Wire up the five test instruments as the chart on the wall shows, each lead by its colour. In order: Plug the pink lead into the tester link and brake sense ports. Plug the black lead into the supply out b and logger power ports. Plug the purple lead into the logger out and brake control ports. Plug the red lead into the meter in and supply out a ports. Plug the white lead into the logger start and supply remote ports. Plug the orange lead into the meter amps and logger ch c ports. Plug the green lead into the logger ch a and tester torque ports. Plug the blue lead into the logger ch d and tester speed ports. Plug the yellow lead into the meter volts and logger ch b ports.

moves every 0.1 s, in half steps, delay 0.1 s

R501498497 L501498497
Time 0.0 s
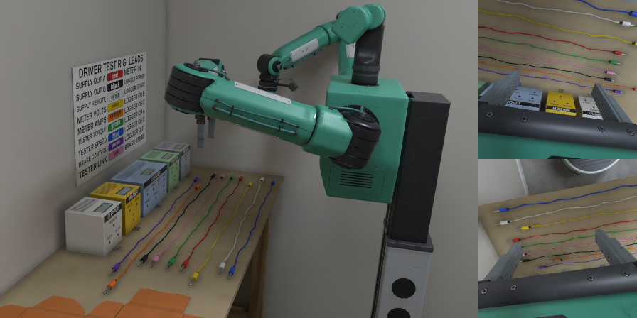C517 R530610709500600500480500402110e604520753 L480607638500600500480500402110e475551545

B500505500
R503498497 B500518500
B500534500
B500545500
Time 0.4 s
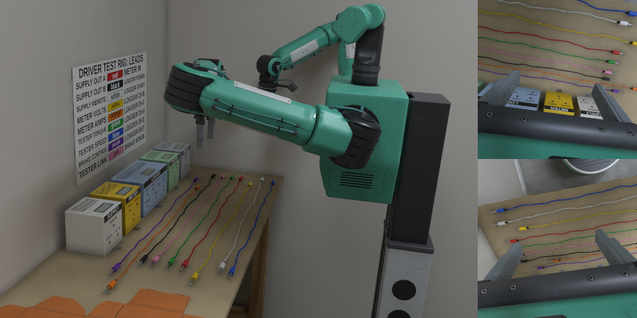C517 R529610703500600499480499402110e602519745 L479607632500600499480499402110e474551537

B500547500
L501498493 B500540500
B500527500
hold
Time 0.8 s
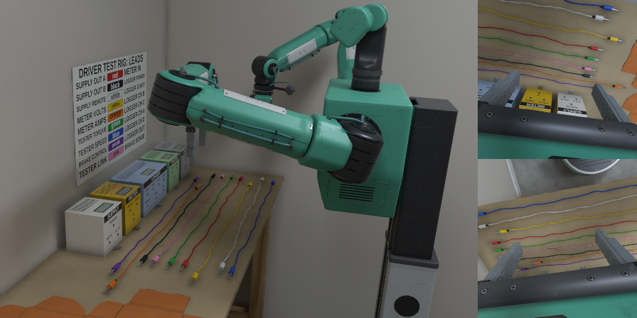C517 R524609682501600500480501402110e599520729 L474607611500600501480501402110e470551520

hold
hold
hold
hold
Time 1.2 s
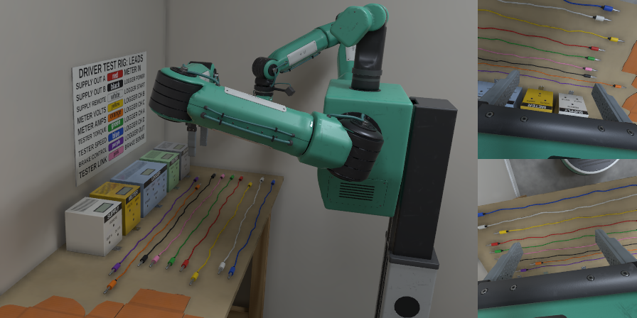C517 R525610686500600499480499402110e599520729 L475607615500600500480500402110e470551521

hold
hold
hold
hold
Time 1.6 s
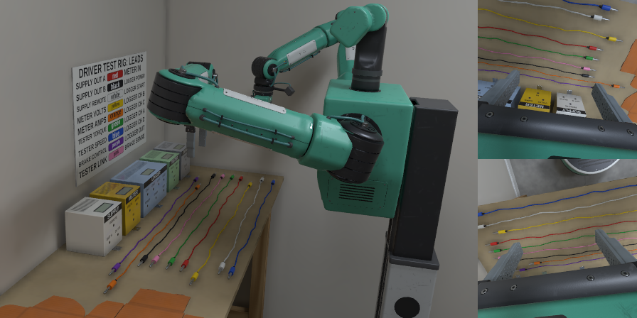C517 R525610684500600500480500402110e599520729 L475607613500600500480500402110e470551520

hold
R502496495 L502496495
R502486495e494486500 L501486493e500490500
R503470497e494470500 L500470496e499474503
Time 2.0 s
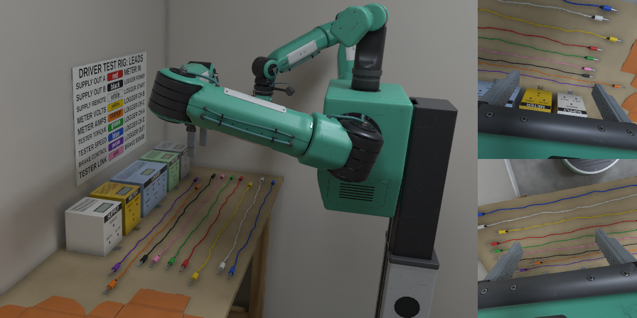C517 R525608684501600500480500402110e599519729 L475605613500600500480500402110e470550520

R501456497e496458500 L502458499e499462503
R502450499e497458499 L504452499e501458502
R504452499e497460499 L503452497e501458502
R503460497e494460500 L501460497e499464503
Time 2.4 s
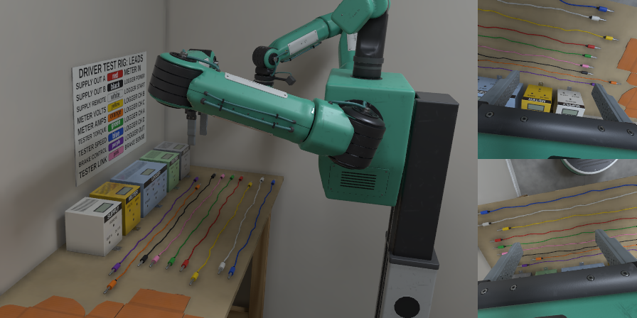C517 R525598684500600499480500402110e599510729 L475595613500600500480500402110e470540520

R500476496e487468501 L501478497e499476503
hold
hold
hold
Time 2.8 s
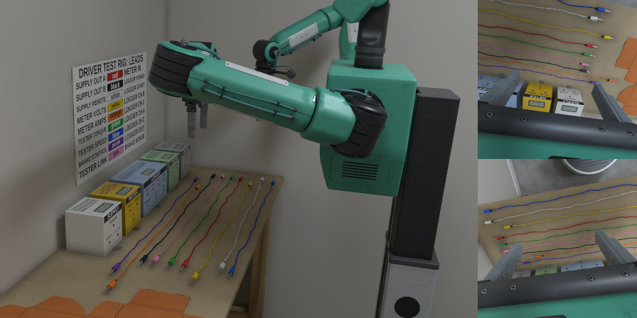C517 R525596684501600500480500402110e598506729 L475593613500600500480500402110e470537520

hold
L503496497
L500504485501500504460
L492520464501500508460
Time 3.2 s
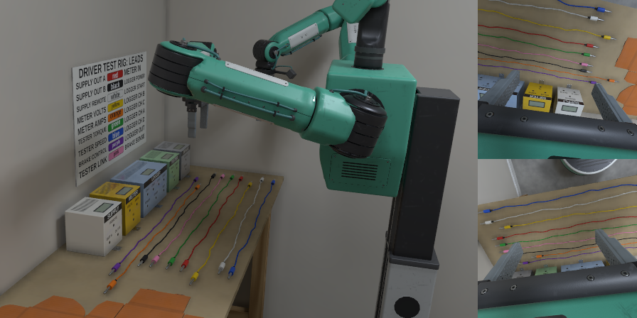C517 R525596684500600499480500402110e599506729 L475593613499600501480500402104e470537519

L486540439503500514460
L480554418506500521460
L477560406505500524460
L476562404505500524500
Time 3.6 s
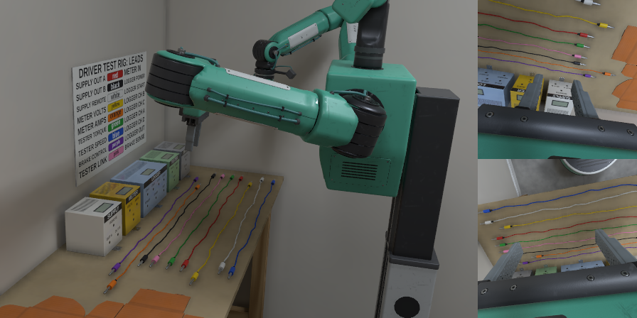C517 R525596684500600499480500402110e599506729 L470605596484599504480500402024e472541502

L478562408505500524500
L478562408505500524500e527530407
L478562408503500525500
L476560408503500525500
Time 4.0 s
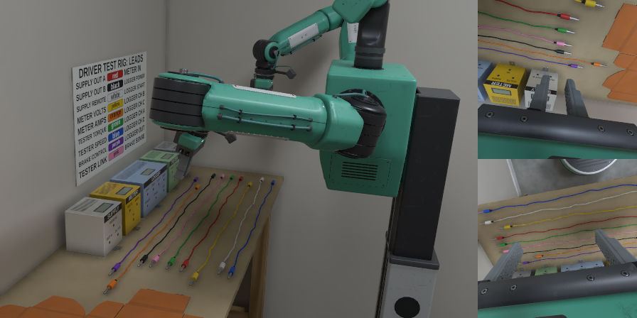C517 R525596684500600499480500402110e599506729 L464619576466594507480500402024e478549481

L476562408505500524500
L476562408505500524500
L479556416505500522500
L482546429504500520500
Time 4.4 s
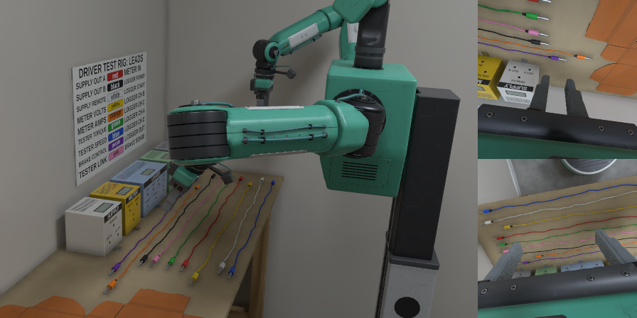C517 R525596684500600500480500402110e599506729 L459633556450586511480500402024e489559461

L487534447502500516500
L492522464502500510500e526512472
L495512483
L498504494501500502500
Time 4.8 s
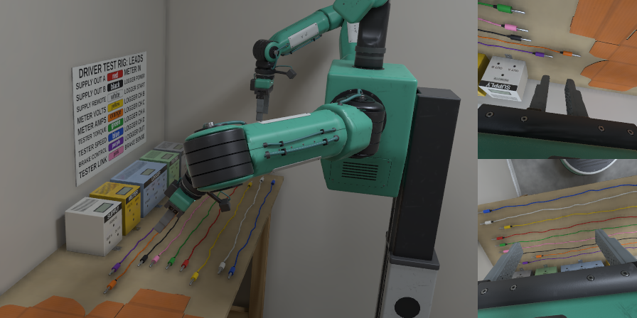C517 R525596684500600500480500402110e598506729 L456639548443581512480500402024e496563454

hold
hold
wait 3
L504496499
hold
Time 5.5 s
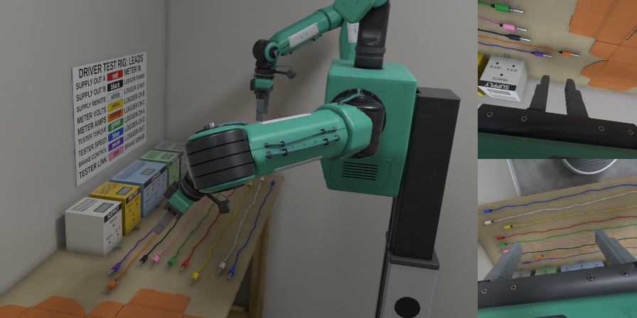C517 R525596684500600500480500402110e598506729 L456639547443581512480500402024e496563454

hold
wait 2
R501500497496504501500
R499502492493510503500
R496502484489516504500
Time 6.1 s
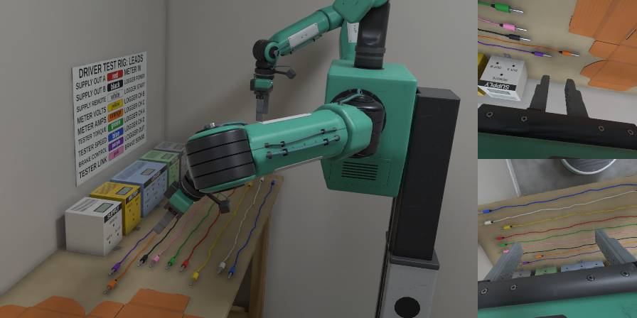C517 R524596683500600498478498403110e599507729 L456639547443581512480500402024e496563453

R491504478483524507500
R487504473477530507500e507522512
R483502468471538509500e512526514
R479498463465544510500e516532517
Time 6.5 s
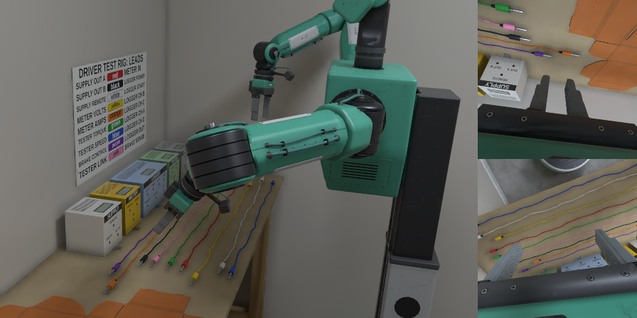C517 R522597678493598484459482410110e601511732 L456639547443581512480500402024e496563453

R475496458459550506500e513538521
R469492456454556503500
R463484457449560501500
R458476459441564498500
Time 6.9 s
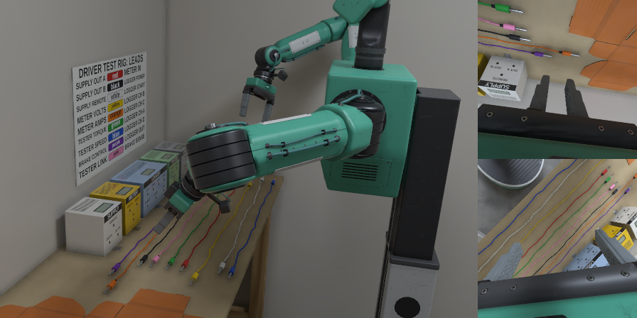C517 R515596669478588459430456444110e604521737 L456639547443581512480500402024e496563453

R455470462435568494500
R451464470429570490500e514568524
R447458476423570486500e512578525
R445454486415568481500e509580522
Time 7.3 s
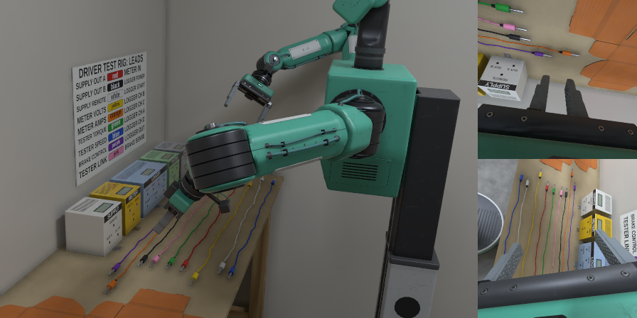C517 R504589661455563437414451513110e608535742 L456639547443581512480500402024e496563453

R445454498409566476500e507580519
R445454509404564472500e505586517
R445458520399560469500
R448466532395556469500
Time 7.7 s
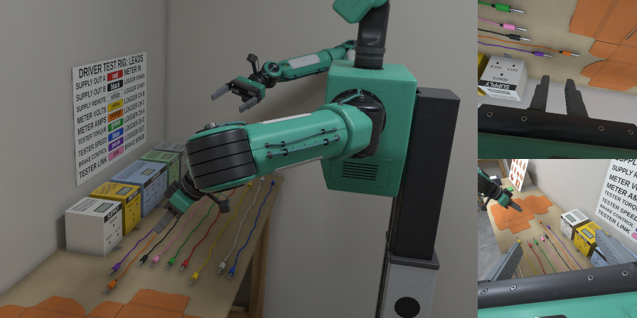C517 R491579662430527434432502573110e608553745 L456639547443581512480500402024e496563454

R452476541392552468500
R454486547390548467500e488588503
R460500551388544468500e487586499
R466512550389540471500e483582496
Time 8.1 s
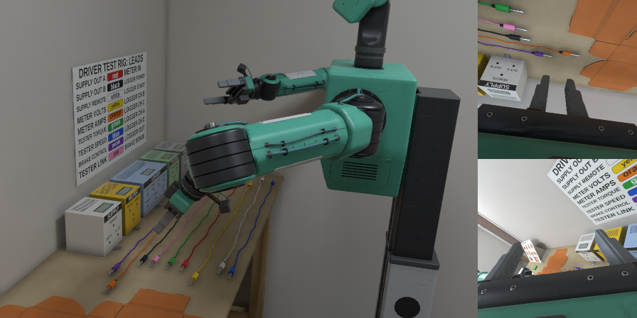C517 R479575671411500455471576558110e606571746 L456639547443581512480500402024e496563454

R470526549392536472500e479582491
R474536543394534474500e477578490
R480548536397534475500e473574487
R485556528402532477500e470568484
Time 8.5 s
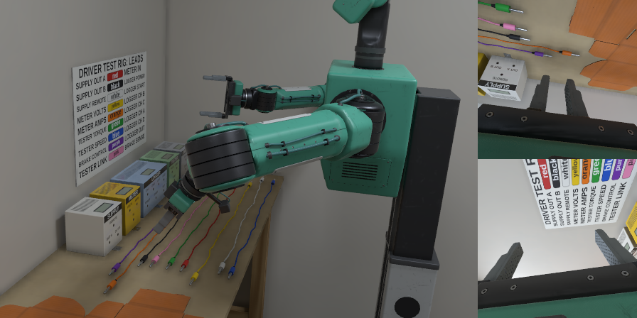C517 R472582681401496484499599484110e601588743 L456639547443581512480500402024e496563453

R489560520407530479500e469564482
R494562511415528482500e468560480
R497562503422528482500e468556480
R500560496429526483500e468550480
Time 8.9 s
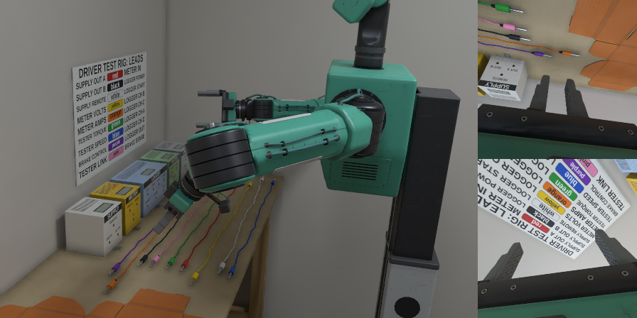C517 R469596685401509506502565424110e595601739 L456639547443581512480500402024e496563453

R503556490438524486500e471544482
R506552487446522485500e472538483
R507546486454520486500e474532483
R507540486461518490500e479528485
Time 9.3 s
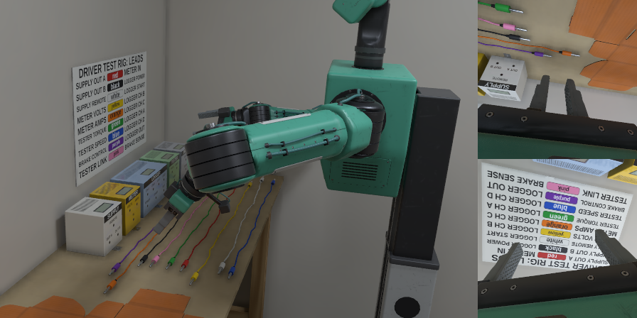C517 R469608683405526515491525403110e590610735 L456639547443581512480500402024e496563453

R507532486468516491500e480524487
R508526488475512493500e483518490
R507516491483508494500e488514492
R506510493488506496500e491508495
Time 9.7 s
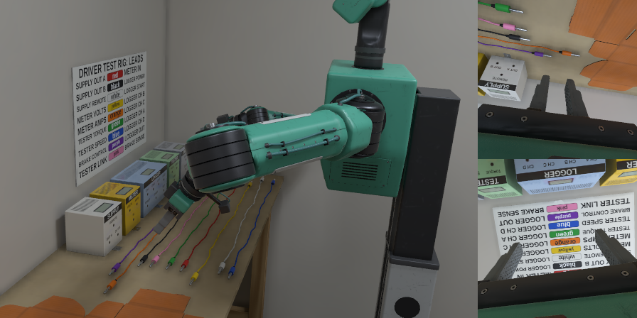C517 R470615680409536519481503402110e587614733 L456639547443581512480500402024e496563453

hold
R502500499
hold
hold
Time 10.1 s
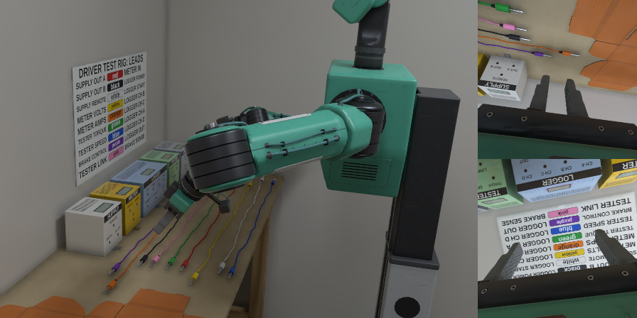C517 R471616680409538519480500402110e586614733 L456639547443581512480500402024e496563453

hold
hold
R504496499
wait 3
R504498499e502518488
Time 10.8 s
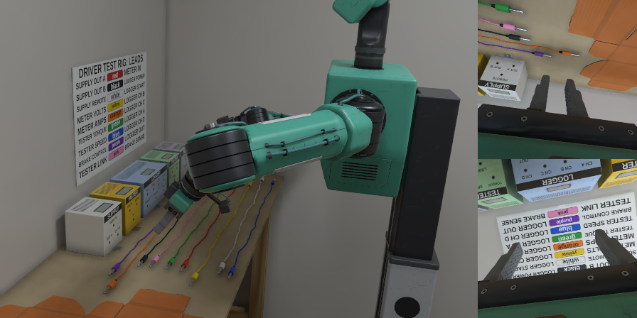C517 R471616680409538519480500402110e586614733 L456639547443581512480500402024e496563453

Re510546470
Re513564456
Re512570450
Re509570442
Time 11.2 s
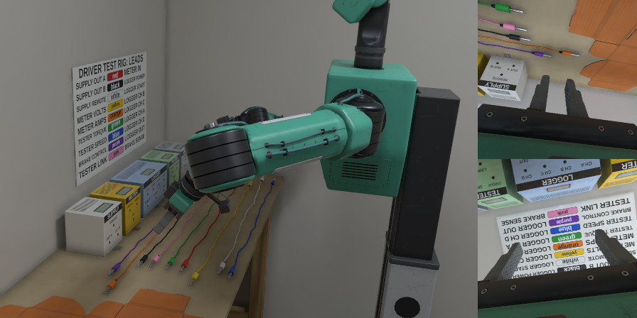C517 R471616680409538519480500402110e589626725 L456639547443581512480500402024e496563453

Re509570436
R502500499e507570431
Re504568425
Re500564420
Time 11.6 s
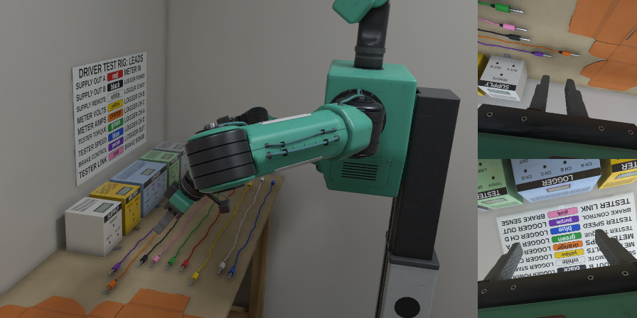C517 R471616680409538519480500402110e591641710 L456639547443581512480500402024e496563453

Re496560415
Re494556410
R503500501e493540429
Re495518467
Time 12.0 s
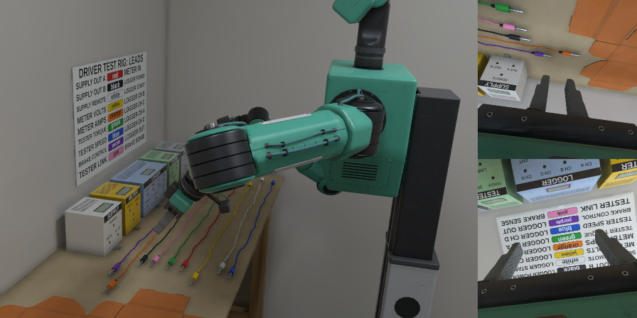C517 R471616680409538519480500402110e591652692 L456639547443581512480500402024e496563453

hold
hold
B500499500
B501491500
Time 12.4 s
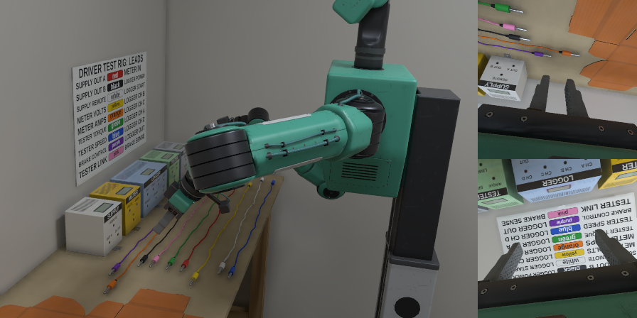C517 R471616680409538519480500402110e591653692 L456639547443581512480500402024e496563454

B502478500
R503500507 B503464501
B504453500
B505445500
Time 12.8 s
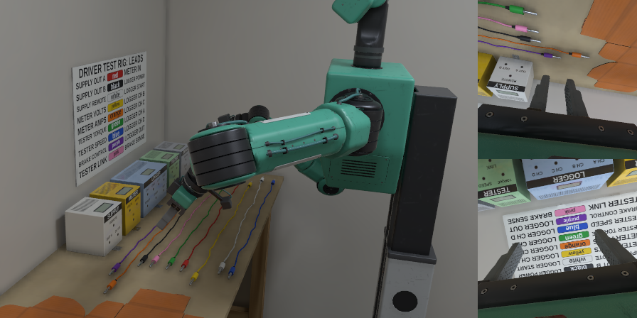C517 R472616694409538519480500402110e593653706 L458639561443581512480500402024e497563469

B505443500
B505445501
B505450500
B504459500
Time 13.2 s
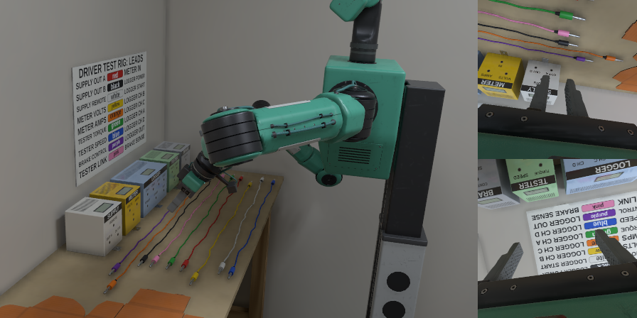C517 R475616719409537519480500402110e595653730 L461639587443581512480500402024e501563492

B502471500
B501485500
hold
hold
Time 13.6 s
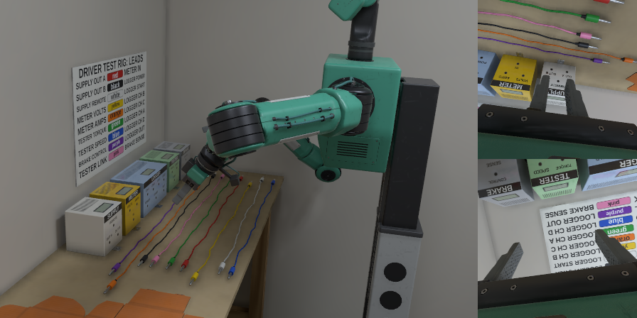C517 R476616727409537519480500402110e596653738 L462638595443581512480500402024e502563500

hold
hold
hold
hold
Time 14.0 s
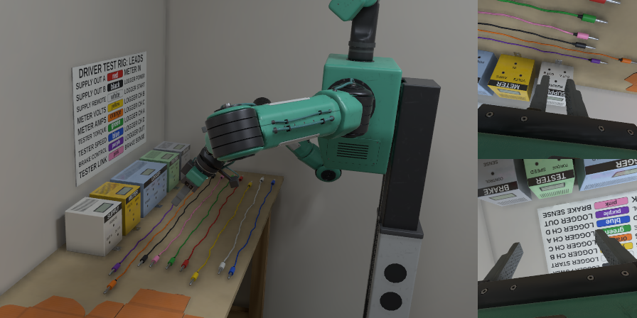C517 R476616726409538519480500402110e596653738 L462639594443581512480500402024e502563500

hold
L503498497
hold
R503498501500500500460
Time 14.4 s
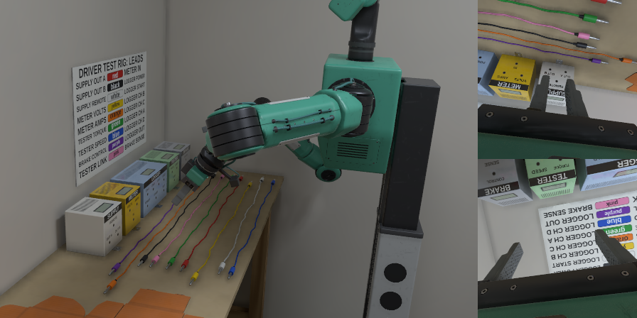C517 R476616726409538519480500402110e596653738 L462639594443581512480500402024e502563500

R506504509497506499460 L500502500500494500500
R511514517492516497460 L497506499501484497500
R516526528485526495460 L496512495501472497500
R520534539483536494460 L492518490503462497500
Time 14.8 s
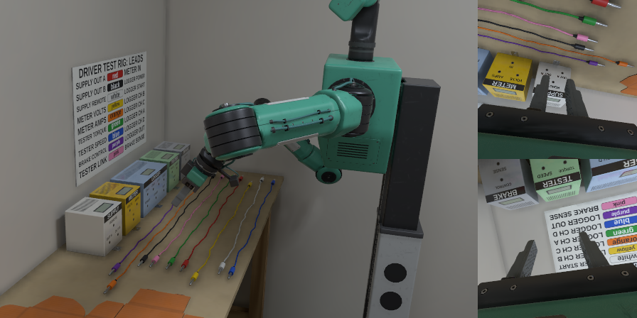C517 R478619730413541526469495405043e596655733 L461640593443582506492501400024e499565503

R522538545480540493500 L489520489503458497500
R524540544480542493500 L489520489502458495500
R525540546480542493500 L490520491502458495500
R522540545477540492500 L490522491502458495500
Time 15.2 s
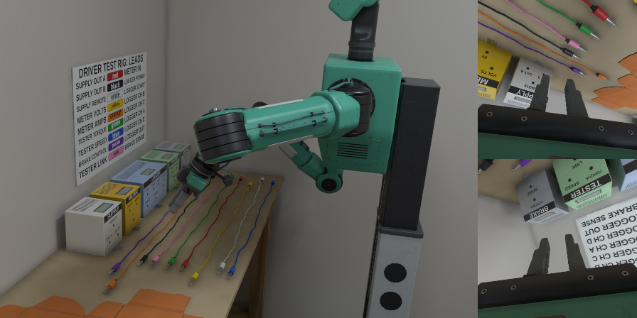C517 R482628740426551545441483421024e594660720 L458645591447584490524503403024e494569509

R522538545477540492500 L490522491503456497500e477514533
R522540545479542491500 L490520491503456497500
R522540545479542491500 L490520491502458495500
R522540543478540489500e462498474 L490522491502458495500
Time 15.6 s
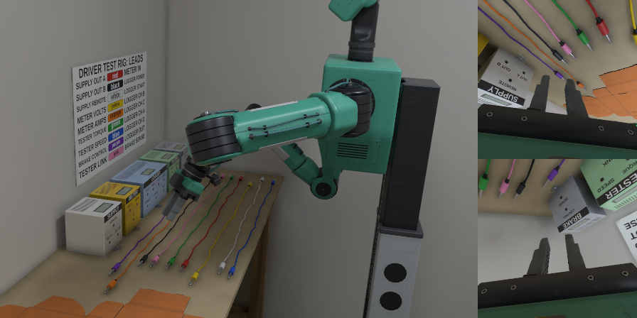C517 R486638750446564555418477447024e588662711 L456651589456586475555504417024e490572515

R518542540478540489500e458496480 L491522493503458497500
R518546540478540489500 L491522493503458497500
R517548536478538489500 L491522493502458495500
R516548535478538487500 L491524493502458495500
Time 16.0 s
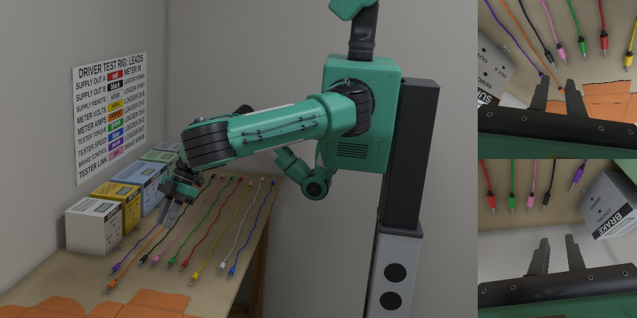C517 R490648759469577555405478478024e579661706 L453656587470589465579503439024e487577520

R514550529478540487500 L491524493503458497500
R512552523480540487500 L493524494503458497500
R509550516482534488500 L494522496503462497500
R504544509485528489500 L497520497503468497500
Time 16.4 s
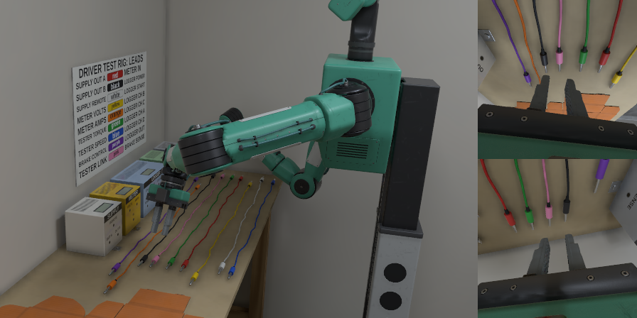C517 R492660765493588548401487509024e568659703 L451662586485590460594501467024e486582524

R504536505489520494500 L499518498501478497500
R503526501495510498500 L502518499
R503518501 L503514501500498500500
hold
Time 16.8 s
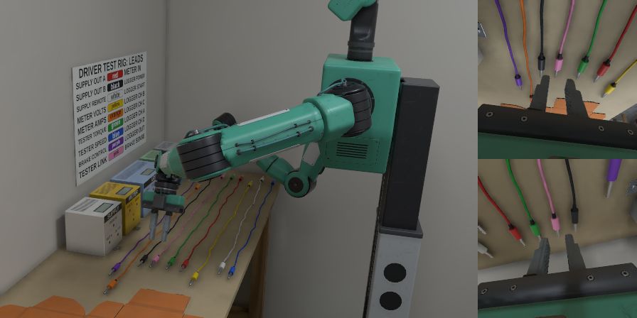C517 R492667765500590543402491520024e566658702 L450666585490591459597500477024e486584526

R502500499500500500500
hold
hold
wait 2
R503498503
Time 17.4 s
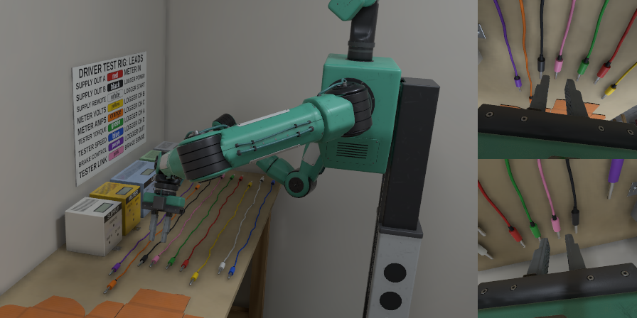C517 R492667765500590543402491520024e566658701 L450666585490591459597500477024e486585526

L501498502
hold
L503498501
hold
R501502502499500498500 L502500499
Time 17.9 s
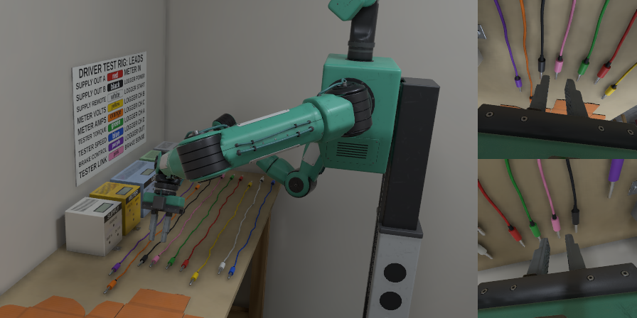C517 R492667766500590543402491520024e566658702 L450666586490591459597500477024e486585526

R500516504498500494500e494498513 L502516495
R499532509498502490500 L501532491501498502500
R501544513498502490500 L500542489
R503544512499500492500 L500544489500498500500
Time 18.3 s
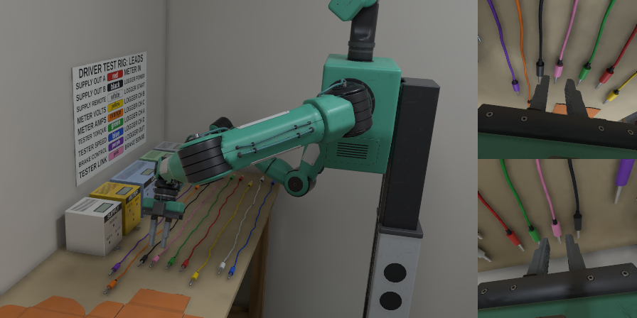C517 R491673767507591542402498521024e565657704 L450673584490591459598501478024e486587526

R503536507499500496500 L501536491
R503524503 L502526495
R503512501500500500500 L502512499
R503506501
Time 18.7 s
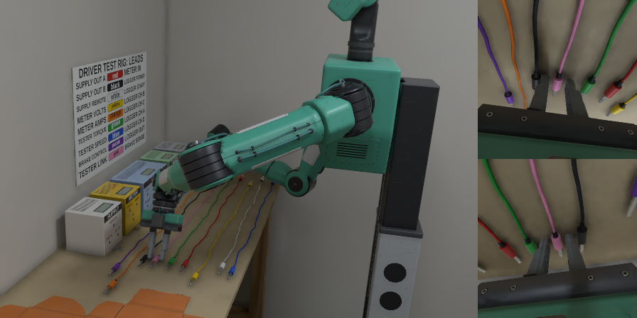C517 R491679768509591541402500521024e566658704 L450679583490591459598501478024e487590527

hold
R503500501500500500476 L502500499500500500476
hold
hold
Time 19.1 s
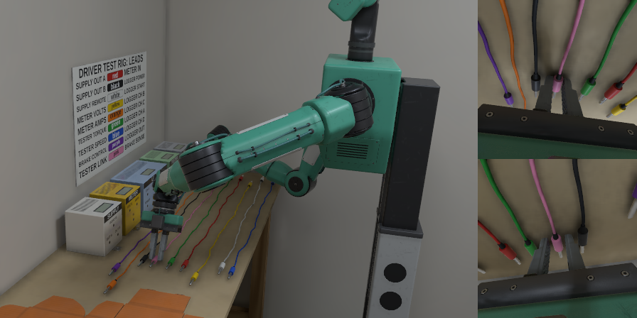C517 R491680769509591542402500521012e566658704 L450679583491591459598500478013e487590527

hold
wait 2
R502482499500498500500 L502470506501504502500
R502466499500492500500 L504442516503508503500
R502460499500480500500 L509432550506518504500
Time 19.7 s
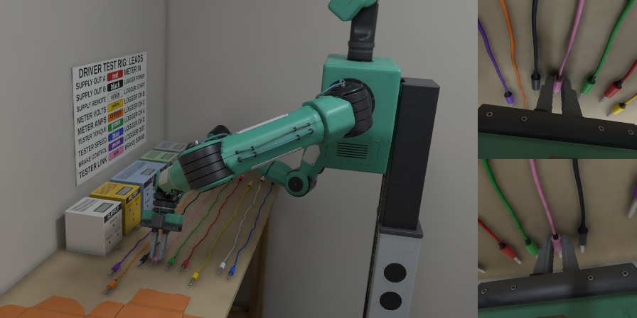C517 R491677768508591542402500519012e565658704 L450675584489591460597501476013e487588525

R502464499498470501500 L516438588509530505500e478474530
R500470500498464501500 L519456613511534506500e471484552
R497472499500462500500 L519476622511534506500
R493474494500464500500 L520488626511536506500
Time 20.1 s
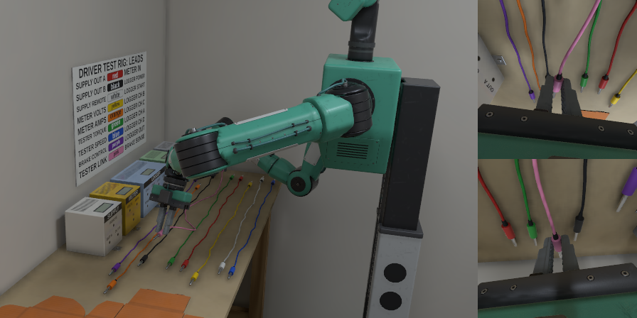C517 R491670768498591542400500496012e570658708 L453664603477593470590508456013e481584535

R491474493498464501500 L520494626512536508500
R486476491498464501500e511498528 L520498626514536507500
R483482490498464501500 L520498626514536507500
R480488489498462501500 L520498626512536508500
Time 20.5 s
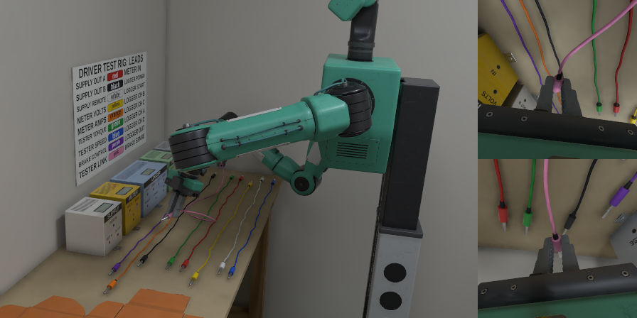C517 R488665766486591540405500468012e573658714 L456663632466593486573517434013e477587552

R480492487500462500500 L520498626512536508500
R478494487500464500500 L520498626514536507500
R478498487498464501500 L518498626514536507500
R478500487499462503500 L518498626512536508500
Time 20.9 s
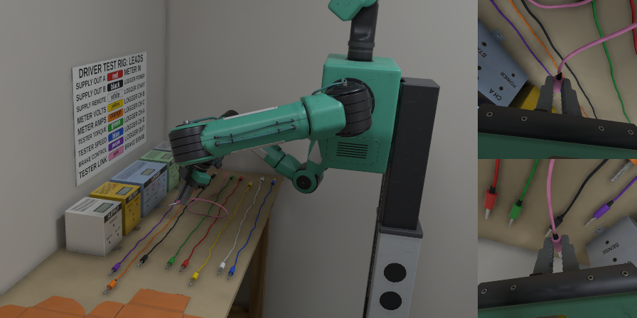C517 R483664764476591534418500442012e574658718 L460663660459591505552527419013e476589570

R478502489499462503500 L518498626512536508500
R477506490498464501500 L518498626514536507500
R477508492500464500500 L518498624514536507500
R478512494500464500500 L518498624514536507500
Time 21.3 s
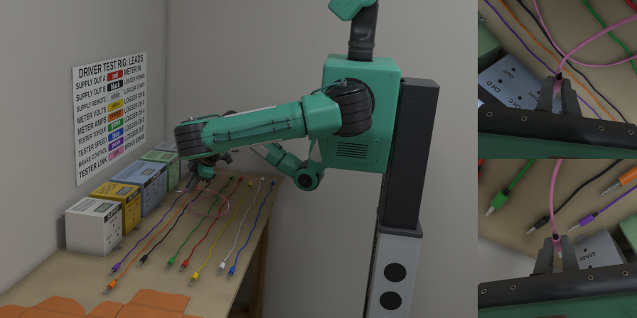C517 R478665762467591525438499421012e576656723 L464663689458588524526537411013e478591589

R481514495500464500500 L516500625514536507500
R481516497498462501500 L511506625514536507500
R483518500499464503500 L505512619514536507500
R486516503499470503500 L494520597511530506500
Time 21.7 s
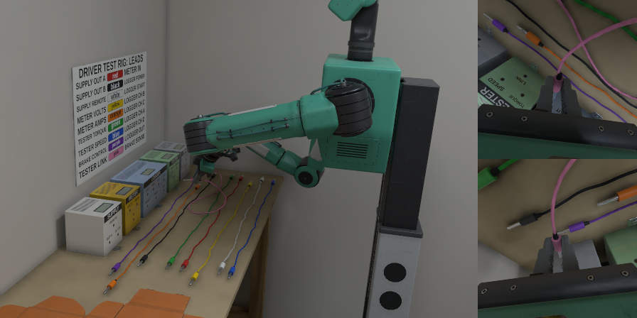C517 R473669761462591514463499407012e577655729 L467665718463582543499546411013e484594607

R490514502500476500500 L484528569509524505500
R493510499500482500500 L480528536506516504500
R495508498500490500500 L482522509505508502500
R497502499 L490512496
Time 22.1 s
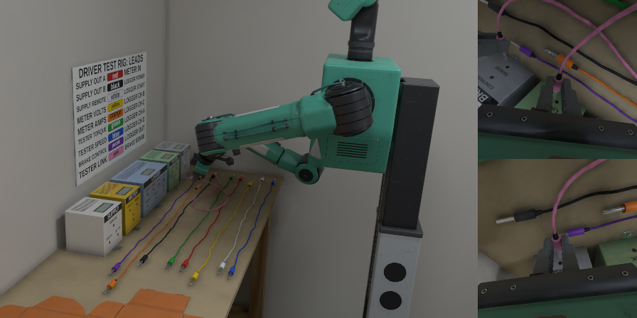C517 R470673762459591507479498402012e577653732 L464671732468579553483550415013e488598614

hold
L499498496
hold
hold
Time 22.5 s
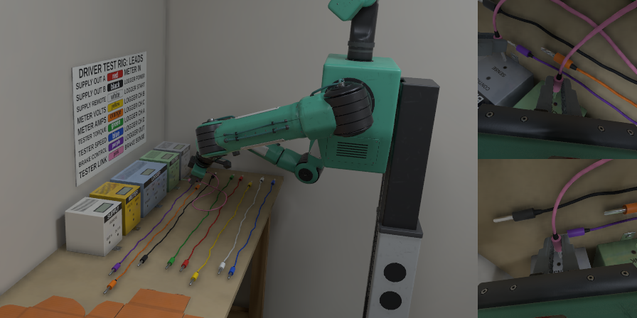C517 R470673762459591507480498402012e577653732 L463672731468578554482551416013e489598614

hold
R502498495 L502498495
L501498493
R500496496
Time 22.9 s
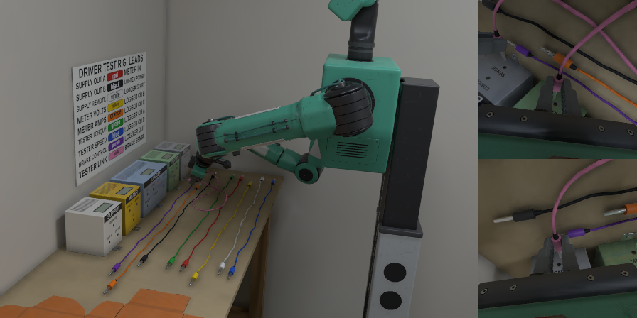C517 R470673762459591507480498402012e577654732 L463672731468578554482551416013e488598614

hold
hold
hold
R497498510 L491500495
R492498518 L483504494500502500500
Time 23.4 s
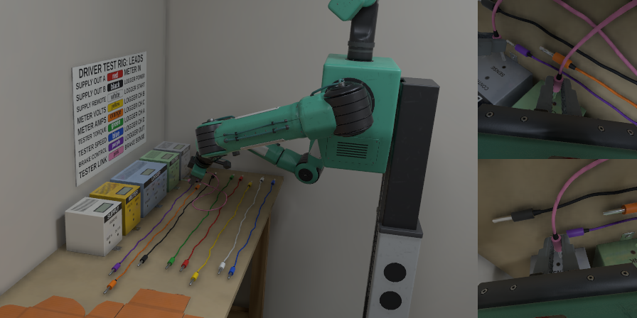C517 R470673762459591507480498402012e577653732 L462672731468578554482551416013e488598614

R484496515 L480504497
R481498506 L479498502500500500500
R479496502 L479496502
R481496501 L481496501
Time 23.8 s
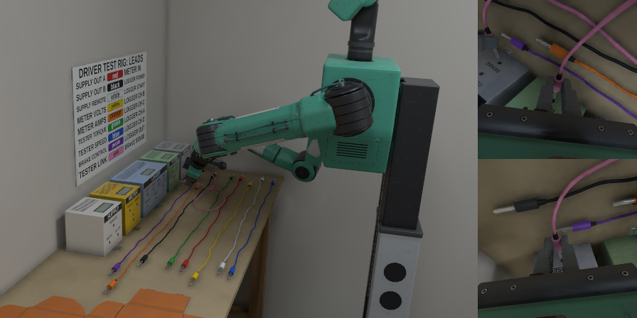C517 R466673765460591507480498402012e572652734 L457673731469579553482550415013e489598615

R480496504 L482496503
R476498505 L477496503
R472498505 L472498505501500502500
R467498504 L468498506
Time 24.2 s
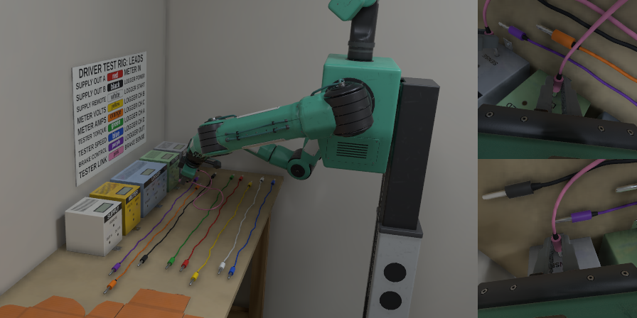C517 R461673766459591506480498402012e567650734 L452673732469579553482550415013e491598618

R465500505501500504500 L466498507501498504500
R464500508 L463500509502498506500
R470500506502500506500 L471500507
hold
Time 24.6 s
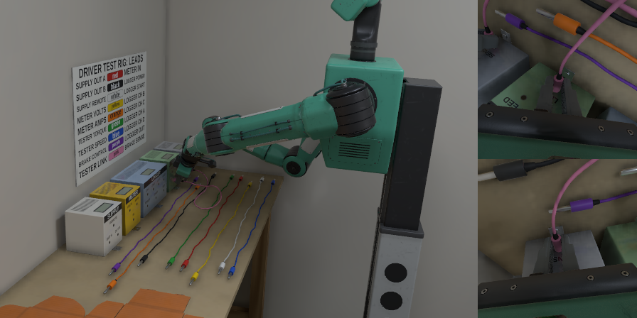C517 R456673767460591507480498402012e563648735 L449673733469579553482550415013e493599621

hold
hold
hold
R494498500501500502500 L492498501503500503500
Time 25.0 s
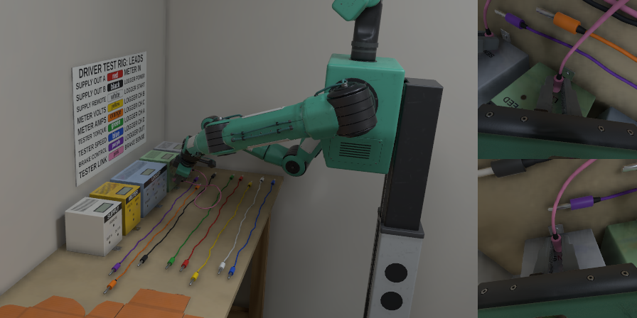C517 R456673767460591507480499402012e563648735 L449673733469579553482550415013e493599621

R504496499500500500500 L504498499503500501500
R506496498 L506498498
hold
L503496497
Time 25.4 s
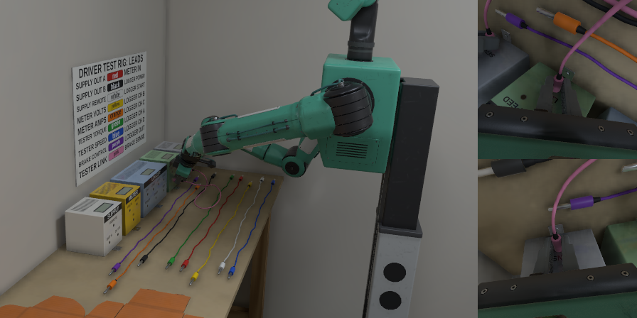C517 R456673767460591507480498402012e564648735 L449673733469579553482550415013e491598619

hold
R503496497500500500511 L503498497500500500511
R503496497
hold
L503496497
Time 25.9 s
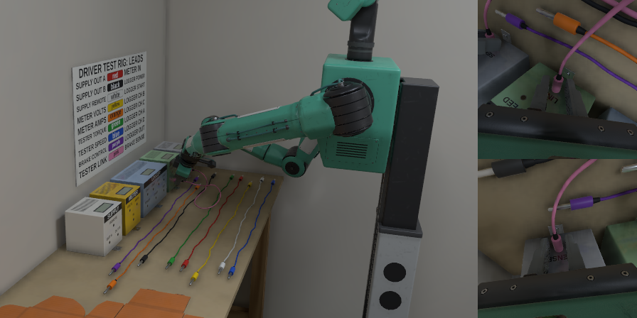C517 R457673767460591507480498402023e564648735 L449673733469579553482550415024e491598619

R505496496 L507494495
R519486494 L523482488
R533476491500502500500 L544468476500498500500
R537474490500514500500 L553460444495484498500
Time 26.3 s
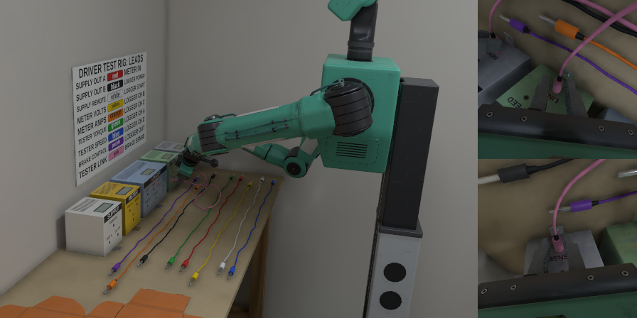C517 R461671767460591507479498402023e568649735 L454670731468579553483550415024e488595614

R530476490500526500500 L549460412491472493500
R523482488502534499500 L528468387488464492500
R518488491502538499500 L507482377486462493500
R515490494502538499500 L494494373488462492500
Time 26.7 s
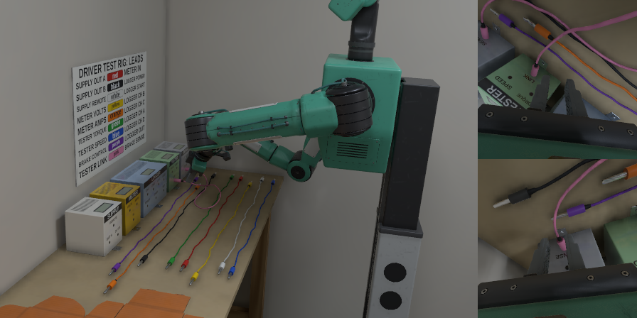C517 R466667765463591517456499410023e569652730 L460663708461584538507544410024e480590598

R516490496502538499500 L486498374488462492500
R517490493500538500500 L484498373486462493500
R519490493500538500500 L483500371486462491500
R517490493502538499500 L483502371486462491500
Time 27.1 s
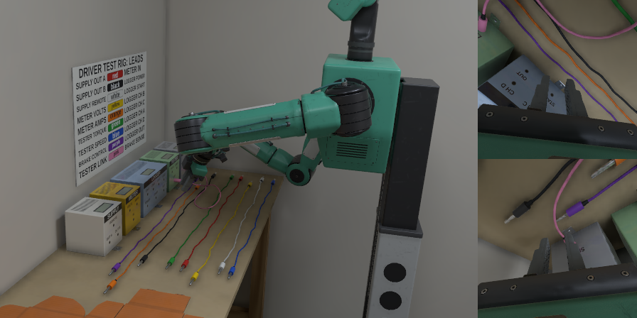C517 R469665764469591527432499427023e567654723 L457663681458589518535535413024e476588581

R516490496502536499500 L481500372486460493500
R517492495502536499500 L479500373486460493500
R518492497502538499500 L479502373488462492500
R516494498500538500500 L481502372488462492500
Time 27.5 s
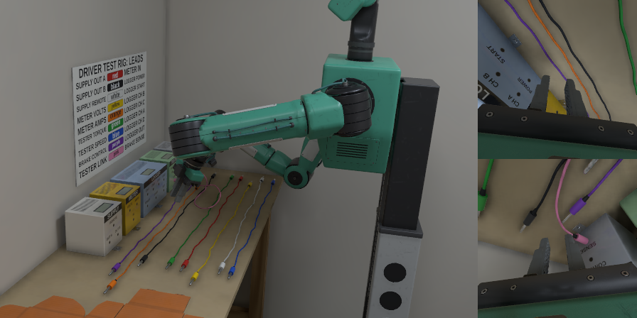C517 R473664763479591535414500449023e565655718 L453663653461592498561524424024e475586565

R516496498500538500500 L482500374486462493500
R517498500502538499500 L482500376486462491500
R518498501502538499500 L483500377488464492500
R519500503502538499500 L481500378488464492500
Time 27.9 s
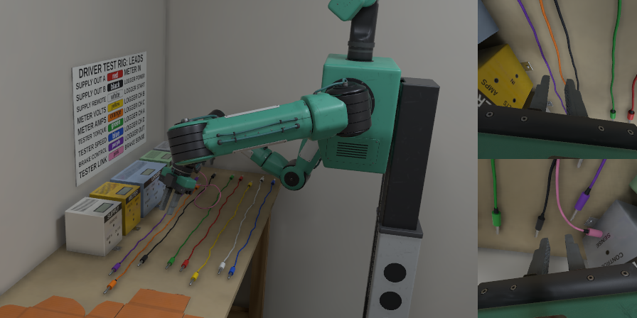C517 R476664764490591540403500477023e561655712 L449664625470593480581514443024e477584548

R517500504502538499500 L481500376486462493500
R516502502500538500500 L481502378486462493500
R517504504500536500500 L482502385489466494500
R514504503502530499500 L485502398489470494500
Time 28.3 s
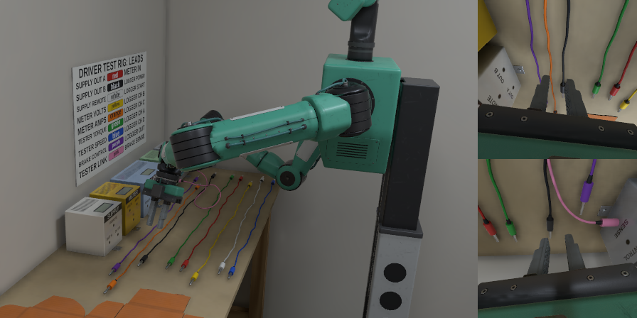C517 R480665765502591542400500506023e557654708 L444664599483592465594505467024e481583534

R512504502502526499500 L489504418491476495500
R508506503500518500500 L494506447495484498500
R505506502500508500500 L496506469496492500500
R505504502 L500504485497496499500
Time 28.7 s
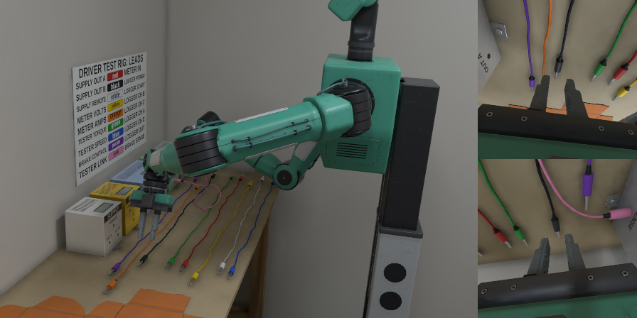C517 R481666765509591541402500520023e555653707 L442666585491591459598501480024e484583529

hold
R502498499501500502500
R502498499
R502500499500500500500
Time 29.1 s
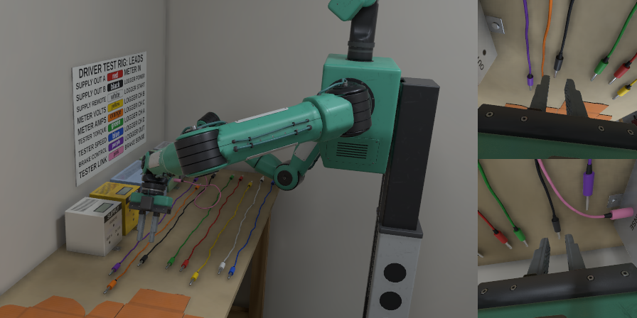C517 R481666765508591542402499520023e555653706 L442666584492591459598500480024e484583528

hold
L501498504
L502498506
hold
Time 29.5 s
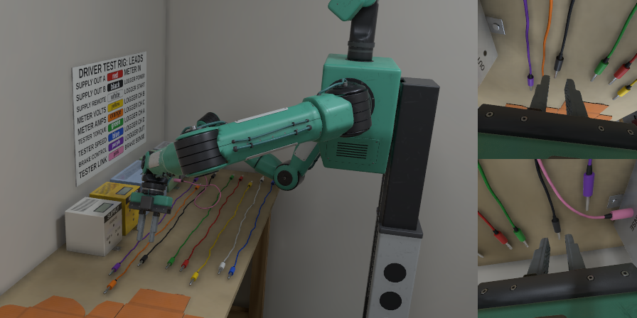C517 R481667765508591542402500520023e555653706 L442666585491591459598500480024e484583529

hold
hold
R505510513 L500516496
R508522525 L501534491500502500500
R508538520 L501542491
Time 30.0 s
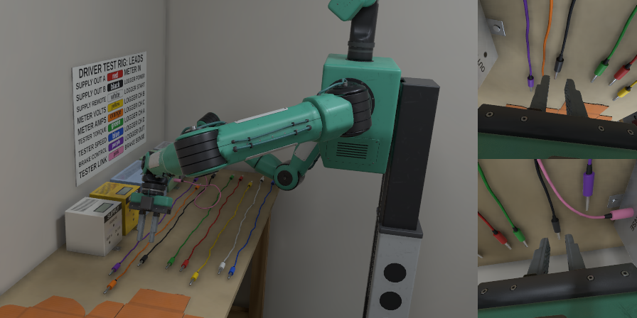C517 R482668767508591542402500520023e556653707 L442669584492591459598500480024e484585529

R506548509 L501544493501502502500
R503544501 L501536493
R501530497 L502526495
R503516497 L501514497
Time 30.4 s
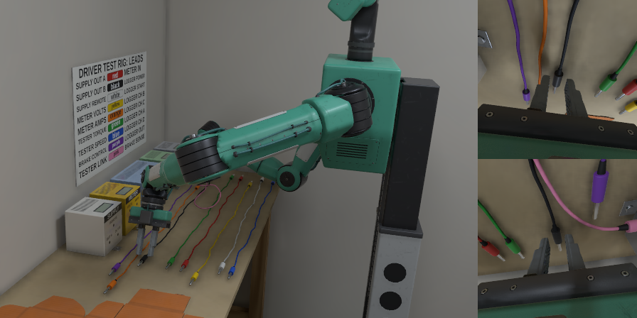C517 R482678769508591542402500520023e558654707 L442678583491591459598501479024e485588530

R502506499
L503500501
hold
R502498499500500500476 L503498501500500500476
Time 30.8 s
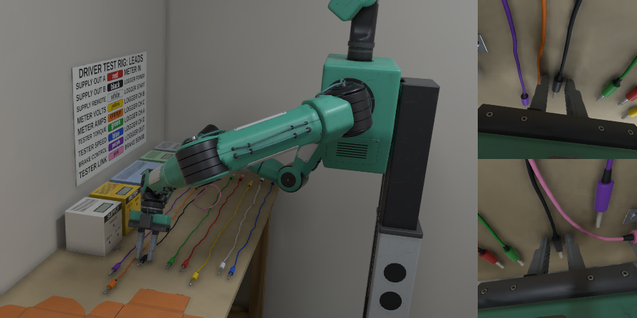C517 R482680769508591542402500520023e559655706 L441680583490591459598501479024e485589530

hold
hold
hold
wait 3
R503498501
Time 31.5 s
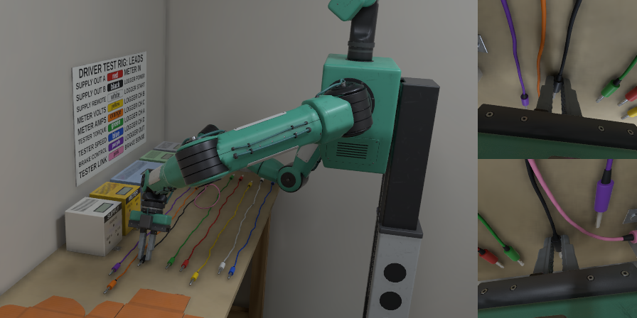C517 R482679769508591542402500520012e558655706 L442680583491591459598501479012e485589530

R503500503
hold
hold
hold
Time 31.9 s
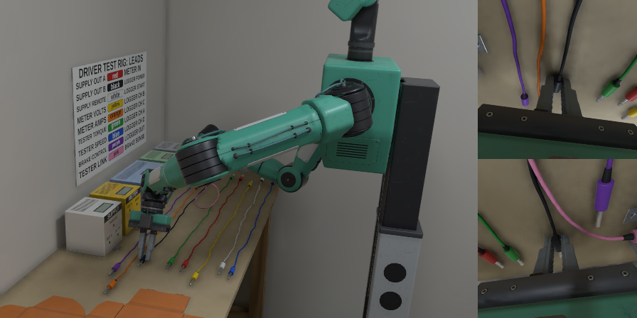C517 R482680769508591542402500520012e559655706 L442680583491591459598501479012e485589530

hold
hold
hold
hold
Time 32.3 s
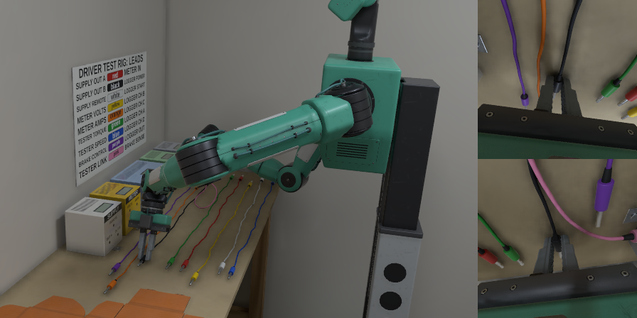C517 R482680769508591542402500520012e559655706 L442680583491591459598501479012e485589530

hold
hold
hold
hold
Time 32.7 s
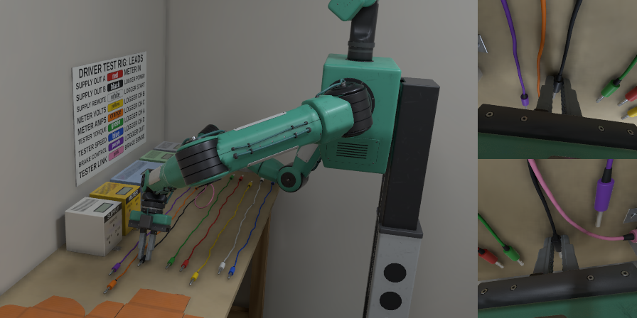C517 R482680769508591542402500520012e559655706 L442680583491591459598501479012e485589530

hold
hold
hold
hold
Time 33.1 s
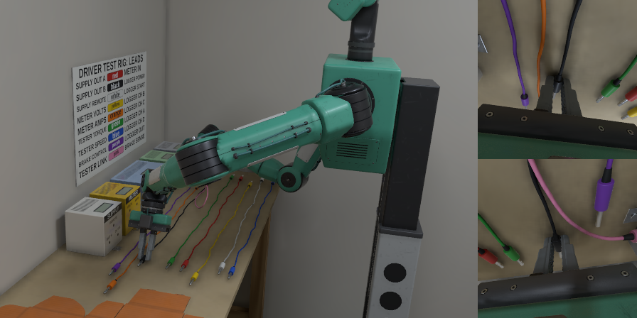C517 R482680769508591542402500520012e559655706 L442680583491591459598501479012e485589530

hold
hold
R506472500498496501500 L502480499500504500500
R509442494499488503500 L503462501500512500500
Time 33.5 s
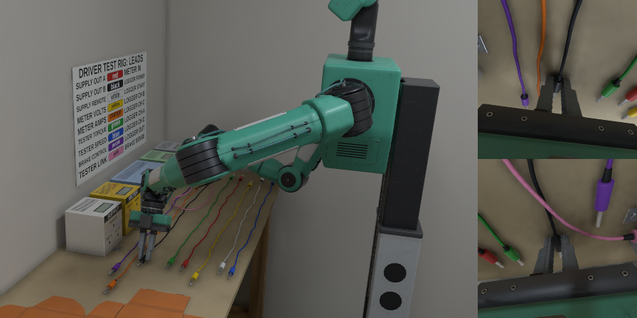C517 R482679769508591541402500520012e559655707 L442679583490591459598501479012e485588530

R498428464498476505500e507502501 L503456503500526500500
R486434428498464505500 L506458504500538500500
R478454401498458505500 L506462509500544500500
R473476384495456504500 L503466514500544500500e498468490
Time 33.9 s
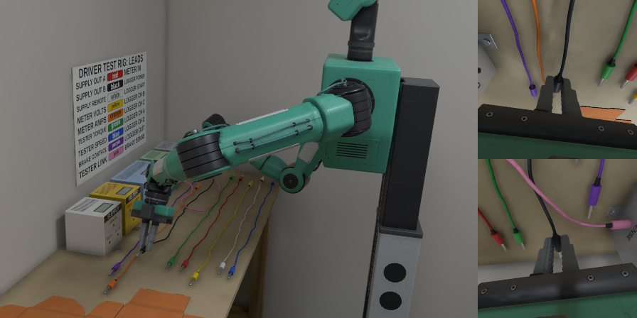C517 R481665758496591541400496498012e562656703 L442670584481591462590501457012e485582525

R469490379495456504500 L504472520500544500500e498474494
R469498379496456506500 L504476526500544500500
R471498380496456506500 L504482531500544500500
R472498377496456506500e513504469 L503486533500544500500
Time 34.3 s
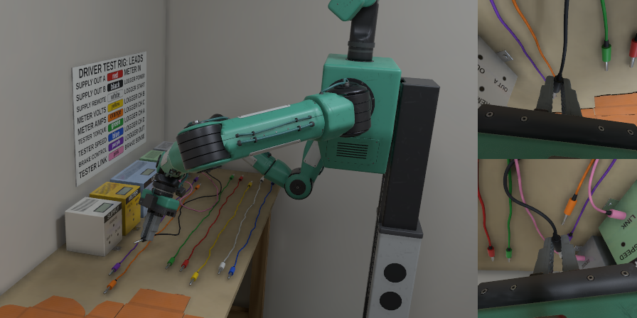C517 R474663731480592534407493465012e565658694 L442665589470591471570501429012e485577523

R471498378496456506500e509502473 L503492533500544500500
R469500379494456507500e503500471 L503498535500544500500
R468500377494456507500e500500472 L501502534500544500500
R468500377496454506500 L498504533500544500500
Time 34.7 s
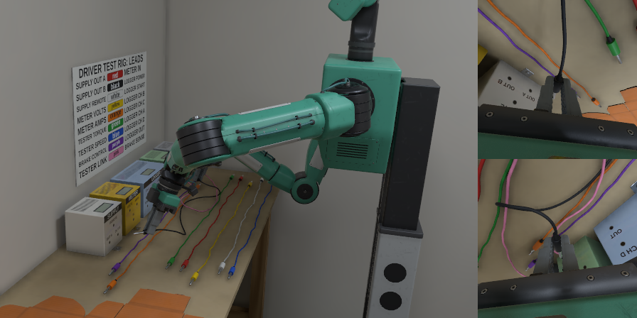C517 R467663703466591522424487436012e567658687 L442664596461591482542500409012e485576524

R469500379496454506500 L496508532500544500500
R467502380494454507500 L492512529500544500500
R463506381494454507500e475492508 L488518524502544499500
R459514387496456506500e468490522 L485522517502544499500
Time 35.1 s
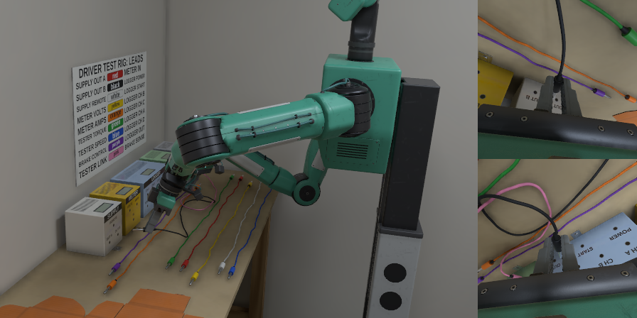C517 R459664675457590506452483414012e564657684 L441667603458591496509500400012e485575524

R459528413496462506500e470490512 L487522510501538502500
R462536442495470504500 L490518506501530502500
R471532475497480503500 L493514503500520500500
R482524499497490503500 L494510502500512500500
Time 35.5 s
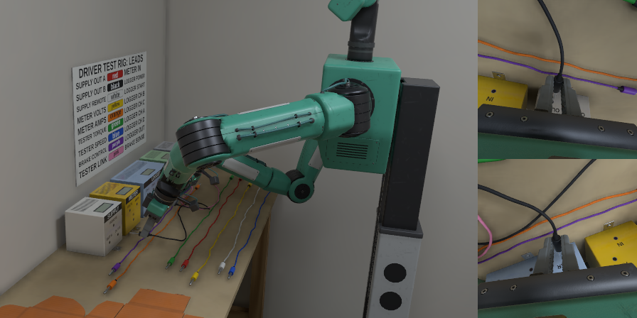C517 R451670658454589492477480405012e559656686 L437672604458590508483501402012e485576523

R494514507498496501500
R500502504 L501500502
L503498501
hold
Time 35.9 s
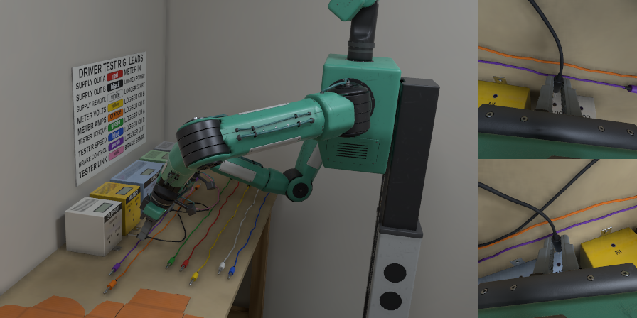C517 R449673658454588490480479404012e559655687 L436673604458590509479500402012e485576523

R501498504 L500498500
R494500513501500502500 L491498499
R487500522 L483498496
R483500517 L478496500
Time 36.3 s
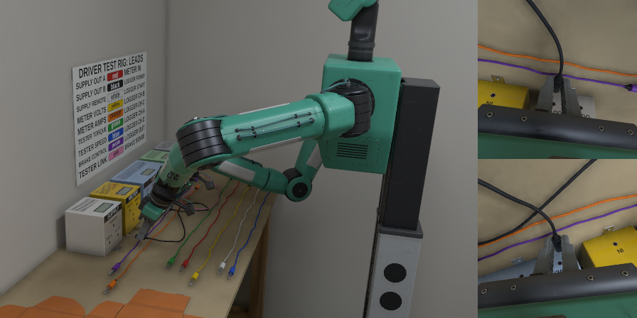C517 R447673660454588490480479404012e558655688 L434673604459591509479500402012e485576524

R480498510 L478496504
R481498507 L479498506
R481496507 L481498506
R479498506 L481496507
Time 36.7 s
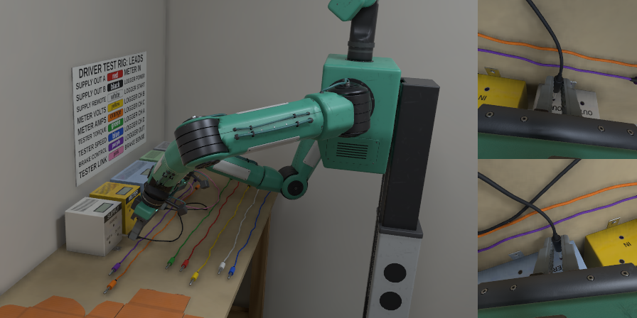C517 R442673662454588491480479404012e554653689 L429673604459591509479500402012e484576526

R477498507 L477496507
R473498507499500503500 L471498507e488496524
R469498508 L469498508499500503500
R467498509500500504500 L467498509500500504500
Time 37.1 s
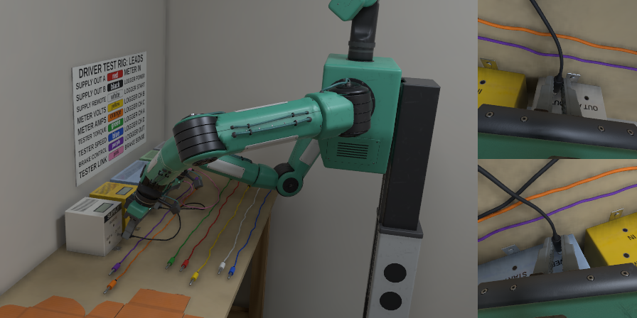C517 R437673663454588490480479404012e550651689 L424673606459591509479500402012e482575530

R463498510500502506500 L463498510502500506500
R469500508 L469498508502500506500
hold
R481498506500500506500
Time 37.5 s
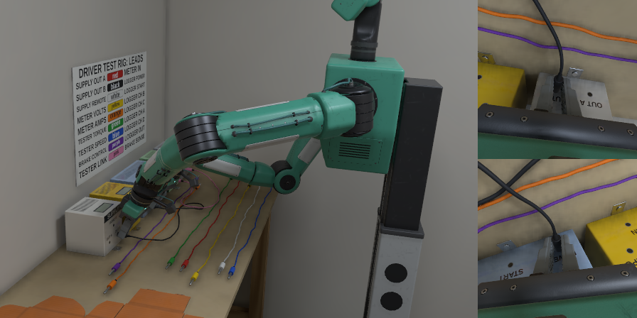C517 R435673663454588490480479404012e547649689 L421673606459591509479500402012e481576532

hold
R483498505 L484498504
R493498503501500504500 L494496502501500502500
R503496501501500502500 L504496500
R504496500 L506496500
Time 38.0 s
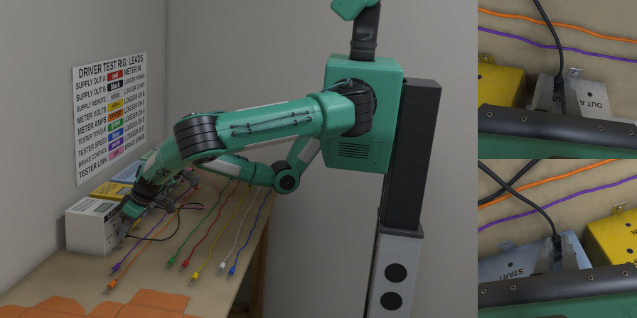C517 R435673663454588490480479404012e548650689 L421673606459591509479501402012e482576531

R504496500 L504496500498500501500
hold
hold
hold
hold
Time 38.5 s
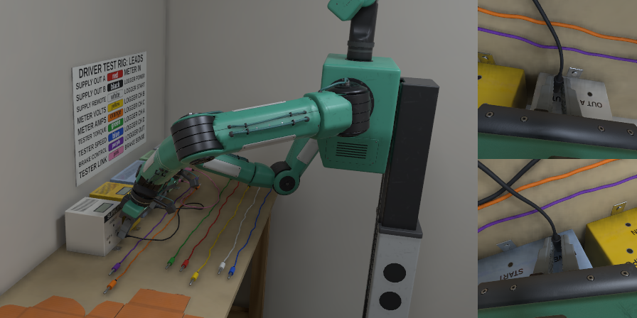C517 R435673663454588491480479404012e548650689 L421673606459591509479500402012e482576530

R507496501 L507494501
L509494501
hold
hold
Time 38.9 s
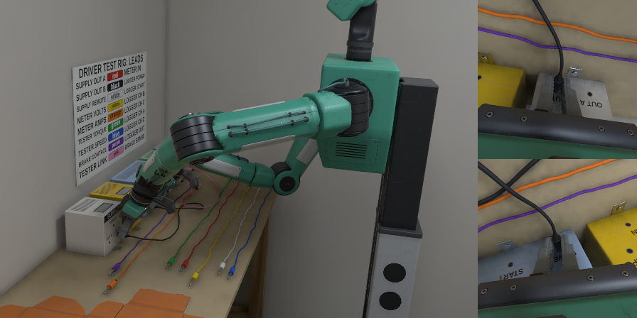C517 R435673663453588491480479404012e549650689 L421673606458591509479500402012e482576530

R509496501500500500512 L509494501500500500512
hold
hold
hold
R511492500 L512492497
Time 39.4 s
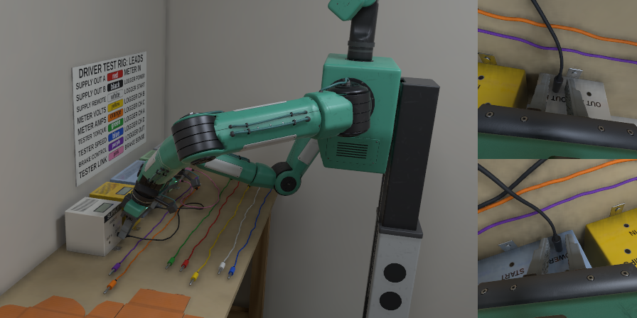C517 R436673663453588491480479404024e549651689 L422672606458590509479500402024e482575530

R532476498 L533478491
R553466509499510498500 L546468486501490502500
R568460531501528497500 L545470484503470501500
R566466558503540497500 L534476482503458501500
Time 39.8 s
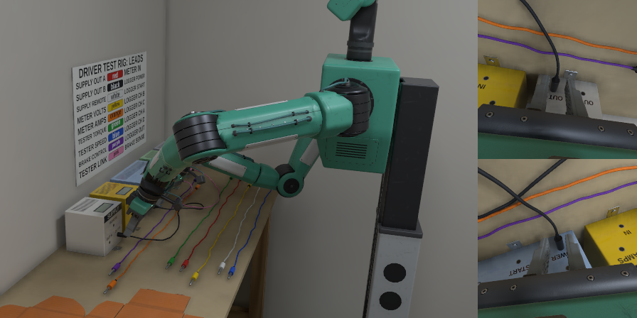C517 R444667664454588493474479406024e556654688 L429668603457590507486501401024e485573524

R553478578502544495500 L525482477503454501500
R540490589504546494500 L517486474503452501500
R534494596504548494500 L513488469503452501500
R531498598504548494500 L510490466501454502500e501500497
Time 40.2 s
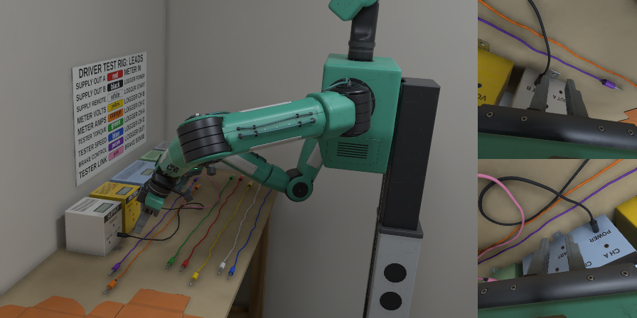C517 R454663681457590510444483419024e561656688 L434664598457590494521503402024e486575522

R526498597504546494500 L507492463501454502500
R524500598502546495500e490498519 L501494465503454503500
R522500599502546495500 L498498464503454503500
R522500599504546494500 L496498463501454502500
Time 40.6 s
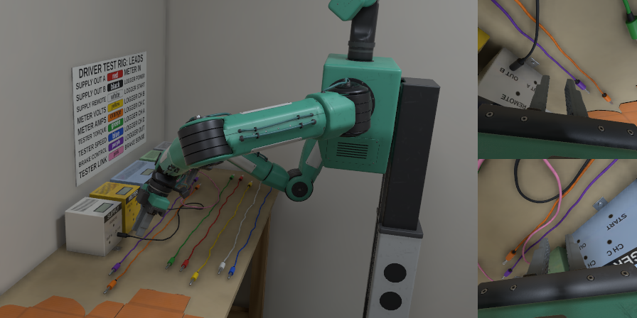C517 R460663703468591526418486444024e560656691 L434663589460589481554506416024e487576521

R524500598504546494500 L493498462503452501500
R524500598504546494500 L493500462503452501500
R522500599505546496500 L493500462501454502500
R521502600505546496500e474486532 L492500464501454504500
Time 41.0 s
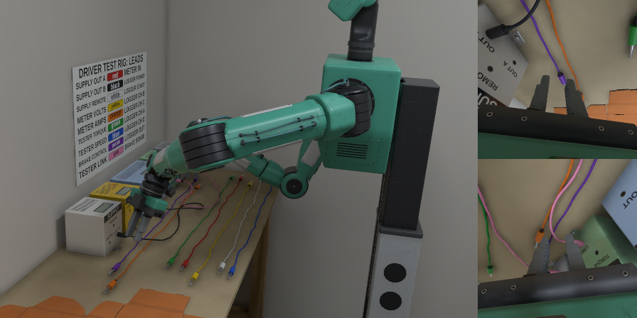C517 R464664725483591537403491476024e556655695 L433664581469590469581508442024e487578521

R521502600502546495500 L490502463503454503500
R516502593502542495500 L487502467503458501500
R510504578503536497500 L487502473501464502500
R503506557503526497500 L487504484501474502500
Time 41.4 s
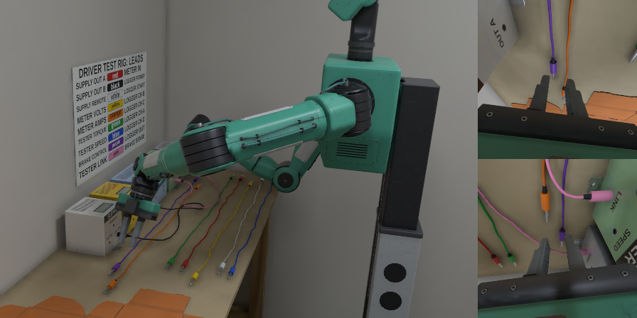C517 R467665746500591541401495509024e550651702 L430665573479590462595510472024e487580521

R496506534502514499500 L488506492501484502500
R493504516500506500500 L493502499500492500500
R498502505500502500500 L498500501
L501498502
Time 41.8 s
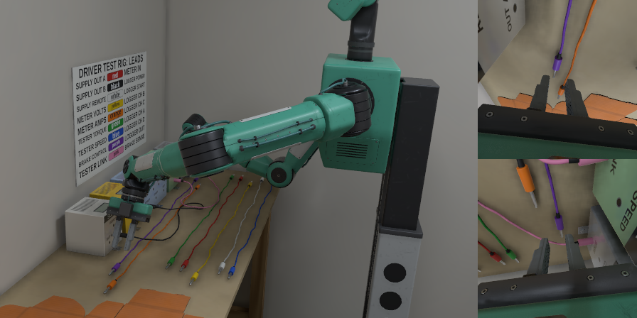C517 R466666752505591542402496520024e547649704 L427666571483590460598510483024e487581522

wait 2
R503498501
hold
R501500502 L499498503
hold
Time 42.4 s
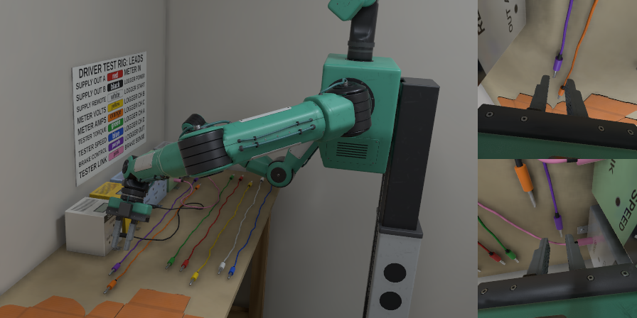C517 R466666752505591542402496520024e547649704 L427666571483590460598511483024e486581523

hold
hold
R502512510501500504500 L499514496499502498500
R503526518501500508500 L495532493
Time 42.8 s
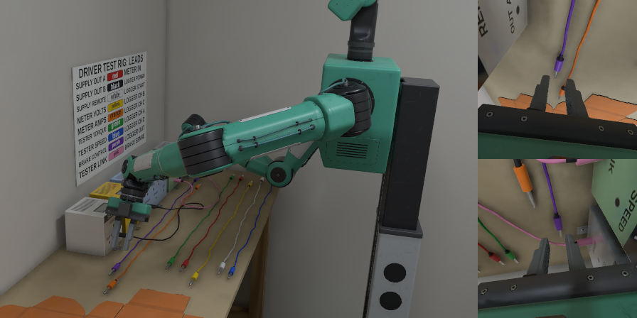C517 R466667753504591542402496520024e548649704 L427666571483590460598510482024e486581523

R501540514502500510500 L495542493499502496500
R499546507501500508500 L495544493500504496500
R498540501501500504500 L498538494
R499528498501500502500 L500524496
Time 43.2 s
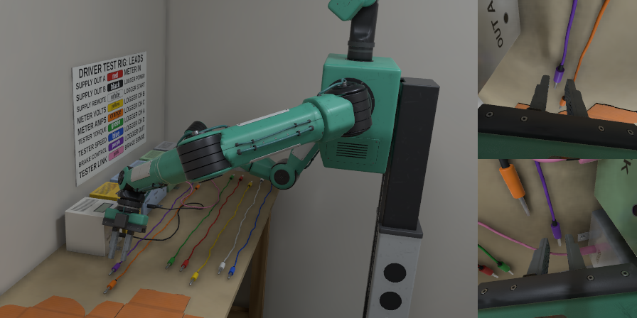C517 R465676755499590543402490520024e551652703 L425676569485591460598507480024e486586526

R501516497 L501514497
hold
R503500501
R501498502500500500476 L503498501500500500476
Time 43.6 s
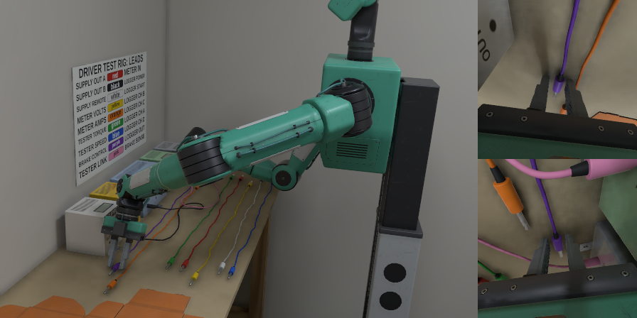C517 R465679755499590543403489520024e552652703 L425679569485591461598507480024e486587526

hold
hold
R503500501
hold
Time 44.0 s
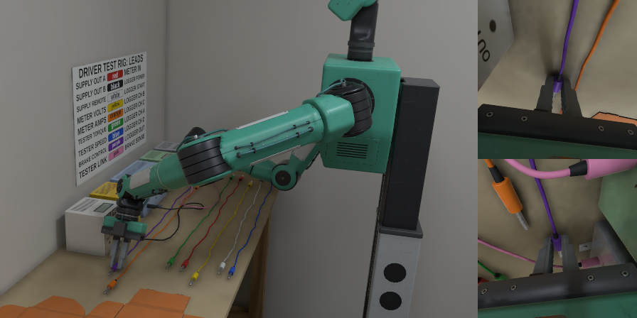C517 R465679755499590543403489520012e552652703 L425679569485591461598507480012e486587526

hold
R521492487 L530488494501504502500e507488480
R536486472500498500500 L558476490501510502500e517476457
R546476464500492500500e538520487 L572450486503518503500
R548470464502484499500e545518493 L571428495505528502500
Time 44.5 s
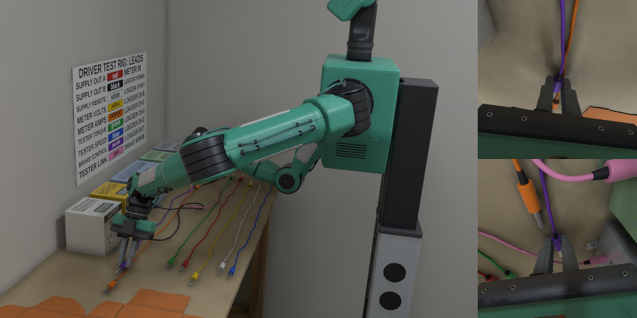C517 R471676750498590543402489517012e558655700 L435674567480591463596510472012e490582517

R538472472502474499500e542514503 L554434543508534503500
R526476483501466497500 L534454596508536503500
R517478493500462496500 L522474625505536502500
R513476495500460496500 L520486630506536504500
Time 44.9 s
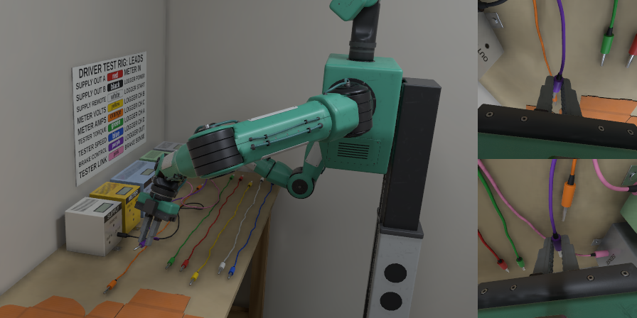C517 R478671745488589543401491492012e567658702 L443663584469592475584514448012e489578517

R512468497501460497500 L524494628509536505500
R510466498501462497500 L529496626509536505500
R508466503501462497500 L529496626509536505500e467512574
R503468507499462498500 L525498628508536503500e468508577
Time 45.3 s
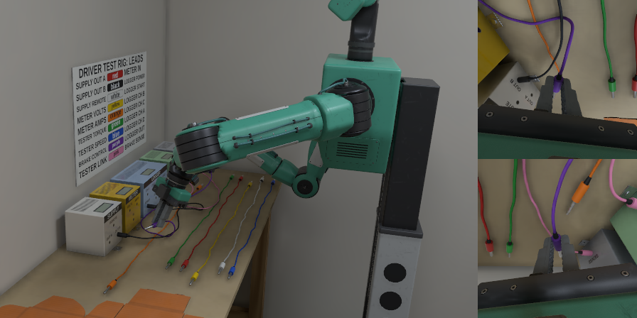C517 R479664745478589539408494462012e572659709 L448663612461591490566520428012e482581532

R500470515499462498500 L523500628508538503500e473510578
R498474522501460497500 L523498628509538505500
R498480527502460499500 L525498628509536505500
R497486531502462499500 L525498628509536505500
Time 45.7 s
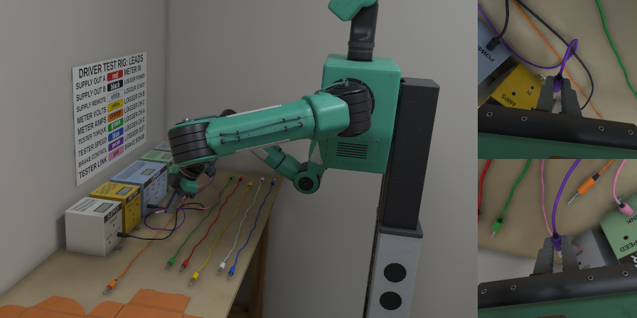C517 R478658749469589532423496436012e575658719 L453663641457590506543526414012e477584550

R497492531501462497500 L525498628509538505500
R496498532501462497500 L525498628509538505500
R491502532501462497500 L525500626508538503500
R489504530501460497500 L523502627508538503500
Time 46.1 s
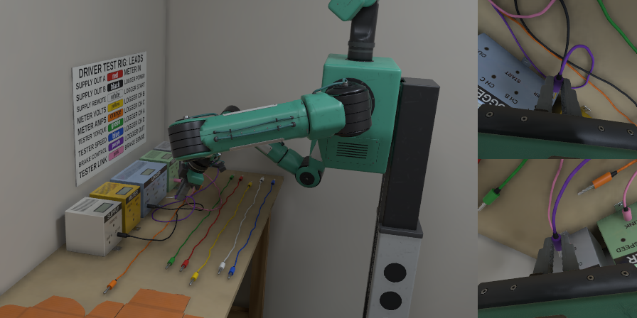C517 R477658756463590522445498416012e578655729 L458663670459588524515532407012e475586569

R484506526502460499500 L516506627510536504500
R482510520502462499500 L512512620510536504500e510510584
R484510513501468497500 L500524597509532505500
R488508507502474499500 L489532569506526504500
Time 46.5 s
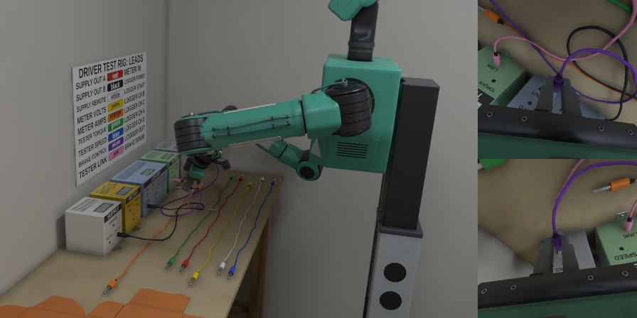C517 R473661761459591512471500404012e578651738 L460667697464585539489538408012e477589587

R488508503500482500500 L484532536505516502500
R491506499500490500500 L485524510503508501500
L490512497
R501498497 L498502494
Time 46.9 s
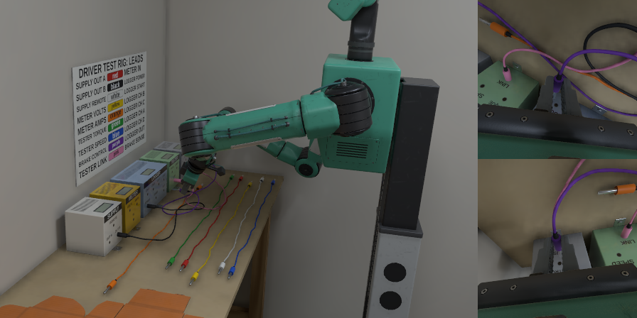C517 R471663762458590508480500402012e578650740 L457672702467584543481539410012e478592592

R502498499
hold
hold
hold
R502496495 L502498495
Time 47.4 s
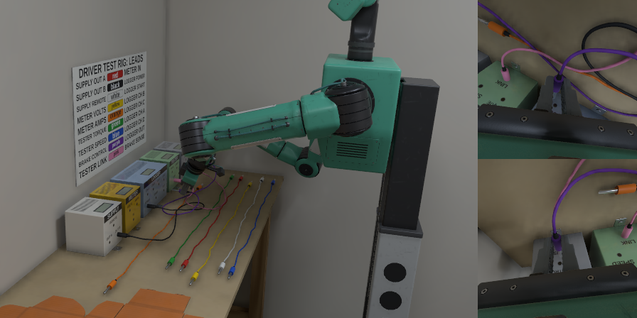C517 R471663762458590509480500402012e578650740 L457672702467584543481539410012e478592591

R501496493 L501498493
hold
hold
hold
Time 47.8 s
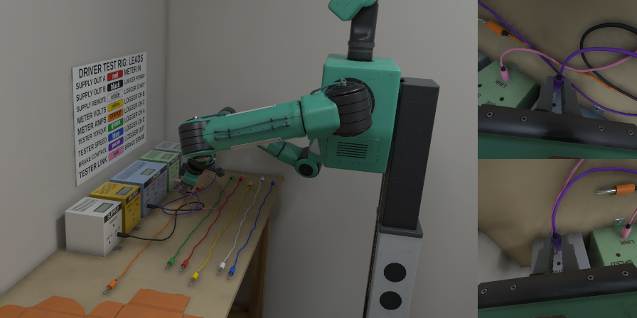C517 R471663762458590509480500402012e578650740 L457672701467584543481539410012e478592591

R495496509 L491500495
R488496518 L480502493
R483498516 L477500496
R480498508 L477498501
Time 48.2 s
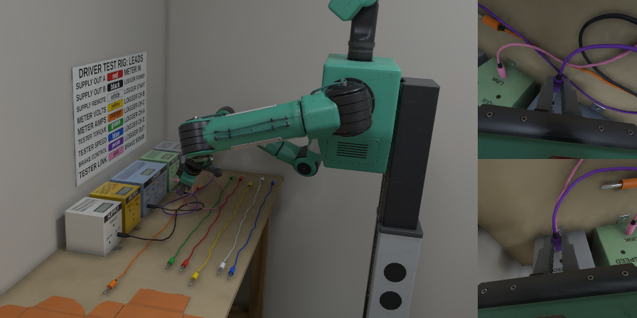C517 R468662765458591508480500402012e575649741 L453673701467584543481539410012e478592591

R480496504 L480496504
R481496501 L482496503
R479498502 L481498501
R475496503 L475498503501500502500
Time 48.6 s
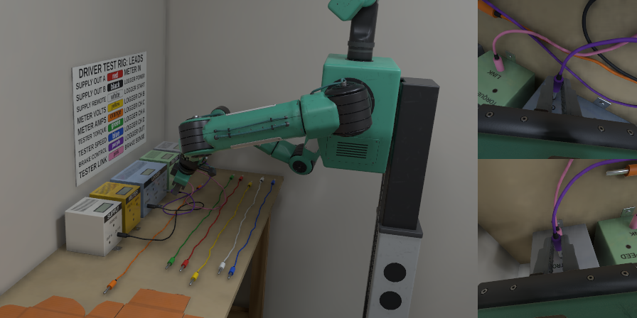C517 R463663766458591508480500402012e571647741 L448673702467584543481539410012e479591592

R472498505 L472498505
R468498506501500502500 L468498506
R466498507501500504500 L464498508501498504500
R464500508502500506500 L461500509502498506500
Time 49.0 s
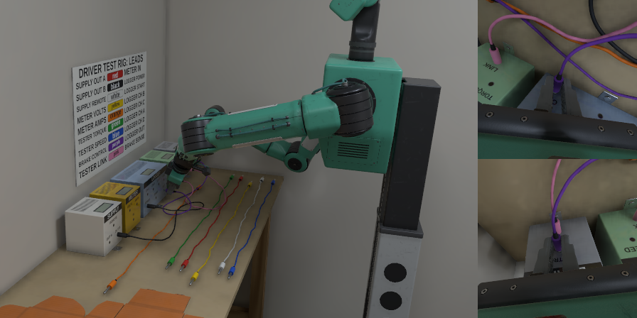C517 R458662767459591508480500402012e565645742 L444673703467584543482539410012e479592595

R470500506 L468500506
hold
hold
R494498500 L494498500501500504500
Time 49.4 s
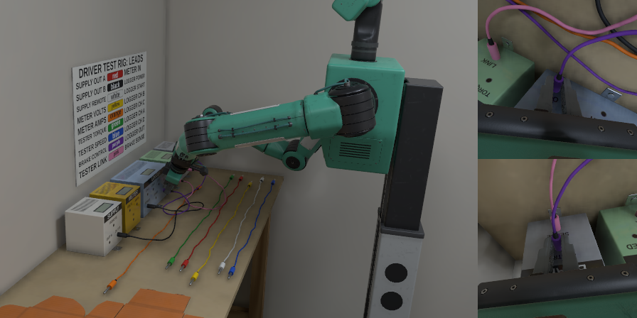C517 R457662767459591508480500402012e563644741 L442673703467584543481539410012e480592596

R504498499501500502500 L504498499503500501500
R506496498 L507496497
L505496496500500500500
hold
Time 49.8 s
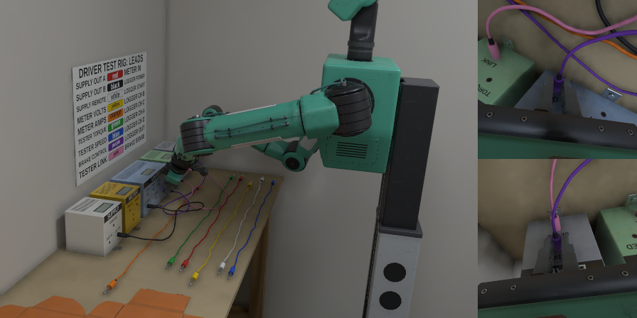C517 R457662767459591508480500402012e565645742 L442673703467584544481539410012e479592595

hold
hold
R503498497501500502511 L503498497500500500512
hold
hold
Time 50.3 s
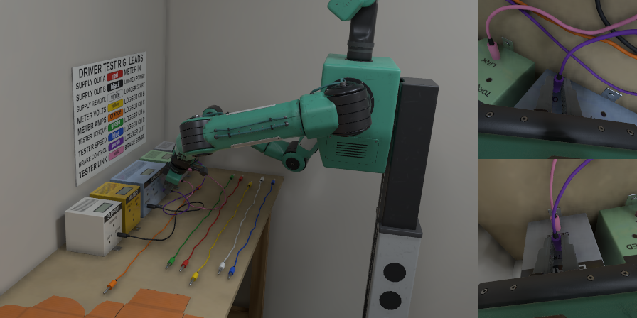C517 R457663767459591509480500402023e565645742 L442673703467584543481539410024e479592595

hold
R506494498 L507494495
R523482493 L526482490
R543470489500504500500 L546468480500498500500
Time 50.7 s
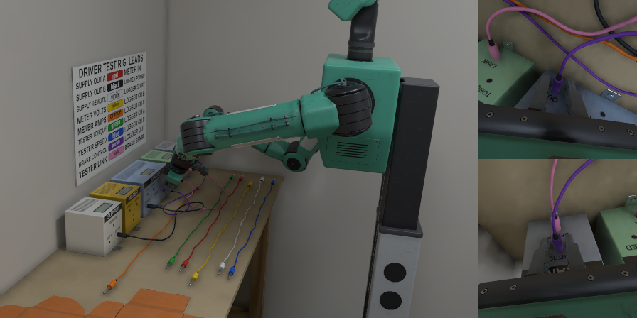C517 R458662767458591509480500402023e567646742 L444672703467584543481539410024e478591593

R555470487500520504500 L561460448495482498500
R557476486497536510500 L566460417491464495500
R552484485497542510500 L554472394491456493500
R551490488497544510500 L539484381489454494500
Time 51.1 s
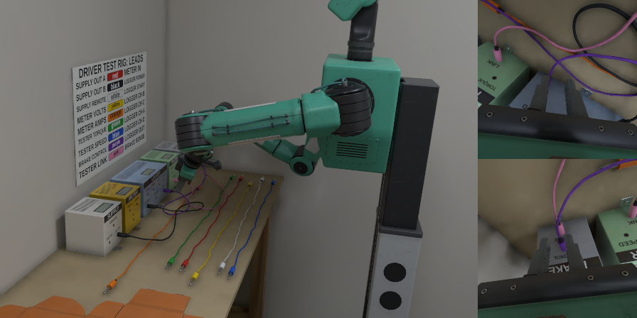C517 R470656765456589515462497407023e576651737 L457664690462586534499536407024e475586581

R552496490497546510500 L527492373486452493500
R552498490496546510500 L521498371488452492500
R552500490496546510500 L519500370488452492500
R553504492495546509500 L518502368486452493500
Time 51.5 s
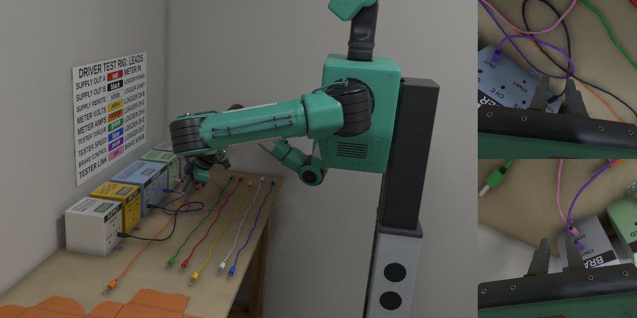C517 R481656763457586528433490426023e583657726 L462663663459590512534528410024e475586566

R553506494494546507500 L516502369486452493500
R553508494494546507500 L514502369486452493500
R552510494496544506500 L514502369488454492500
R552510494495544504500 L514502369488454492500e516494427
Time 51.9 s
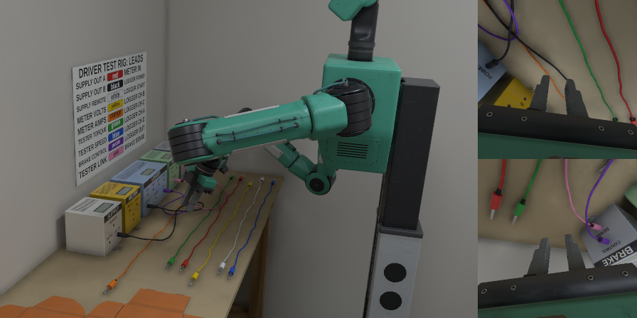C517 R492658762463585538413482455023e588661714 L466663634463592490565518426024e477586549

R552512494493546503500 L514502369486452493500
R551512497492546501500 L515502371486452493500
R551516497493546499500 L516504373488454492500
R549516498494544496500 L513504376488456492500
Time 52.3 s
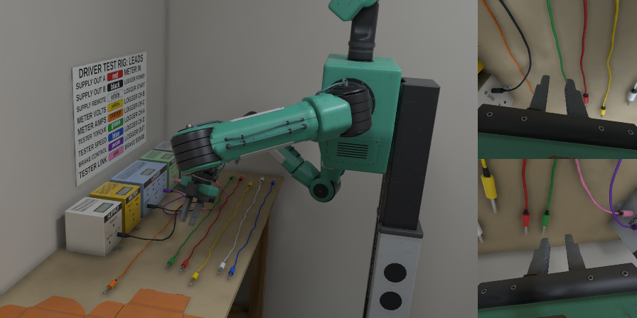C517 R503661761476587544403479489023e589663703 L469664606476593471588508452024e483584531

R542516498494540496500 L513504392489462494500
R532516498497532497500 L511506416491468495500
R520518501499520496500 L507508443494478496500
R509516501499512498500 L504508468496490500500
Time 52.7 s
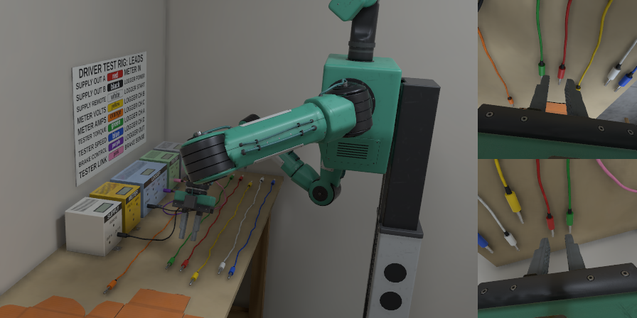C517 R511665761491589545403482516023e587663697 L471666584490591460597501478024e489584519

R504510500e501500502 L504504488498496501500
Re500500506
L502498499
hold
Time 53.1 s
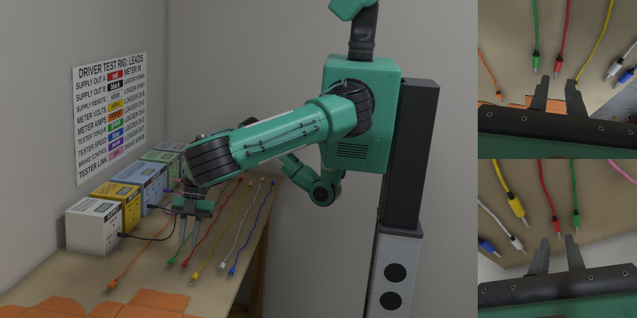C517 R512667761493589545404482520023e588663697 L472667581491591459598501481024e490584518

hold
hold
R501500504 L501498504
L502498506
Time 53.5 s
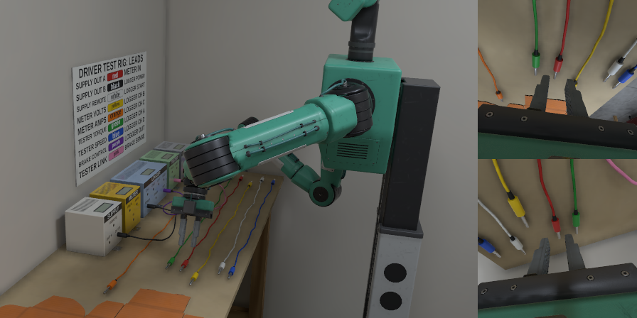C517 R512667761493589545404482520023e588663697 L472667581491591459598501481024e490584518

hold
hold
hold
R500514506497500488500 L500514496500502500500
R497530514494500479500 L498532490
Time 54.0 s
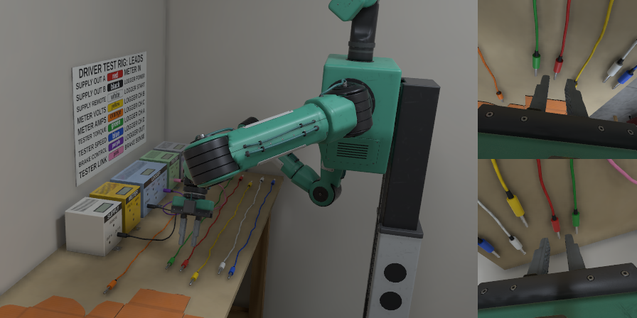C517 R512667761494589545403483520023e586663698 L471667582491591459598501480024e490585518

R495542515494500479500 L497544488500502500500
R496544512497500482500 L497544488500502500500e500512506
R501538508498500490500 L501536491
R504526505 L502526495
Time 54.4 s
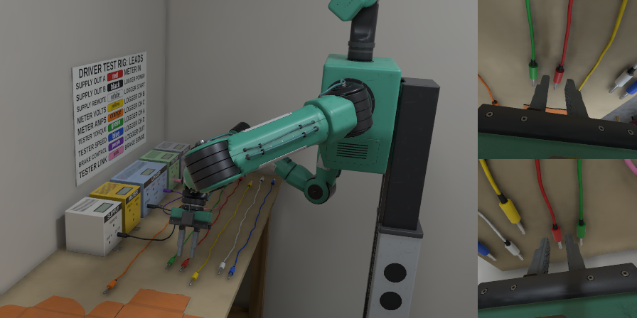C517 R511676764508590542402499520023e583662701 L470677579491591459598501479024e491588519

R503514503500500500500 L504514499
R503506501
L501500502
hold
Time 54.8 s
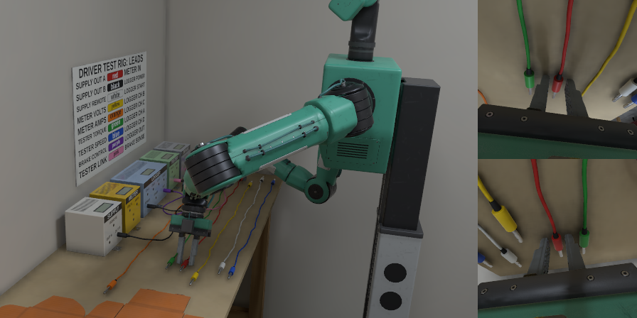C517 R511680765508590542402499520023e584662701 L471680579490591459598501479024e491589519

L502498499
R502498499500500500476 L502498499500500500476
hold
hold
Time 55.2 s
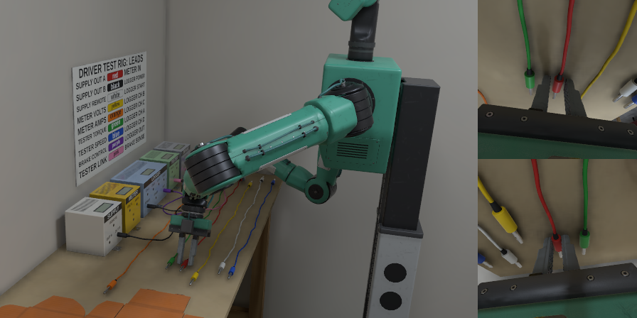C517 R511679765508590542402500520012e584662701 L471680579491591459598501479013e491589519

hold
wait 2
R494472502500500504500 L498480501
R482442503501498508500 L491458504
R463418504502494516500e463492521 L478442509
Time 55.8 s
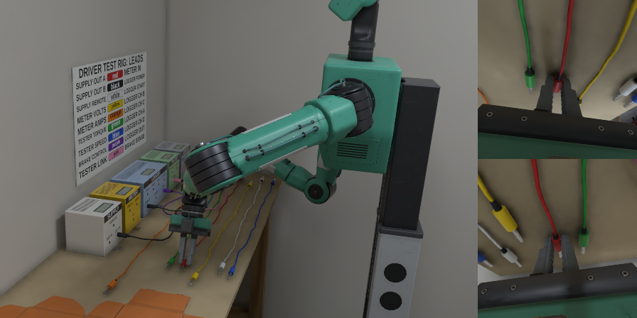C517 R510675765506591542402497520012e581662701 L470677579490591459598501479012e491587518

R443406497505488524500e457490522 L468436513500502500500
R432420469506478526500 L469450515500514500500
R429444436505470524500 L475470512500528500500
R438464409504466520500 L480484510498534501500
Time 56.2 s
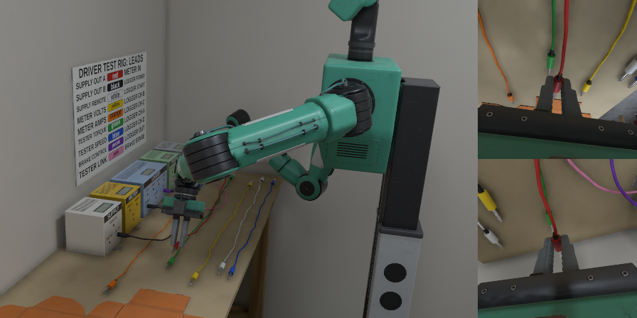C517 R496658760486589544402481507012e575660701 L463666582488591460596500471012e489581519

R448480392503466514500 L480486508500534500500
R456492386502468510500e513504462 L478488511500534500500
R461496386502468506500e511502470 L478492511500534500500
R463498386501466504500e506500467 L477494513501534502500
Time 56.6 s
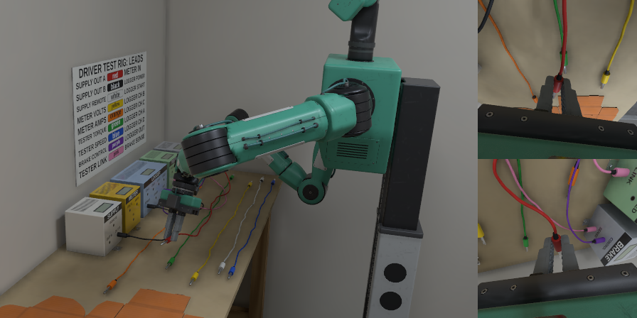C517 R485654736466585540406471482012e577661693 L458663583478591464585500447012e488578519

R461498386500466504500e503500469 L477494512501534502500
R462498384500466504500e497498471 L476496510500534500500
R463498386501466504500e493498473 L478498509500534500500
R463500386501466502500e487496473 L477498512500534500500
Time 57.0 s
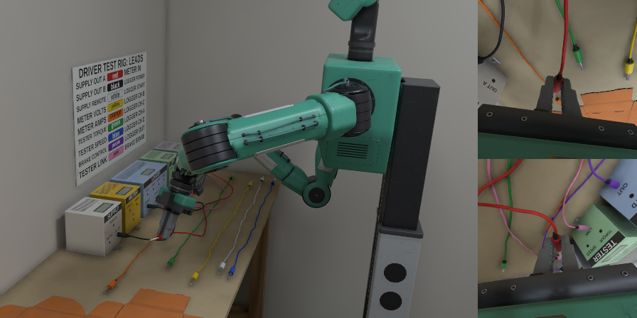C517 R476654710455583531415469458012e577661686 L452663586469591472568500427012e489576518

R462498384500466500500e481494473 L477498512500534500500
R463496386498468501500e476492477 L476500510500534500500
R463496386498466501500e466492507 L476502510500534500500
R463498386498466501500e460490512 L476504510501534502500
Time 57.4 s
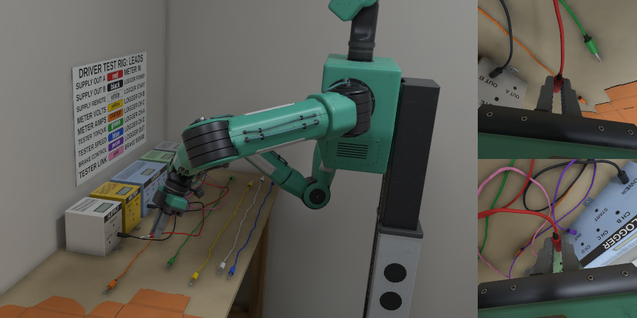C517 R468653684448583519428469438012e572660683 L447663588463591480546500411012e489574517

R462498388497466499500e452486510 L477504512501534502500
R460498385496466500500e445482509 L478508509500534500500
R461498386496466500500e438480512 L479510506500534500500
R459504387495466498500e435476511 L479514506502534499500
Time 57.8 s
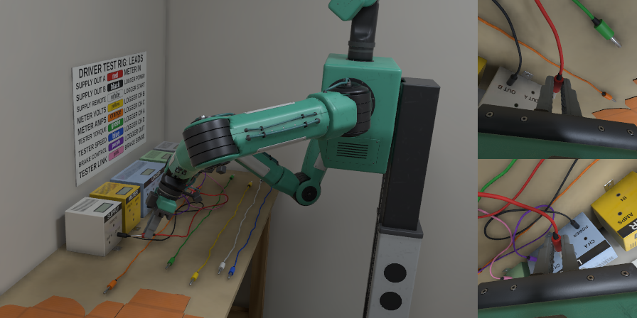C517 R459653658445584504446469421012e561656685 L441665589458591491522500402012e490573515

R456512390495466498500e431470517 L479514506500534500500
R453530400495466498500e440470507 L483516505500534500500
R453548415493468499500e456476492 L484518504500532500500
R461560447493472499500 L486516503500528500500
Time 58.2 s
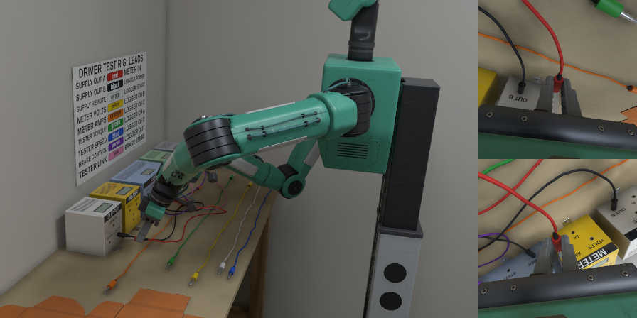C517 R449659634448585488468468411012e549650685 L436669590458591502495500400012e490573514

R471562477494478500500 L490514502500524500500
R482548499496486500500 L495512504500516500500
R490530506497492499500 L497508503501508502500
R496514506 L499504503
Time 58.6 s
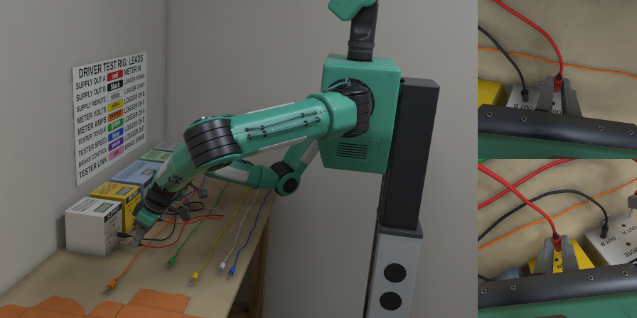C517 R443671628451585478480465408012e547649686 L433673591459591509480500402012e490574515

L500500500500500500500
hold
hold
hold
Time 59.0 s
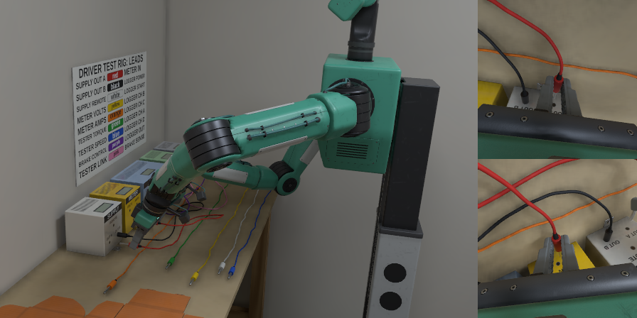C517 R442672629452585478481465408012e547649686 L433673590459591509479500402012e490574515

hold
L503496503
R503498503
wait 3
R496500512 L493498499
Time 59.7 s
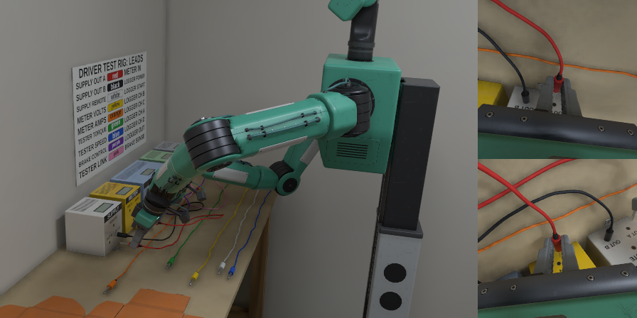C517 R442672629452585478481465408012e547650686 L433673591459591509479500402012e490574515

R489504522 L481498497
R481504518 L477498501
R480500510 L478498504
R483496505 L481496506
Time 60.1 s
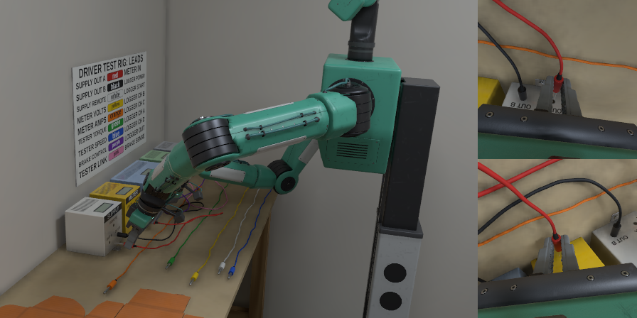C517 R438673632452585478481465408012e545648687 L428673590459591509479500402012e489574517

R483496505 L483496505
R479496506499500503500 L481496506
R478498509 L477498507
R471498509 L471498509
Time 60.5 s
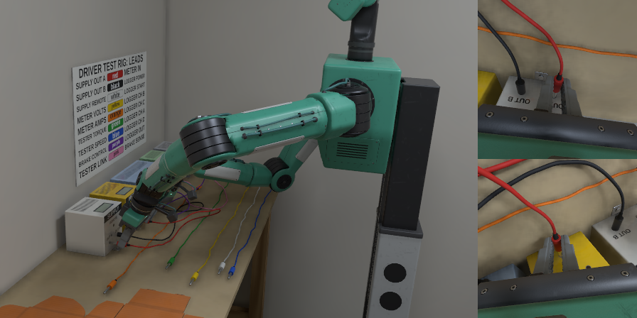C517 R433673633451584477482464408012e542646687 L423673591459591509479501402012e487574519

R468498511501502502500 L470498510499500503500
R467500509501502504500 L467500509500500504500e486500525
R467500509 L467500509
R475500508 L475500508501500504500
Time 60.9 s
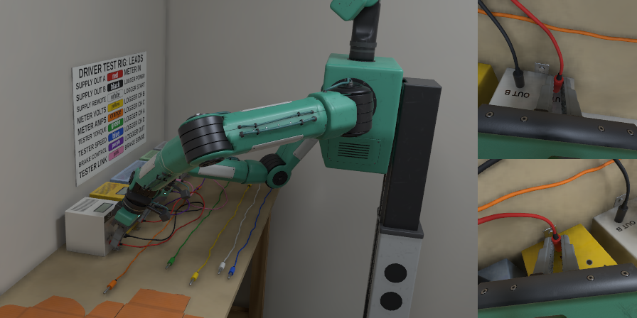C517 R428673634451584478481465408012e537643686 L418673592459591509480500402012e485574523

hold
hold
hold
R493498505 L494498502501500502500
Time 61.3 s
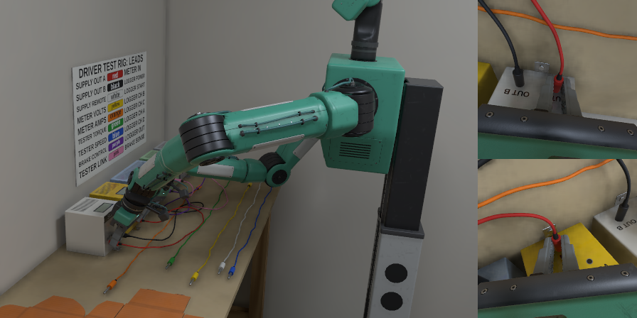C517 R428673634452585478481465408012e537642686 L418673592458591509480500402012e485574524

R503498503501500502500 L504496500500500500500
R505498502 L507496501
hold
hold
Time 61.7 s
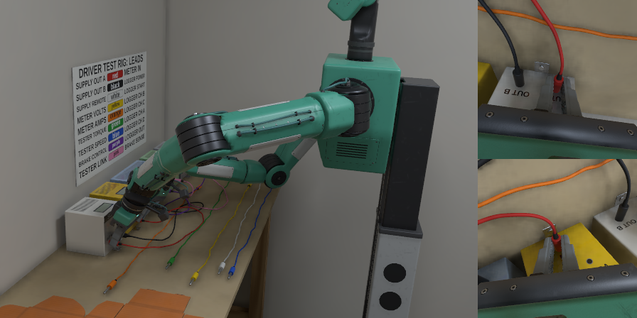C517 R428673634452585478481465408012e538643687 L418673592459591509480500402012e485574522

R504498505500500500512 L503496503500500500512
hold
hold
L504498500
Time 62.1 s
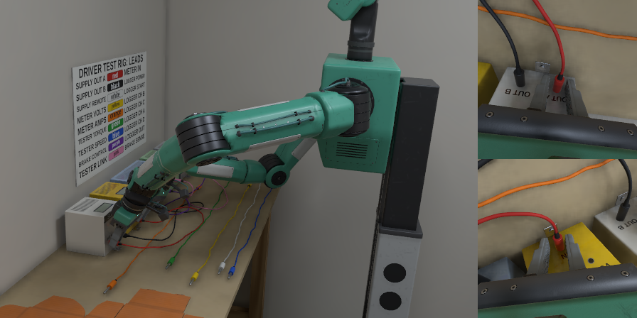C517 R429673634452585478481465408024e538643687 L418673593459591509480500402024e485573522

R506494498 L506496500
R520474496 L520488496
R538450498500502500500 L536476494
R564434509501514502500 L550470491501490502500
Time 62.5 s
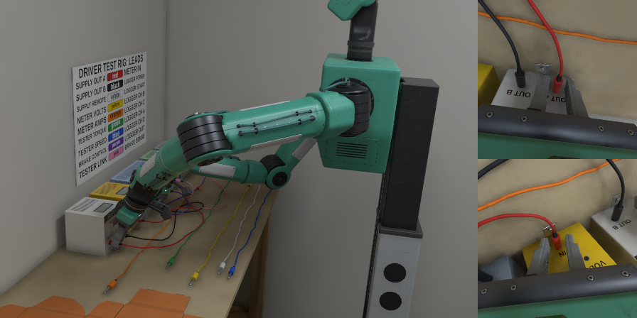C517 R433668634452585478481465408024e540645687 L422671592459591509480500402024e487572519

R584428527503528501500e542530507 L557472492500476500500
R593444553503532501500 L562478493500468500500
R589464576503534501500 L558482494500466500500
R585484593503534501500 L556488495499466498500
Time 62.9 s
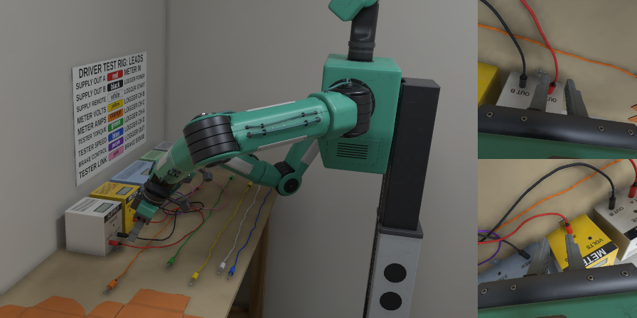C517 R452656644447584491461466414024e553653691 L435666590457591500501501400024e490572514

R581496601502534499500 L558490494498464501500
R580504604502536499500e569526539 L560490493498464501500e499504503
R577508607504536499500 L558492494500466500500e497500503
R576510609504534499500 L558494494500466500500e498508505
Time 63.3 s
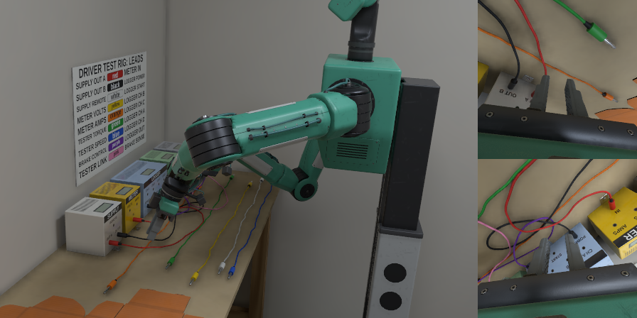C517 R469656666446584506440467427024e569659699 L447664588459590489528501404024e491573514

R576512609502534499500 L558496494500464500500
R577512607502536499500 L558496494499464498500
R578510609501536497500 L557498492499464498500
R576510609501536497500e571504532 L557498492500464500500
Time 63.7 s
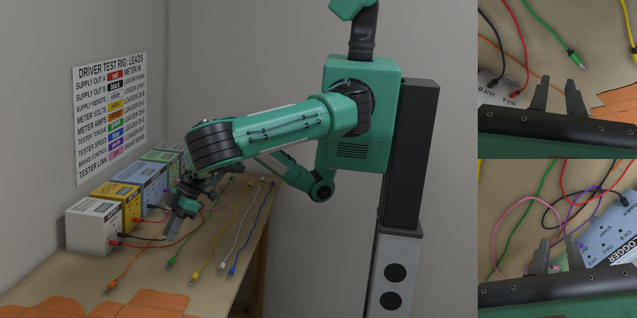C517 R485658690450584520423467445024e587662706 L460664586464591478554501416024e491576514

R576510609501536497500e569500533 L558500494498466501500
R576510609501536497500e569498528 L556500495498466501500
R576510609500534496500e565494523 L558500494500464500500
R578510609500534494500e560492521 L557498492500464500500
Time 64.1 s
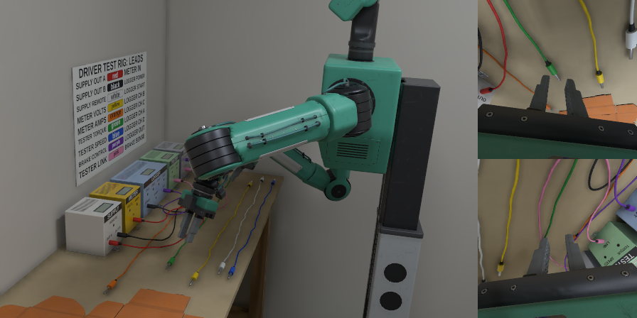C517 R502660714459586531411469467024e603661712 L472664585471591469574501433024e491580516

R578510609500536494500e554492521 L556500490500464500500
R575510608501536491500e549490519 L557502492500464500500
R575508608501534491500e542488518 L557502492499466498500
R575510608501534491500e536490516 L556502490499466498500
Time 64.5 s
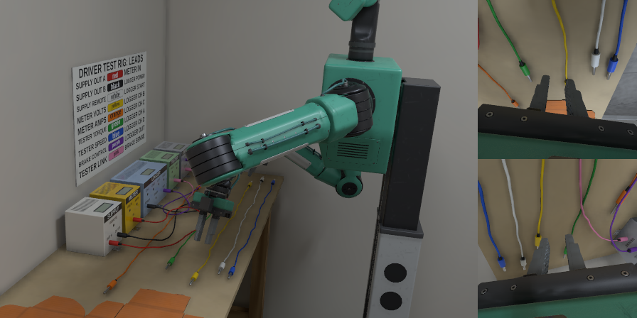C517 R518663737473588540404474492024e614659717 L485665583481591463590501456024e491584516

R575510606500534489500e530490516 L555502491500466500500
R564510591501530491500e521490515 L547502494500470500500
R552512572501524493500 L538504493500476500500
R535512550501516493500 L528506495500484500500
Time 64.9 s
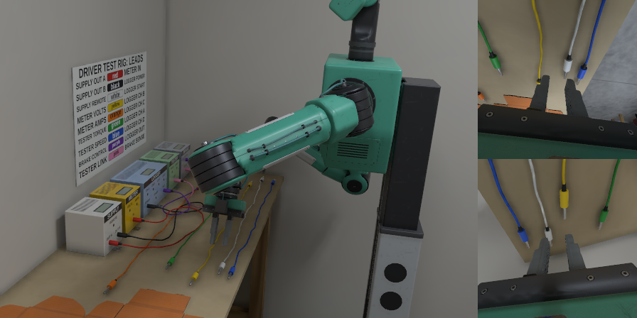C517 R532665757488589544403481514024e621657719 L495666582490591459597501477024e493588516

R521510530500510496500 L518506497500490500500
R510506513 L508504499
hold
hold
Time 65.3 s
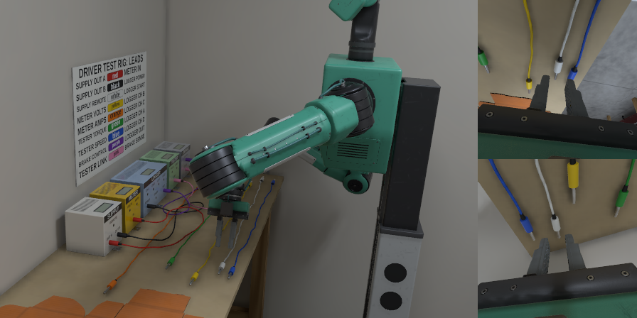C517 R534667761492589544403483518024e621657720 L497667581492591459598501482024e493589516

hold
L502498499
R503500497 L501500497
hold
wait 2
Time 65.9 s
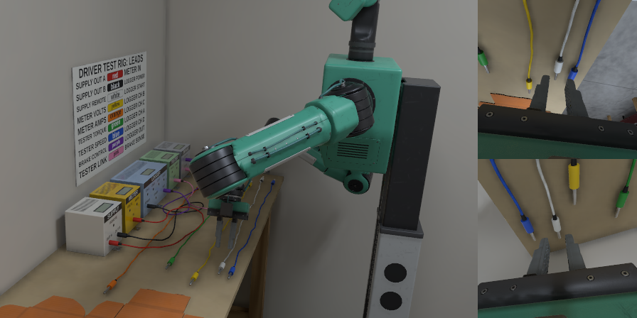C517 R534667761492589544403483518024e622657719 L497667581492591459598501482024e494589515

R498514505498500490500 L501514493
R494530511496500480500 L500532489
R494540513496500478500 L497544488
R497546510496500480500 L498544490
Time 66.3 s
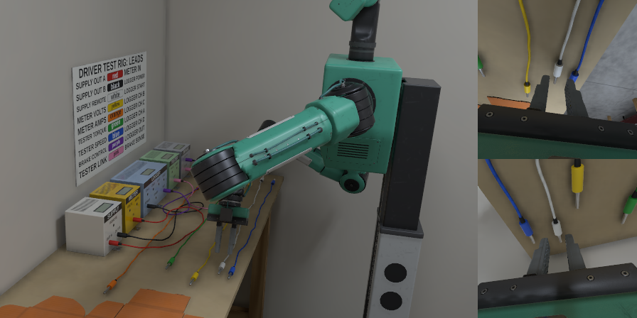C517 R533673763503590543402495518024e617657722 L496673579492591459598501482024e495592515

R500538506497500488500e491498510 L501536493
R501526504 L502526495
R503514503 L501514497
R503506501 L502504499
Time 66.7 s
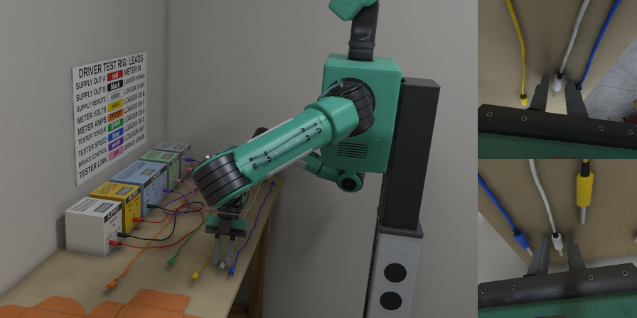C517 R533679764508591542402500518024e616657723 L496680578492591459598501482024e496594515

L502500499
hold
R502498499500500500476 L502498499500500500476
hold
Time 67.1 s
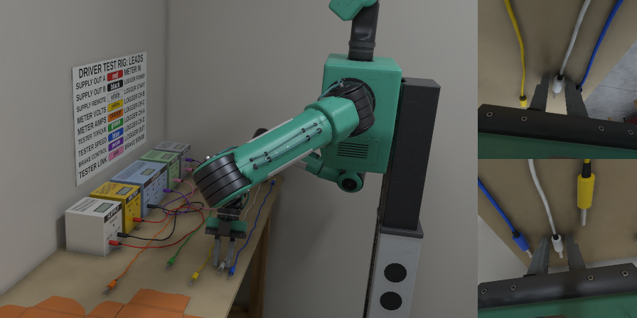C517 R533680764508591542402500518013e616657723 L496680578492591459598501482016e496594515

hold
hold
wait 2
R488474503501500504500 L491478504
R472448505502500510500 L475454508
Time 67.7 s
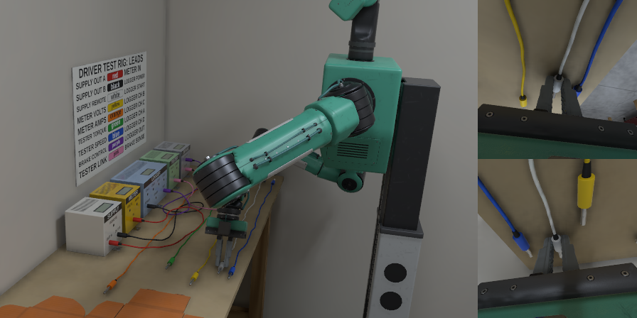C517 R532678764507590542402499518012e615657724 L495678578492591459598501482013e495593515

R445432509503500518500 L451440513
R421428512505498524500e433502520 L434438518498502501500
R402434509507492523500e426498525 L431450521498512501500
R396446499506482521500e427496523 L437466521500522500500
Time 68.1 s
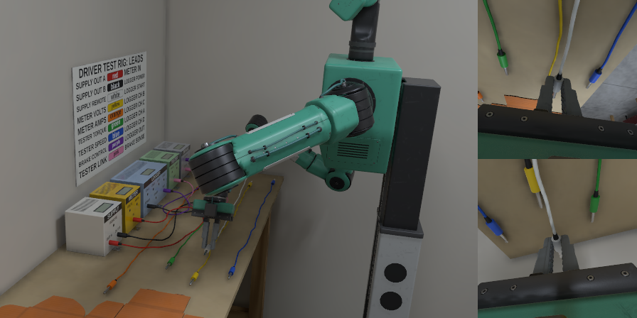C517 R515663766492589545403483515012e601657727 L482666582490591459598500478013e492586516

R402458470508470514500e438494516 L449478518500534500500e484472513
R412466441507462506500e448494510 L458484515500542500500
R424476418507458501500e456496503 L462486513501544502500
R433486404507456501500e464500495 L460486514501542502500
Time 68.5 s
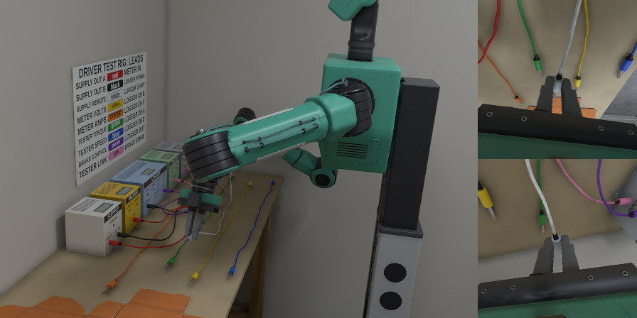C517 R495656755475586545403478488012e589656730 L472662586479591463587500450013e489581518

R443492396506456500500e468502489 L460488512500542500500
R450494393504456499500e467500487 L460488514500544500500
R454496391503456497500e462498487 L458490515502544499500
R454496391505458496500e457498485 L459492516502544499500
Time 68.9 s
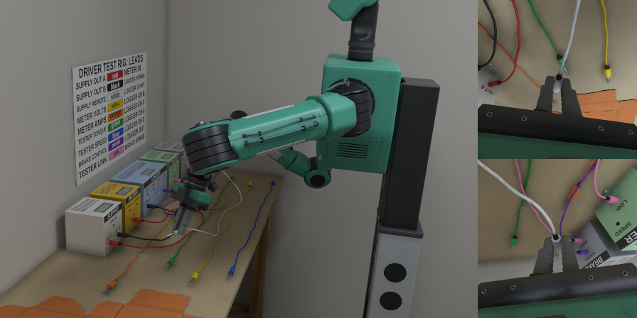C517 R483654731462584538413480456012e582656727 L462660589468591473566500425013e489576517

R454496391502458495500e451498481 L459492516501542502500
R454496391501456493500e448496478 L459492516501542502500
R454496391501456493500e445494477 L459494516500544500500
R453498389500456494500e444492473 L459496516500544500500
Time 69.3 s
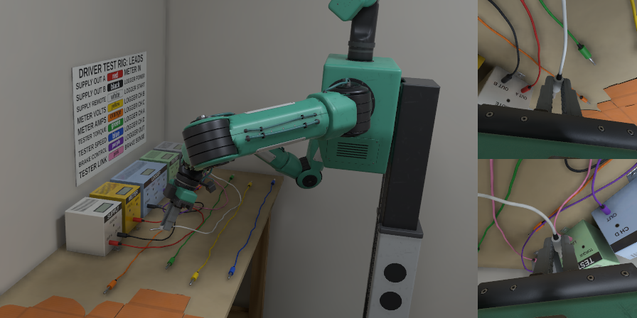C517 R472654707455585527431486429012e571655723 L452658592461591484537500407013e489573516

R452506392500456494500e443490471 L459498516500544500500
R450514397500456494500e446488472 L457500517500544500500
R448534407497456493500e454488476 L457504515500544500500
R447552422495458493500 L458508515501542502500
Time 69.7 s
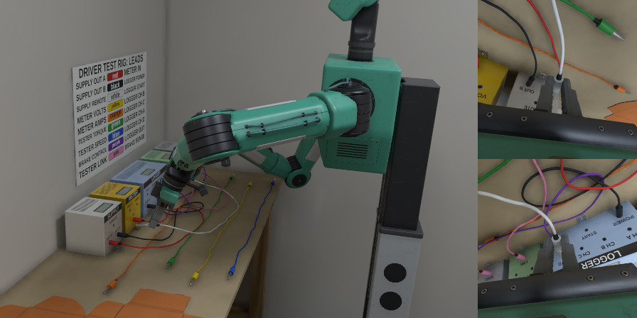C517 R461658683454588511458489410012e559653717 L442659595458591498504500400013e489570515

R460562454495464493500 L466510512501536502500
R474564483496472495500 L473510509500530500500
R485550500497482499500 L481508506500520500500
R491532506497490499500 L489508504500510500500
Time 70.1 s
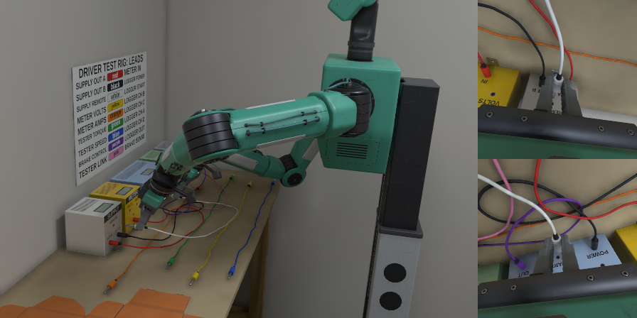C517 R453671677456590500478489403012e557652716 L435662597458591508481500402013e489570516

R498514505 L496504501500504500500
hold
hold
hold
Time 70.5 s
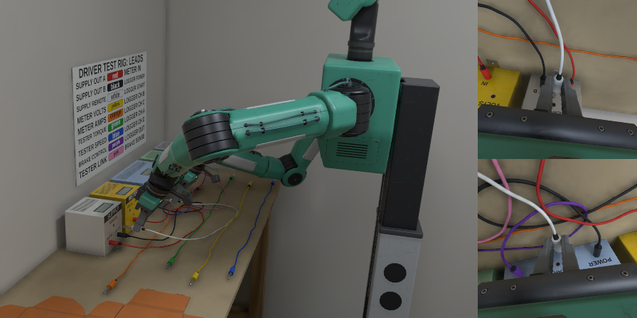C517 R453673677456590498480488403012e557652717 L434663597459591509479500402013e489570516

hold
R503500501
R503500503 L503498503
L504498505
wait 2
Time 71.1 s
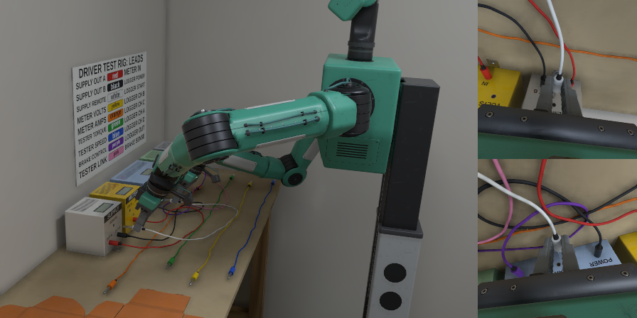C517 R453673677456590498480488403012e557652717 L434663598459591509479500402013e489570516

hold
R496500512 L493496499
R487500522500498500500 L481496497
R482500520 L476496499
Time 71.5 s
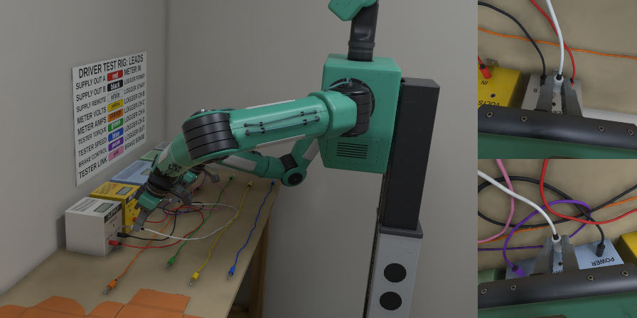C517 R451673680457590498480488403012e557651718 L432663597459591509479500402013e489570516

R478498511 L478498504
R481498506 L481498506
R483498505 L483498505
R481496506 L481496506
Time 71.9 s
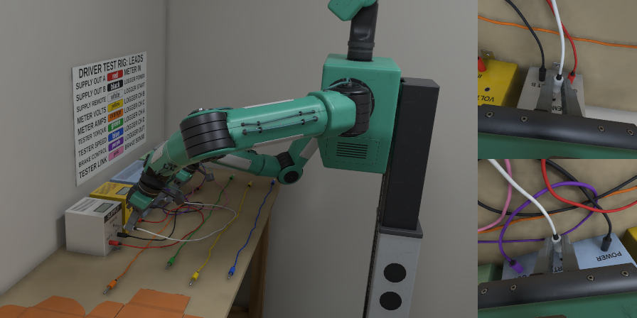C517 R447674681457590498481488403012e553650718 L427663598459591509479500402013e487570519

R477498507 L477496507501500502500
R469500508 L469498508
R467500509 L467498509
R467502509501502502500 L467500509501500504500
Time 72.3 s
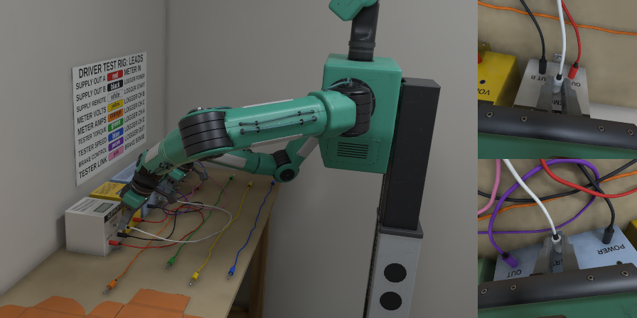C517 R441673682457590498480488403012e549647717 L422662599459591509479500402013e486571522

R465504510502502506500 L461500511
R473504509 L469500508500500506500
hold
R481502506500500504500
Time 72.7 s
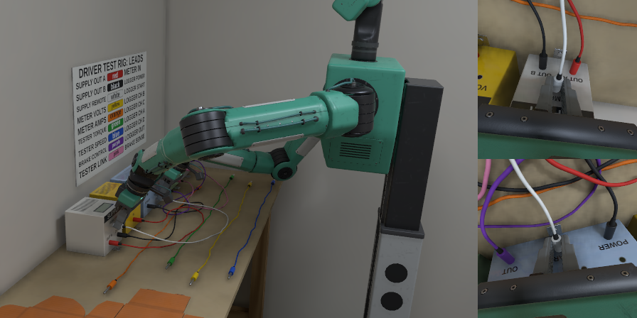C517 R439673683457590499480489403012e546646716 L420662599459591509479500402013e485571524

hold
R483502507 L481500506
R493502505499500503500 L493500503501500504500
R503500501500500500500 L504498500501500502500e502494495
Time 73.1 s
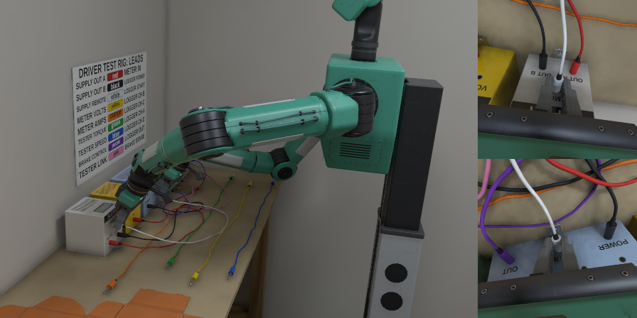C517 R439673683457590498480488403012e547647716 L420662599459591509479500402013e485571523

R505500502 L506498500500500500500
R505500502500500500500
hold
hold
R503500503500500500511 L505498502500500500511
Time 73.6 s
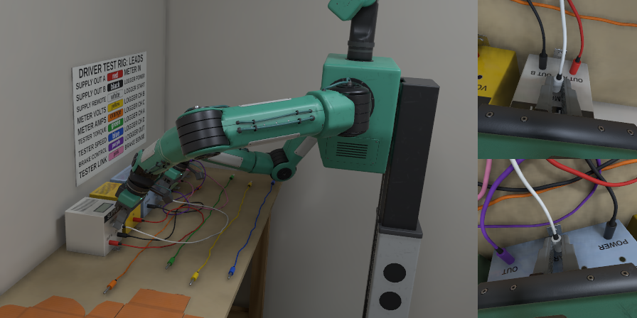C517 R439673683457590498480488403012e548647716 L420662599459591509479500402013e485570523

hold
hold
hold
R514490498 L514490497
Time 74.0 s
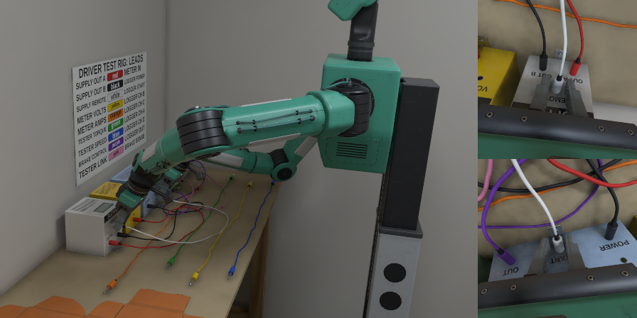C517 R439674683457590498480488403023e548647716 L420663599459591509479500402024e485570522

R536476494 L533476491
R551468499500510504500 L546466481500490500500
R555470508498528512500 L547468472500472500500
R549476519498540516500e549526498 L537474464500460500500
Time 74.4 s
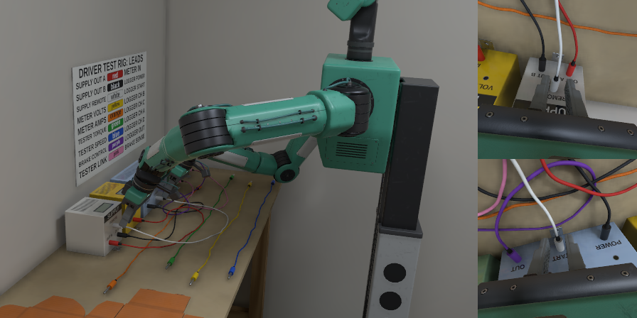C517 R447669683454589500475488404023e555651717 L428658596458591507485501401024e489568516

R542484530497544519500 L526482457500456500500
R539488538497544519500 L517488450498454501500
R536492542496544517500 L511492448498454501500
R531494546493544516500 L504496447500454500500e504496494
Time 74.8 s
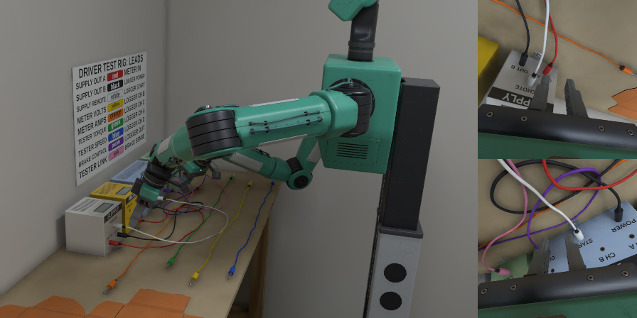C517 R456665689445582515447479418023e567656715 L433654586458590492519500402024e492568512

R528496549491544516500 L500498446500454500500e503500497
R527498552493544514500 L497498445500454500500e506506493
R526500554492544512500 L495502446500454500500e503504497
R524502555490546513500 L494504447500454500500
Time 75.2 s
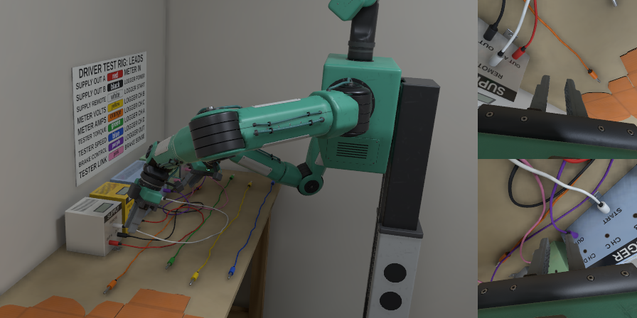C517 R462665700444577529426467442023e576659711 L432654573463591479553501415024e493568510

R522500556489546511500 L493506445497454499500
R522500556489546504500 L493506445498454501500
R522500556489546500500 L494510447500454500500
R522500556488546498500e480498482 L493516449500454500500
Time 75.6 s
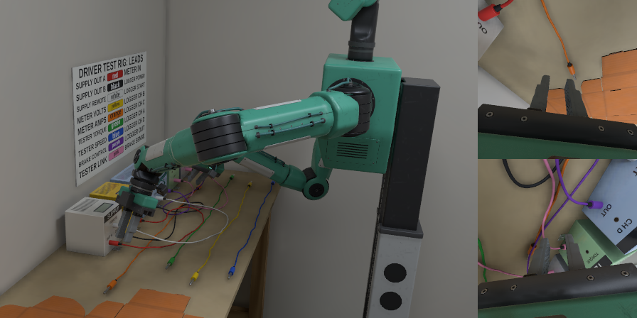C517 R467665713452578541412459474023e577661704 L430656561474591467579501439024e494570509

R522502556489544494500 L491520452500456500500
R522504554490542491500 L495526461500458500500
R520504544493536492500 L496528474498464501500
R515504531495526493500 L499526487498474501500
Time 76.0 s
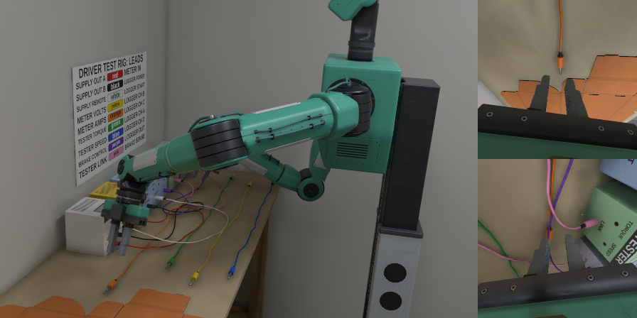C517 R471666724470583547408463508023e571660701 L428662551487591461595500469024e493573511

R511506522496516495500 L501522497500486500500
R508506514499508498500 L503514501500492500500
R505502507500502500500
hold
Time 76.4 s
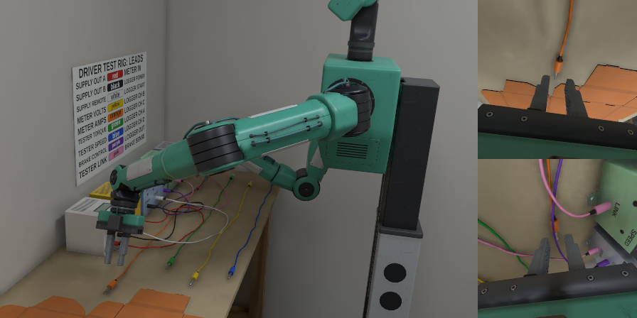C517 R472668728478585548408465518023e570659700 L428667550491591459598500479024e492576513

hold
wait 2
R501498502
R501496502
hold
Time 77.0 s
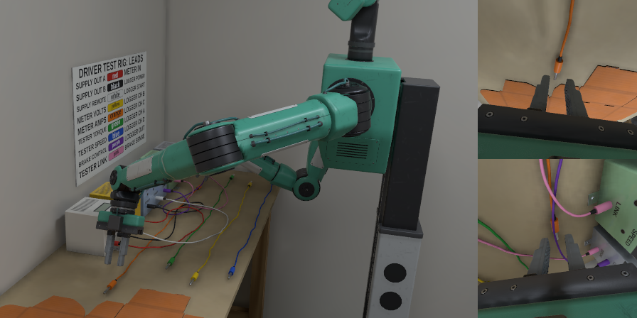C517 R472667728478585548408466518023e570659701 L428667550491591459598500479024e492576513

hold
hold
R493498516498502494490 L502500499
R485496532497504488500 L502504499
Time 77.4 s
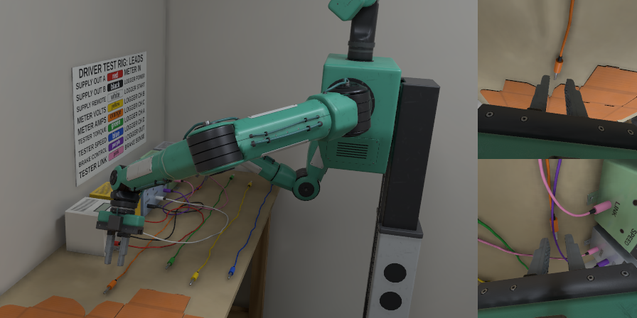C517 R471667730479586547407467519014e568659701 L428667549491591459598500479024e492576513

R481496544496506484500 L500506500
R481498551495506483500 L502506499
R487506553495506483500 L504504499
R494516550495506483500e463480532 L504504499
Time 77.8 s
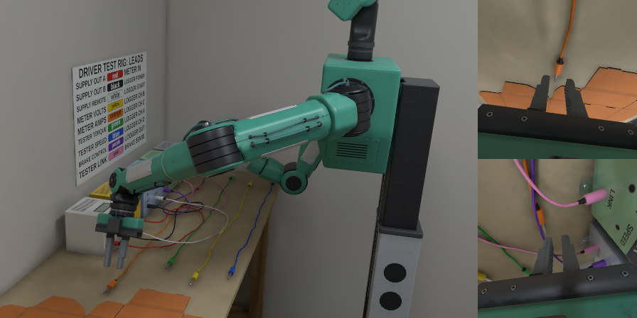C517 R467668740493589545405480524013e557654706 L428669549491591459598500479024e492576513

R504530542497506486500 L504506499501502502500
R509542533496504491500 L504506499
R511542522498502494500 L501506497
R510532513 L501506497
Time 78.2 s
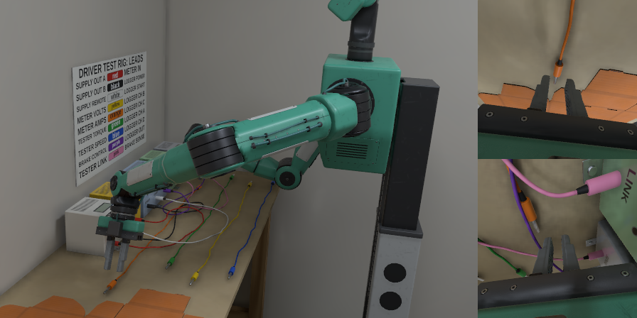C517 R468676747502590543404489527013e555653710 L428670548490591459598501478024e493577512

R505520507 L502506499
R506510504500500500508 L502506499
R511502500 L502506499
R518500497 L502506499
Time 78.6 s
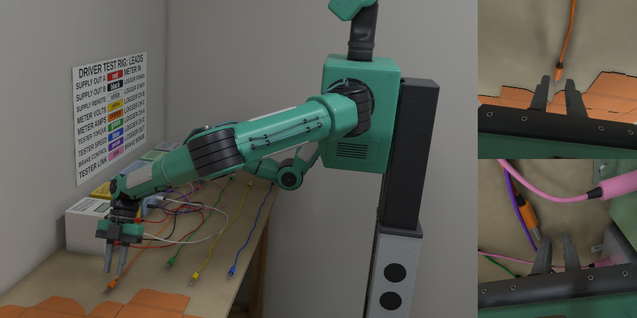C517 R469679748503590544404489528021e557653710 L428673548490591459598501478024e492578513

R522498496 L502506499
R524498495 L502506499
R520500492 L502506499
R514500492 L502506499
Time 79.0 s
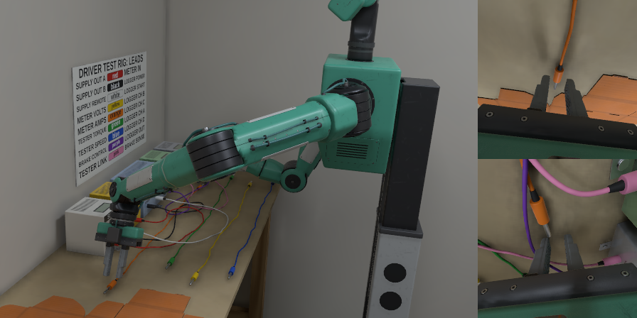C517 R473679747502590544404489527021e561655709 L427674547490591459598501478024e492579513

R506500489 L502506499
R498498484 L502506499
R494498479 L504506499
R491498473 L504506499
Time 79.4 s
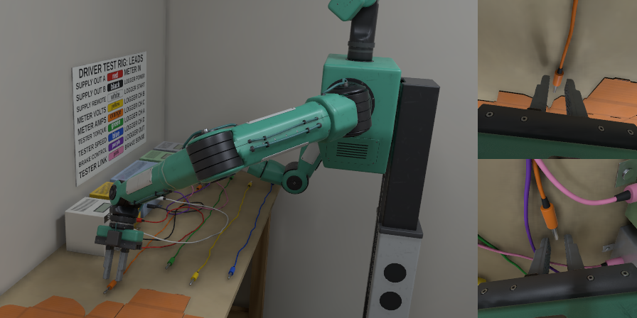C517 R473679743502590544404489527021e561656707 L428676547490591459598501478024e492580514

R493500471 L502506499
R495500472 L500506500
R493498473e490496491 L503506501
R493498473e489496494 L503504501
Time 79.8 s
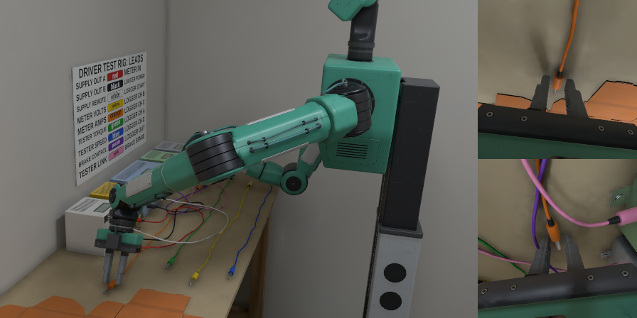C517 R471679736502590544404489528021e559655703 L427678547490591459598501478024e492581514

R496500478 L503504501
R497498482
R497498488 L503500501
R499498492
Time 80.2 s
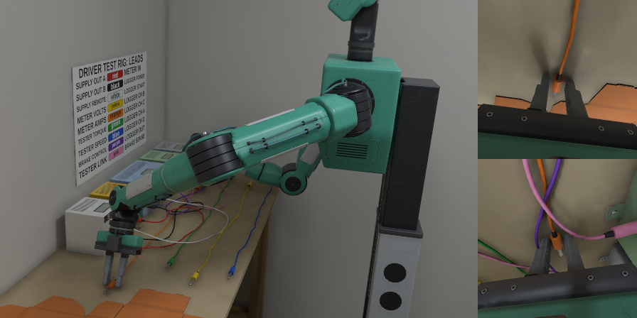C517 R470679732503590544404489528021e558655701 L427679546490591459598501478024e492582514

hold
hold
R503500501500500500478 L503498501500500500476
hold
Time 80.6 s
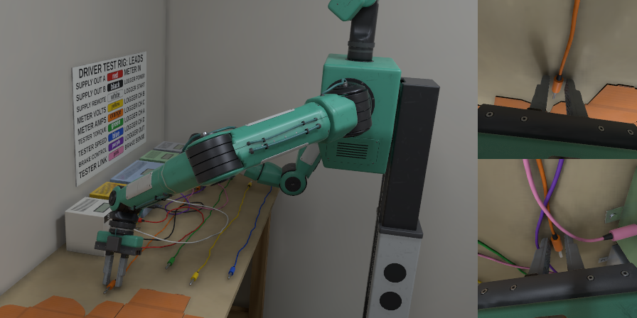C517 R469679731503590544404489528021e558655701 L427680546490591459598501478013e492582514

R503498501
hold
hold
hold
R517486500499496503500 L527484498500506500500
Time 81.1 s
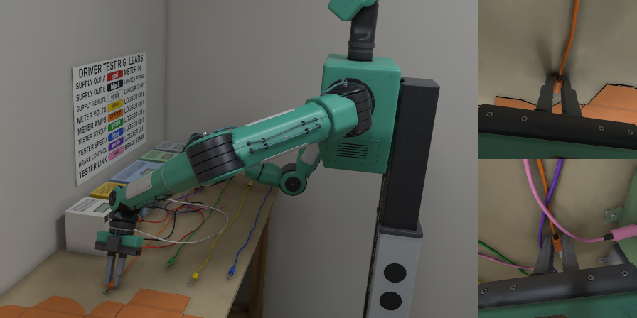C517 R469679731503590544404489528012e558655701 L427680546490591459598501478012e492582514

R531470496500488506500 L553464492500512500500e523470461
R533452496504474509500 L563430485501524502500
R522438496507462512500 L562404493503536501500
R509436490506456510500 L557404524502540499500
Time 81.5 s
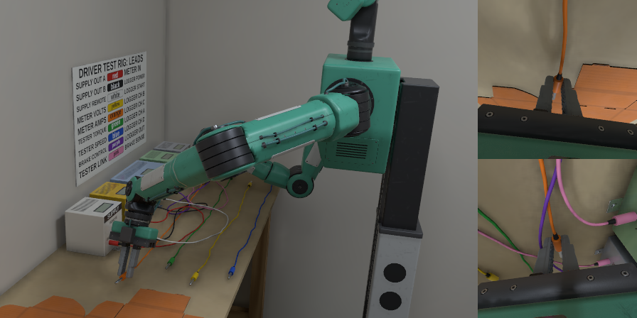C517 R475669730488588545402482509012e567658704 L439666544482591463592502461014e502573501

R498442479505454507500 L552418561502542499500
R488458464505454502500e505498528 L546444594503542501500
R484470448506454498500 L543468612501544502500
R482480440505454496500 L540484622501544502500e458498541
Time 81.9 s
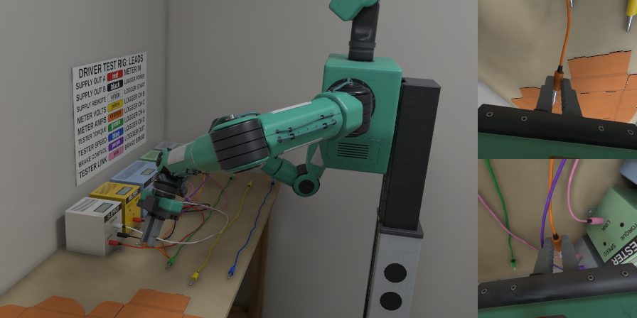C517 R473659722470586542406481473012e570658710 L450653563470591472574504433012e502569500

R484486438503452497500 L538492623503544501500e451500554
R484492438503452497500 L537496623503544501500e447502562
R482494438503454497500 L532496627503544501500e448510568
R482496438502454495500 L524498630503546501500e447510577
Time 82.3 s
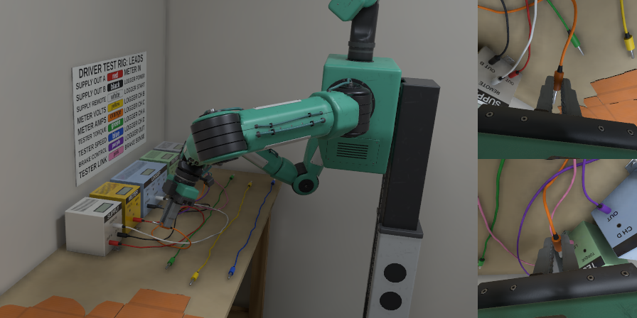C517 R469657707460586532421485440012e569657712 L457652591462591485547505412012e491569513

R480500439502454495500 L515500630504546500500
R478502440501454493500 L500498629504546500500
R478500440501452493500 L485498629503546501500
R476504441500452494500 L469506622503546501500
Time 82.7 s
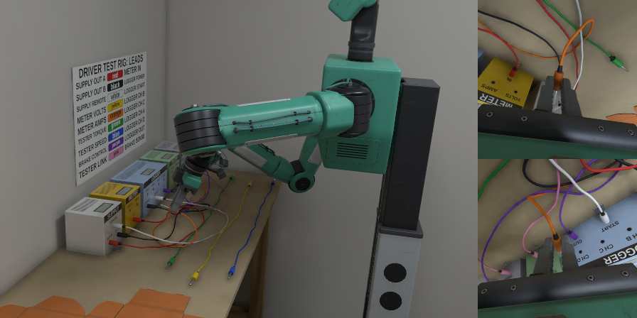C517 R464658694455588518447490416012e564656714 L457653620459591501513507401012e480571532

R472506447500454494500 L457512612505544502500
R471510460500462494500 L453526586505538502500e483512559
R472512473499470496500 L455538555503530503500e489514543
R480514487499478498500 L467536526503520501500
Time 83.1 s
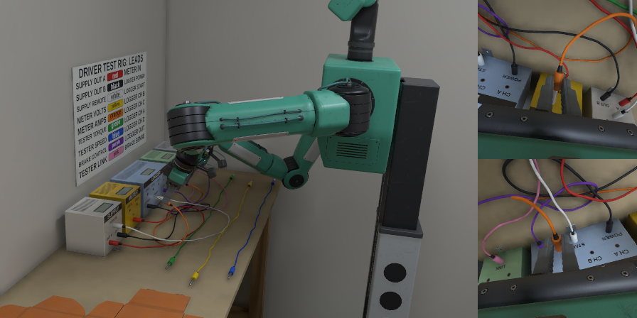C517 R457660684456590505474492404012e558653715 L446659639460590515484509402012e476573546

R486510497499488498500 L483528505503510501500
R494504500 L493514499501504502500
R499500503500498500500
hold
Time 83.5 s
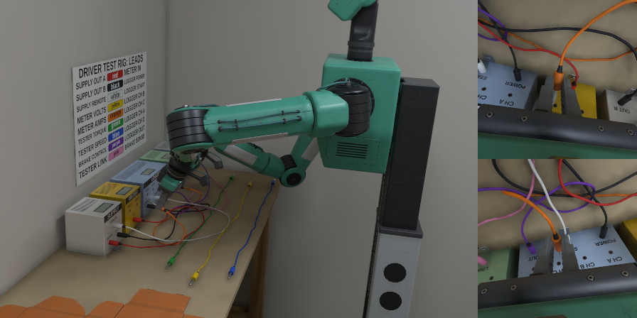C517 R455662684457590502480492402012e557652716 L444663640460590518479510403012e476575546

R503498501
hold
hold
R504498499 L501498497
R503498497 L501498497
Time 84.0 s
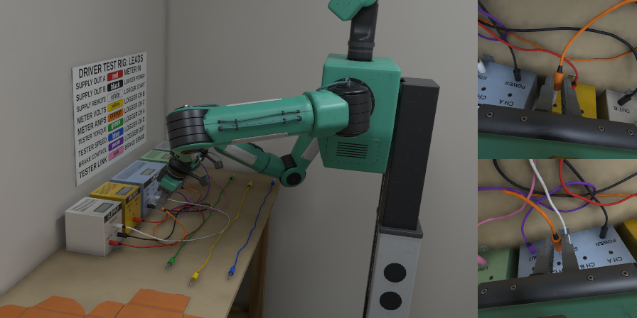C517 R455662684457590502480492402012e557652716 L444663640460590517479510403012e476575546

hold
hold
hold
L500496500498500490500
L497496499497502482500
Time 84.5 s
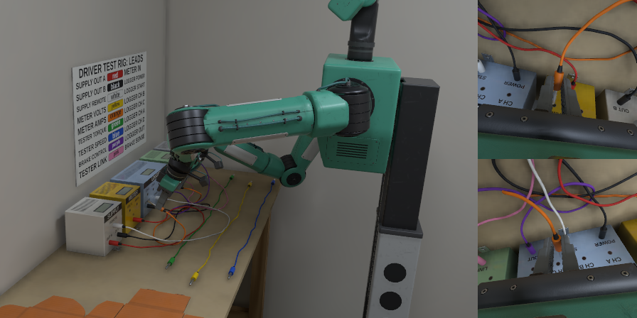C517 R455662684457590502480492402012e557652716 L444663640461591517479510403012e476574546

L493496499494502474500
L490496497493502471500
L489496500492502469500
L489496500494504468500
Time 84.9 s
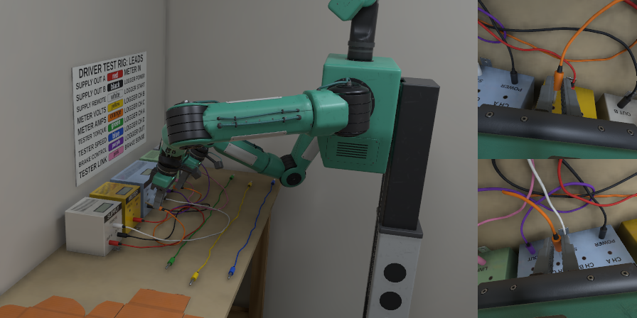C517 R455662684457590502480492402012e557652716 L441662639481597513480510403012e475573550

L489494500494504470500
L488496498493502473500
L488496503494502479500
L490496502497502486500
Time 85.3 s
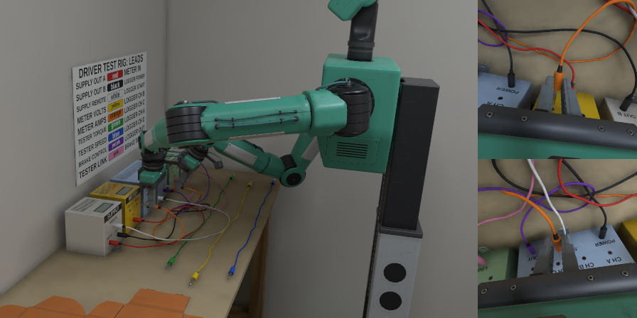C517 R455662684457590502480492402012e557652716 L438662639504600509479510403012e474575556

L496496501
hold
L502498499
hold
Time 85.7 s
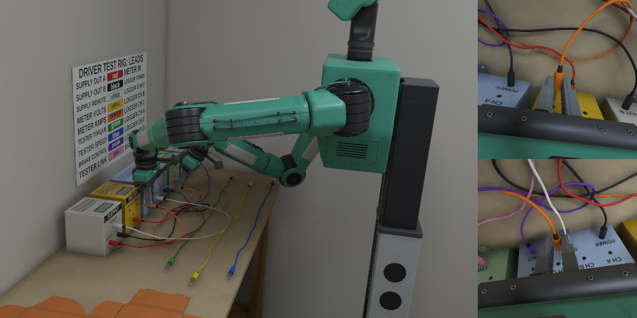C517 R455662684457590502480492402012e557652716 L437661640508599508479510403012e474575557

hold
L500498500499500498500
L496498501499500496500
L493498503
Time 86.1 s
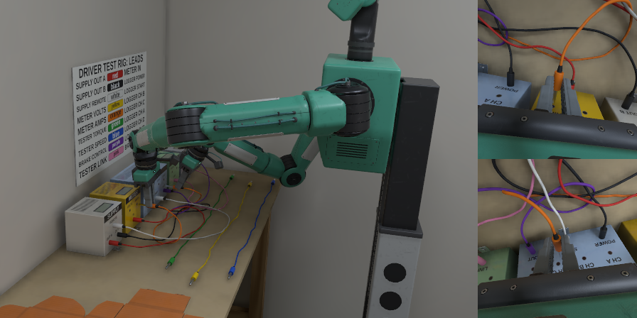C517 R455662684457590502480492402012e557652716 L437661640509599508479510403012e474576558

L493498503
L490498502
L490498502
L492498501
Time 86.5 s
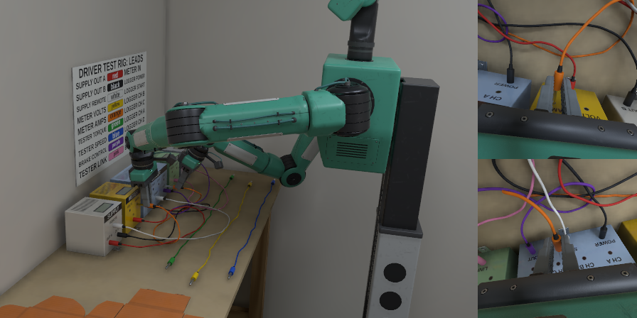C517 R455662684457590502480492402012e557652716 L434661640510599508479510403012e474576560

L494498500
hold
L500498500
hold
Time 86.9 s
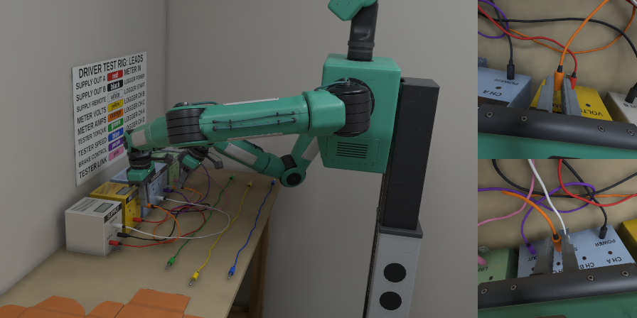C517 R455662684457590502480492402012e557652716 L433662641510599508479510403012e474577561

hold
L500498500500500500510
hold
hold
hold
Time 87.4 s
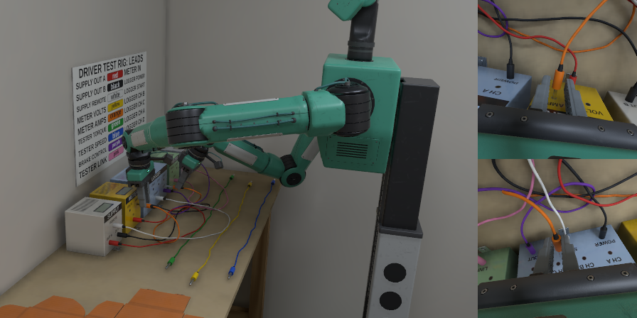C517 R455662684457590502480492402012e557652716 L433662641510599508479510403022e474577561

hold
L504498499500500500491
hold
hold
hold
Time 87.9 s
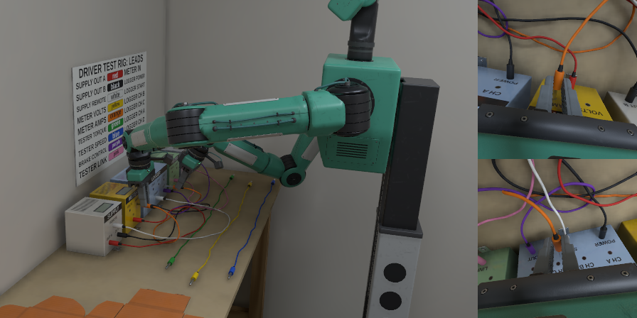C517 R455662684457590502480492402012e557652716 L433662641510599508479510403013e474577561

hold
L503498501501498508500
L504500500504498516500
L504500499504498522500
L506500498507498527500
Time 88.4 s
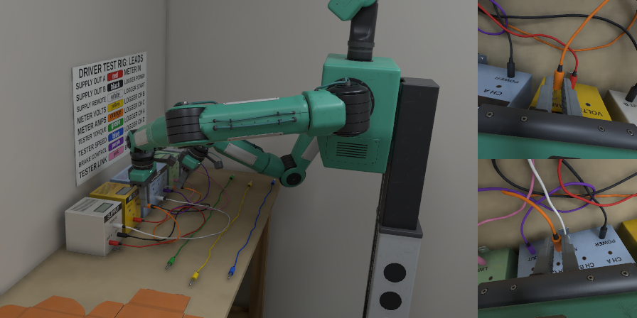C517 R455662684457590502480492402012e557652716 L433662641499600510479509403013e474575557

L506500498507498529500
L504500499507496527500
L504500500505496528500e501486487
L504502500505498528500
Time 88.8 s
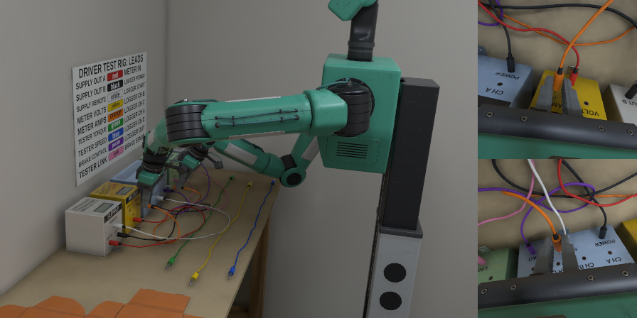C517 R455662684457590502480492402012e557652716 L433662641477596514480510403014e474572552

L507500501506498526500
L506498500506498519500
L504500500503500514500
L503500501501500508500
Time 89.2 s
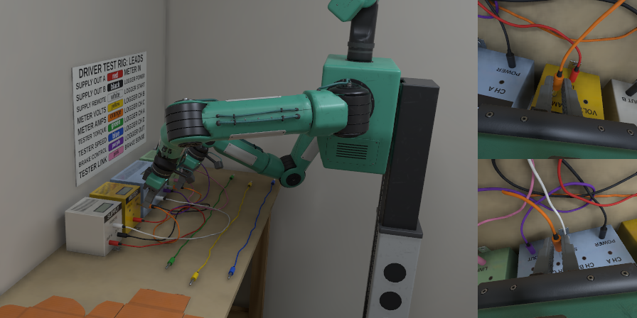C517 R455662684457590502480492402012e557652716 L434662641461590517479510403014e475572550

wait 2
L503498501500500500493
L503498501500500500493
L502498499500500500493
hold
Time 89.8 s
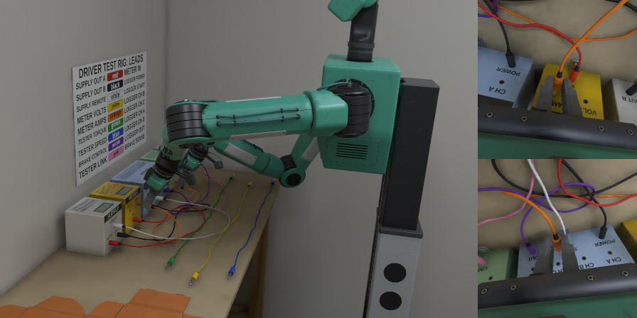C517 R455662684457590502480492402012e557652716 L434662641460590517479510403014e475572549

hold
hold
hold
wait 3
R496498512 L502496499499500496500
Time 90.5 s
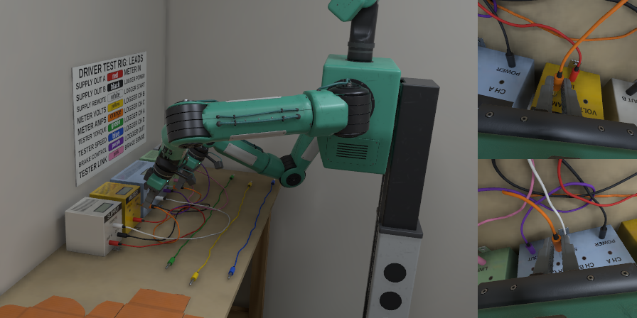C517 R455662684457590502480492402012e557652716 L434662641460590517479510403013e475572549

R487500522499500503500e493490516 L502496499499500492500
R481500518 L500496500
R480498510 L500498500499500498500
R481496506 L500498500
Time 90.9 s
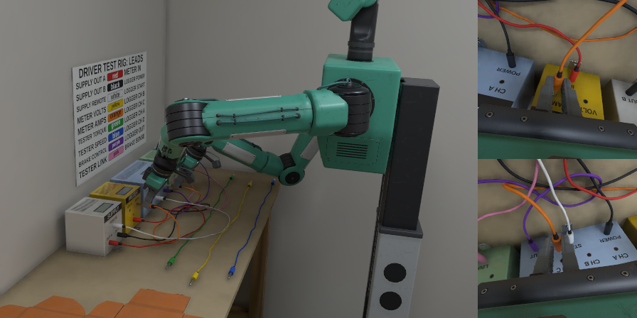C517 R451662687456590501480492402012e555651718 L433662641464592517480510403013e475572550

R482498503 L498498501
R480498504 L494498500
R476498505 L490498502
R471498507501500502500 L483498505
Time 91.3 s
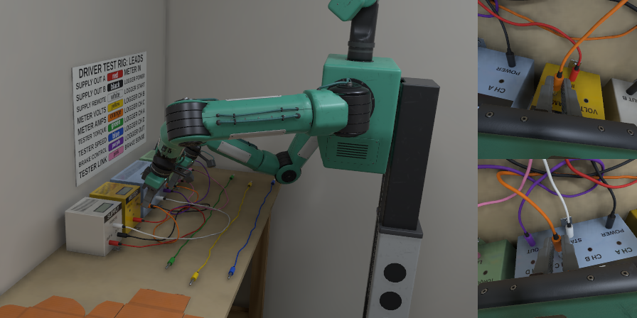C517 R447662688456590501480492402012e551649717 L433662641464592517479510403013e475572550

R468500506 L474500506501500502500
R466500507501500504500 L471500507501500504500
R464500508500500506500 L466500507500500506500
R471500507 L473500507
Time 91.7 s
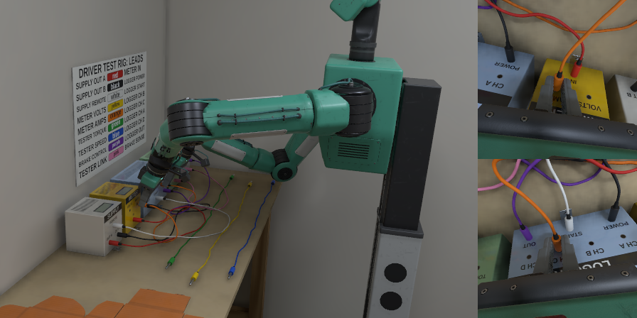C517 R441662689456590502480492402012e547647716 L429662642464592517479510403013e474572553

hold
hold
R494498502500500504500 L492500501501498504500
R504498500501500502500 L504498499503500501500
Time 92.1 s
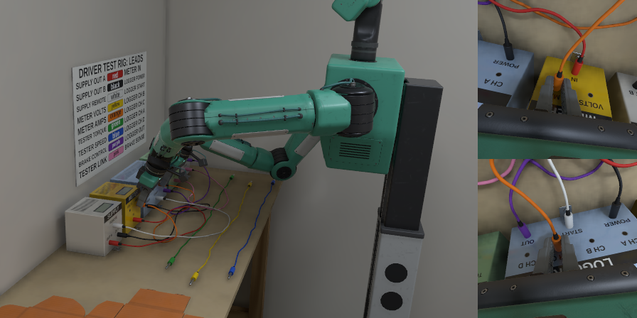C517 R441662689456590502480492402012e547647716 L429662642464592516479509403013e474573553

R506498500 L506498498
hold
hold
R504498500500500500511 L504498499498500501511
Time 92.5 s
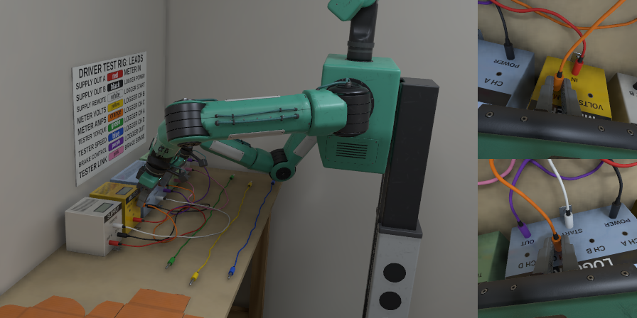C517 R441662689456590502480492402012e548647717 L429662642464592517479510403013e474572552

hold
R504496499
hold
R506496500 L506496500
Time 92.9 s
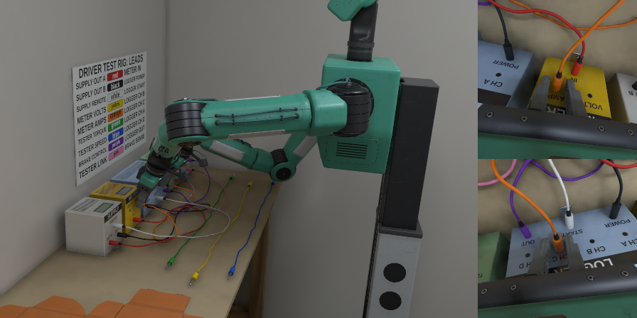C517 R441662689456590502480492402023e548647717 L429662641464592517479509403024e474572552

R523484497 L524484495
R546470497498504501500 L542470487500496500500
R569466511500520504500 L554466474500480500500
R582468532500534506500 L556472462497464499500
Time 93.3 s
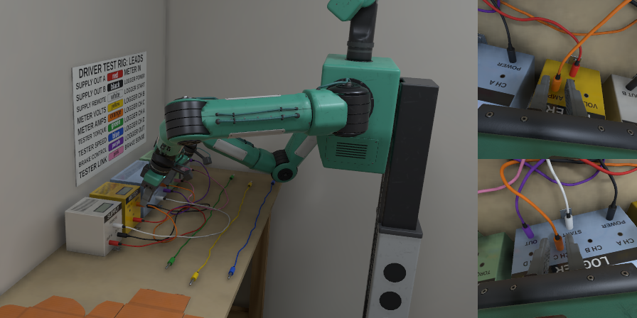C517 R448658689455589503477491403023e553650718 L435658639463592516482509402024e475569547

R581478552499542507500 L550480454496456500500
R574490565497546508500 L543488451496454500500e503492486
R565498575499548507500 L536494445497454499500
R561502581499546507500e558512511 L532498440497454499500
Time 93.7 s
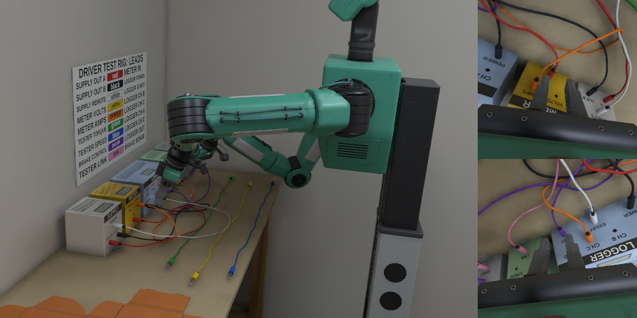C517 R465654701453587516448487415023e567656719 L445654629461592501515508401024e476568542

R557506583497546508500e558508511 L529500439496454500500
R556508585497546508500 L529502439496452500500
R557508587498546505500 L527504438495452498500
R556506585495546504500 L522506437497454499500
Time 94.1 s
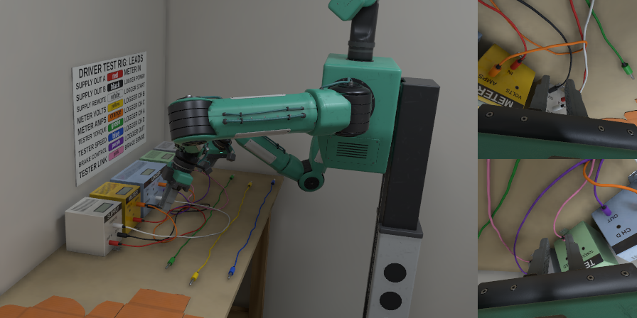C517 R477656720456585530423482439023e580658721 L452655615464592485550505413024e478569537

R553506584495546504500 L520508436497454499500
R553508584496546501500e524504501 L521508435496454500500
R554508586496546500500e517502504 L521510435496454500500
R554510586495546498500e512500502 L520512436496454500500
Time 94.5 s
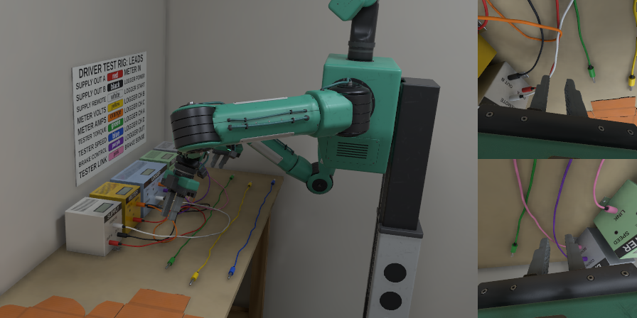C517 R488658739467586540407478470023e587659720 L456657601473592471577503436024e481572530

R554512586494546496500e504500500 L520514438497454499500
R552516582494546496500e501500502 L519520439497456499500
R545520568496540495500 L515524451496462500500
R533524551498530494500 L512526465496468500500
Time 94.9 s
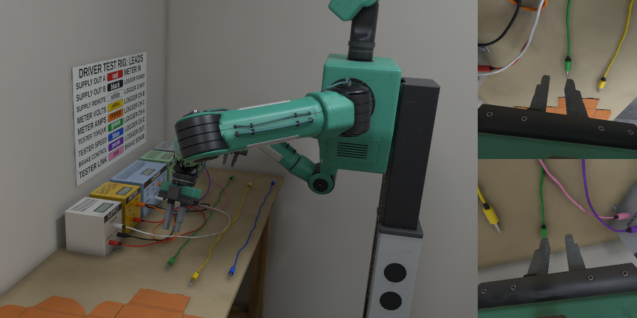C517 R500661758484588544402480505023e588659721 L460661587485591462594501466024e485575524

R519526531499520496500 L507524480497478499500
R510524513499512498500 L503520492500488500500
R503514503 L502512499
R502502499
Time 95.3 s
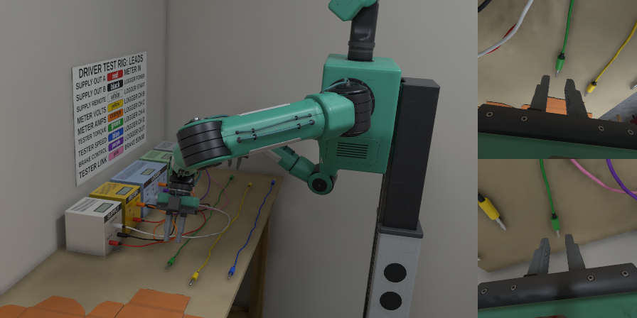C517 R503667764492589544403482519023e588660719 L461667584491591459598501480024e485578524

hold
hold
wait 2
R498514505498502490500 L502514495
R494530511496502480500 L503532490500502500500
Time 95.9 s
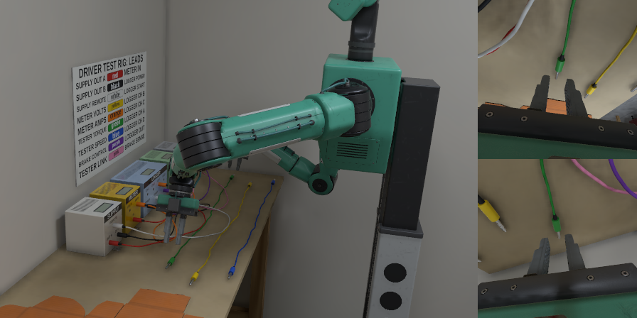C517 R503667764493589544403483519023e587659720 L461667584491591459598501480024e485578524

R494540513496502478500 L503544490
R496544512494502481500 L501544491
R501538508497500488500 L501536493
R503526503 L502526495
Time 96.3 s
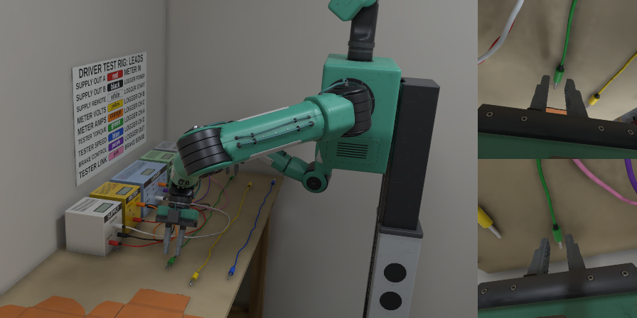C517 R501677766508591541402499520023e582658721 L461677581491591459598500479024e486583525

R504514500 L504512499
R503504501 L504504499
hold
hold
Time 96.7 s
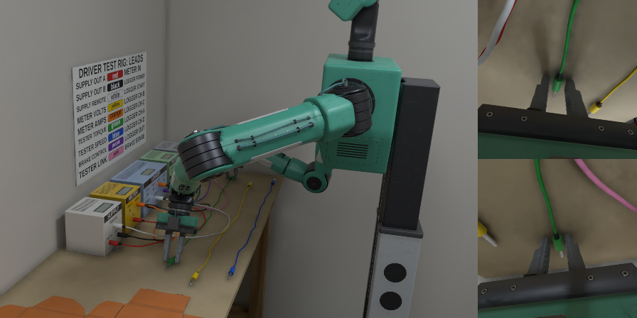C517 R501680767508590542402500520023e583658721 L461680581491591459598501479024e486584525

R500498500500500500476 L503498501500500500476
Re497498508
hold
hold
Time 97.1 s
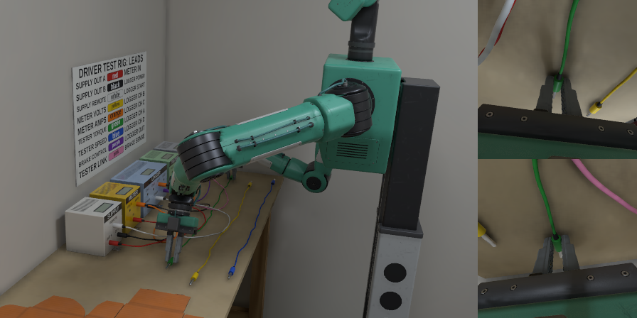C517 R501680767508590542402500520012e583658722 L461680581491591459598501479012e486584525

hold
hold
R500472500500500506500 L498472501
R496446500503498512500 L494442502500504500500
R489432500506486521500 L488418507503518501500e497450488
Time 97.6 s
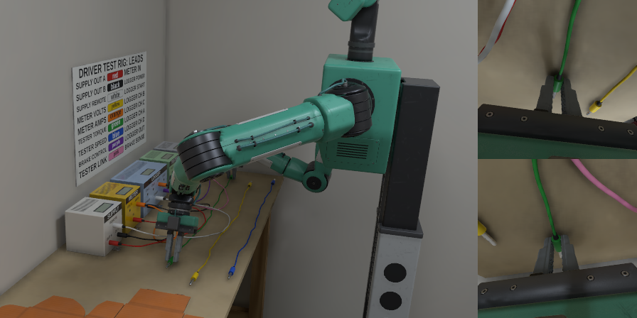C517 R501676767505591542402497520012e583658722 L460676581490591459598501478012e486581524

R484428498509474527500 L483408517503532503500
R477428490511464522500 L482418542503540503500
R470438480512458514500e515490531 L484440567505544502500
R462456464511454506500 L487462587506546504500
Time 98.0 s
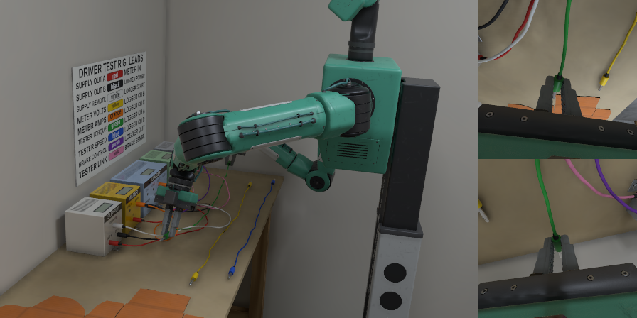C517 R496660765481586547402480497012e588657727 L457658588479592466589503455012e484571524

R457470446510452498500 L493478595506546504500
R459480435509452494500 L498488598506546504500
R462486431509452494500 L503492598508548503500
R464492431506452493500 L505494597508548503500
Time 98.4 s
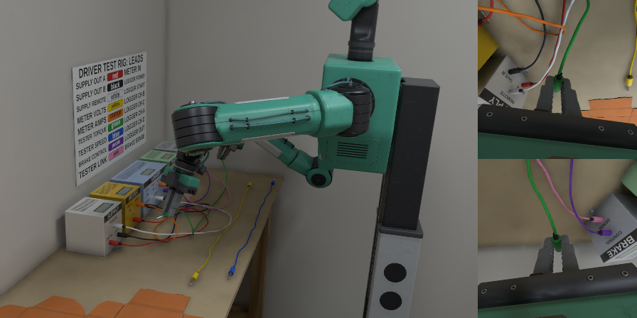C517 R487654753465583543410483461012e586656731 L455654609467592479567508426012e479570535

R464494431505454491500 L505496597506546504500e480494558
R464496431505454491500 L503498598506546504500
R462500433504452490500e469488519 L501498599508546503500
R461502434504452490500e463486519 L500500597508546503500
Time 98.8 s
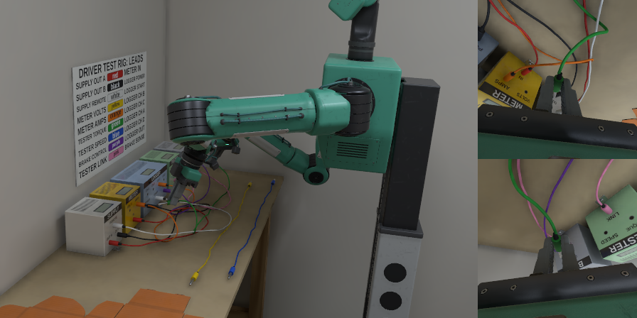C517 R479654737457584533429491430012e581653734 L455653631460591497536513408012e475569548

R461504434502454488500 L497504596506546504500
R458510437499454487500 L495510595506546504500
R456518444499454487500 L489516591508546503500
R461524462500460489500 L483524569507540501500
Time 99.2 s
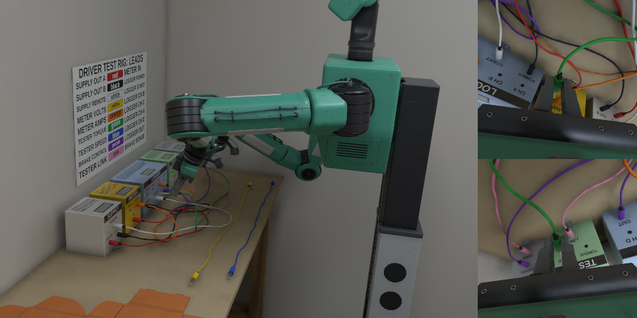C517 R469656723456588519458499409012e572650736 L453655653460590515502517402012e473572560

R468526480499468492500 L480530547505532502500
R480524493499478496500 L482528525503520503500
R488520498499488498500 L488520507503510501500
L495508498503504501500
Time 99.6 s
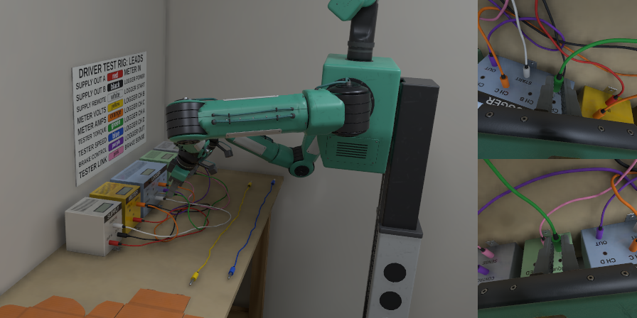C517 R462662719458590509478500402012e569649737 L449661663463589526481520404012e473575563

R502500499500498500500 L499502496
R502498499
hold
hold
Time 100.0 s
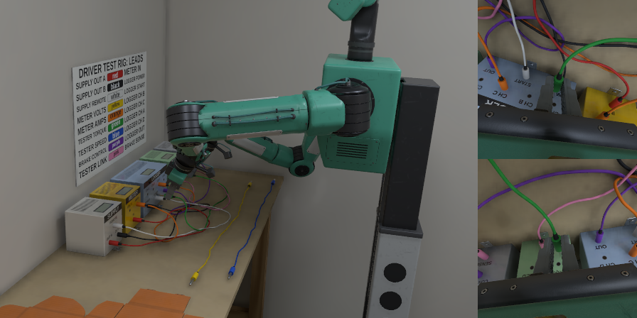C517 R462663719458590509480500402012e569649737 L448662663463589527480521404012e473576563

hold
R496496510 L491498495
R489496520 L483498494
R481498516 L477498496
R479498506 L477498501
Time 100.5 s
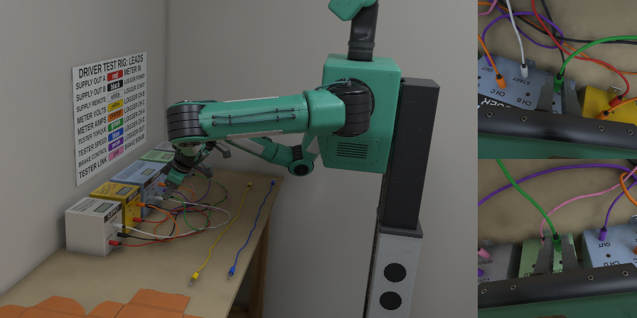C517 R460663722458590509480500402012e567648738 L445662662463589527480521404012e473575562

R480498504 L480498504
R482496503 L480498504500500500500
R480496504 L480498504
R478498504 L476498505
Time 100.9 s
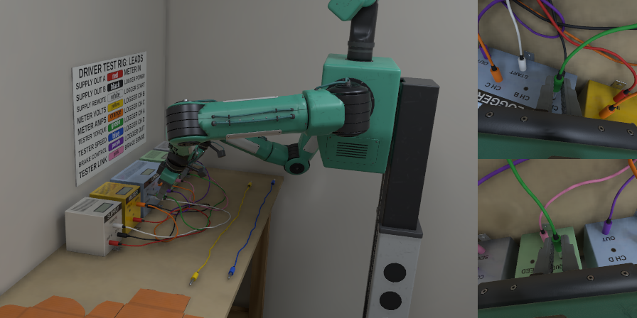C517 R455663723458590509480500402012e563646737 L440662663463589527480521404012e473575564

R472498505 L473498507
R468498506501502502500 L468498506501500502500
R464500508500502504500 L466500507501500504500
R462500509501500508500 L464500508502500506500
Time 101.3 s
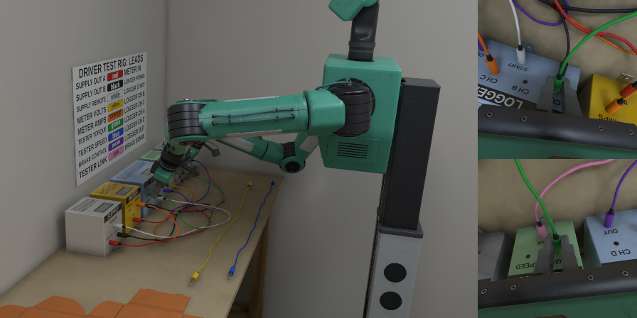C517 R450663724459591509480500402012e558645736 L435662664463589527480521404012e473576567

R469500508 L471500507
hold
hold
R494498502501500502500 L492498501501500504500
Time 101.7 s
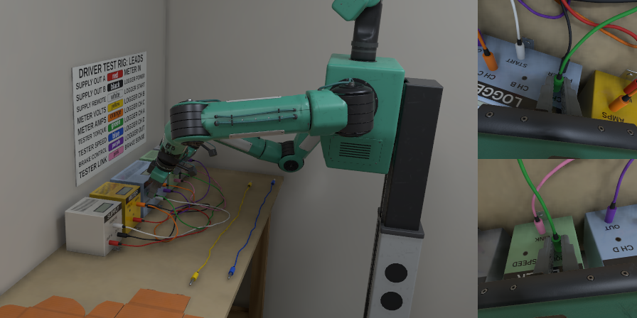C517 R448663725458590509480500402012e557644736 L434663664463589527480521404012e473576568

R504498499 L504498499501500502500
R506498498501500502500 L506496498500500500500
hold
R504498499
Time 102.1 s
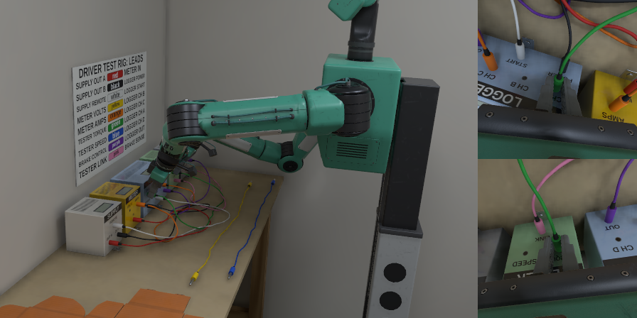C517 R448663725458590509480500402012e558645736 L434663664463589527480521404012e473576566

hold
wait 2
R506498498
R508498499
hold
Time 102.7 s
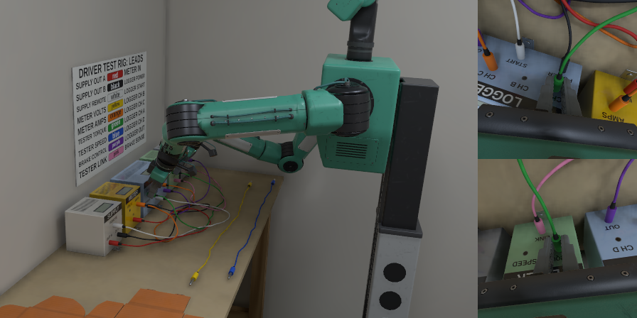C517 R448663725457590509480500402012e558645737 L434663664463589527480521404012e473576566

hold
R507498497499500498512 L506496498500500500512
hold
L504498499
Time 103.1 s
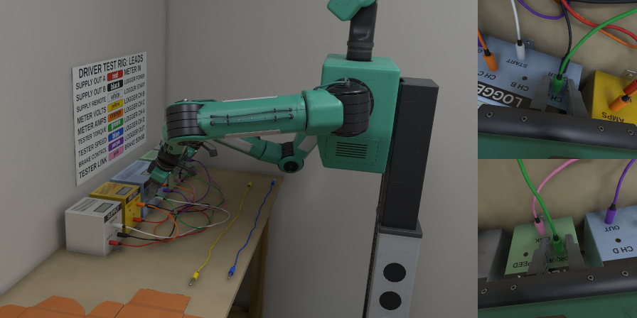C517 R449663725458590508480500402024e559645737 L434662664463589527480521404024e473575566

hold
R512490497 L511492496
R534476493 L534478488e498482490
R560468493499510503500 L559468474500490500500
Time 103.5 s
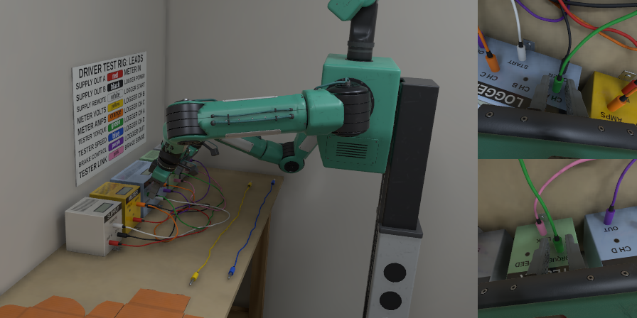C517 R452661724458590508480500402024e561645737 L437661663463589527480521404024e473574565

R584468499499528507500 L580466453497472499500
R597476506499540509500 L586472435495460498500
R598486514497544510500 L581484422494454496500
R594496520497546510500 L573498415494452496500
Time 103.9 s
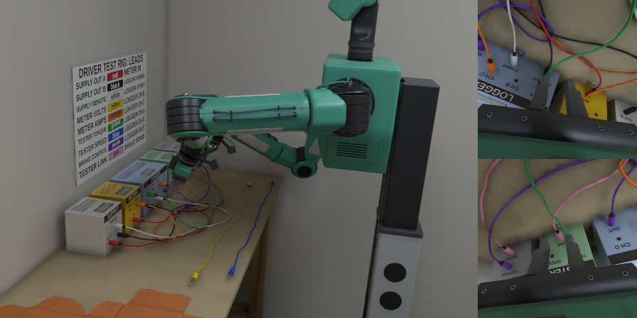C517 R472656726455588518455496411024e576651736 L455655650459590514506518402024e474571556

R594504525497548510500 L569506408492454497500
R594508529496546510500 L566508407491454495500
R595510533495546509500 L563510406493452494500e509512464
R596512535495546509500 L563512404494452496500
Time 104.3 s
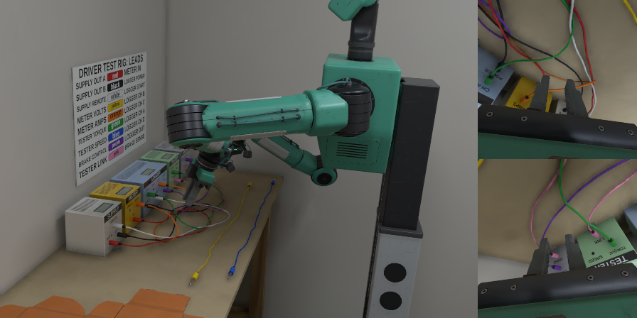C517 R492657732458585530428488432024e596656731 L469656631460592496541513410024e475573548

R594512536494546507500e579508472 L562514402492452497500
R593512534494548507500e574504468 L562514402492454497500
R592512536493548505500 L561514404492454497500
R592514536494546502500 L561514404494452496500
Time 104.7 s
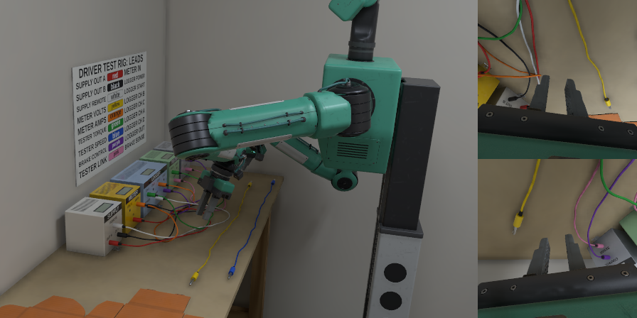C517 R513660740466585539409481462024e614657724 L483660609467592478570508429024e479578537

R594514536494546500500 L560514403493452494500
R595514537494548500500 L560514403493454494500
R592514536495546498500e545496461 L561514405494454496500
R584514533494542496500e535496469 L556514413493458499500
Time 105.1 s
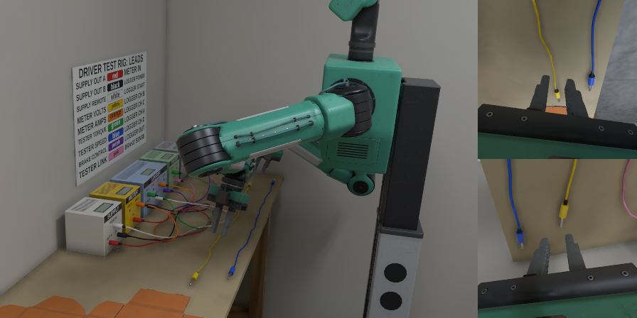C517 R533663749480587544402480497024e627657714 L496663588481592465591503459024e487582522

R572512529494536496500e525496471 L546512428493464499500
R554512521497528497500e516498476 L535512447497474497500
R534514514499516498500 L521512466497484497500
R518510508499508498500 L512510482497492499500
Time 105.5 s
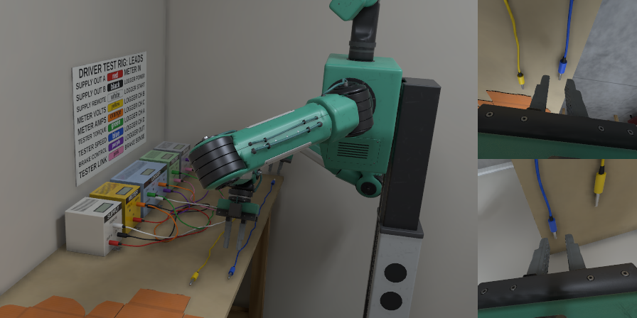C517 R545666754491589545403482518024e632656709 L504666575490591459598501478024e494584513

R509504505
hold
hold
hold
hold
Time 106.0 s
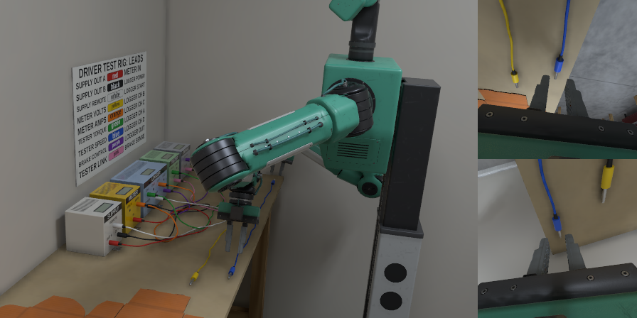C517 R546667754493589544404482520024e632656708 L504667575491591459598501480024e494584512

hold
R498500501
hold
hold
hold
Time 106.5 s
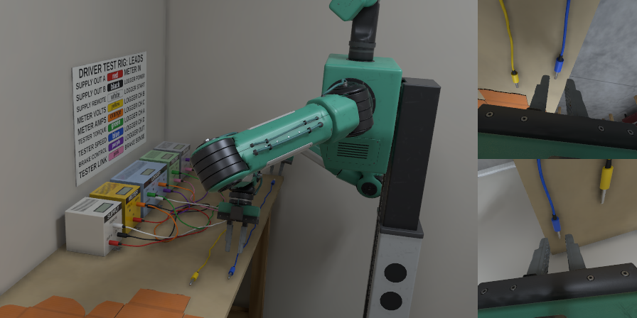C517 R545667754493589544404482520024e632656709 L504667575491591459598501479024e494584512

R498514505498500490500 L502516495
R494530511496500480500 L500532489
R493542514496502478500 L497542488
R496546512494502481500 L501544491
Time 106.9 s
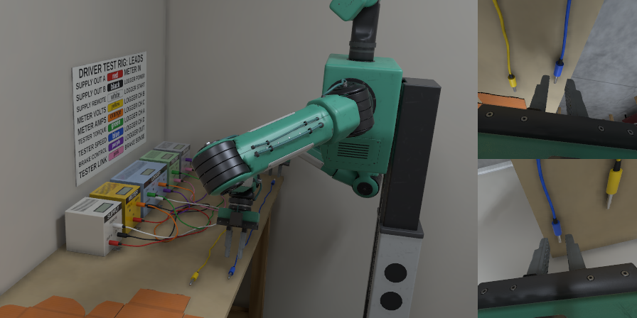C517 R544673756504590543402494520024e626657712 L503673573491591459598501480024e495587512

R501538508497500488500 L503538492
R504526505 L502526495e499506503
R505514502 L501514497
R503504501
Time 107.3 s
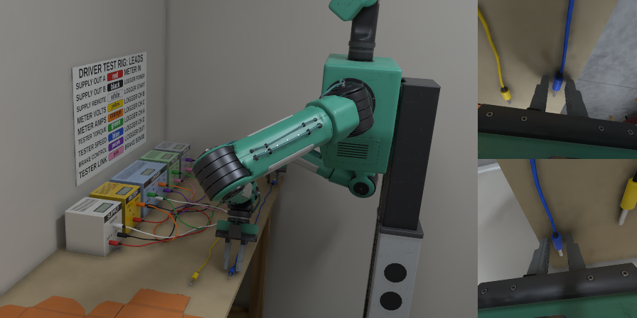C517 R544679758509590542402500520024e625657712 L503680572491591459598501479024e495589513

hold
R500500500500500500476 L501500502502500499476
hold
L502498499
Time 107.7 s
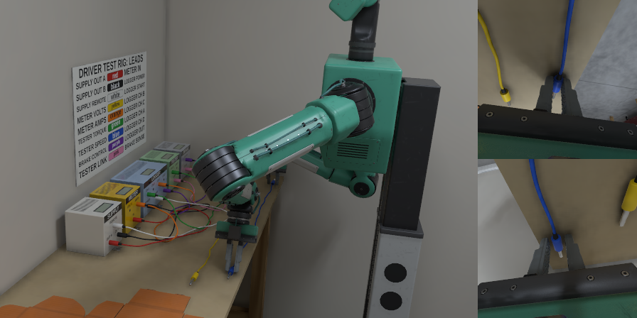C517 R544680758509590542402500520012e625658712 L503680572491591459598500479012e496589512

hold
hold
hold
R490476502500500506500e491500510 L488474503
R474452504503500512500 L471448507
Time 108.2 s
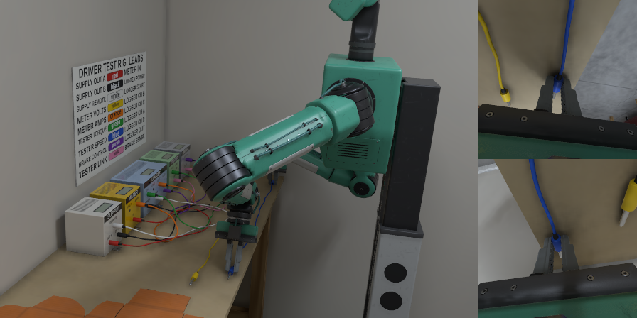C517 R543678758507591542402498520012e625658713 L502678572491591459598501479012e496588512

R448438510504500522500 L445434518
R424436513506498530500 L419432528498502501500
R410444512506494526500e434508522 L403440539501510502500
R411460508508488514500e432504534 L401454553506518504500
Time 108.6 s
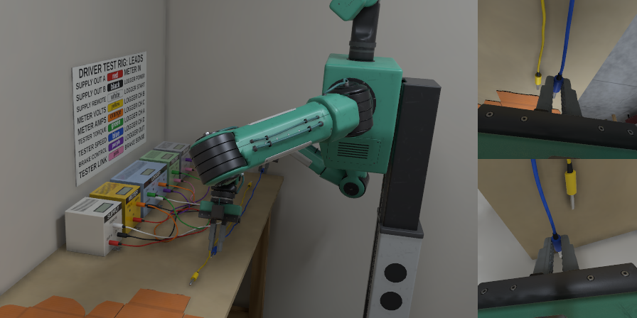C517 R527665760490589545404480518012e613659716 L485664578489591460597501476012e492579514

R421472502508474503500e447498541 L417466578509530507500
R432478493508460499500 L440472602510540509500
R440482485507456497500 L463478616512542508500e458490577
R442484480507456497500 L477486626512542508500
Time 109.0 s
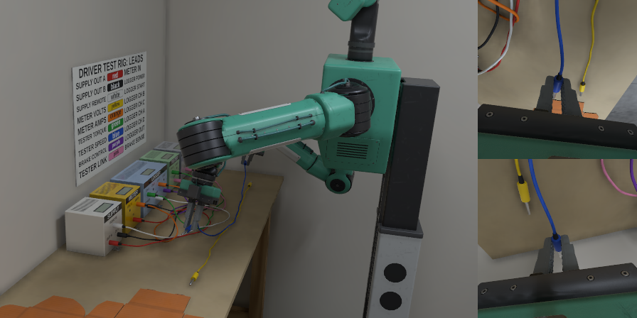C517 R511660758478586546402480491012e604658725 L470658599476593471587508452012e483575527

R442486474507456495500 L487490628512544508500
R442486469507456495500 L492492626514544507500
R445488464507456495500 L497492626514542507500
R448488463506456493500 L497492626514542507500
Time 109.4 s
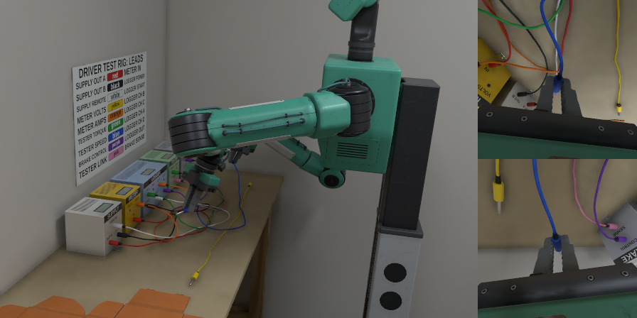C517 R498657752466584542410485458012e598656732 L468656627464593490566518427012e476577545

R448490461505456491500e464484534 L498494628514544507500e484500578
R449492460505456491500 L496494629514544507500e487500576
R449492460503456492500 L495492627514544507500e492500577
R448492461501456493500 L494492625514542507500
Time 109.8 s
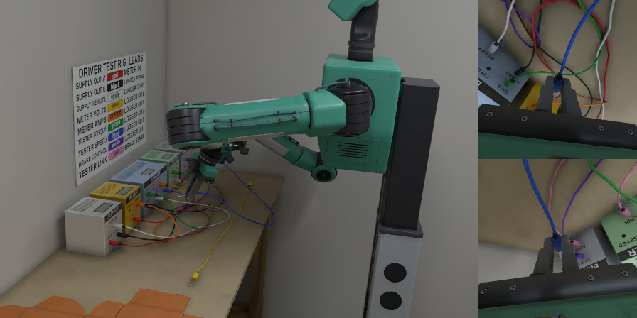C517 R486656743459585533429493430012e590652739 L466655657459590511537528412012e473576563

R448494461501456491500 L492494626514542507500
R448500463503456490500 L492498626514544507500
R445506466501456491500 L488502626514544507500
R445514470499458492500 L483508619514542507500
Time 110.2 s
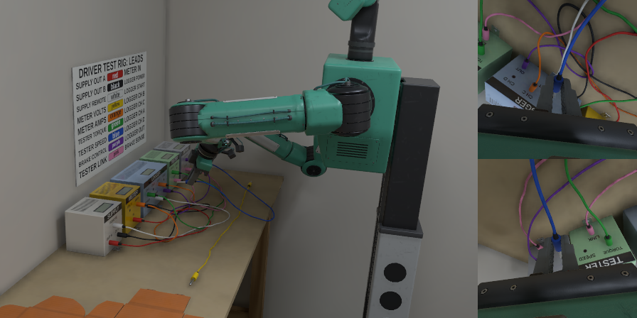C517 R474656735457588520456499410012e579649743 L464654685461586533505538408012e474578579

R456520481499464492500 L478520595512536508500
R468524491500470494500 L475530566509528507500
R479520496499480498500 L477530533508518503500
R488516498499488498500 L481524507504510500500
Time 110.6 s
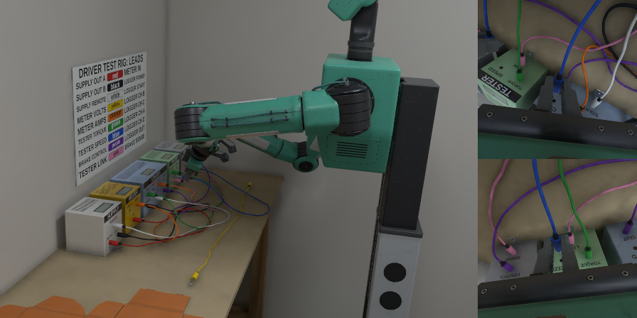C517 R465662733458590509478500403012e574646745 L458660702466582547483543411012e476583589

L491514495
hold
L501498497
R502498499
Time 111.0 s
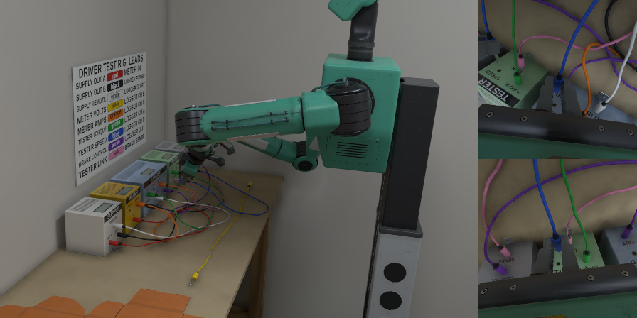C517 R465663733458591508480500402012e574646745 L457662702467582548482544412012e476584589

R501498502 L499498498
R495498509 L491500493
R488496518501500502500 L482502492500502500500
R483496516 L477500496
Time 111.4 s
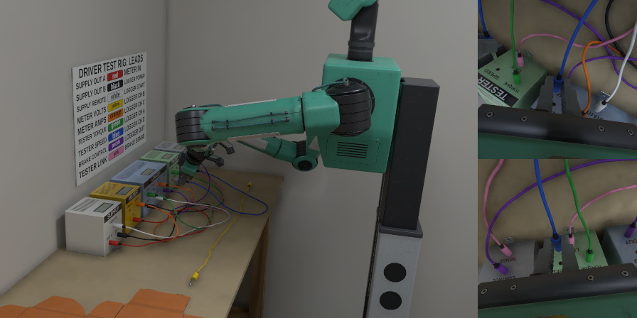C517 R463663736458590508480500402012e573645746 L455662701468582548481544412012e476584588

R480498508 L477498501
R481498501 L479498502
R481496501 L482498503
R479496502 L479496502
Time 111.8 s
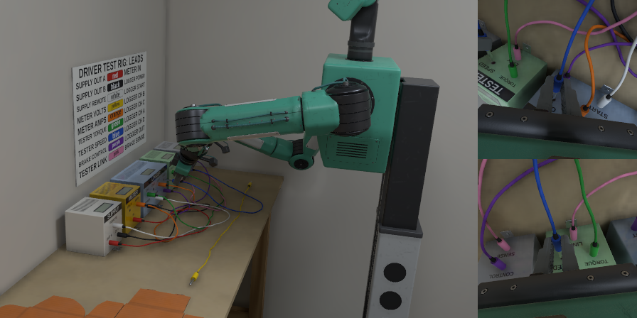C517 R458663737458590509480500402012e569644745 L449663702468582548481544412012e476583589

R475498503 L477496503
R470498506 L470498506501500502500
R468500506501502502500 L467500509
R468500506501502504500 L464500508501498504500
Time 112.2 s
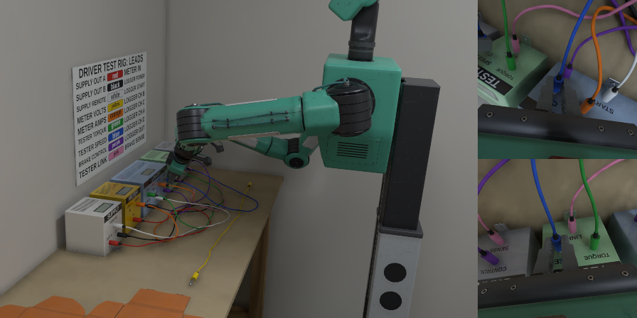C517 R453663738458590508480500402012e564643744 L445663703468582547482543412012e476583592

R466500507502500506500 L462498509502498506500
R474500506 L471498507
L474498506
hold
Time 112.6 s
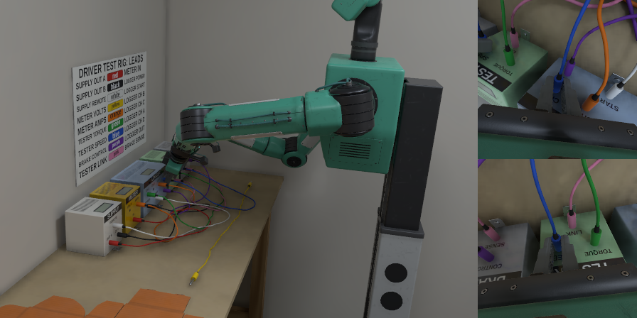C517 R451663738458590509480500402012e561642744 L442663704468582547482543412012e477584593

hold
R494498502500500504500 L492498501503500503500
R504498500501500502500 L504496499503500501500
R506498500500500500500 L506496498
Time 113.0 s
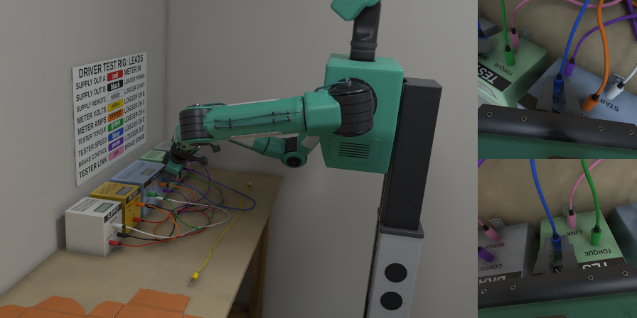C517 R451663738458590508480500402012e562642744 L442663704468582548481544412012e476584592

hold
hold
R502498499501500502512 L503496497501500502512
hold
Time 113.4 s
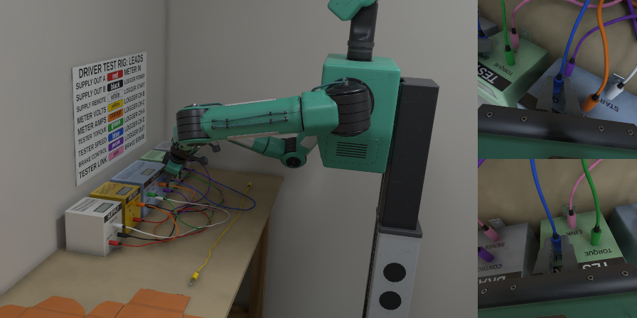C517 R451663739457590508480499402020e563642744 L442663704468582548481544412022e476583592

hold
hold
R505494496 L505496496
R523484493 L526484490
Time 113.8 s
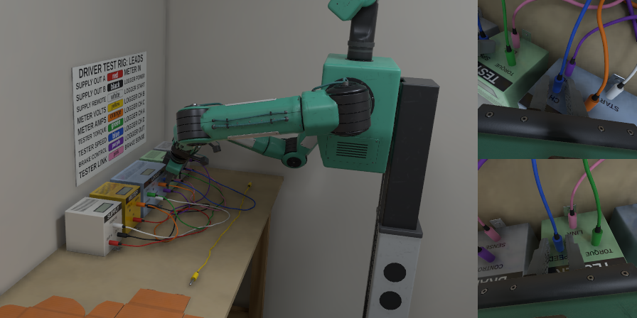C517 R451663739457590508480500402024e563642744 L443662703468582548481544412024e476583591

R541474490500504500500 L549468478499496498500
R556472488500516504500 L565462446495482498500
R563474490499528509500 L569466414491468495500e487470447
R564484492497536510500 L559480390491462493500
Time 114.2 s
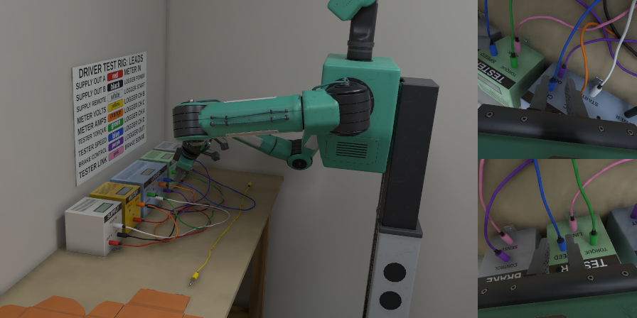C517 R462658737455589513469498405024e572645744 L456655693464584541494541409024e474578582

R561490495496540510500 L545494376488460492500
R559496498496540510500 L532504371486458493500
R560500500496540510500 L525508369486458493500
R561502501496540510500 L523510368488458492500
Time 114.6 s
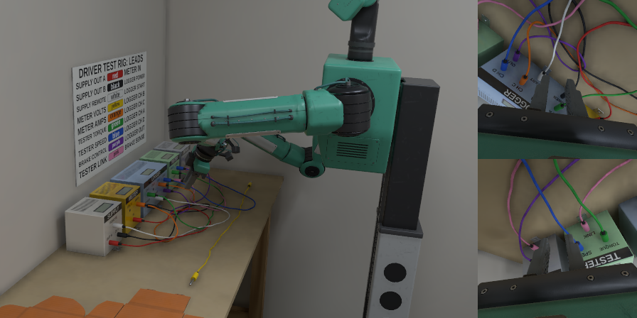C517 R476657737454586523442491419024e583652739 L464655665458588521524533409024e473577567

R562502503496540510500 L522512366488458492500
R562506503495540509500 L522514366486458493500e508498430
R560508504494540507500 L522512366486458493500e512498428
R559510507494542507500 L522512366486458493500e516500422
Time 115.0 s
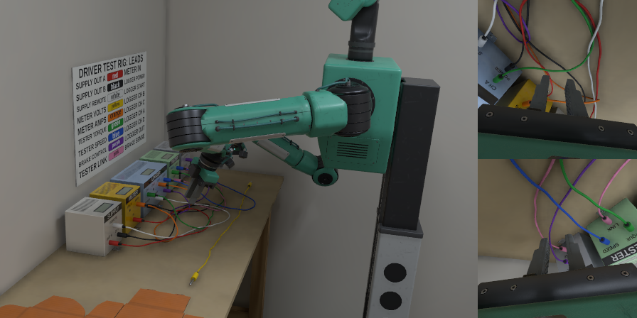C517 R489658738457584533421482441024e594656730 L468658637460592501553524419024e475577550

R561512506492542507500 L522514366488458492500e522502420
R561510506494540507500 L520512367488458492500e526498419
R561510508493540505500 L520512367486458493500
R561512508493540503500e529508460 L521512369486458493500
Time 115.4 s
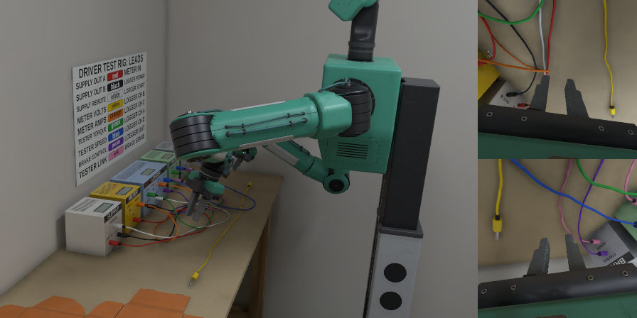C517 R502661740464584541408475470024e604660720 L473660607468593481577514438024e481576532

R559514508494540500500e524506462 L521512369488458492500
R560512510494542500500e519506460 L520512371488460492500
R558512509493540499500 L519512376488462492500
R551512508495534498500 L518512394489466494500
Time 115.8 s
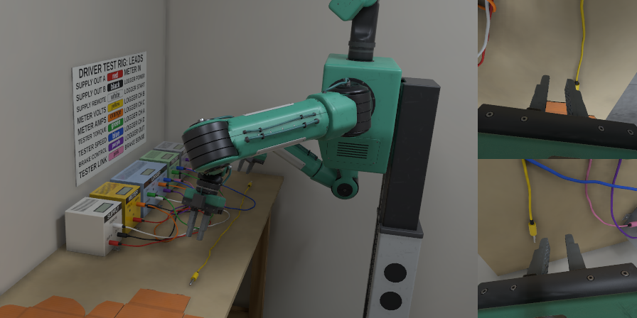C517 R515664742478586545403474501024e609661712 L477663579482592466593505464024e492576513

R542512507495528498500 L515512414490472496500
R528512506497520499500 L511512442494482496500
R519510505499512498500 L506510467497490499500
R510506503 L503504486
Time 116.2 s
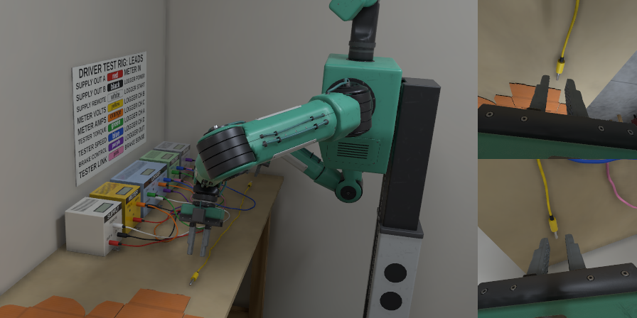C517 R522666743486588546405475518024e611661706 L479666565490591460598501478024e498576505

hold
R503500501
hold
hold
hold
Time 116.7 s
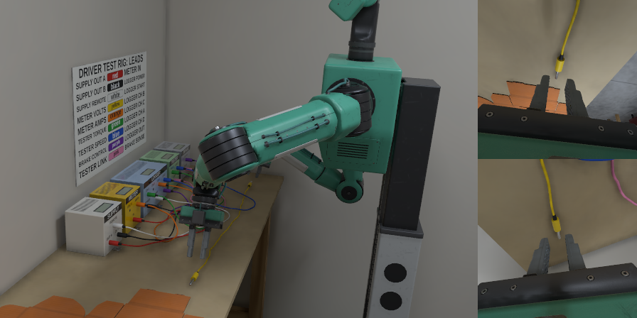C517 R522667743486588546405476518024e612661706 L479667564490591459598501479024e499576505

L503498503
hold
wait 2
R497514508498500490500 L501516497
R493530514494500481500 L501534493
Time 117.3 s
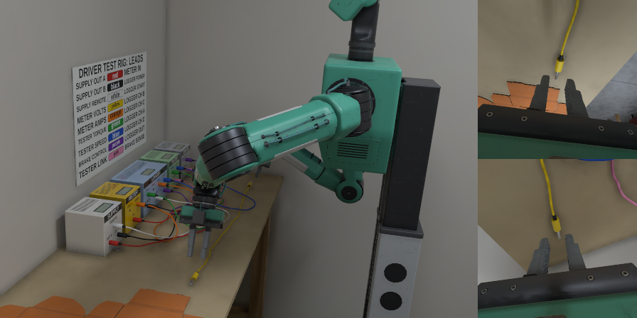C517 R522667744487588546404477518024e610662707 L479667564490591459598501479024e498577505

R493542514494500479500 L501542491
R494544513496500480500e476500516 L501544491
R499536509497500488500e488500513 L503536492
R500526506 L502524495
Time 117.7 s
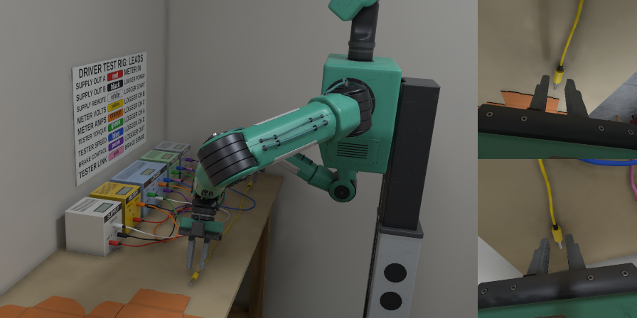C517 R520676746501590543402493518024e605662710 L479677562490591459598501479024e499581506

R503516503 L504512499
R503506501 L500504500
Le494496507
L501500502
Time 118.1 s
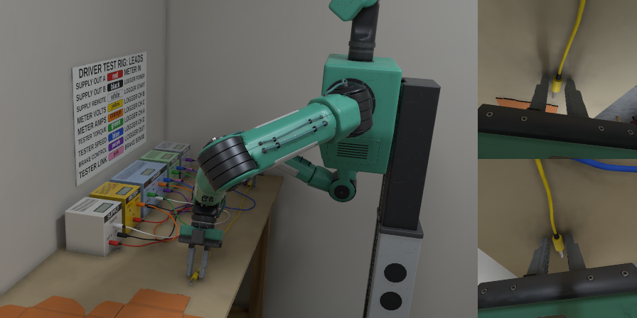C517 R520679747501590543402493518024e606662709 L479680562490591459598501479024e498581506

hold
R503498501500500500476 L504498500500500500476
hold
hold
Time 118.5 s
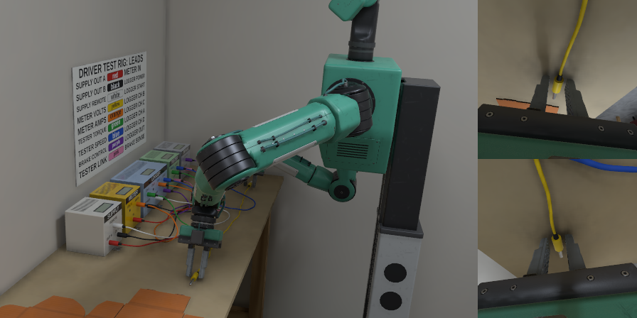C517 R520679747501590543402493518024e606662710 L479680562490591459598501479013e498581506

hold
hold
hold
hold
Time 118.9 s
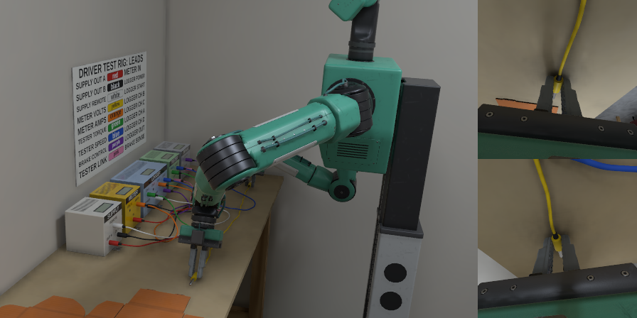C517 R520679747501590543402493518012e606662710 L479680562490591459598501479012e498581506

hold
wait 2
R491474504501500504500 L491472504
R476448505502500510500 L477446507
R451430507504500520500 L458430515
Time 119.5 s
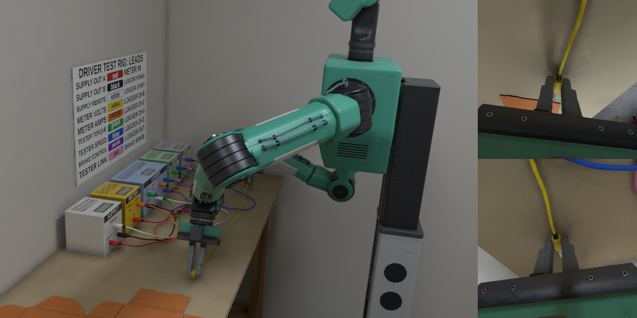C517 R517674748498590543402489518013e602662710 L476674563490591460598501479012e498578506

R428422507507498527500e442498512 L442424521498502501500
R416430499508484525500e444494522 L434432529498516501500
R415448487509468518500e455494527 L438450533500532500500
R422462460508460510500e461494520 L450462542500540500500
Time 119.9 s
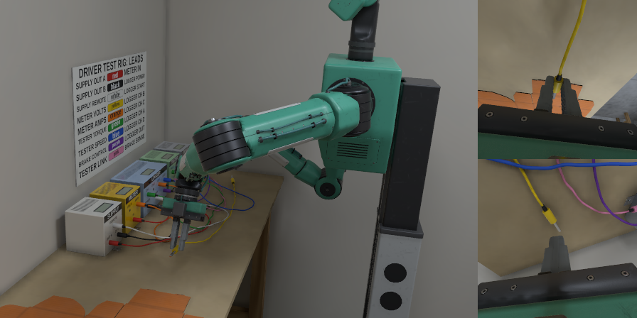C517 R499659747478586547404472505000e591661714 L462660568485591461594501467012e494572509

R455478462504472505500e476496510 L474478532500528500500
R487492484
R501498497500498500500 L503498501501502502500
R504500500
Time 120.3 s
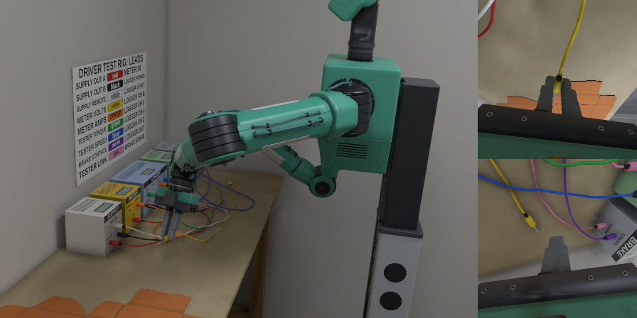C517 R493656741470584545405470493000e588661715 L459657572480591463589501455012e493570511

hold
R501498502500500500524
hold
hold
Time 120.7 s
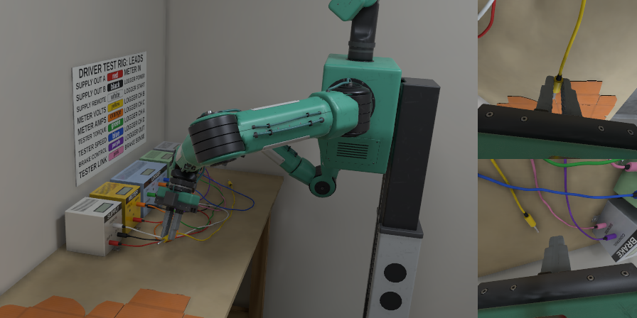C517 R493656742471584545405471493018e588660716 L459657572480591463589501455012e493570511

hold
R507502501499498498500
R525518507503492490500
R539530512503486481500
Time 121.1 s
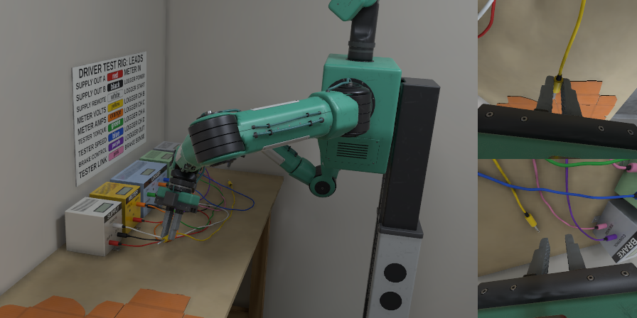C517 R495658742472585545404474490024e590660717 L459658572480591463589501455012e493570511

R539532512501484476500
R532530509498488475500
R519528505499494481500
R510522503499498492500
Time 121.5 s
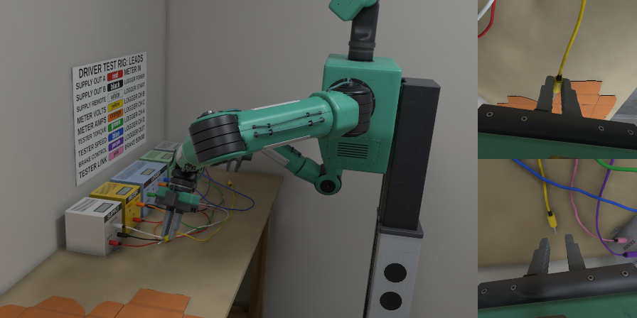C517 R501665744483589543402490481024e594660721 L459657572480591463589501455012e493570511

R504512500499498498500
R504502500
hold
hold
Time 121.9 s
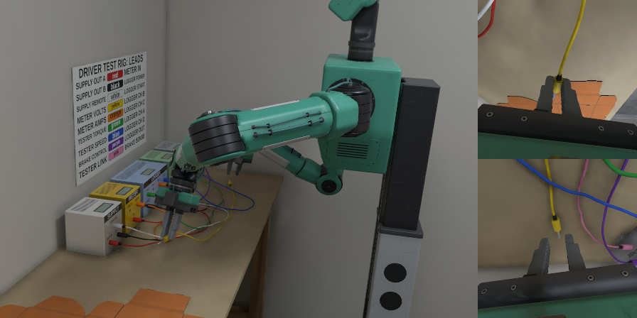C517 R502667744483589543402491480024e595660721 L459657572480591463589501455012e493570511

R498516505500502494500
R496532510497502488500
R494540513497500488500
R496542510499500492500e495498509
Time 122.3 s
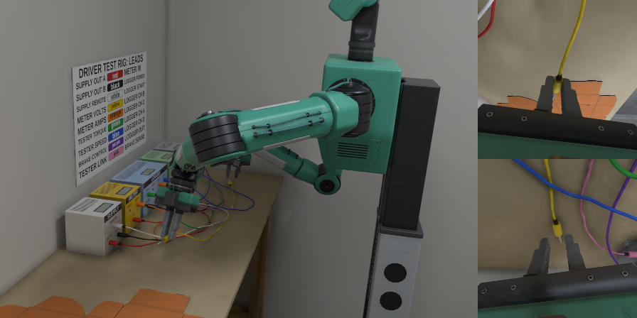C517 R501673746490590542402498481024e592660721 L459658572480591463589501455012e493570511

R499536507499500496500
R502526506
R503514503
hold
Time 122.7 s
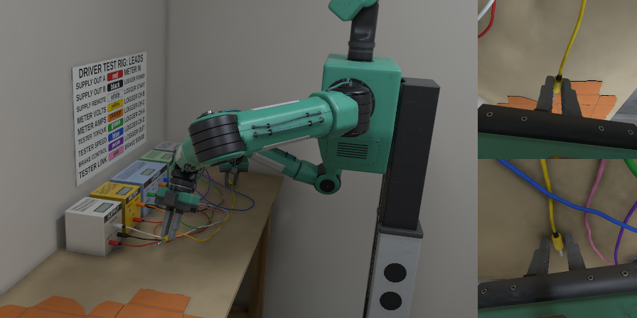C517 R500679747492591541402500481024e593659721 L459657572480591463589501455012e493570511

R500500500
R500500500500500500476
hold
R503498501
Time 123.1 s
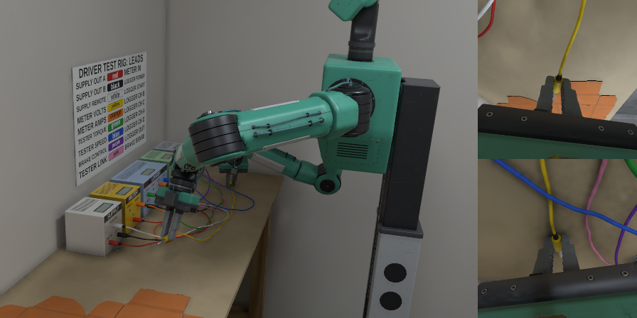C517 R500680747492591541402500481012e593659721 L459658572480591463589501455012e493570511

hold
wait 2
R498472501501500502500 L499488518500504500500
R492440501502498506500 L494480535500510500500
R478412498501488513500 L492482551500524500500
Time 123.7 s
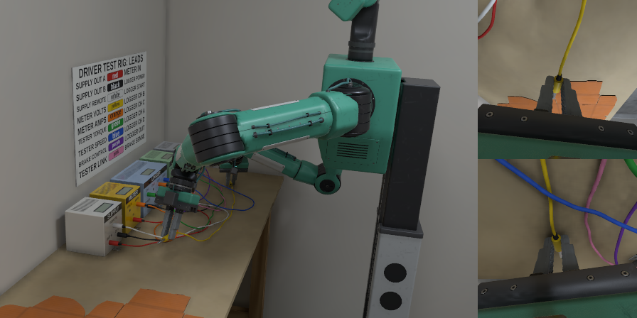C517 R499675747490590542402499481012e591659722 L458656575479591463588501453012e491569513

R464402491502474516500 L490490560500536500500
R451418457501466514500e463490519 L489492565501542502500
R445446421502462510500e458494504 L490494562503542501500
R445468401500460506500e457498489 L490496562502542499500
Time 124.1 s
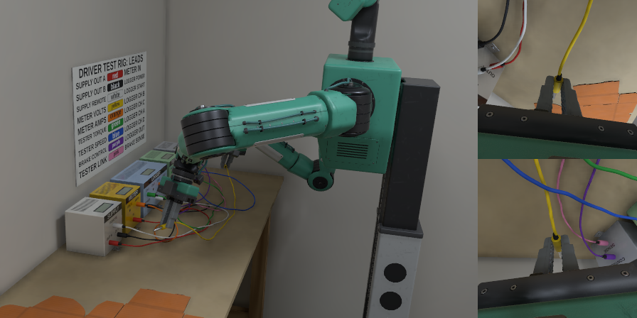C517 R490657741473588539409489461012e584657725 L456654588470591470572501431012e486569520

R446482392499460503500e458498480 L490496560502542499500
R449490389498460501500e456498477 L488496561501542502500
R452496390498460501500 L489496563501542502500
R452498390498460501500 L487498564502542499500
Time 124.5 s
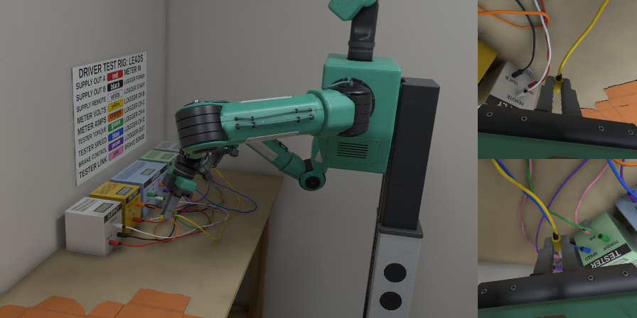C517 R479654717461587529425488435012e574657720 L453654602462591482546501411012e482568528

R452496390497458499500 L486500562502542499500
R453498388497458497500 L485504560503542501500
R451500388497460497500 L483508559503542501500
R446504392495460498500e443486471 L480512558500542500500e487498533
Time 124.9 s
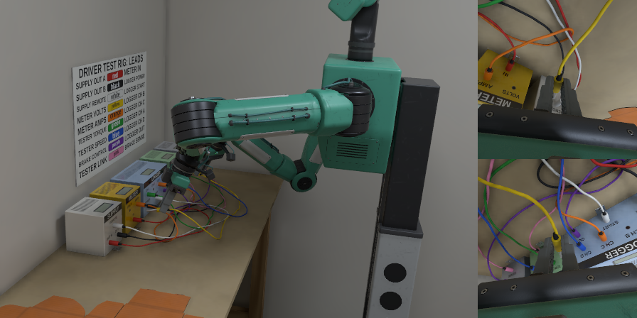C517 R468654692455588515449488415012e563655712 L449654616458591496515502401012e479568534

R443512402495460498500 L478518552500540500500e487498533
R449524426495466498500 L477524539503534501500
R455532451496474500500 L479526523503528501500
R469530476496482500500 L485522510500520500500
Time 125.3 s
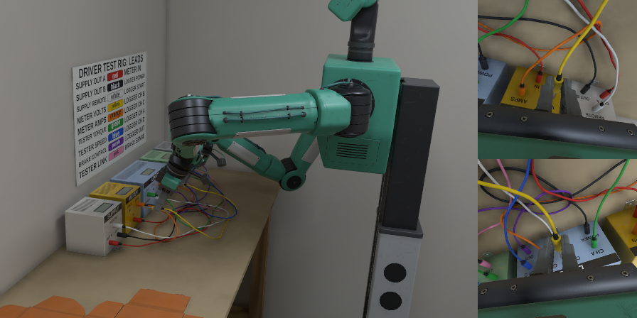C517 R455658672456590500473487405012e554652708 L443659626459591508487503401012e478568539

R483522496497490499500 L491516504500510500500
R494512507 L496506501501504502500
R500504506 L503500501
L504498500500500500500
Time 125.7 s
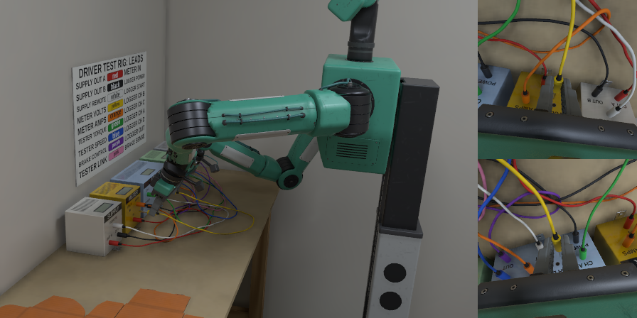C517 R451662671456590496480485403012e553652708 L441663626459591511479503402012e478570539

hold
hold
hold
R494500513 L493498499
R487500522 L481496497
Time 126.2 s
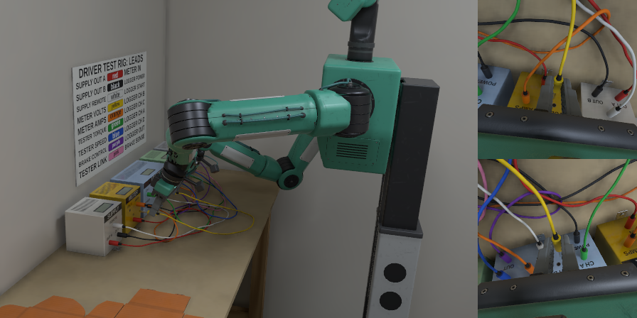C517 R451662671456590496480485403012e553652709 L441663626459591511479503402012e478570539

R481500518 L476496499
R480498510 L477498503
R481496506 L481498506
R482498503 L483498505
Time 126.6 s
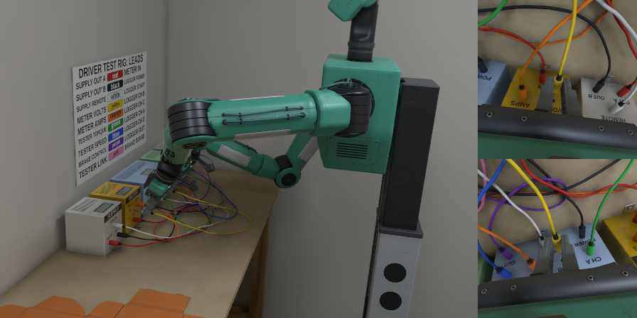C517 R447663674456590496480485403012e550650709 L435663626459591511479503402012e477569540

R481498506 L481498506
R477498507 L477498507
R471498507501500502500 L473498507
R469498508 L469498508
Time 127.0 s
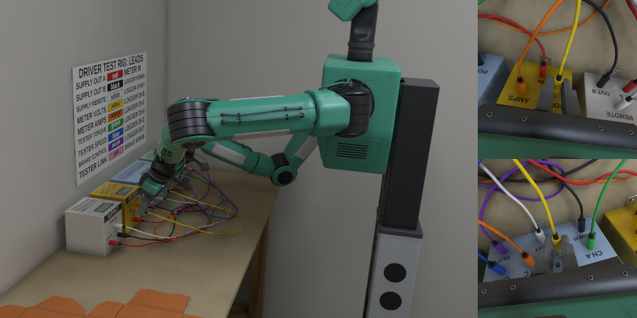C517 R442663675456590496480486403012e546648709 L430663627460591511479503402012e477570542

R467500509500500504500 L465500510500500504500
R467500509 L463500510500500506500
R475500508 L473500509
R481500506
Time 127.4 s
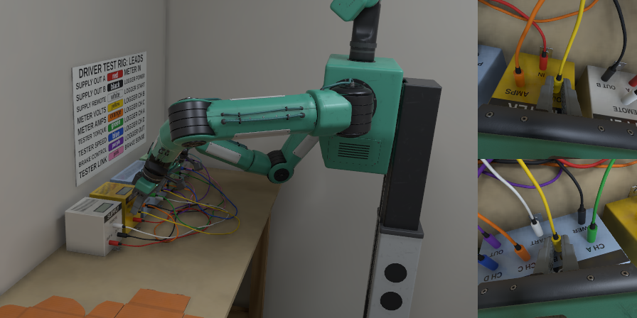C517 R438663676456590496480486403012e543646708 L426663628460591510480502402012e476570545

hold
hold
R493498503 L493500503501500504500
R503498501501500502500 L503498501503500501500
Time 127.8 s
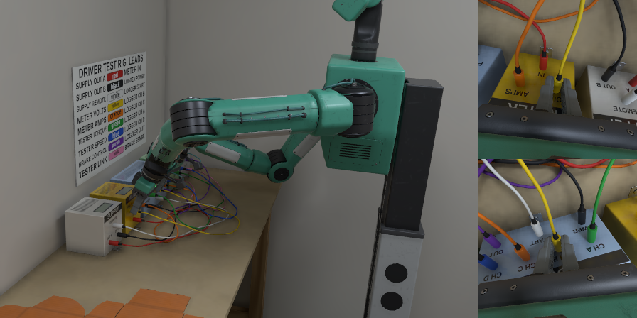C517 R438663676456590496480486403012e543646708 L426663628460591510480502402012e476570545

R504498500 L506498500
R504498500
hold
hold
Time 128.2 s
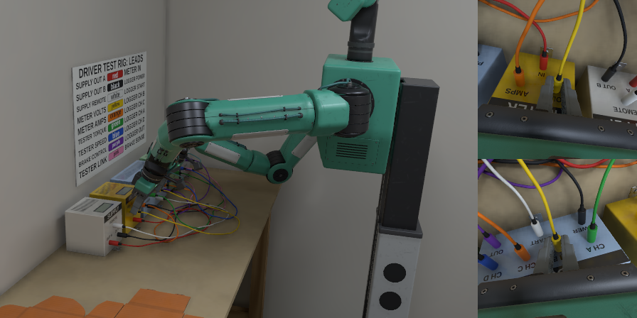C517 R438663676456590496480486403012e544647709 L426663628460591511479503402012e476570543

R503498501500500500512 L503498501498500501512
hold
hold
hold
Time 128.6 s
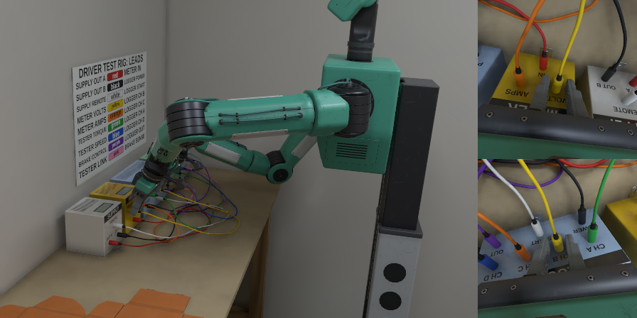C517 R438663676456590496480486403024e544647709 L426663628459591511479502402024e476570544

R514486498 L512488497
R532464498 L526470494
R557448507499500503500 L546452486501500502500
R582438521500502506500 L564440472502500506500
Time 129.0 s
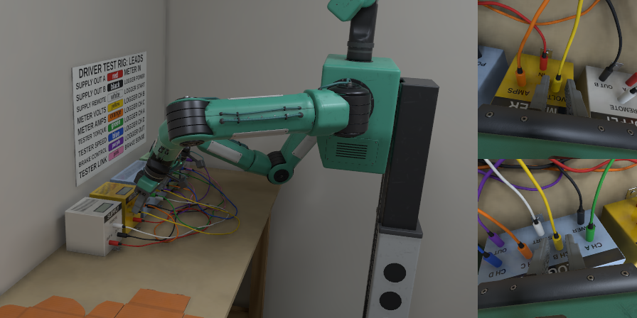C517 R442658676456590496480485403024e547648710 L430659627459591511479502402024e477567539

R597442537502502510500 L576442459501500508500e521468440
R600452550501502513500 L579452451500500511500e527474438
R600466561501504513514 L579464445501500513514e530482436
R598476568500504511500e589520561 L579472438501500513500e537494431
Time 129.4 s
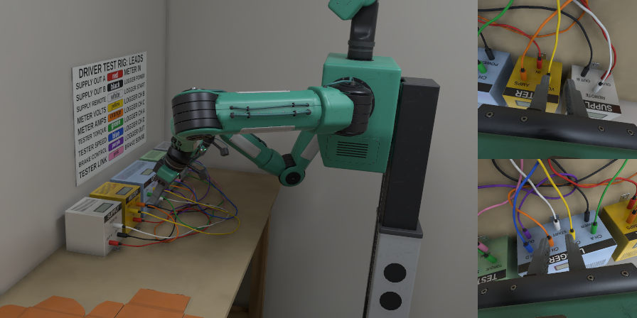C517 R463646685449586497480484403024e564653720 L447647617452587512479502402026e484561525

R590480568500502511500 L571476441500500511500
R577486557501502508500 L559484448499500509500
R558490543502502506500 L545488461500500506500
R538494530501500504500 L530494473500500504500
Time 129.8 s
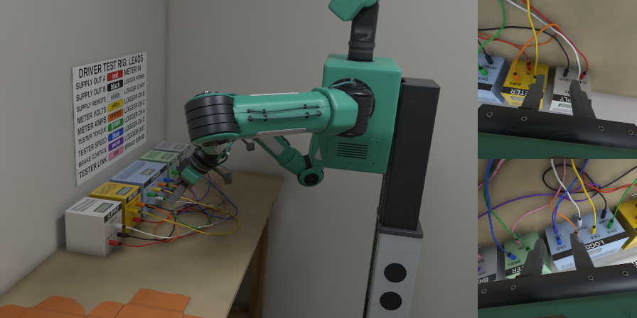C517 R481643698442582498479483404038e581655731 L461643605445583512479501402038e492561512

R520496518501500502500 L516498485
R508498510 L507498495
hold
hold
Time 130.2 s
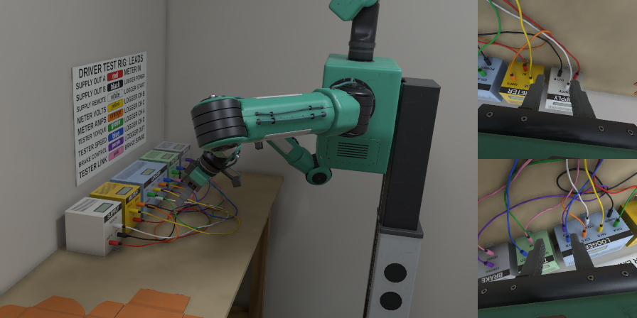C517 R485642702441581498479483404038e585655733 L464642602444582512479500402038e493562510

hold
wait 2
L502500499
hold
hold
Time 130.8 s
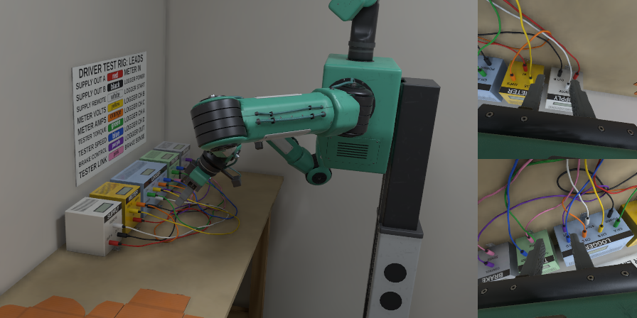C517 R485642702441581499479483404038e585655733 L464642602444582512479500402038e493562510

hold
hold
hold
hold
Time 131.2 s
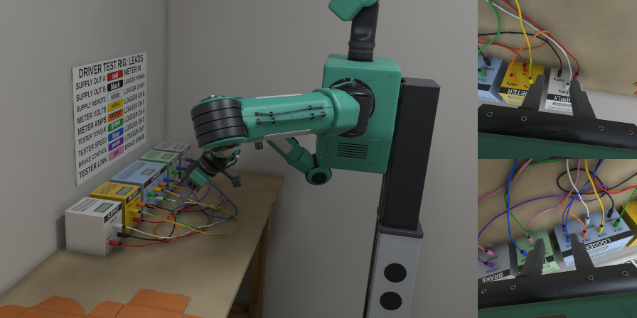C517 R485642702441581499479483404038e585655733 L464642602444582512479500402038e493562510

hold
hold
hold
hold
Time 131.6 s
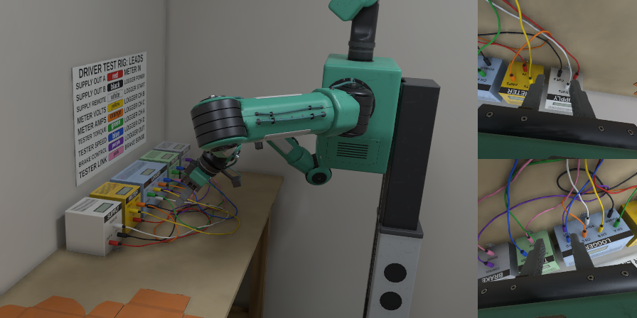C517 R485642702441581499479483404038e585655733 L464642602444582512479500402038e493562510

done
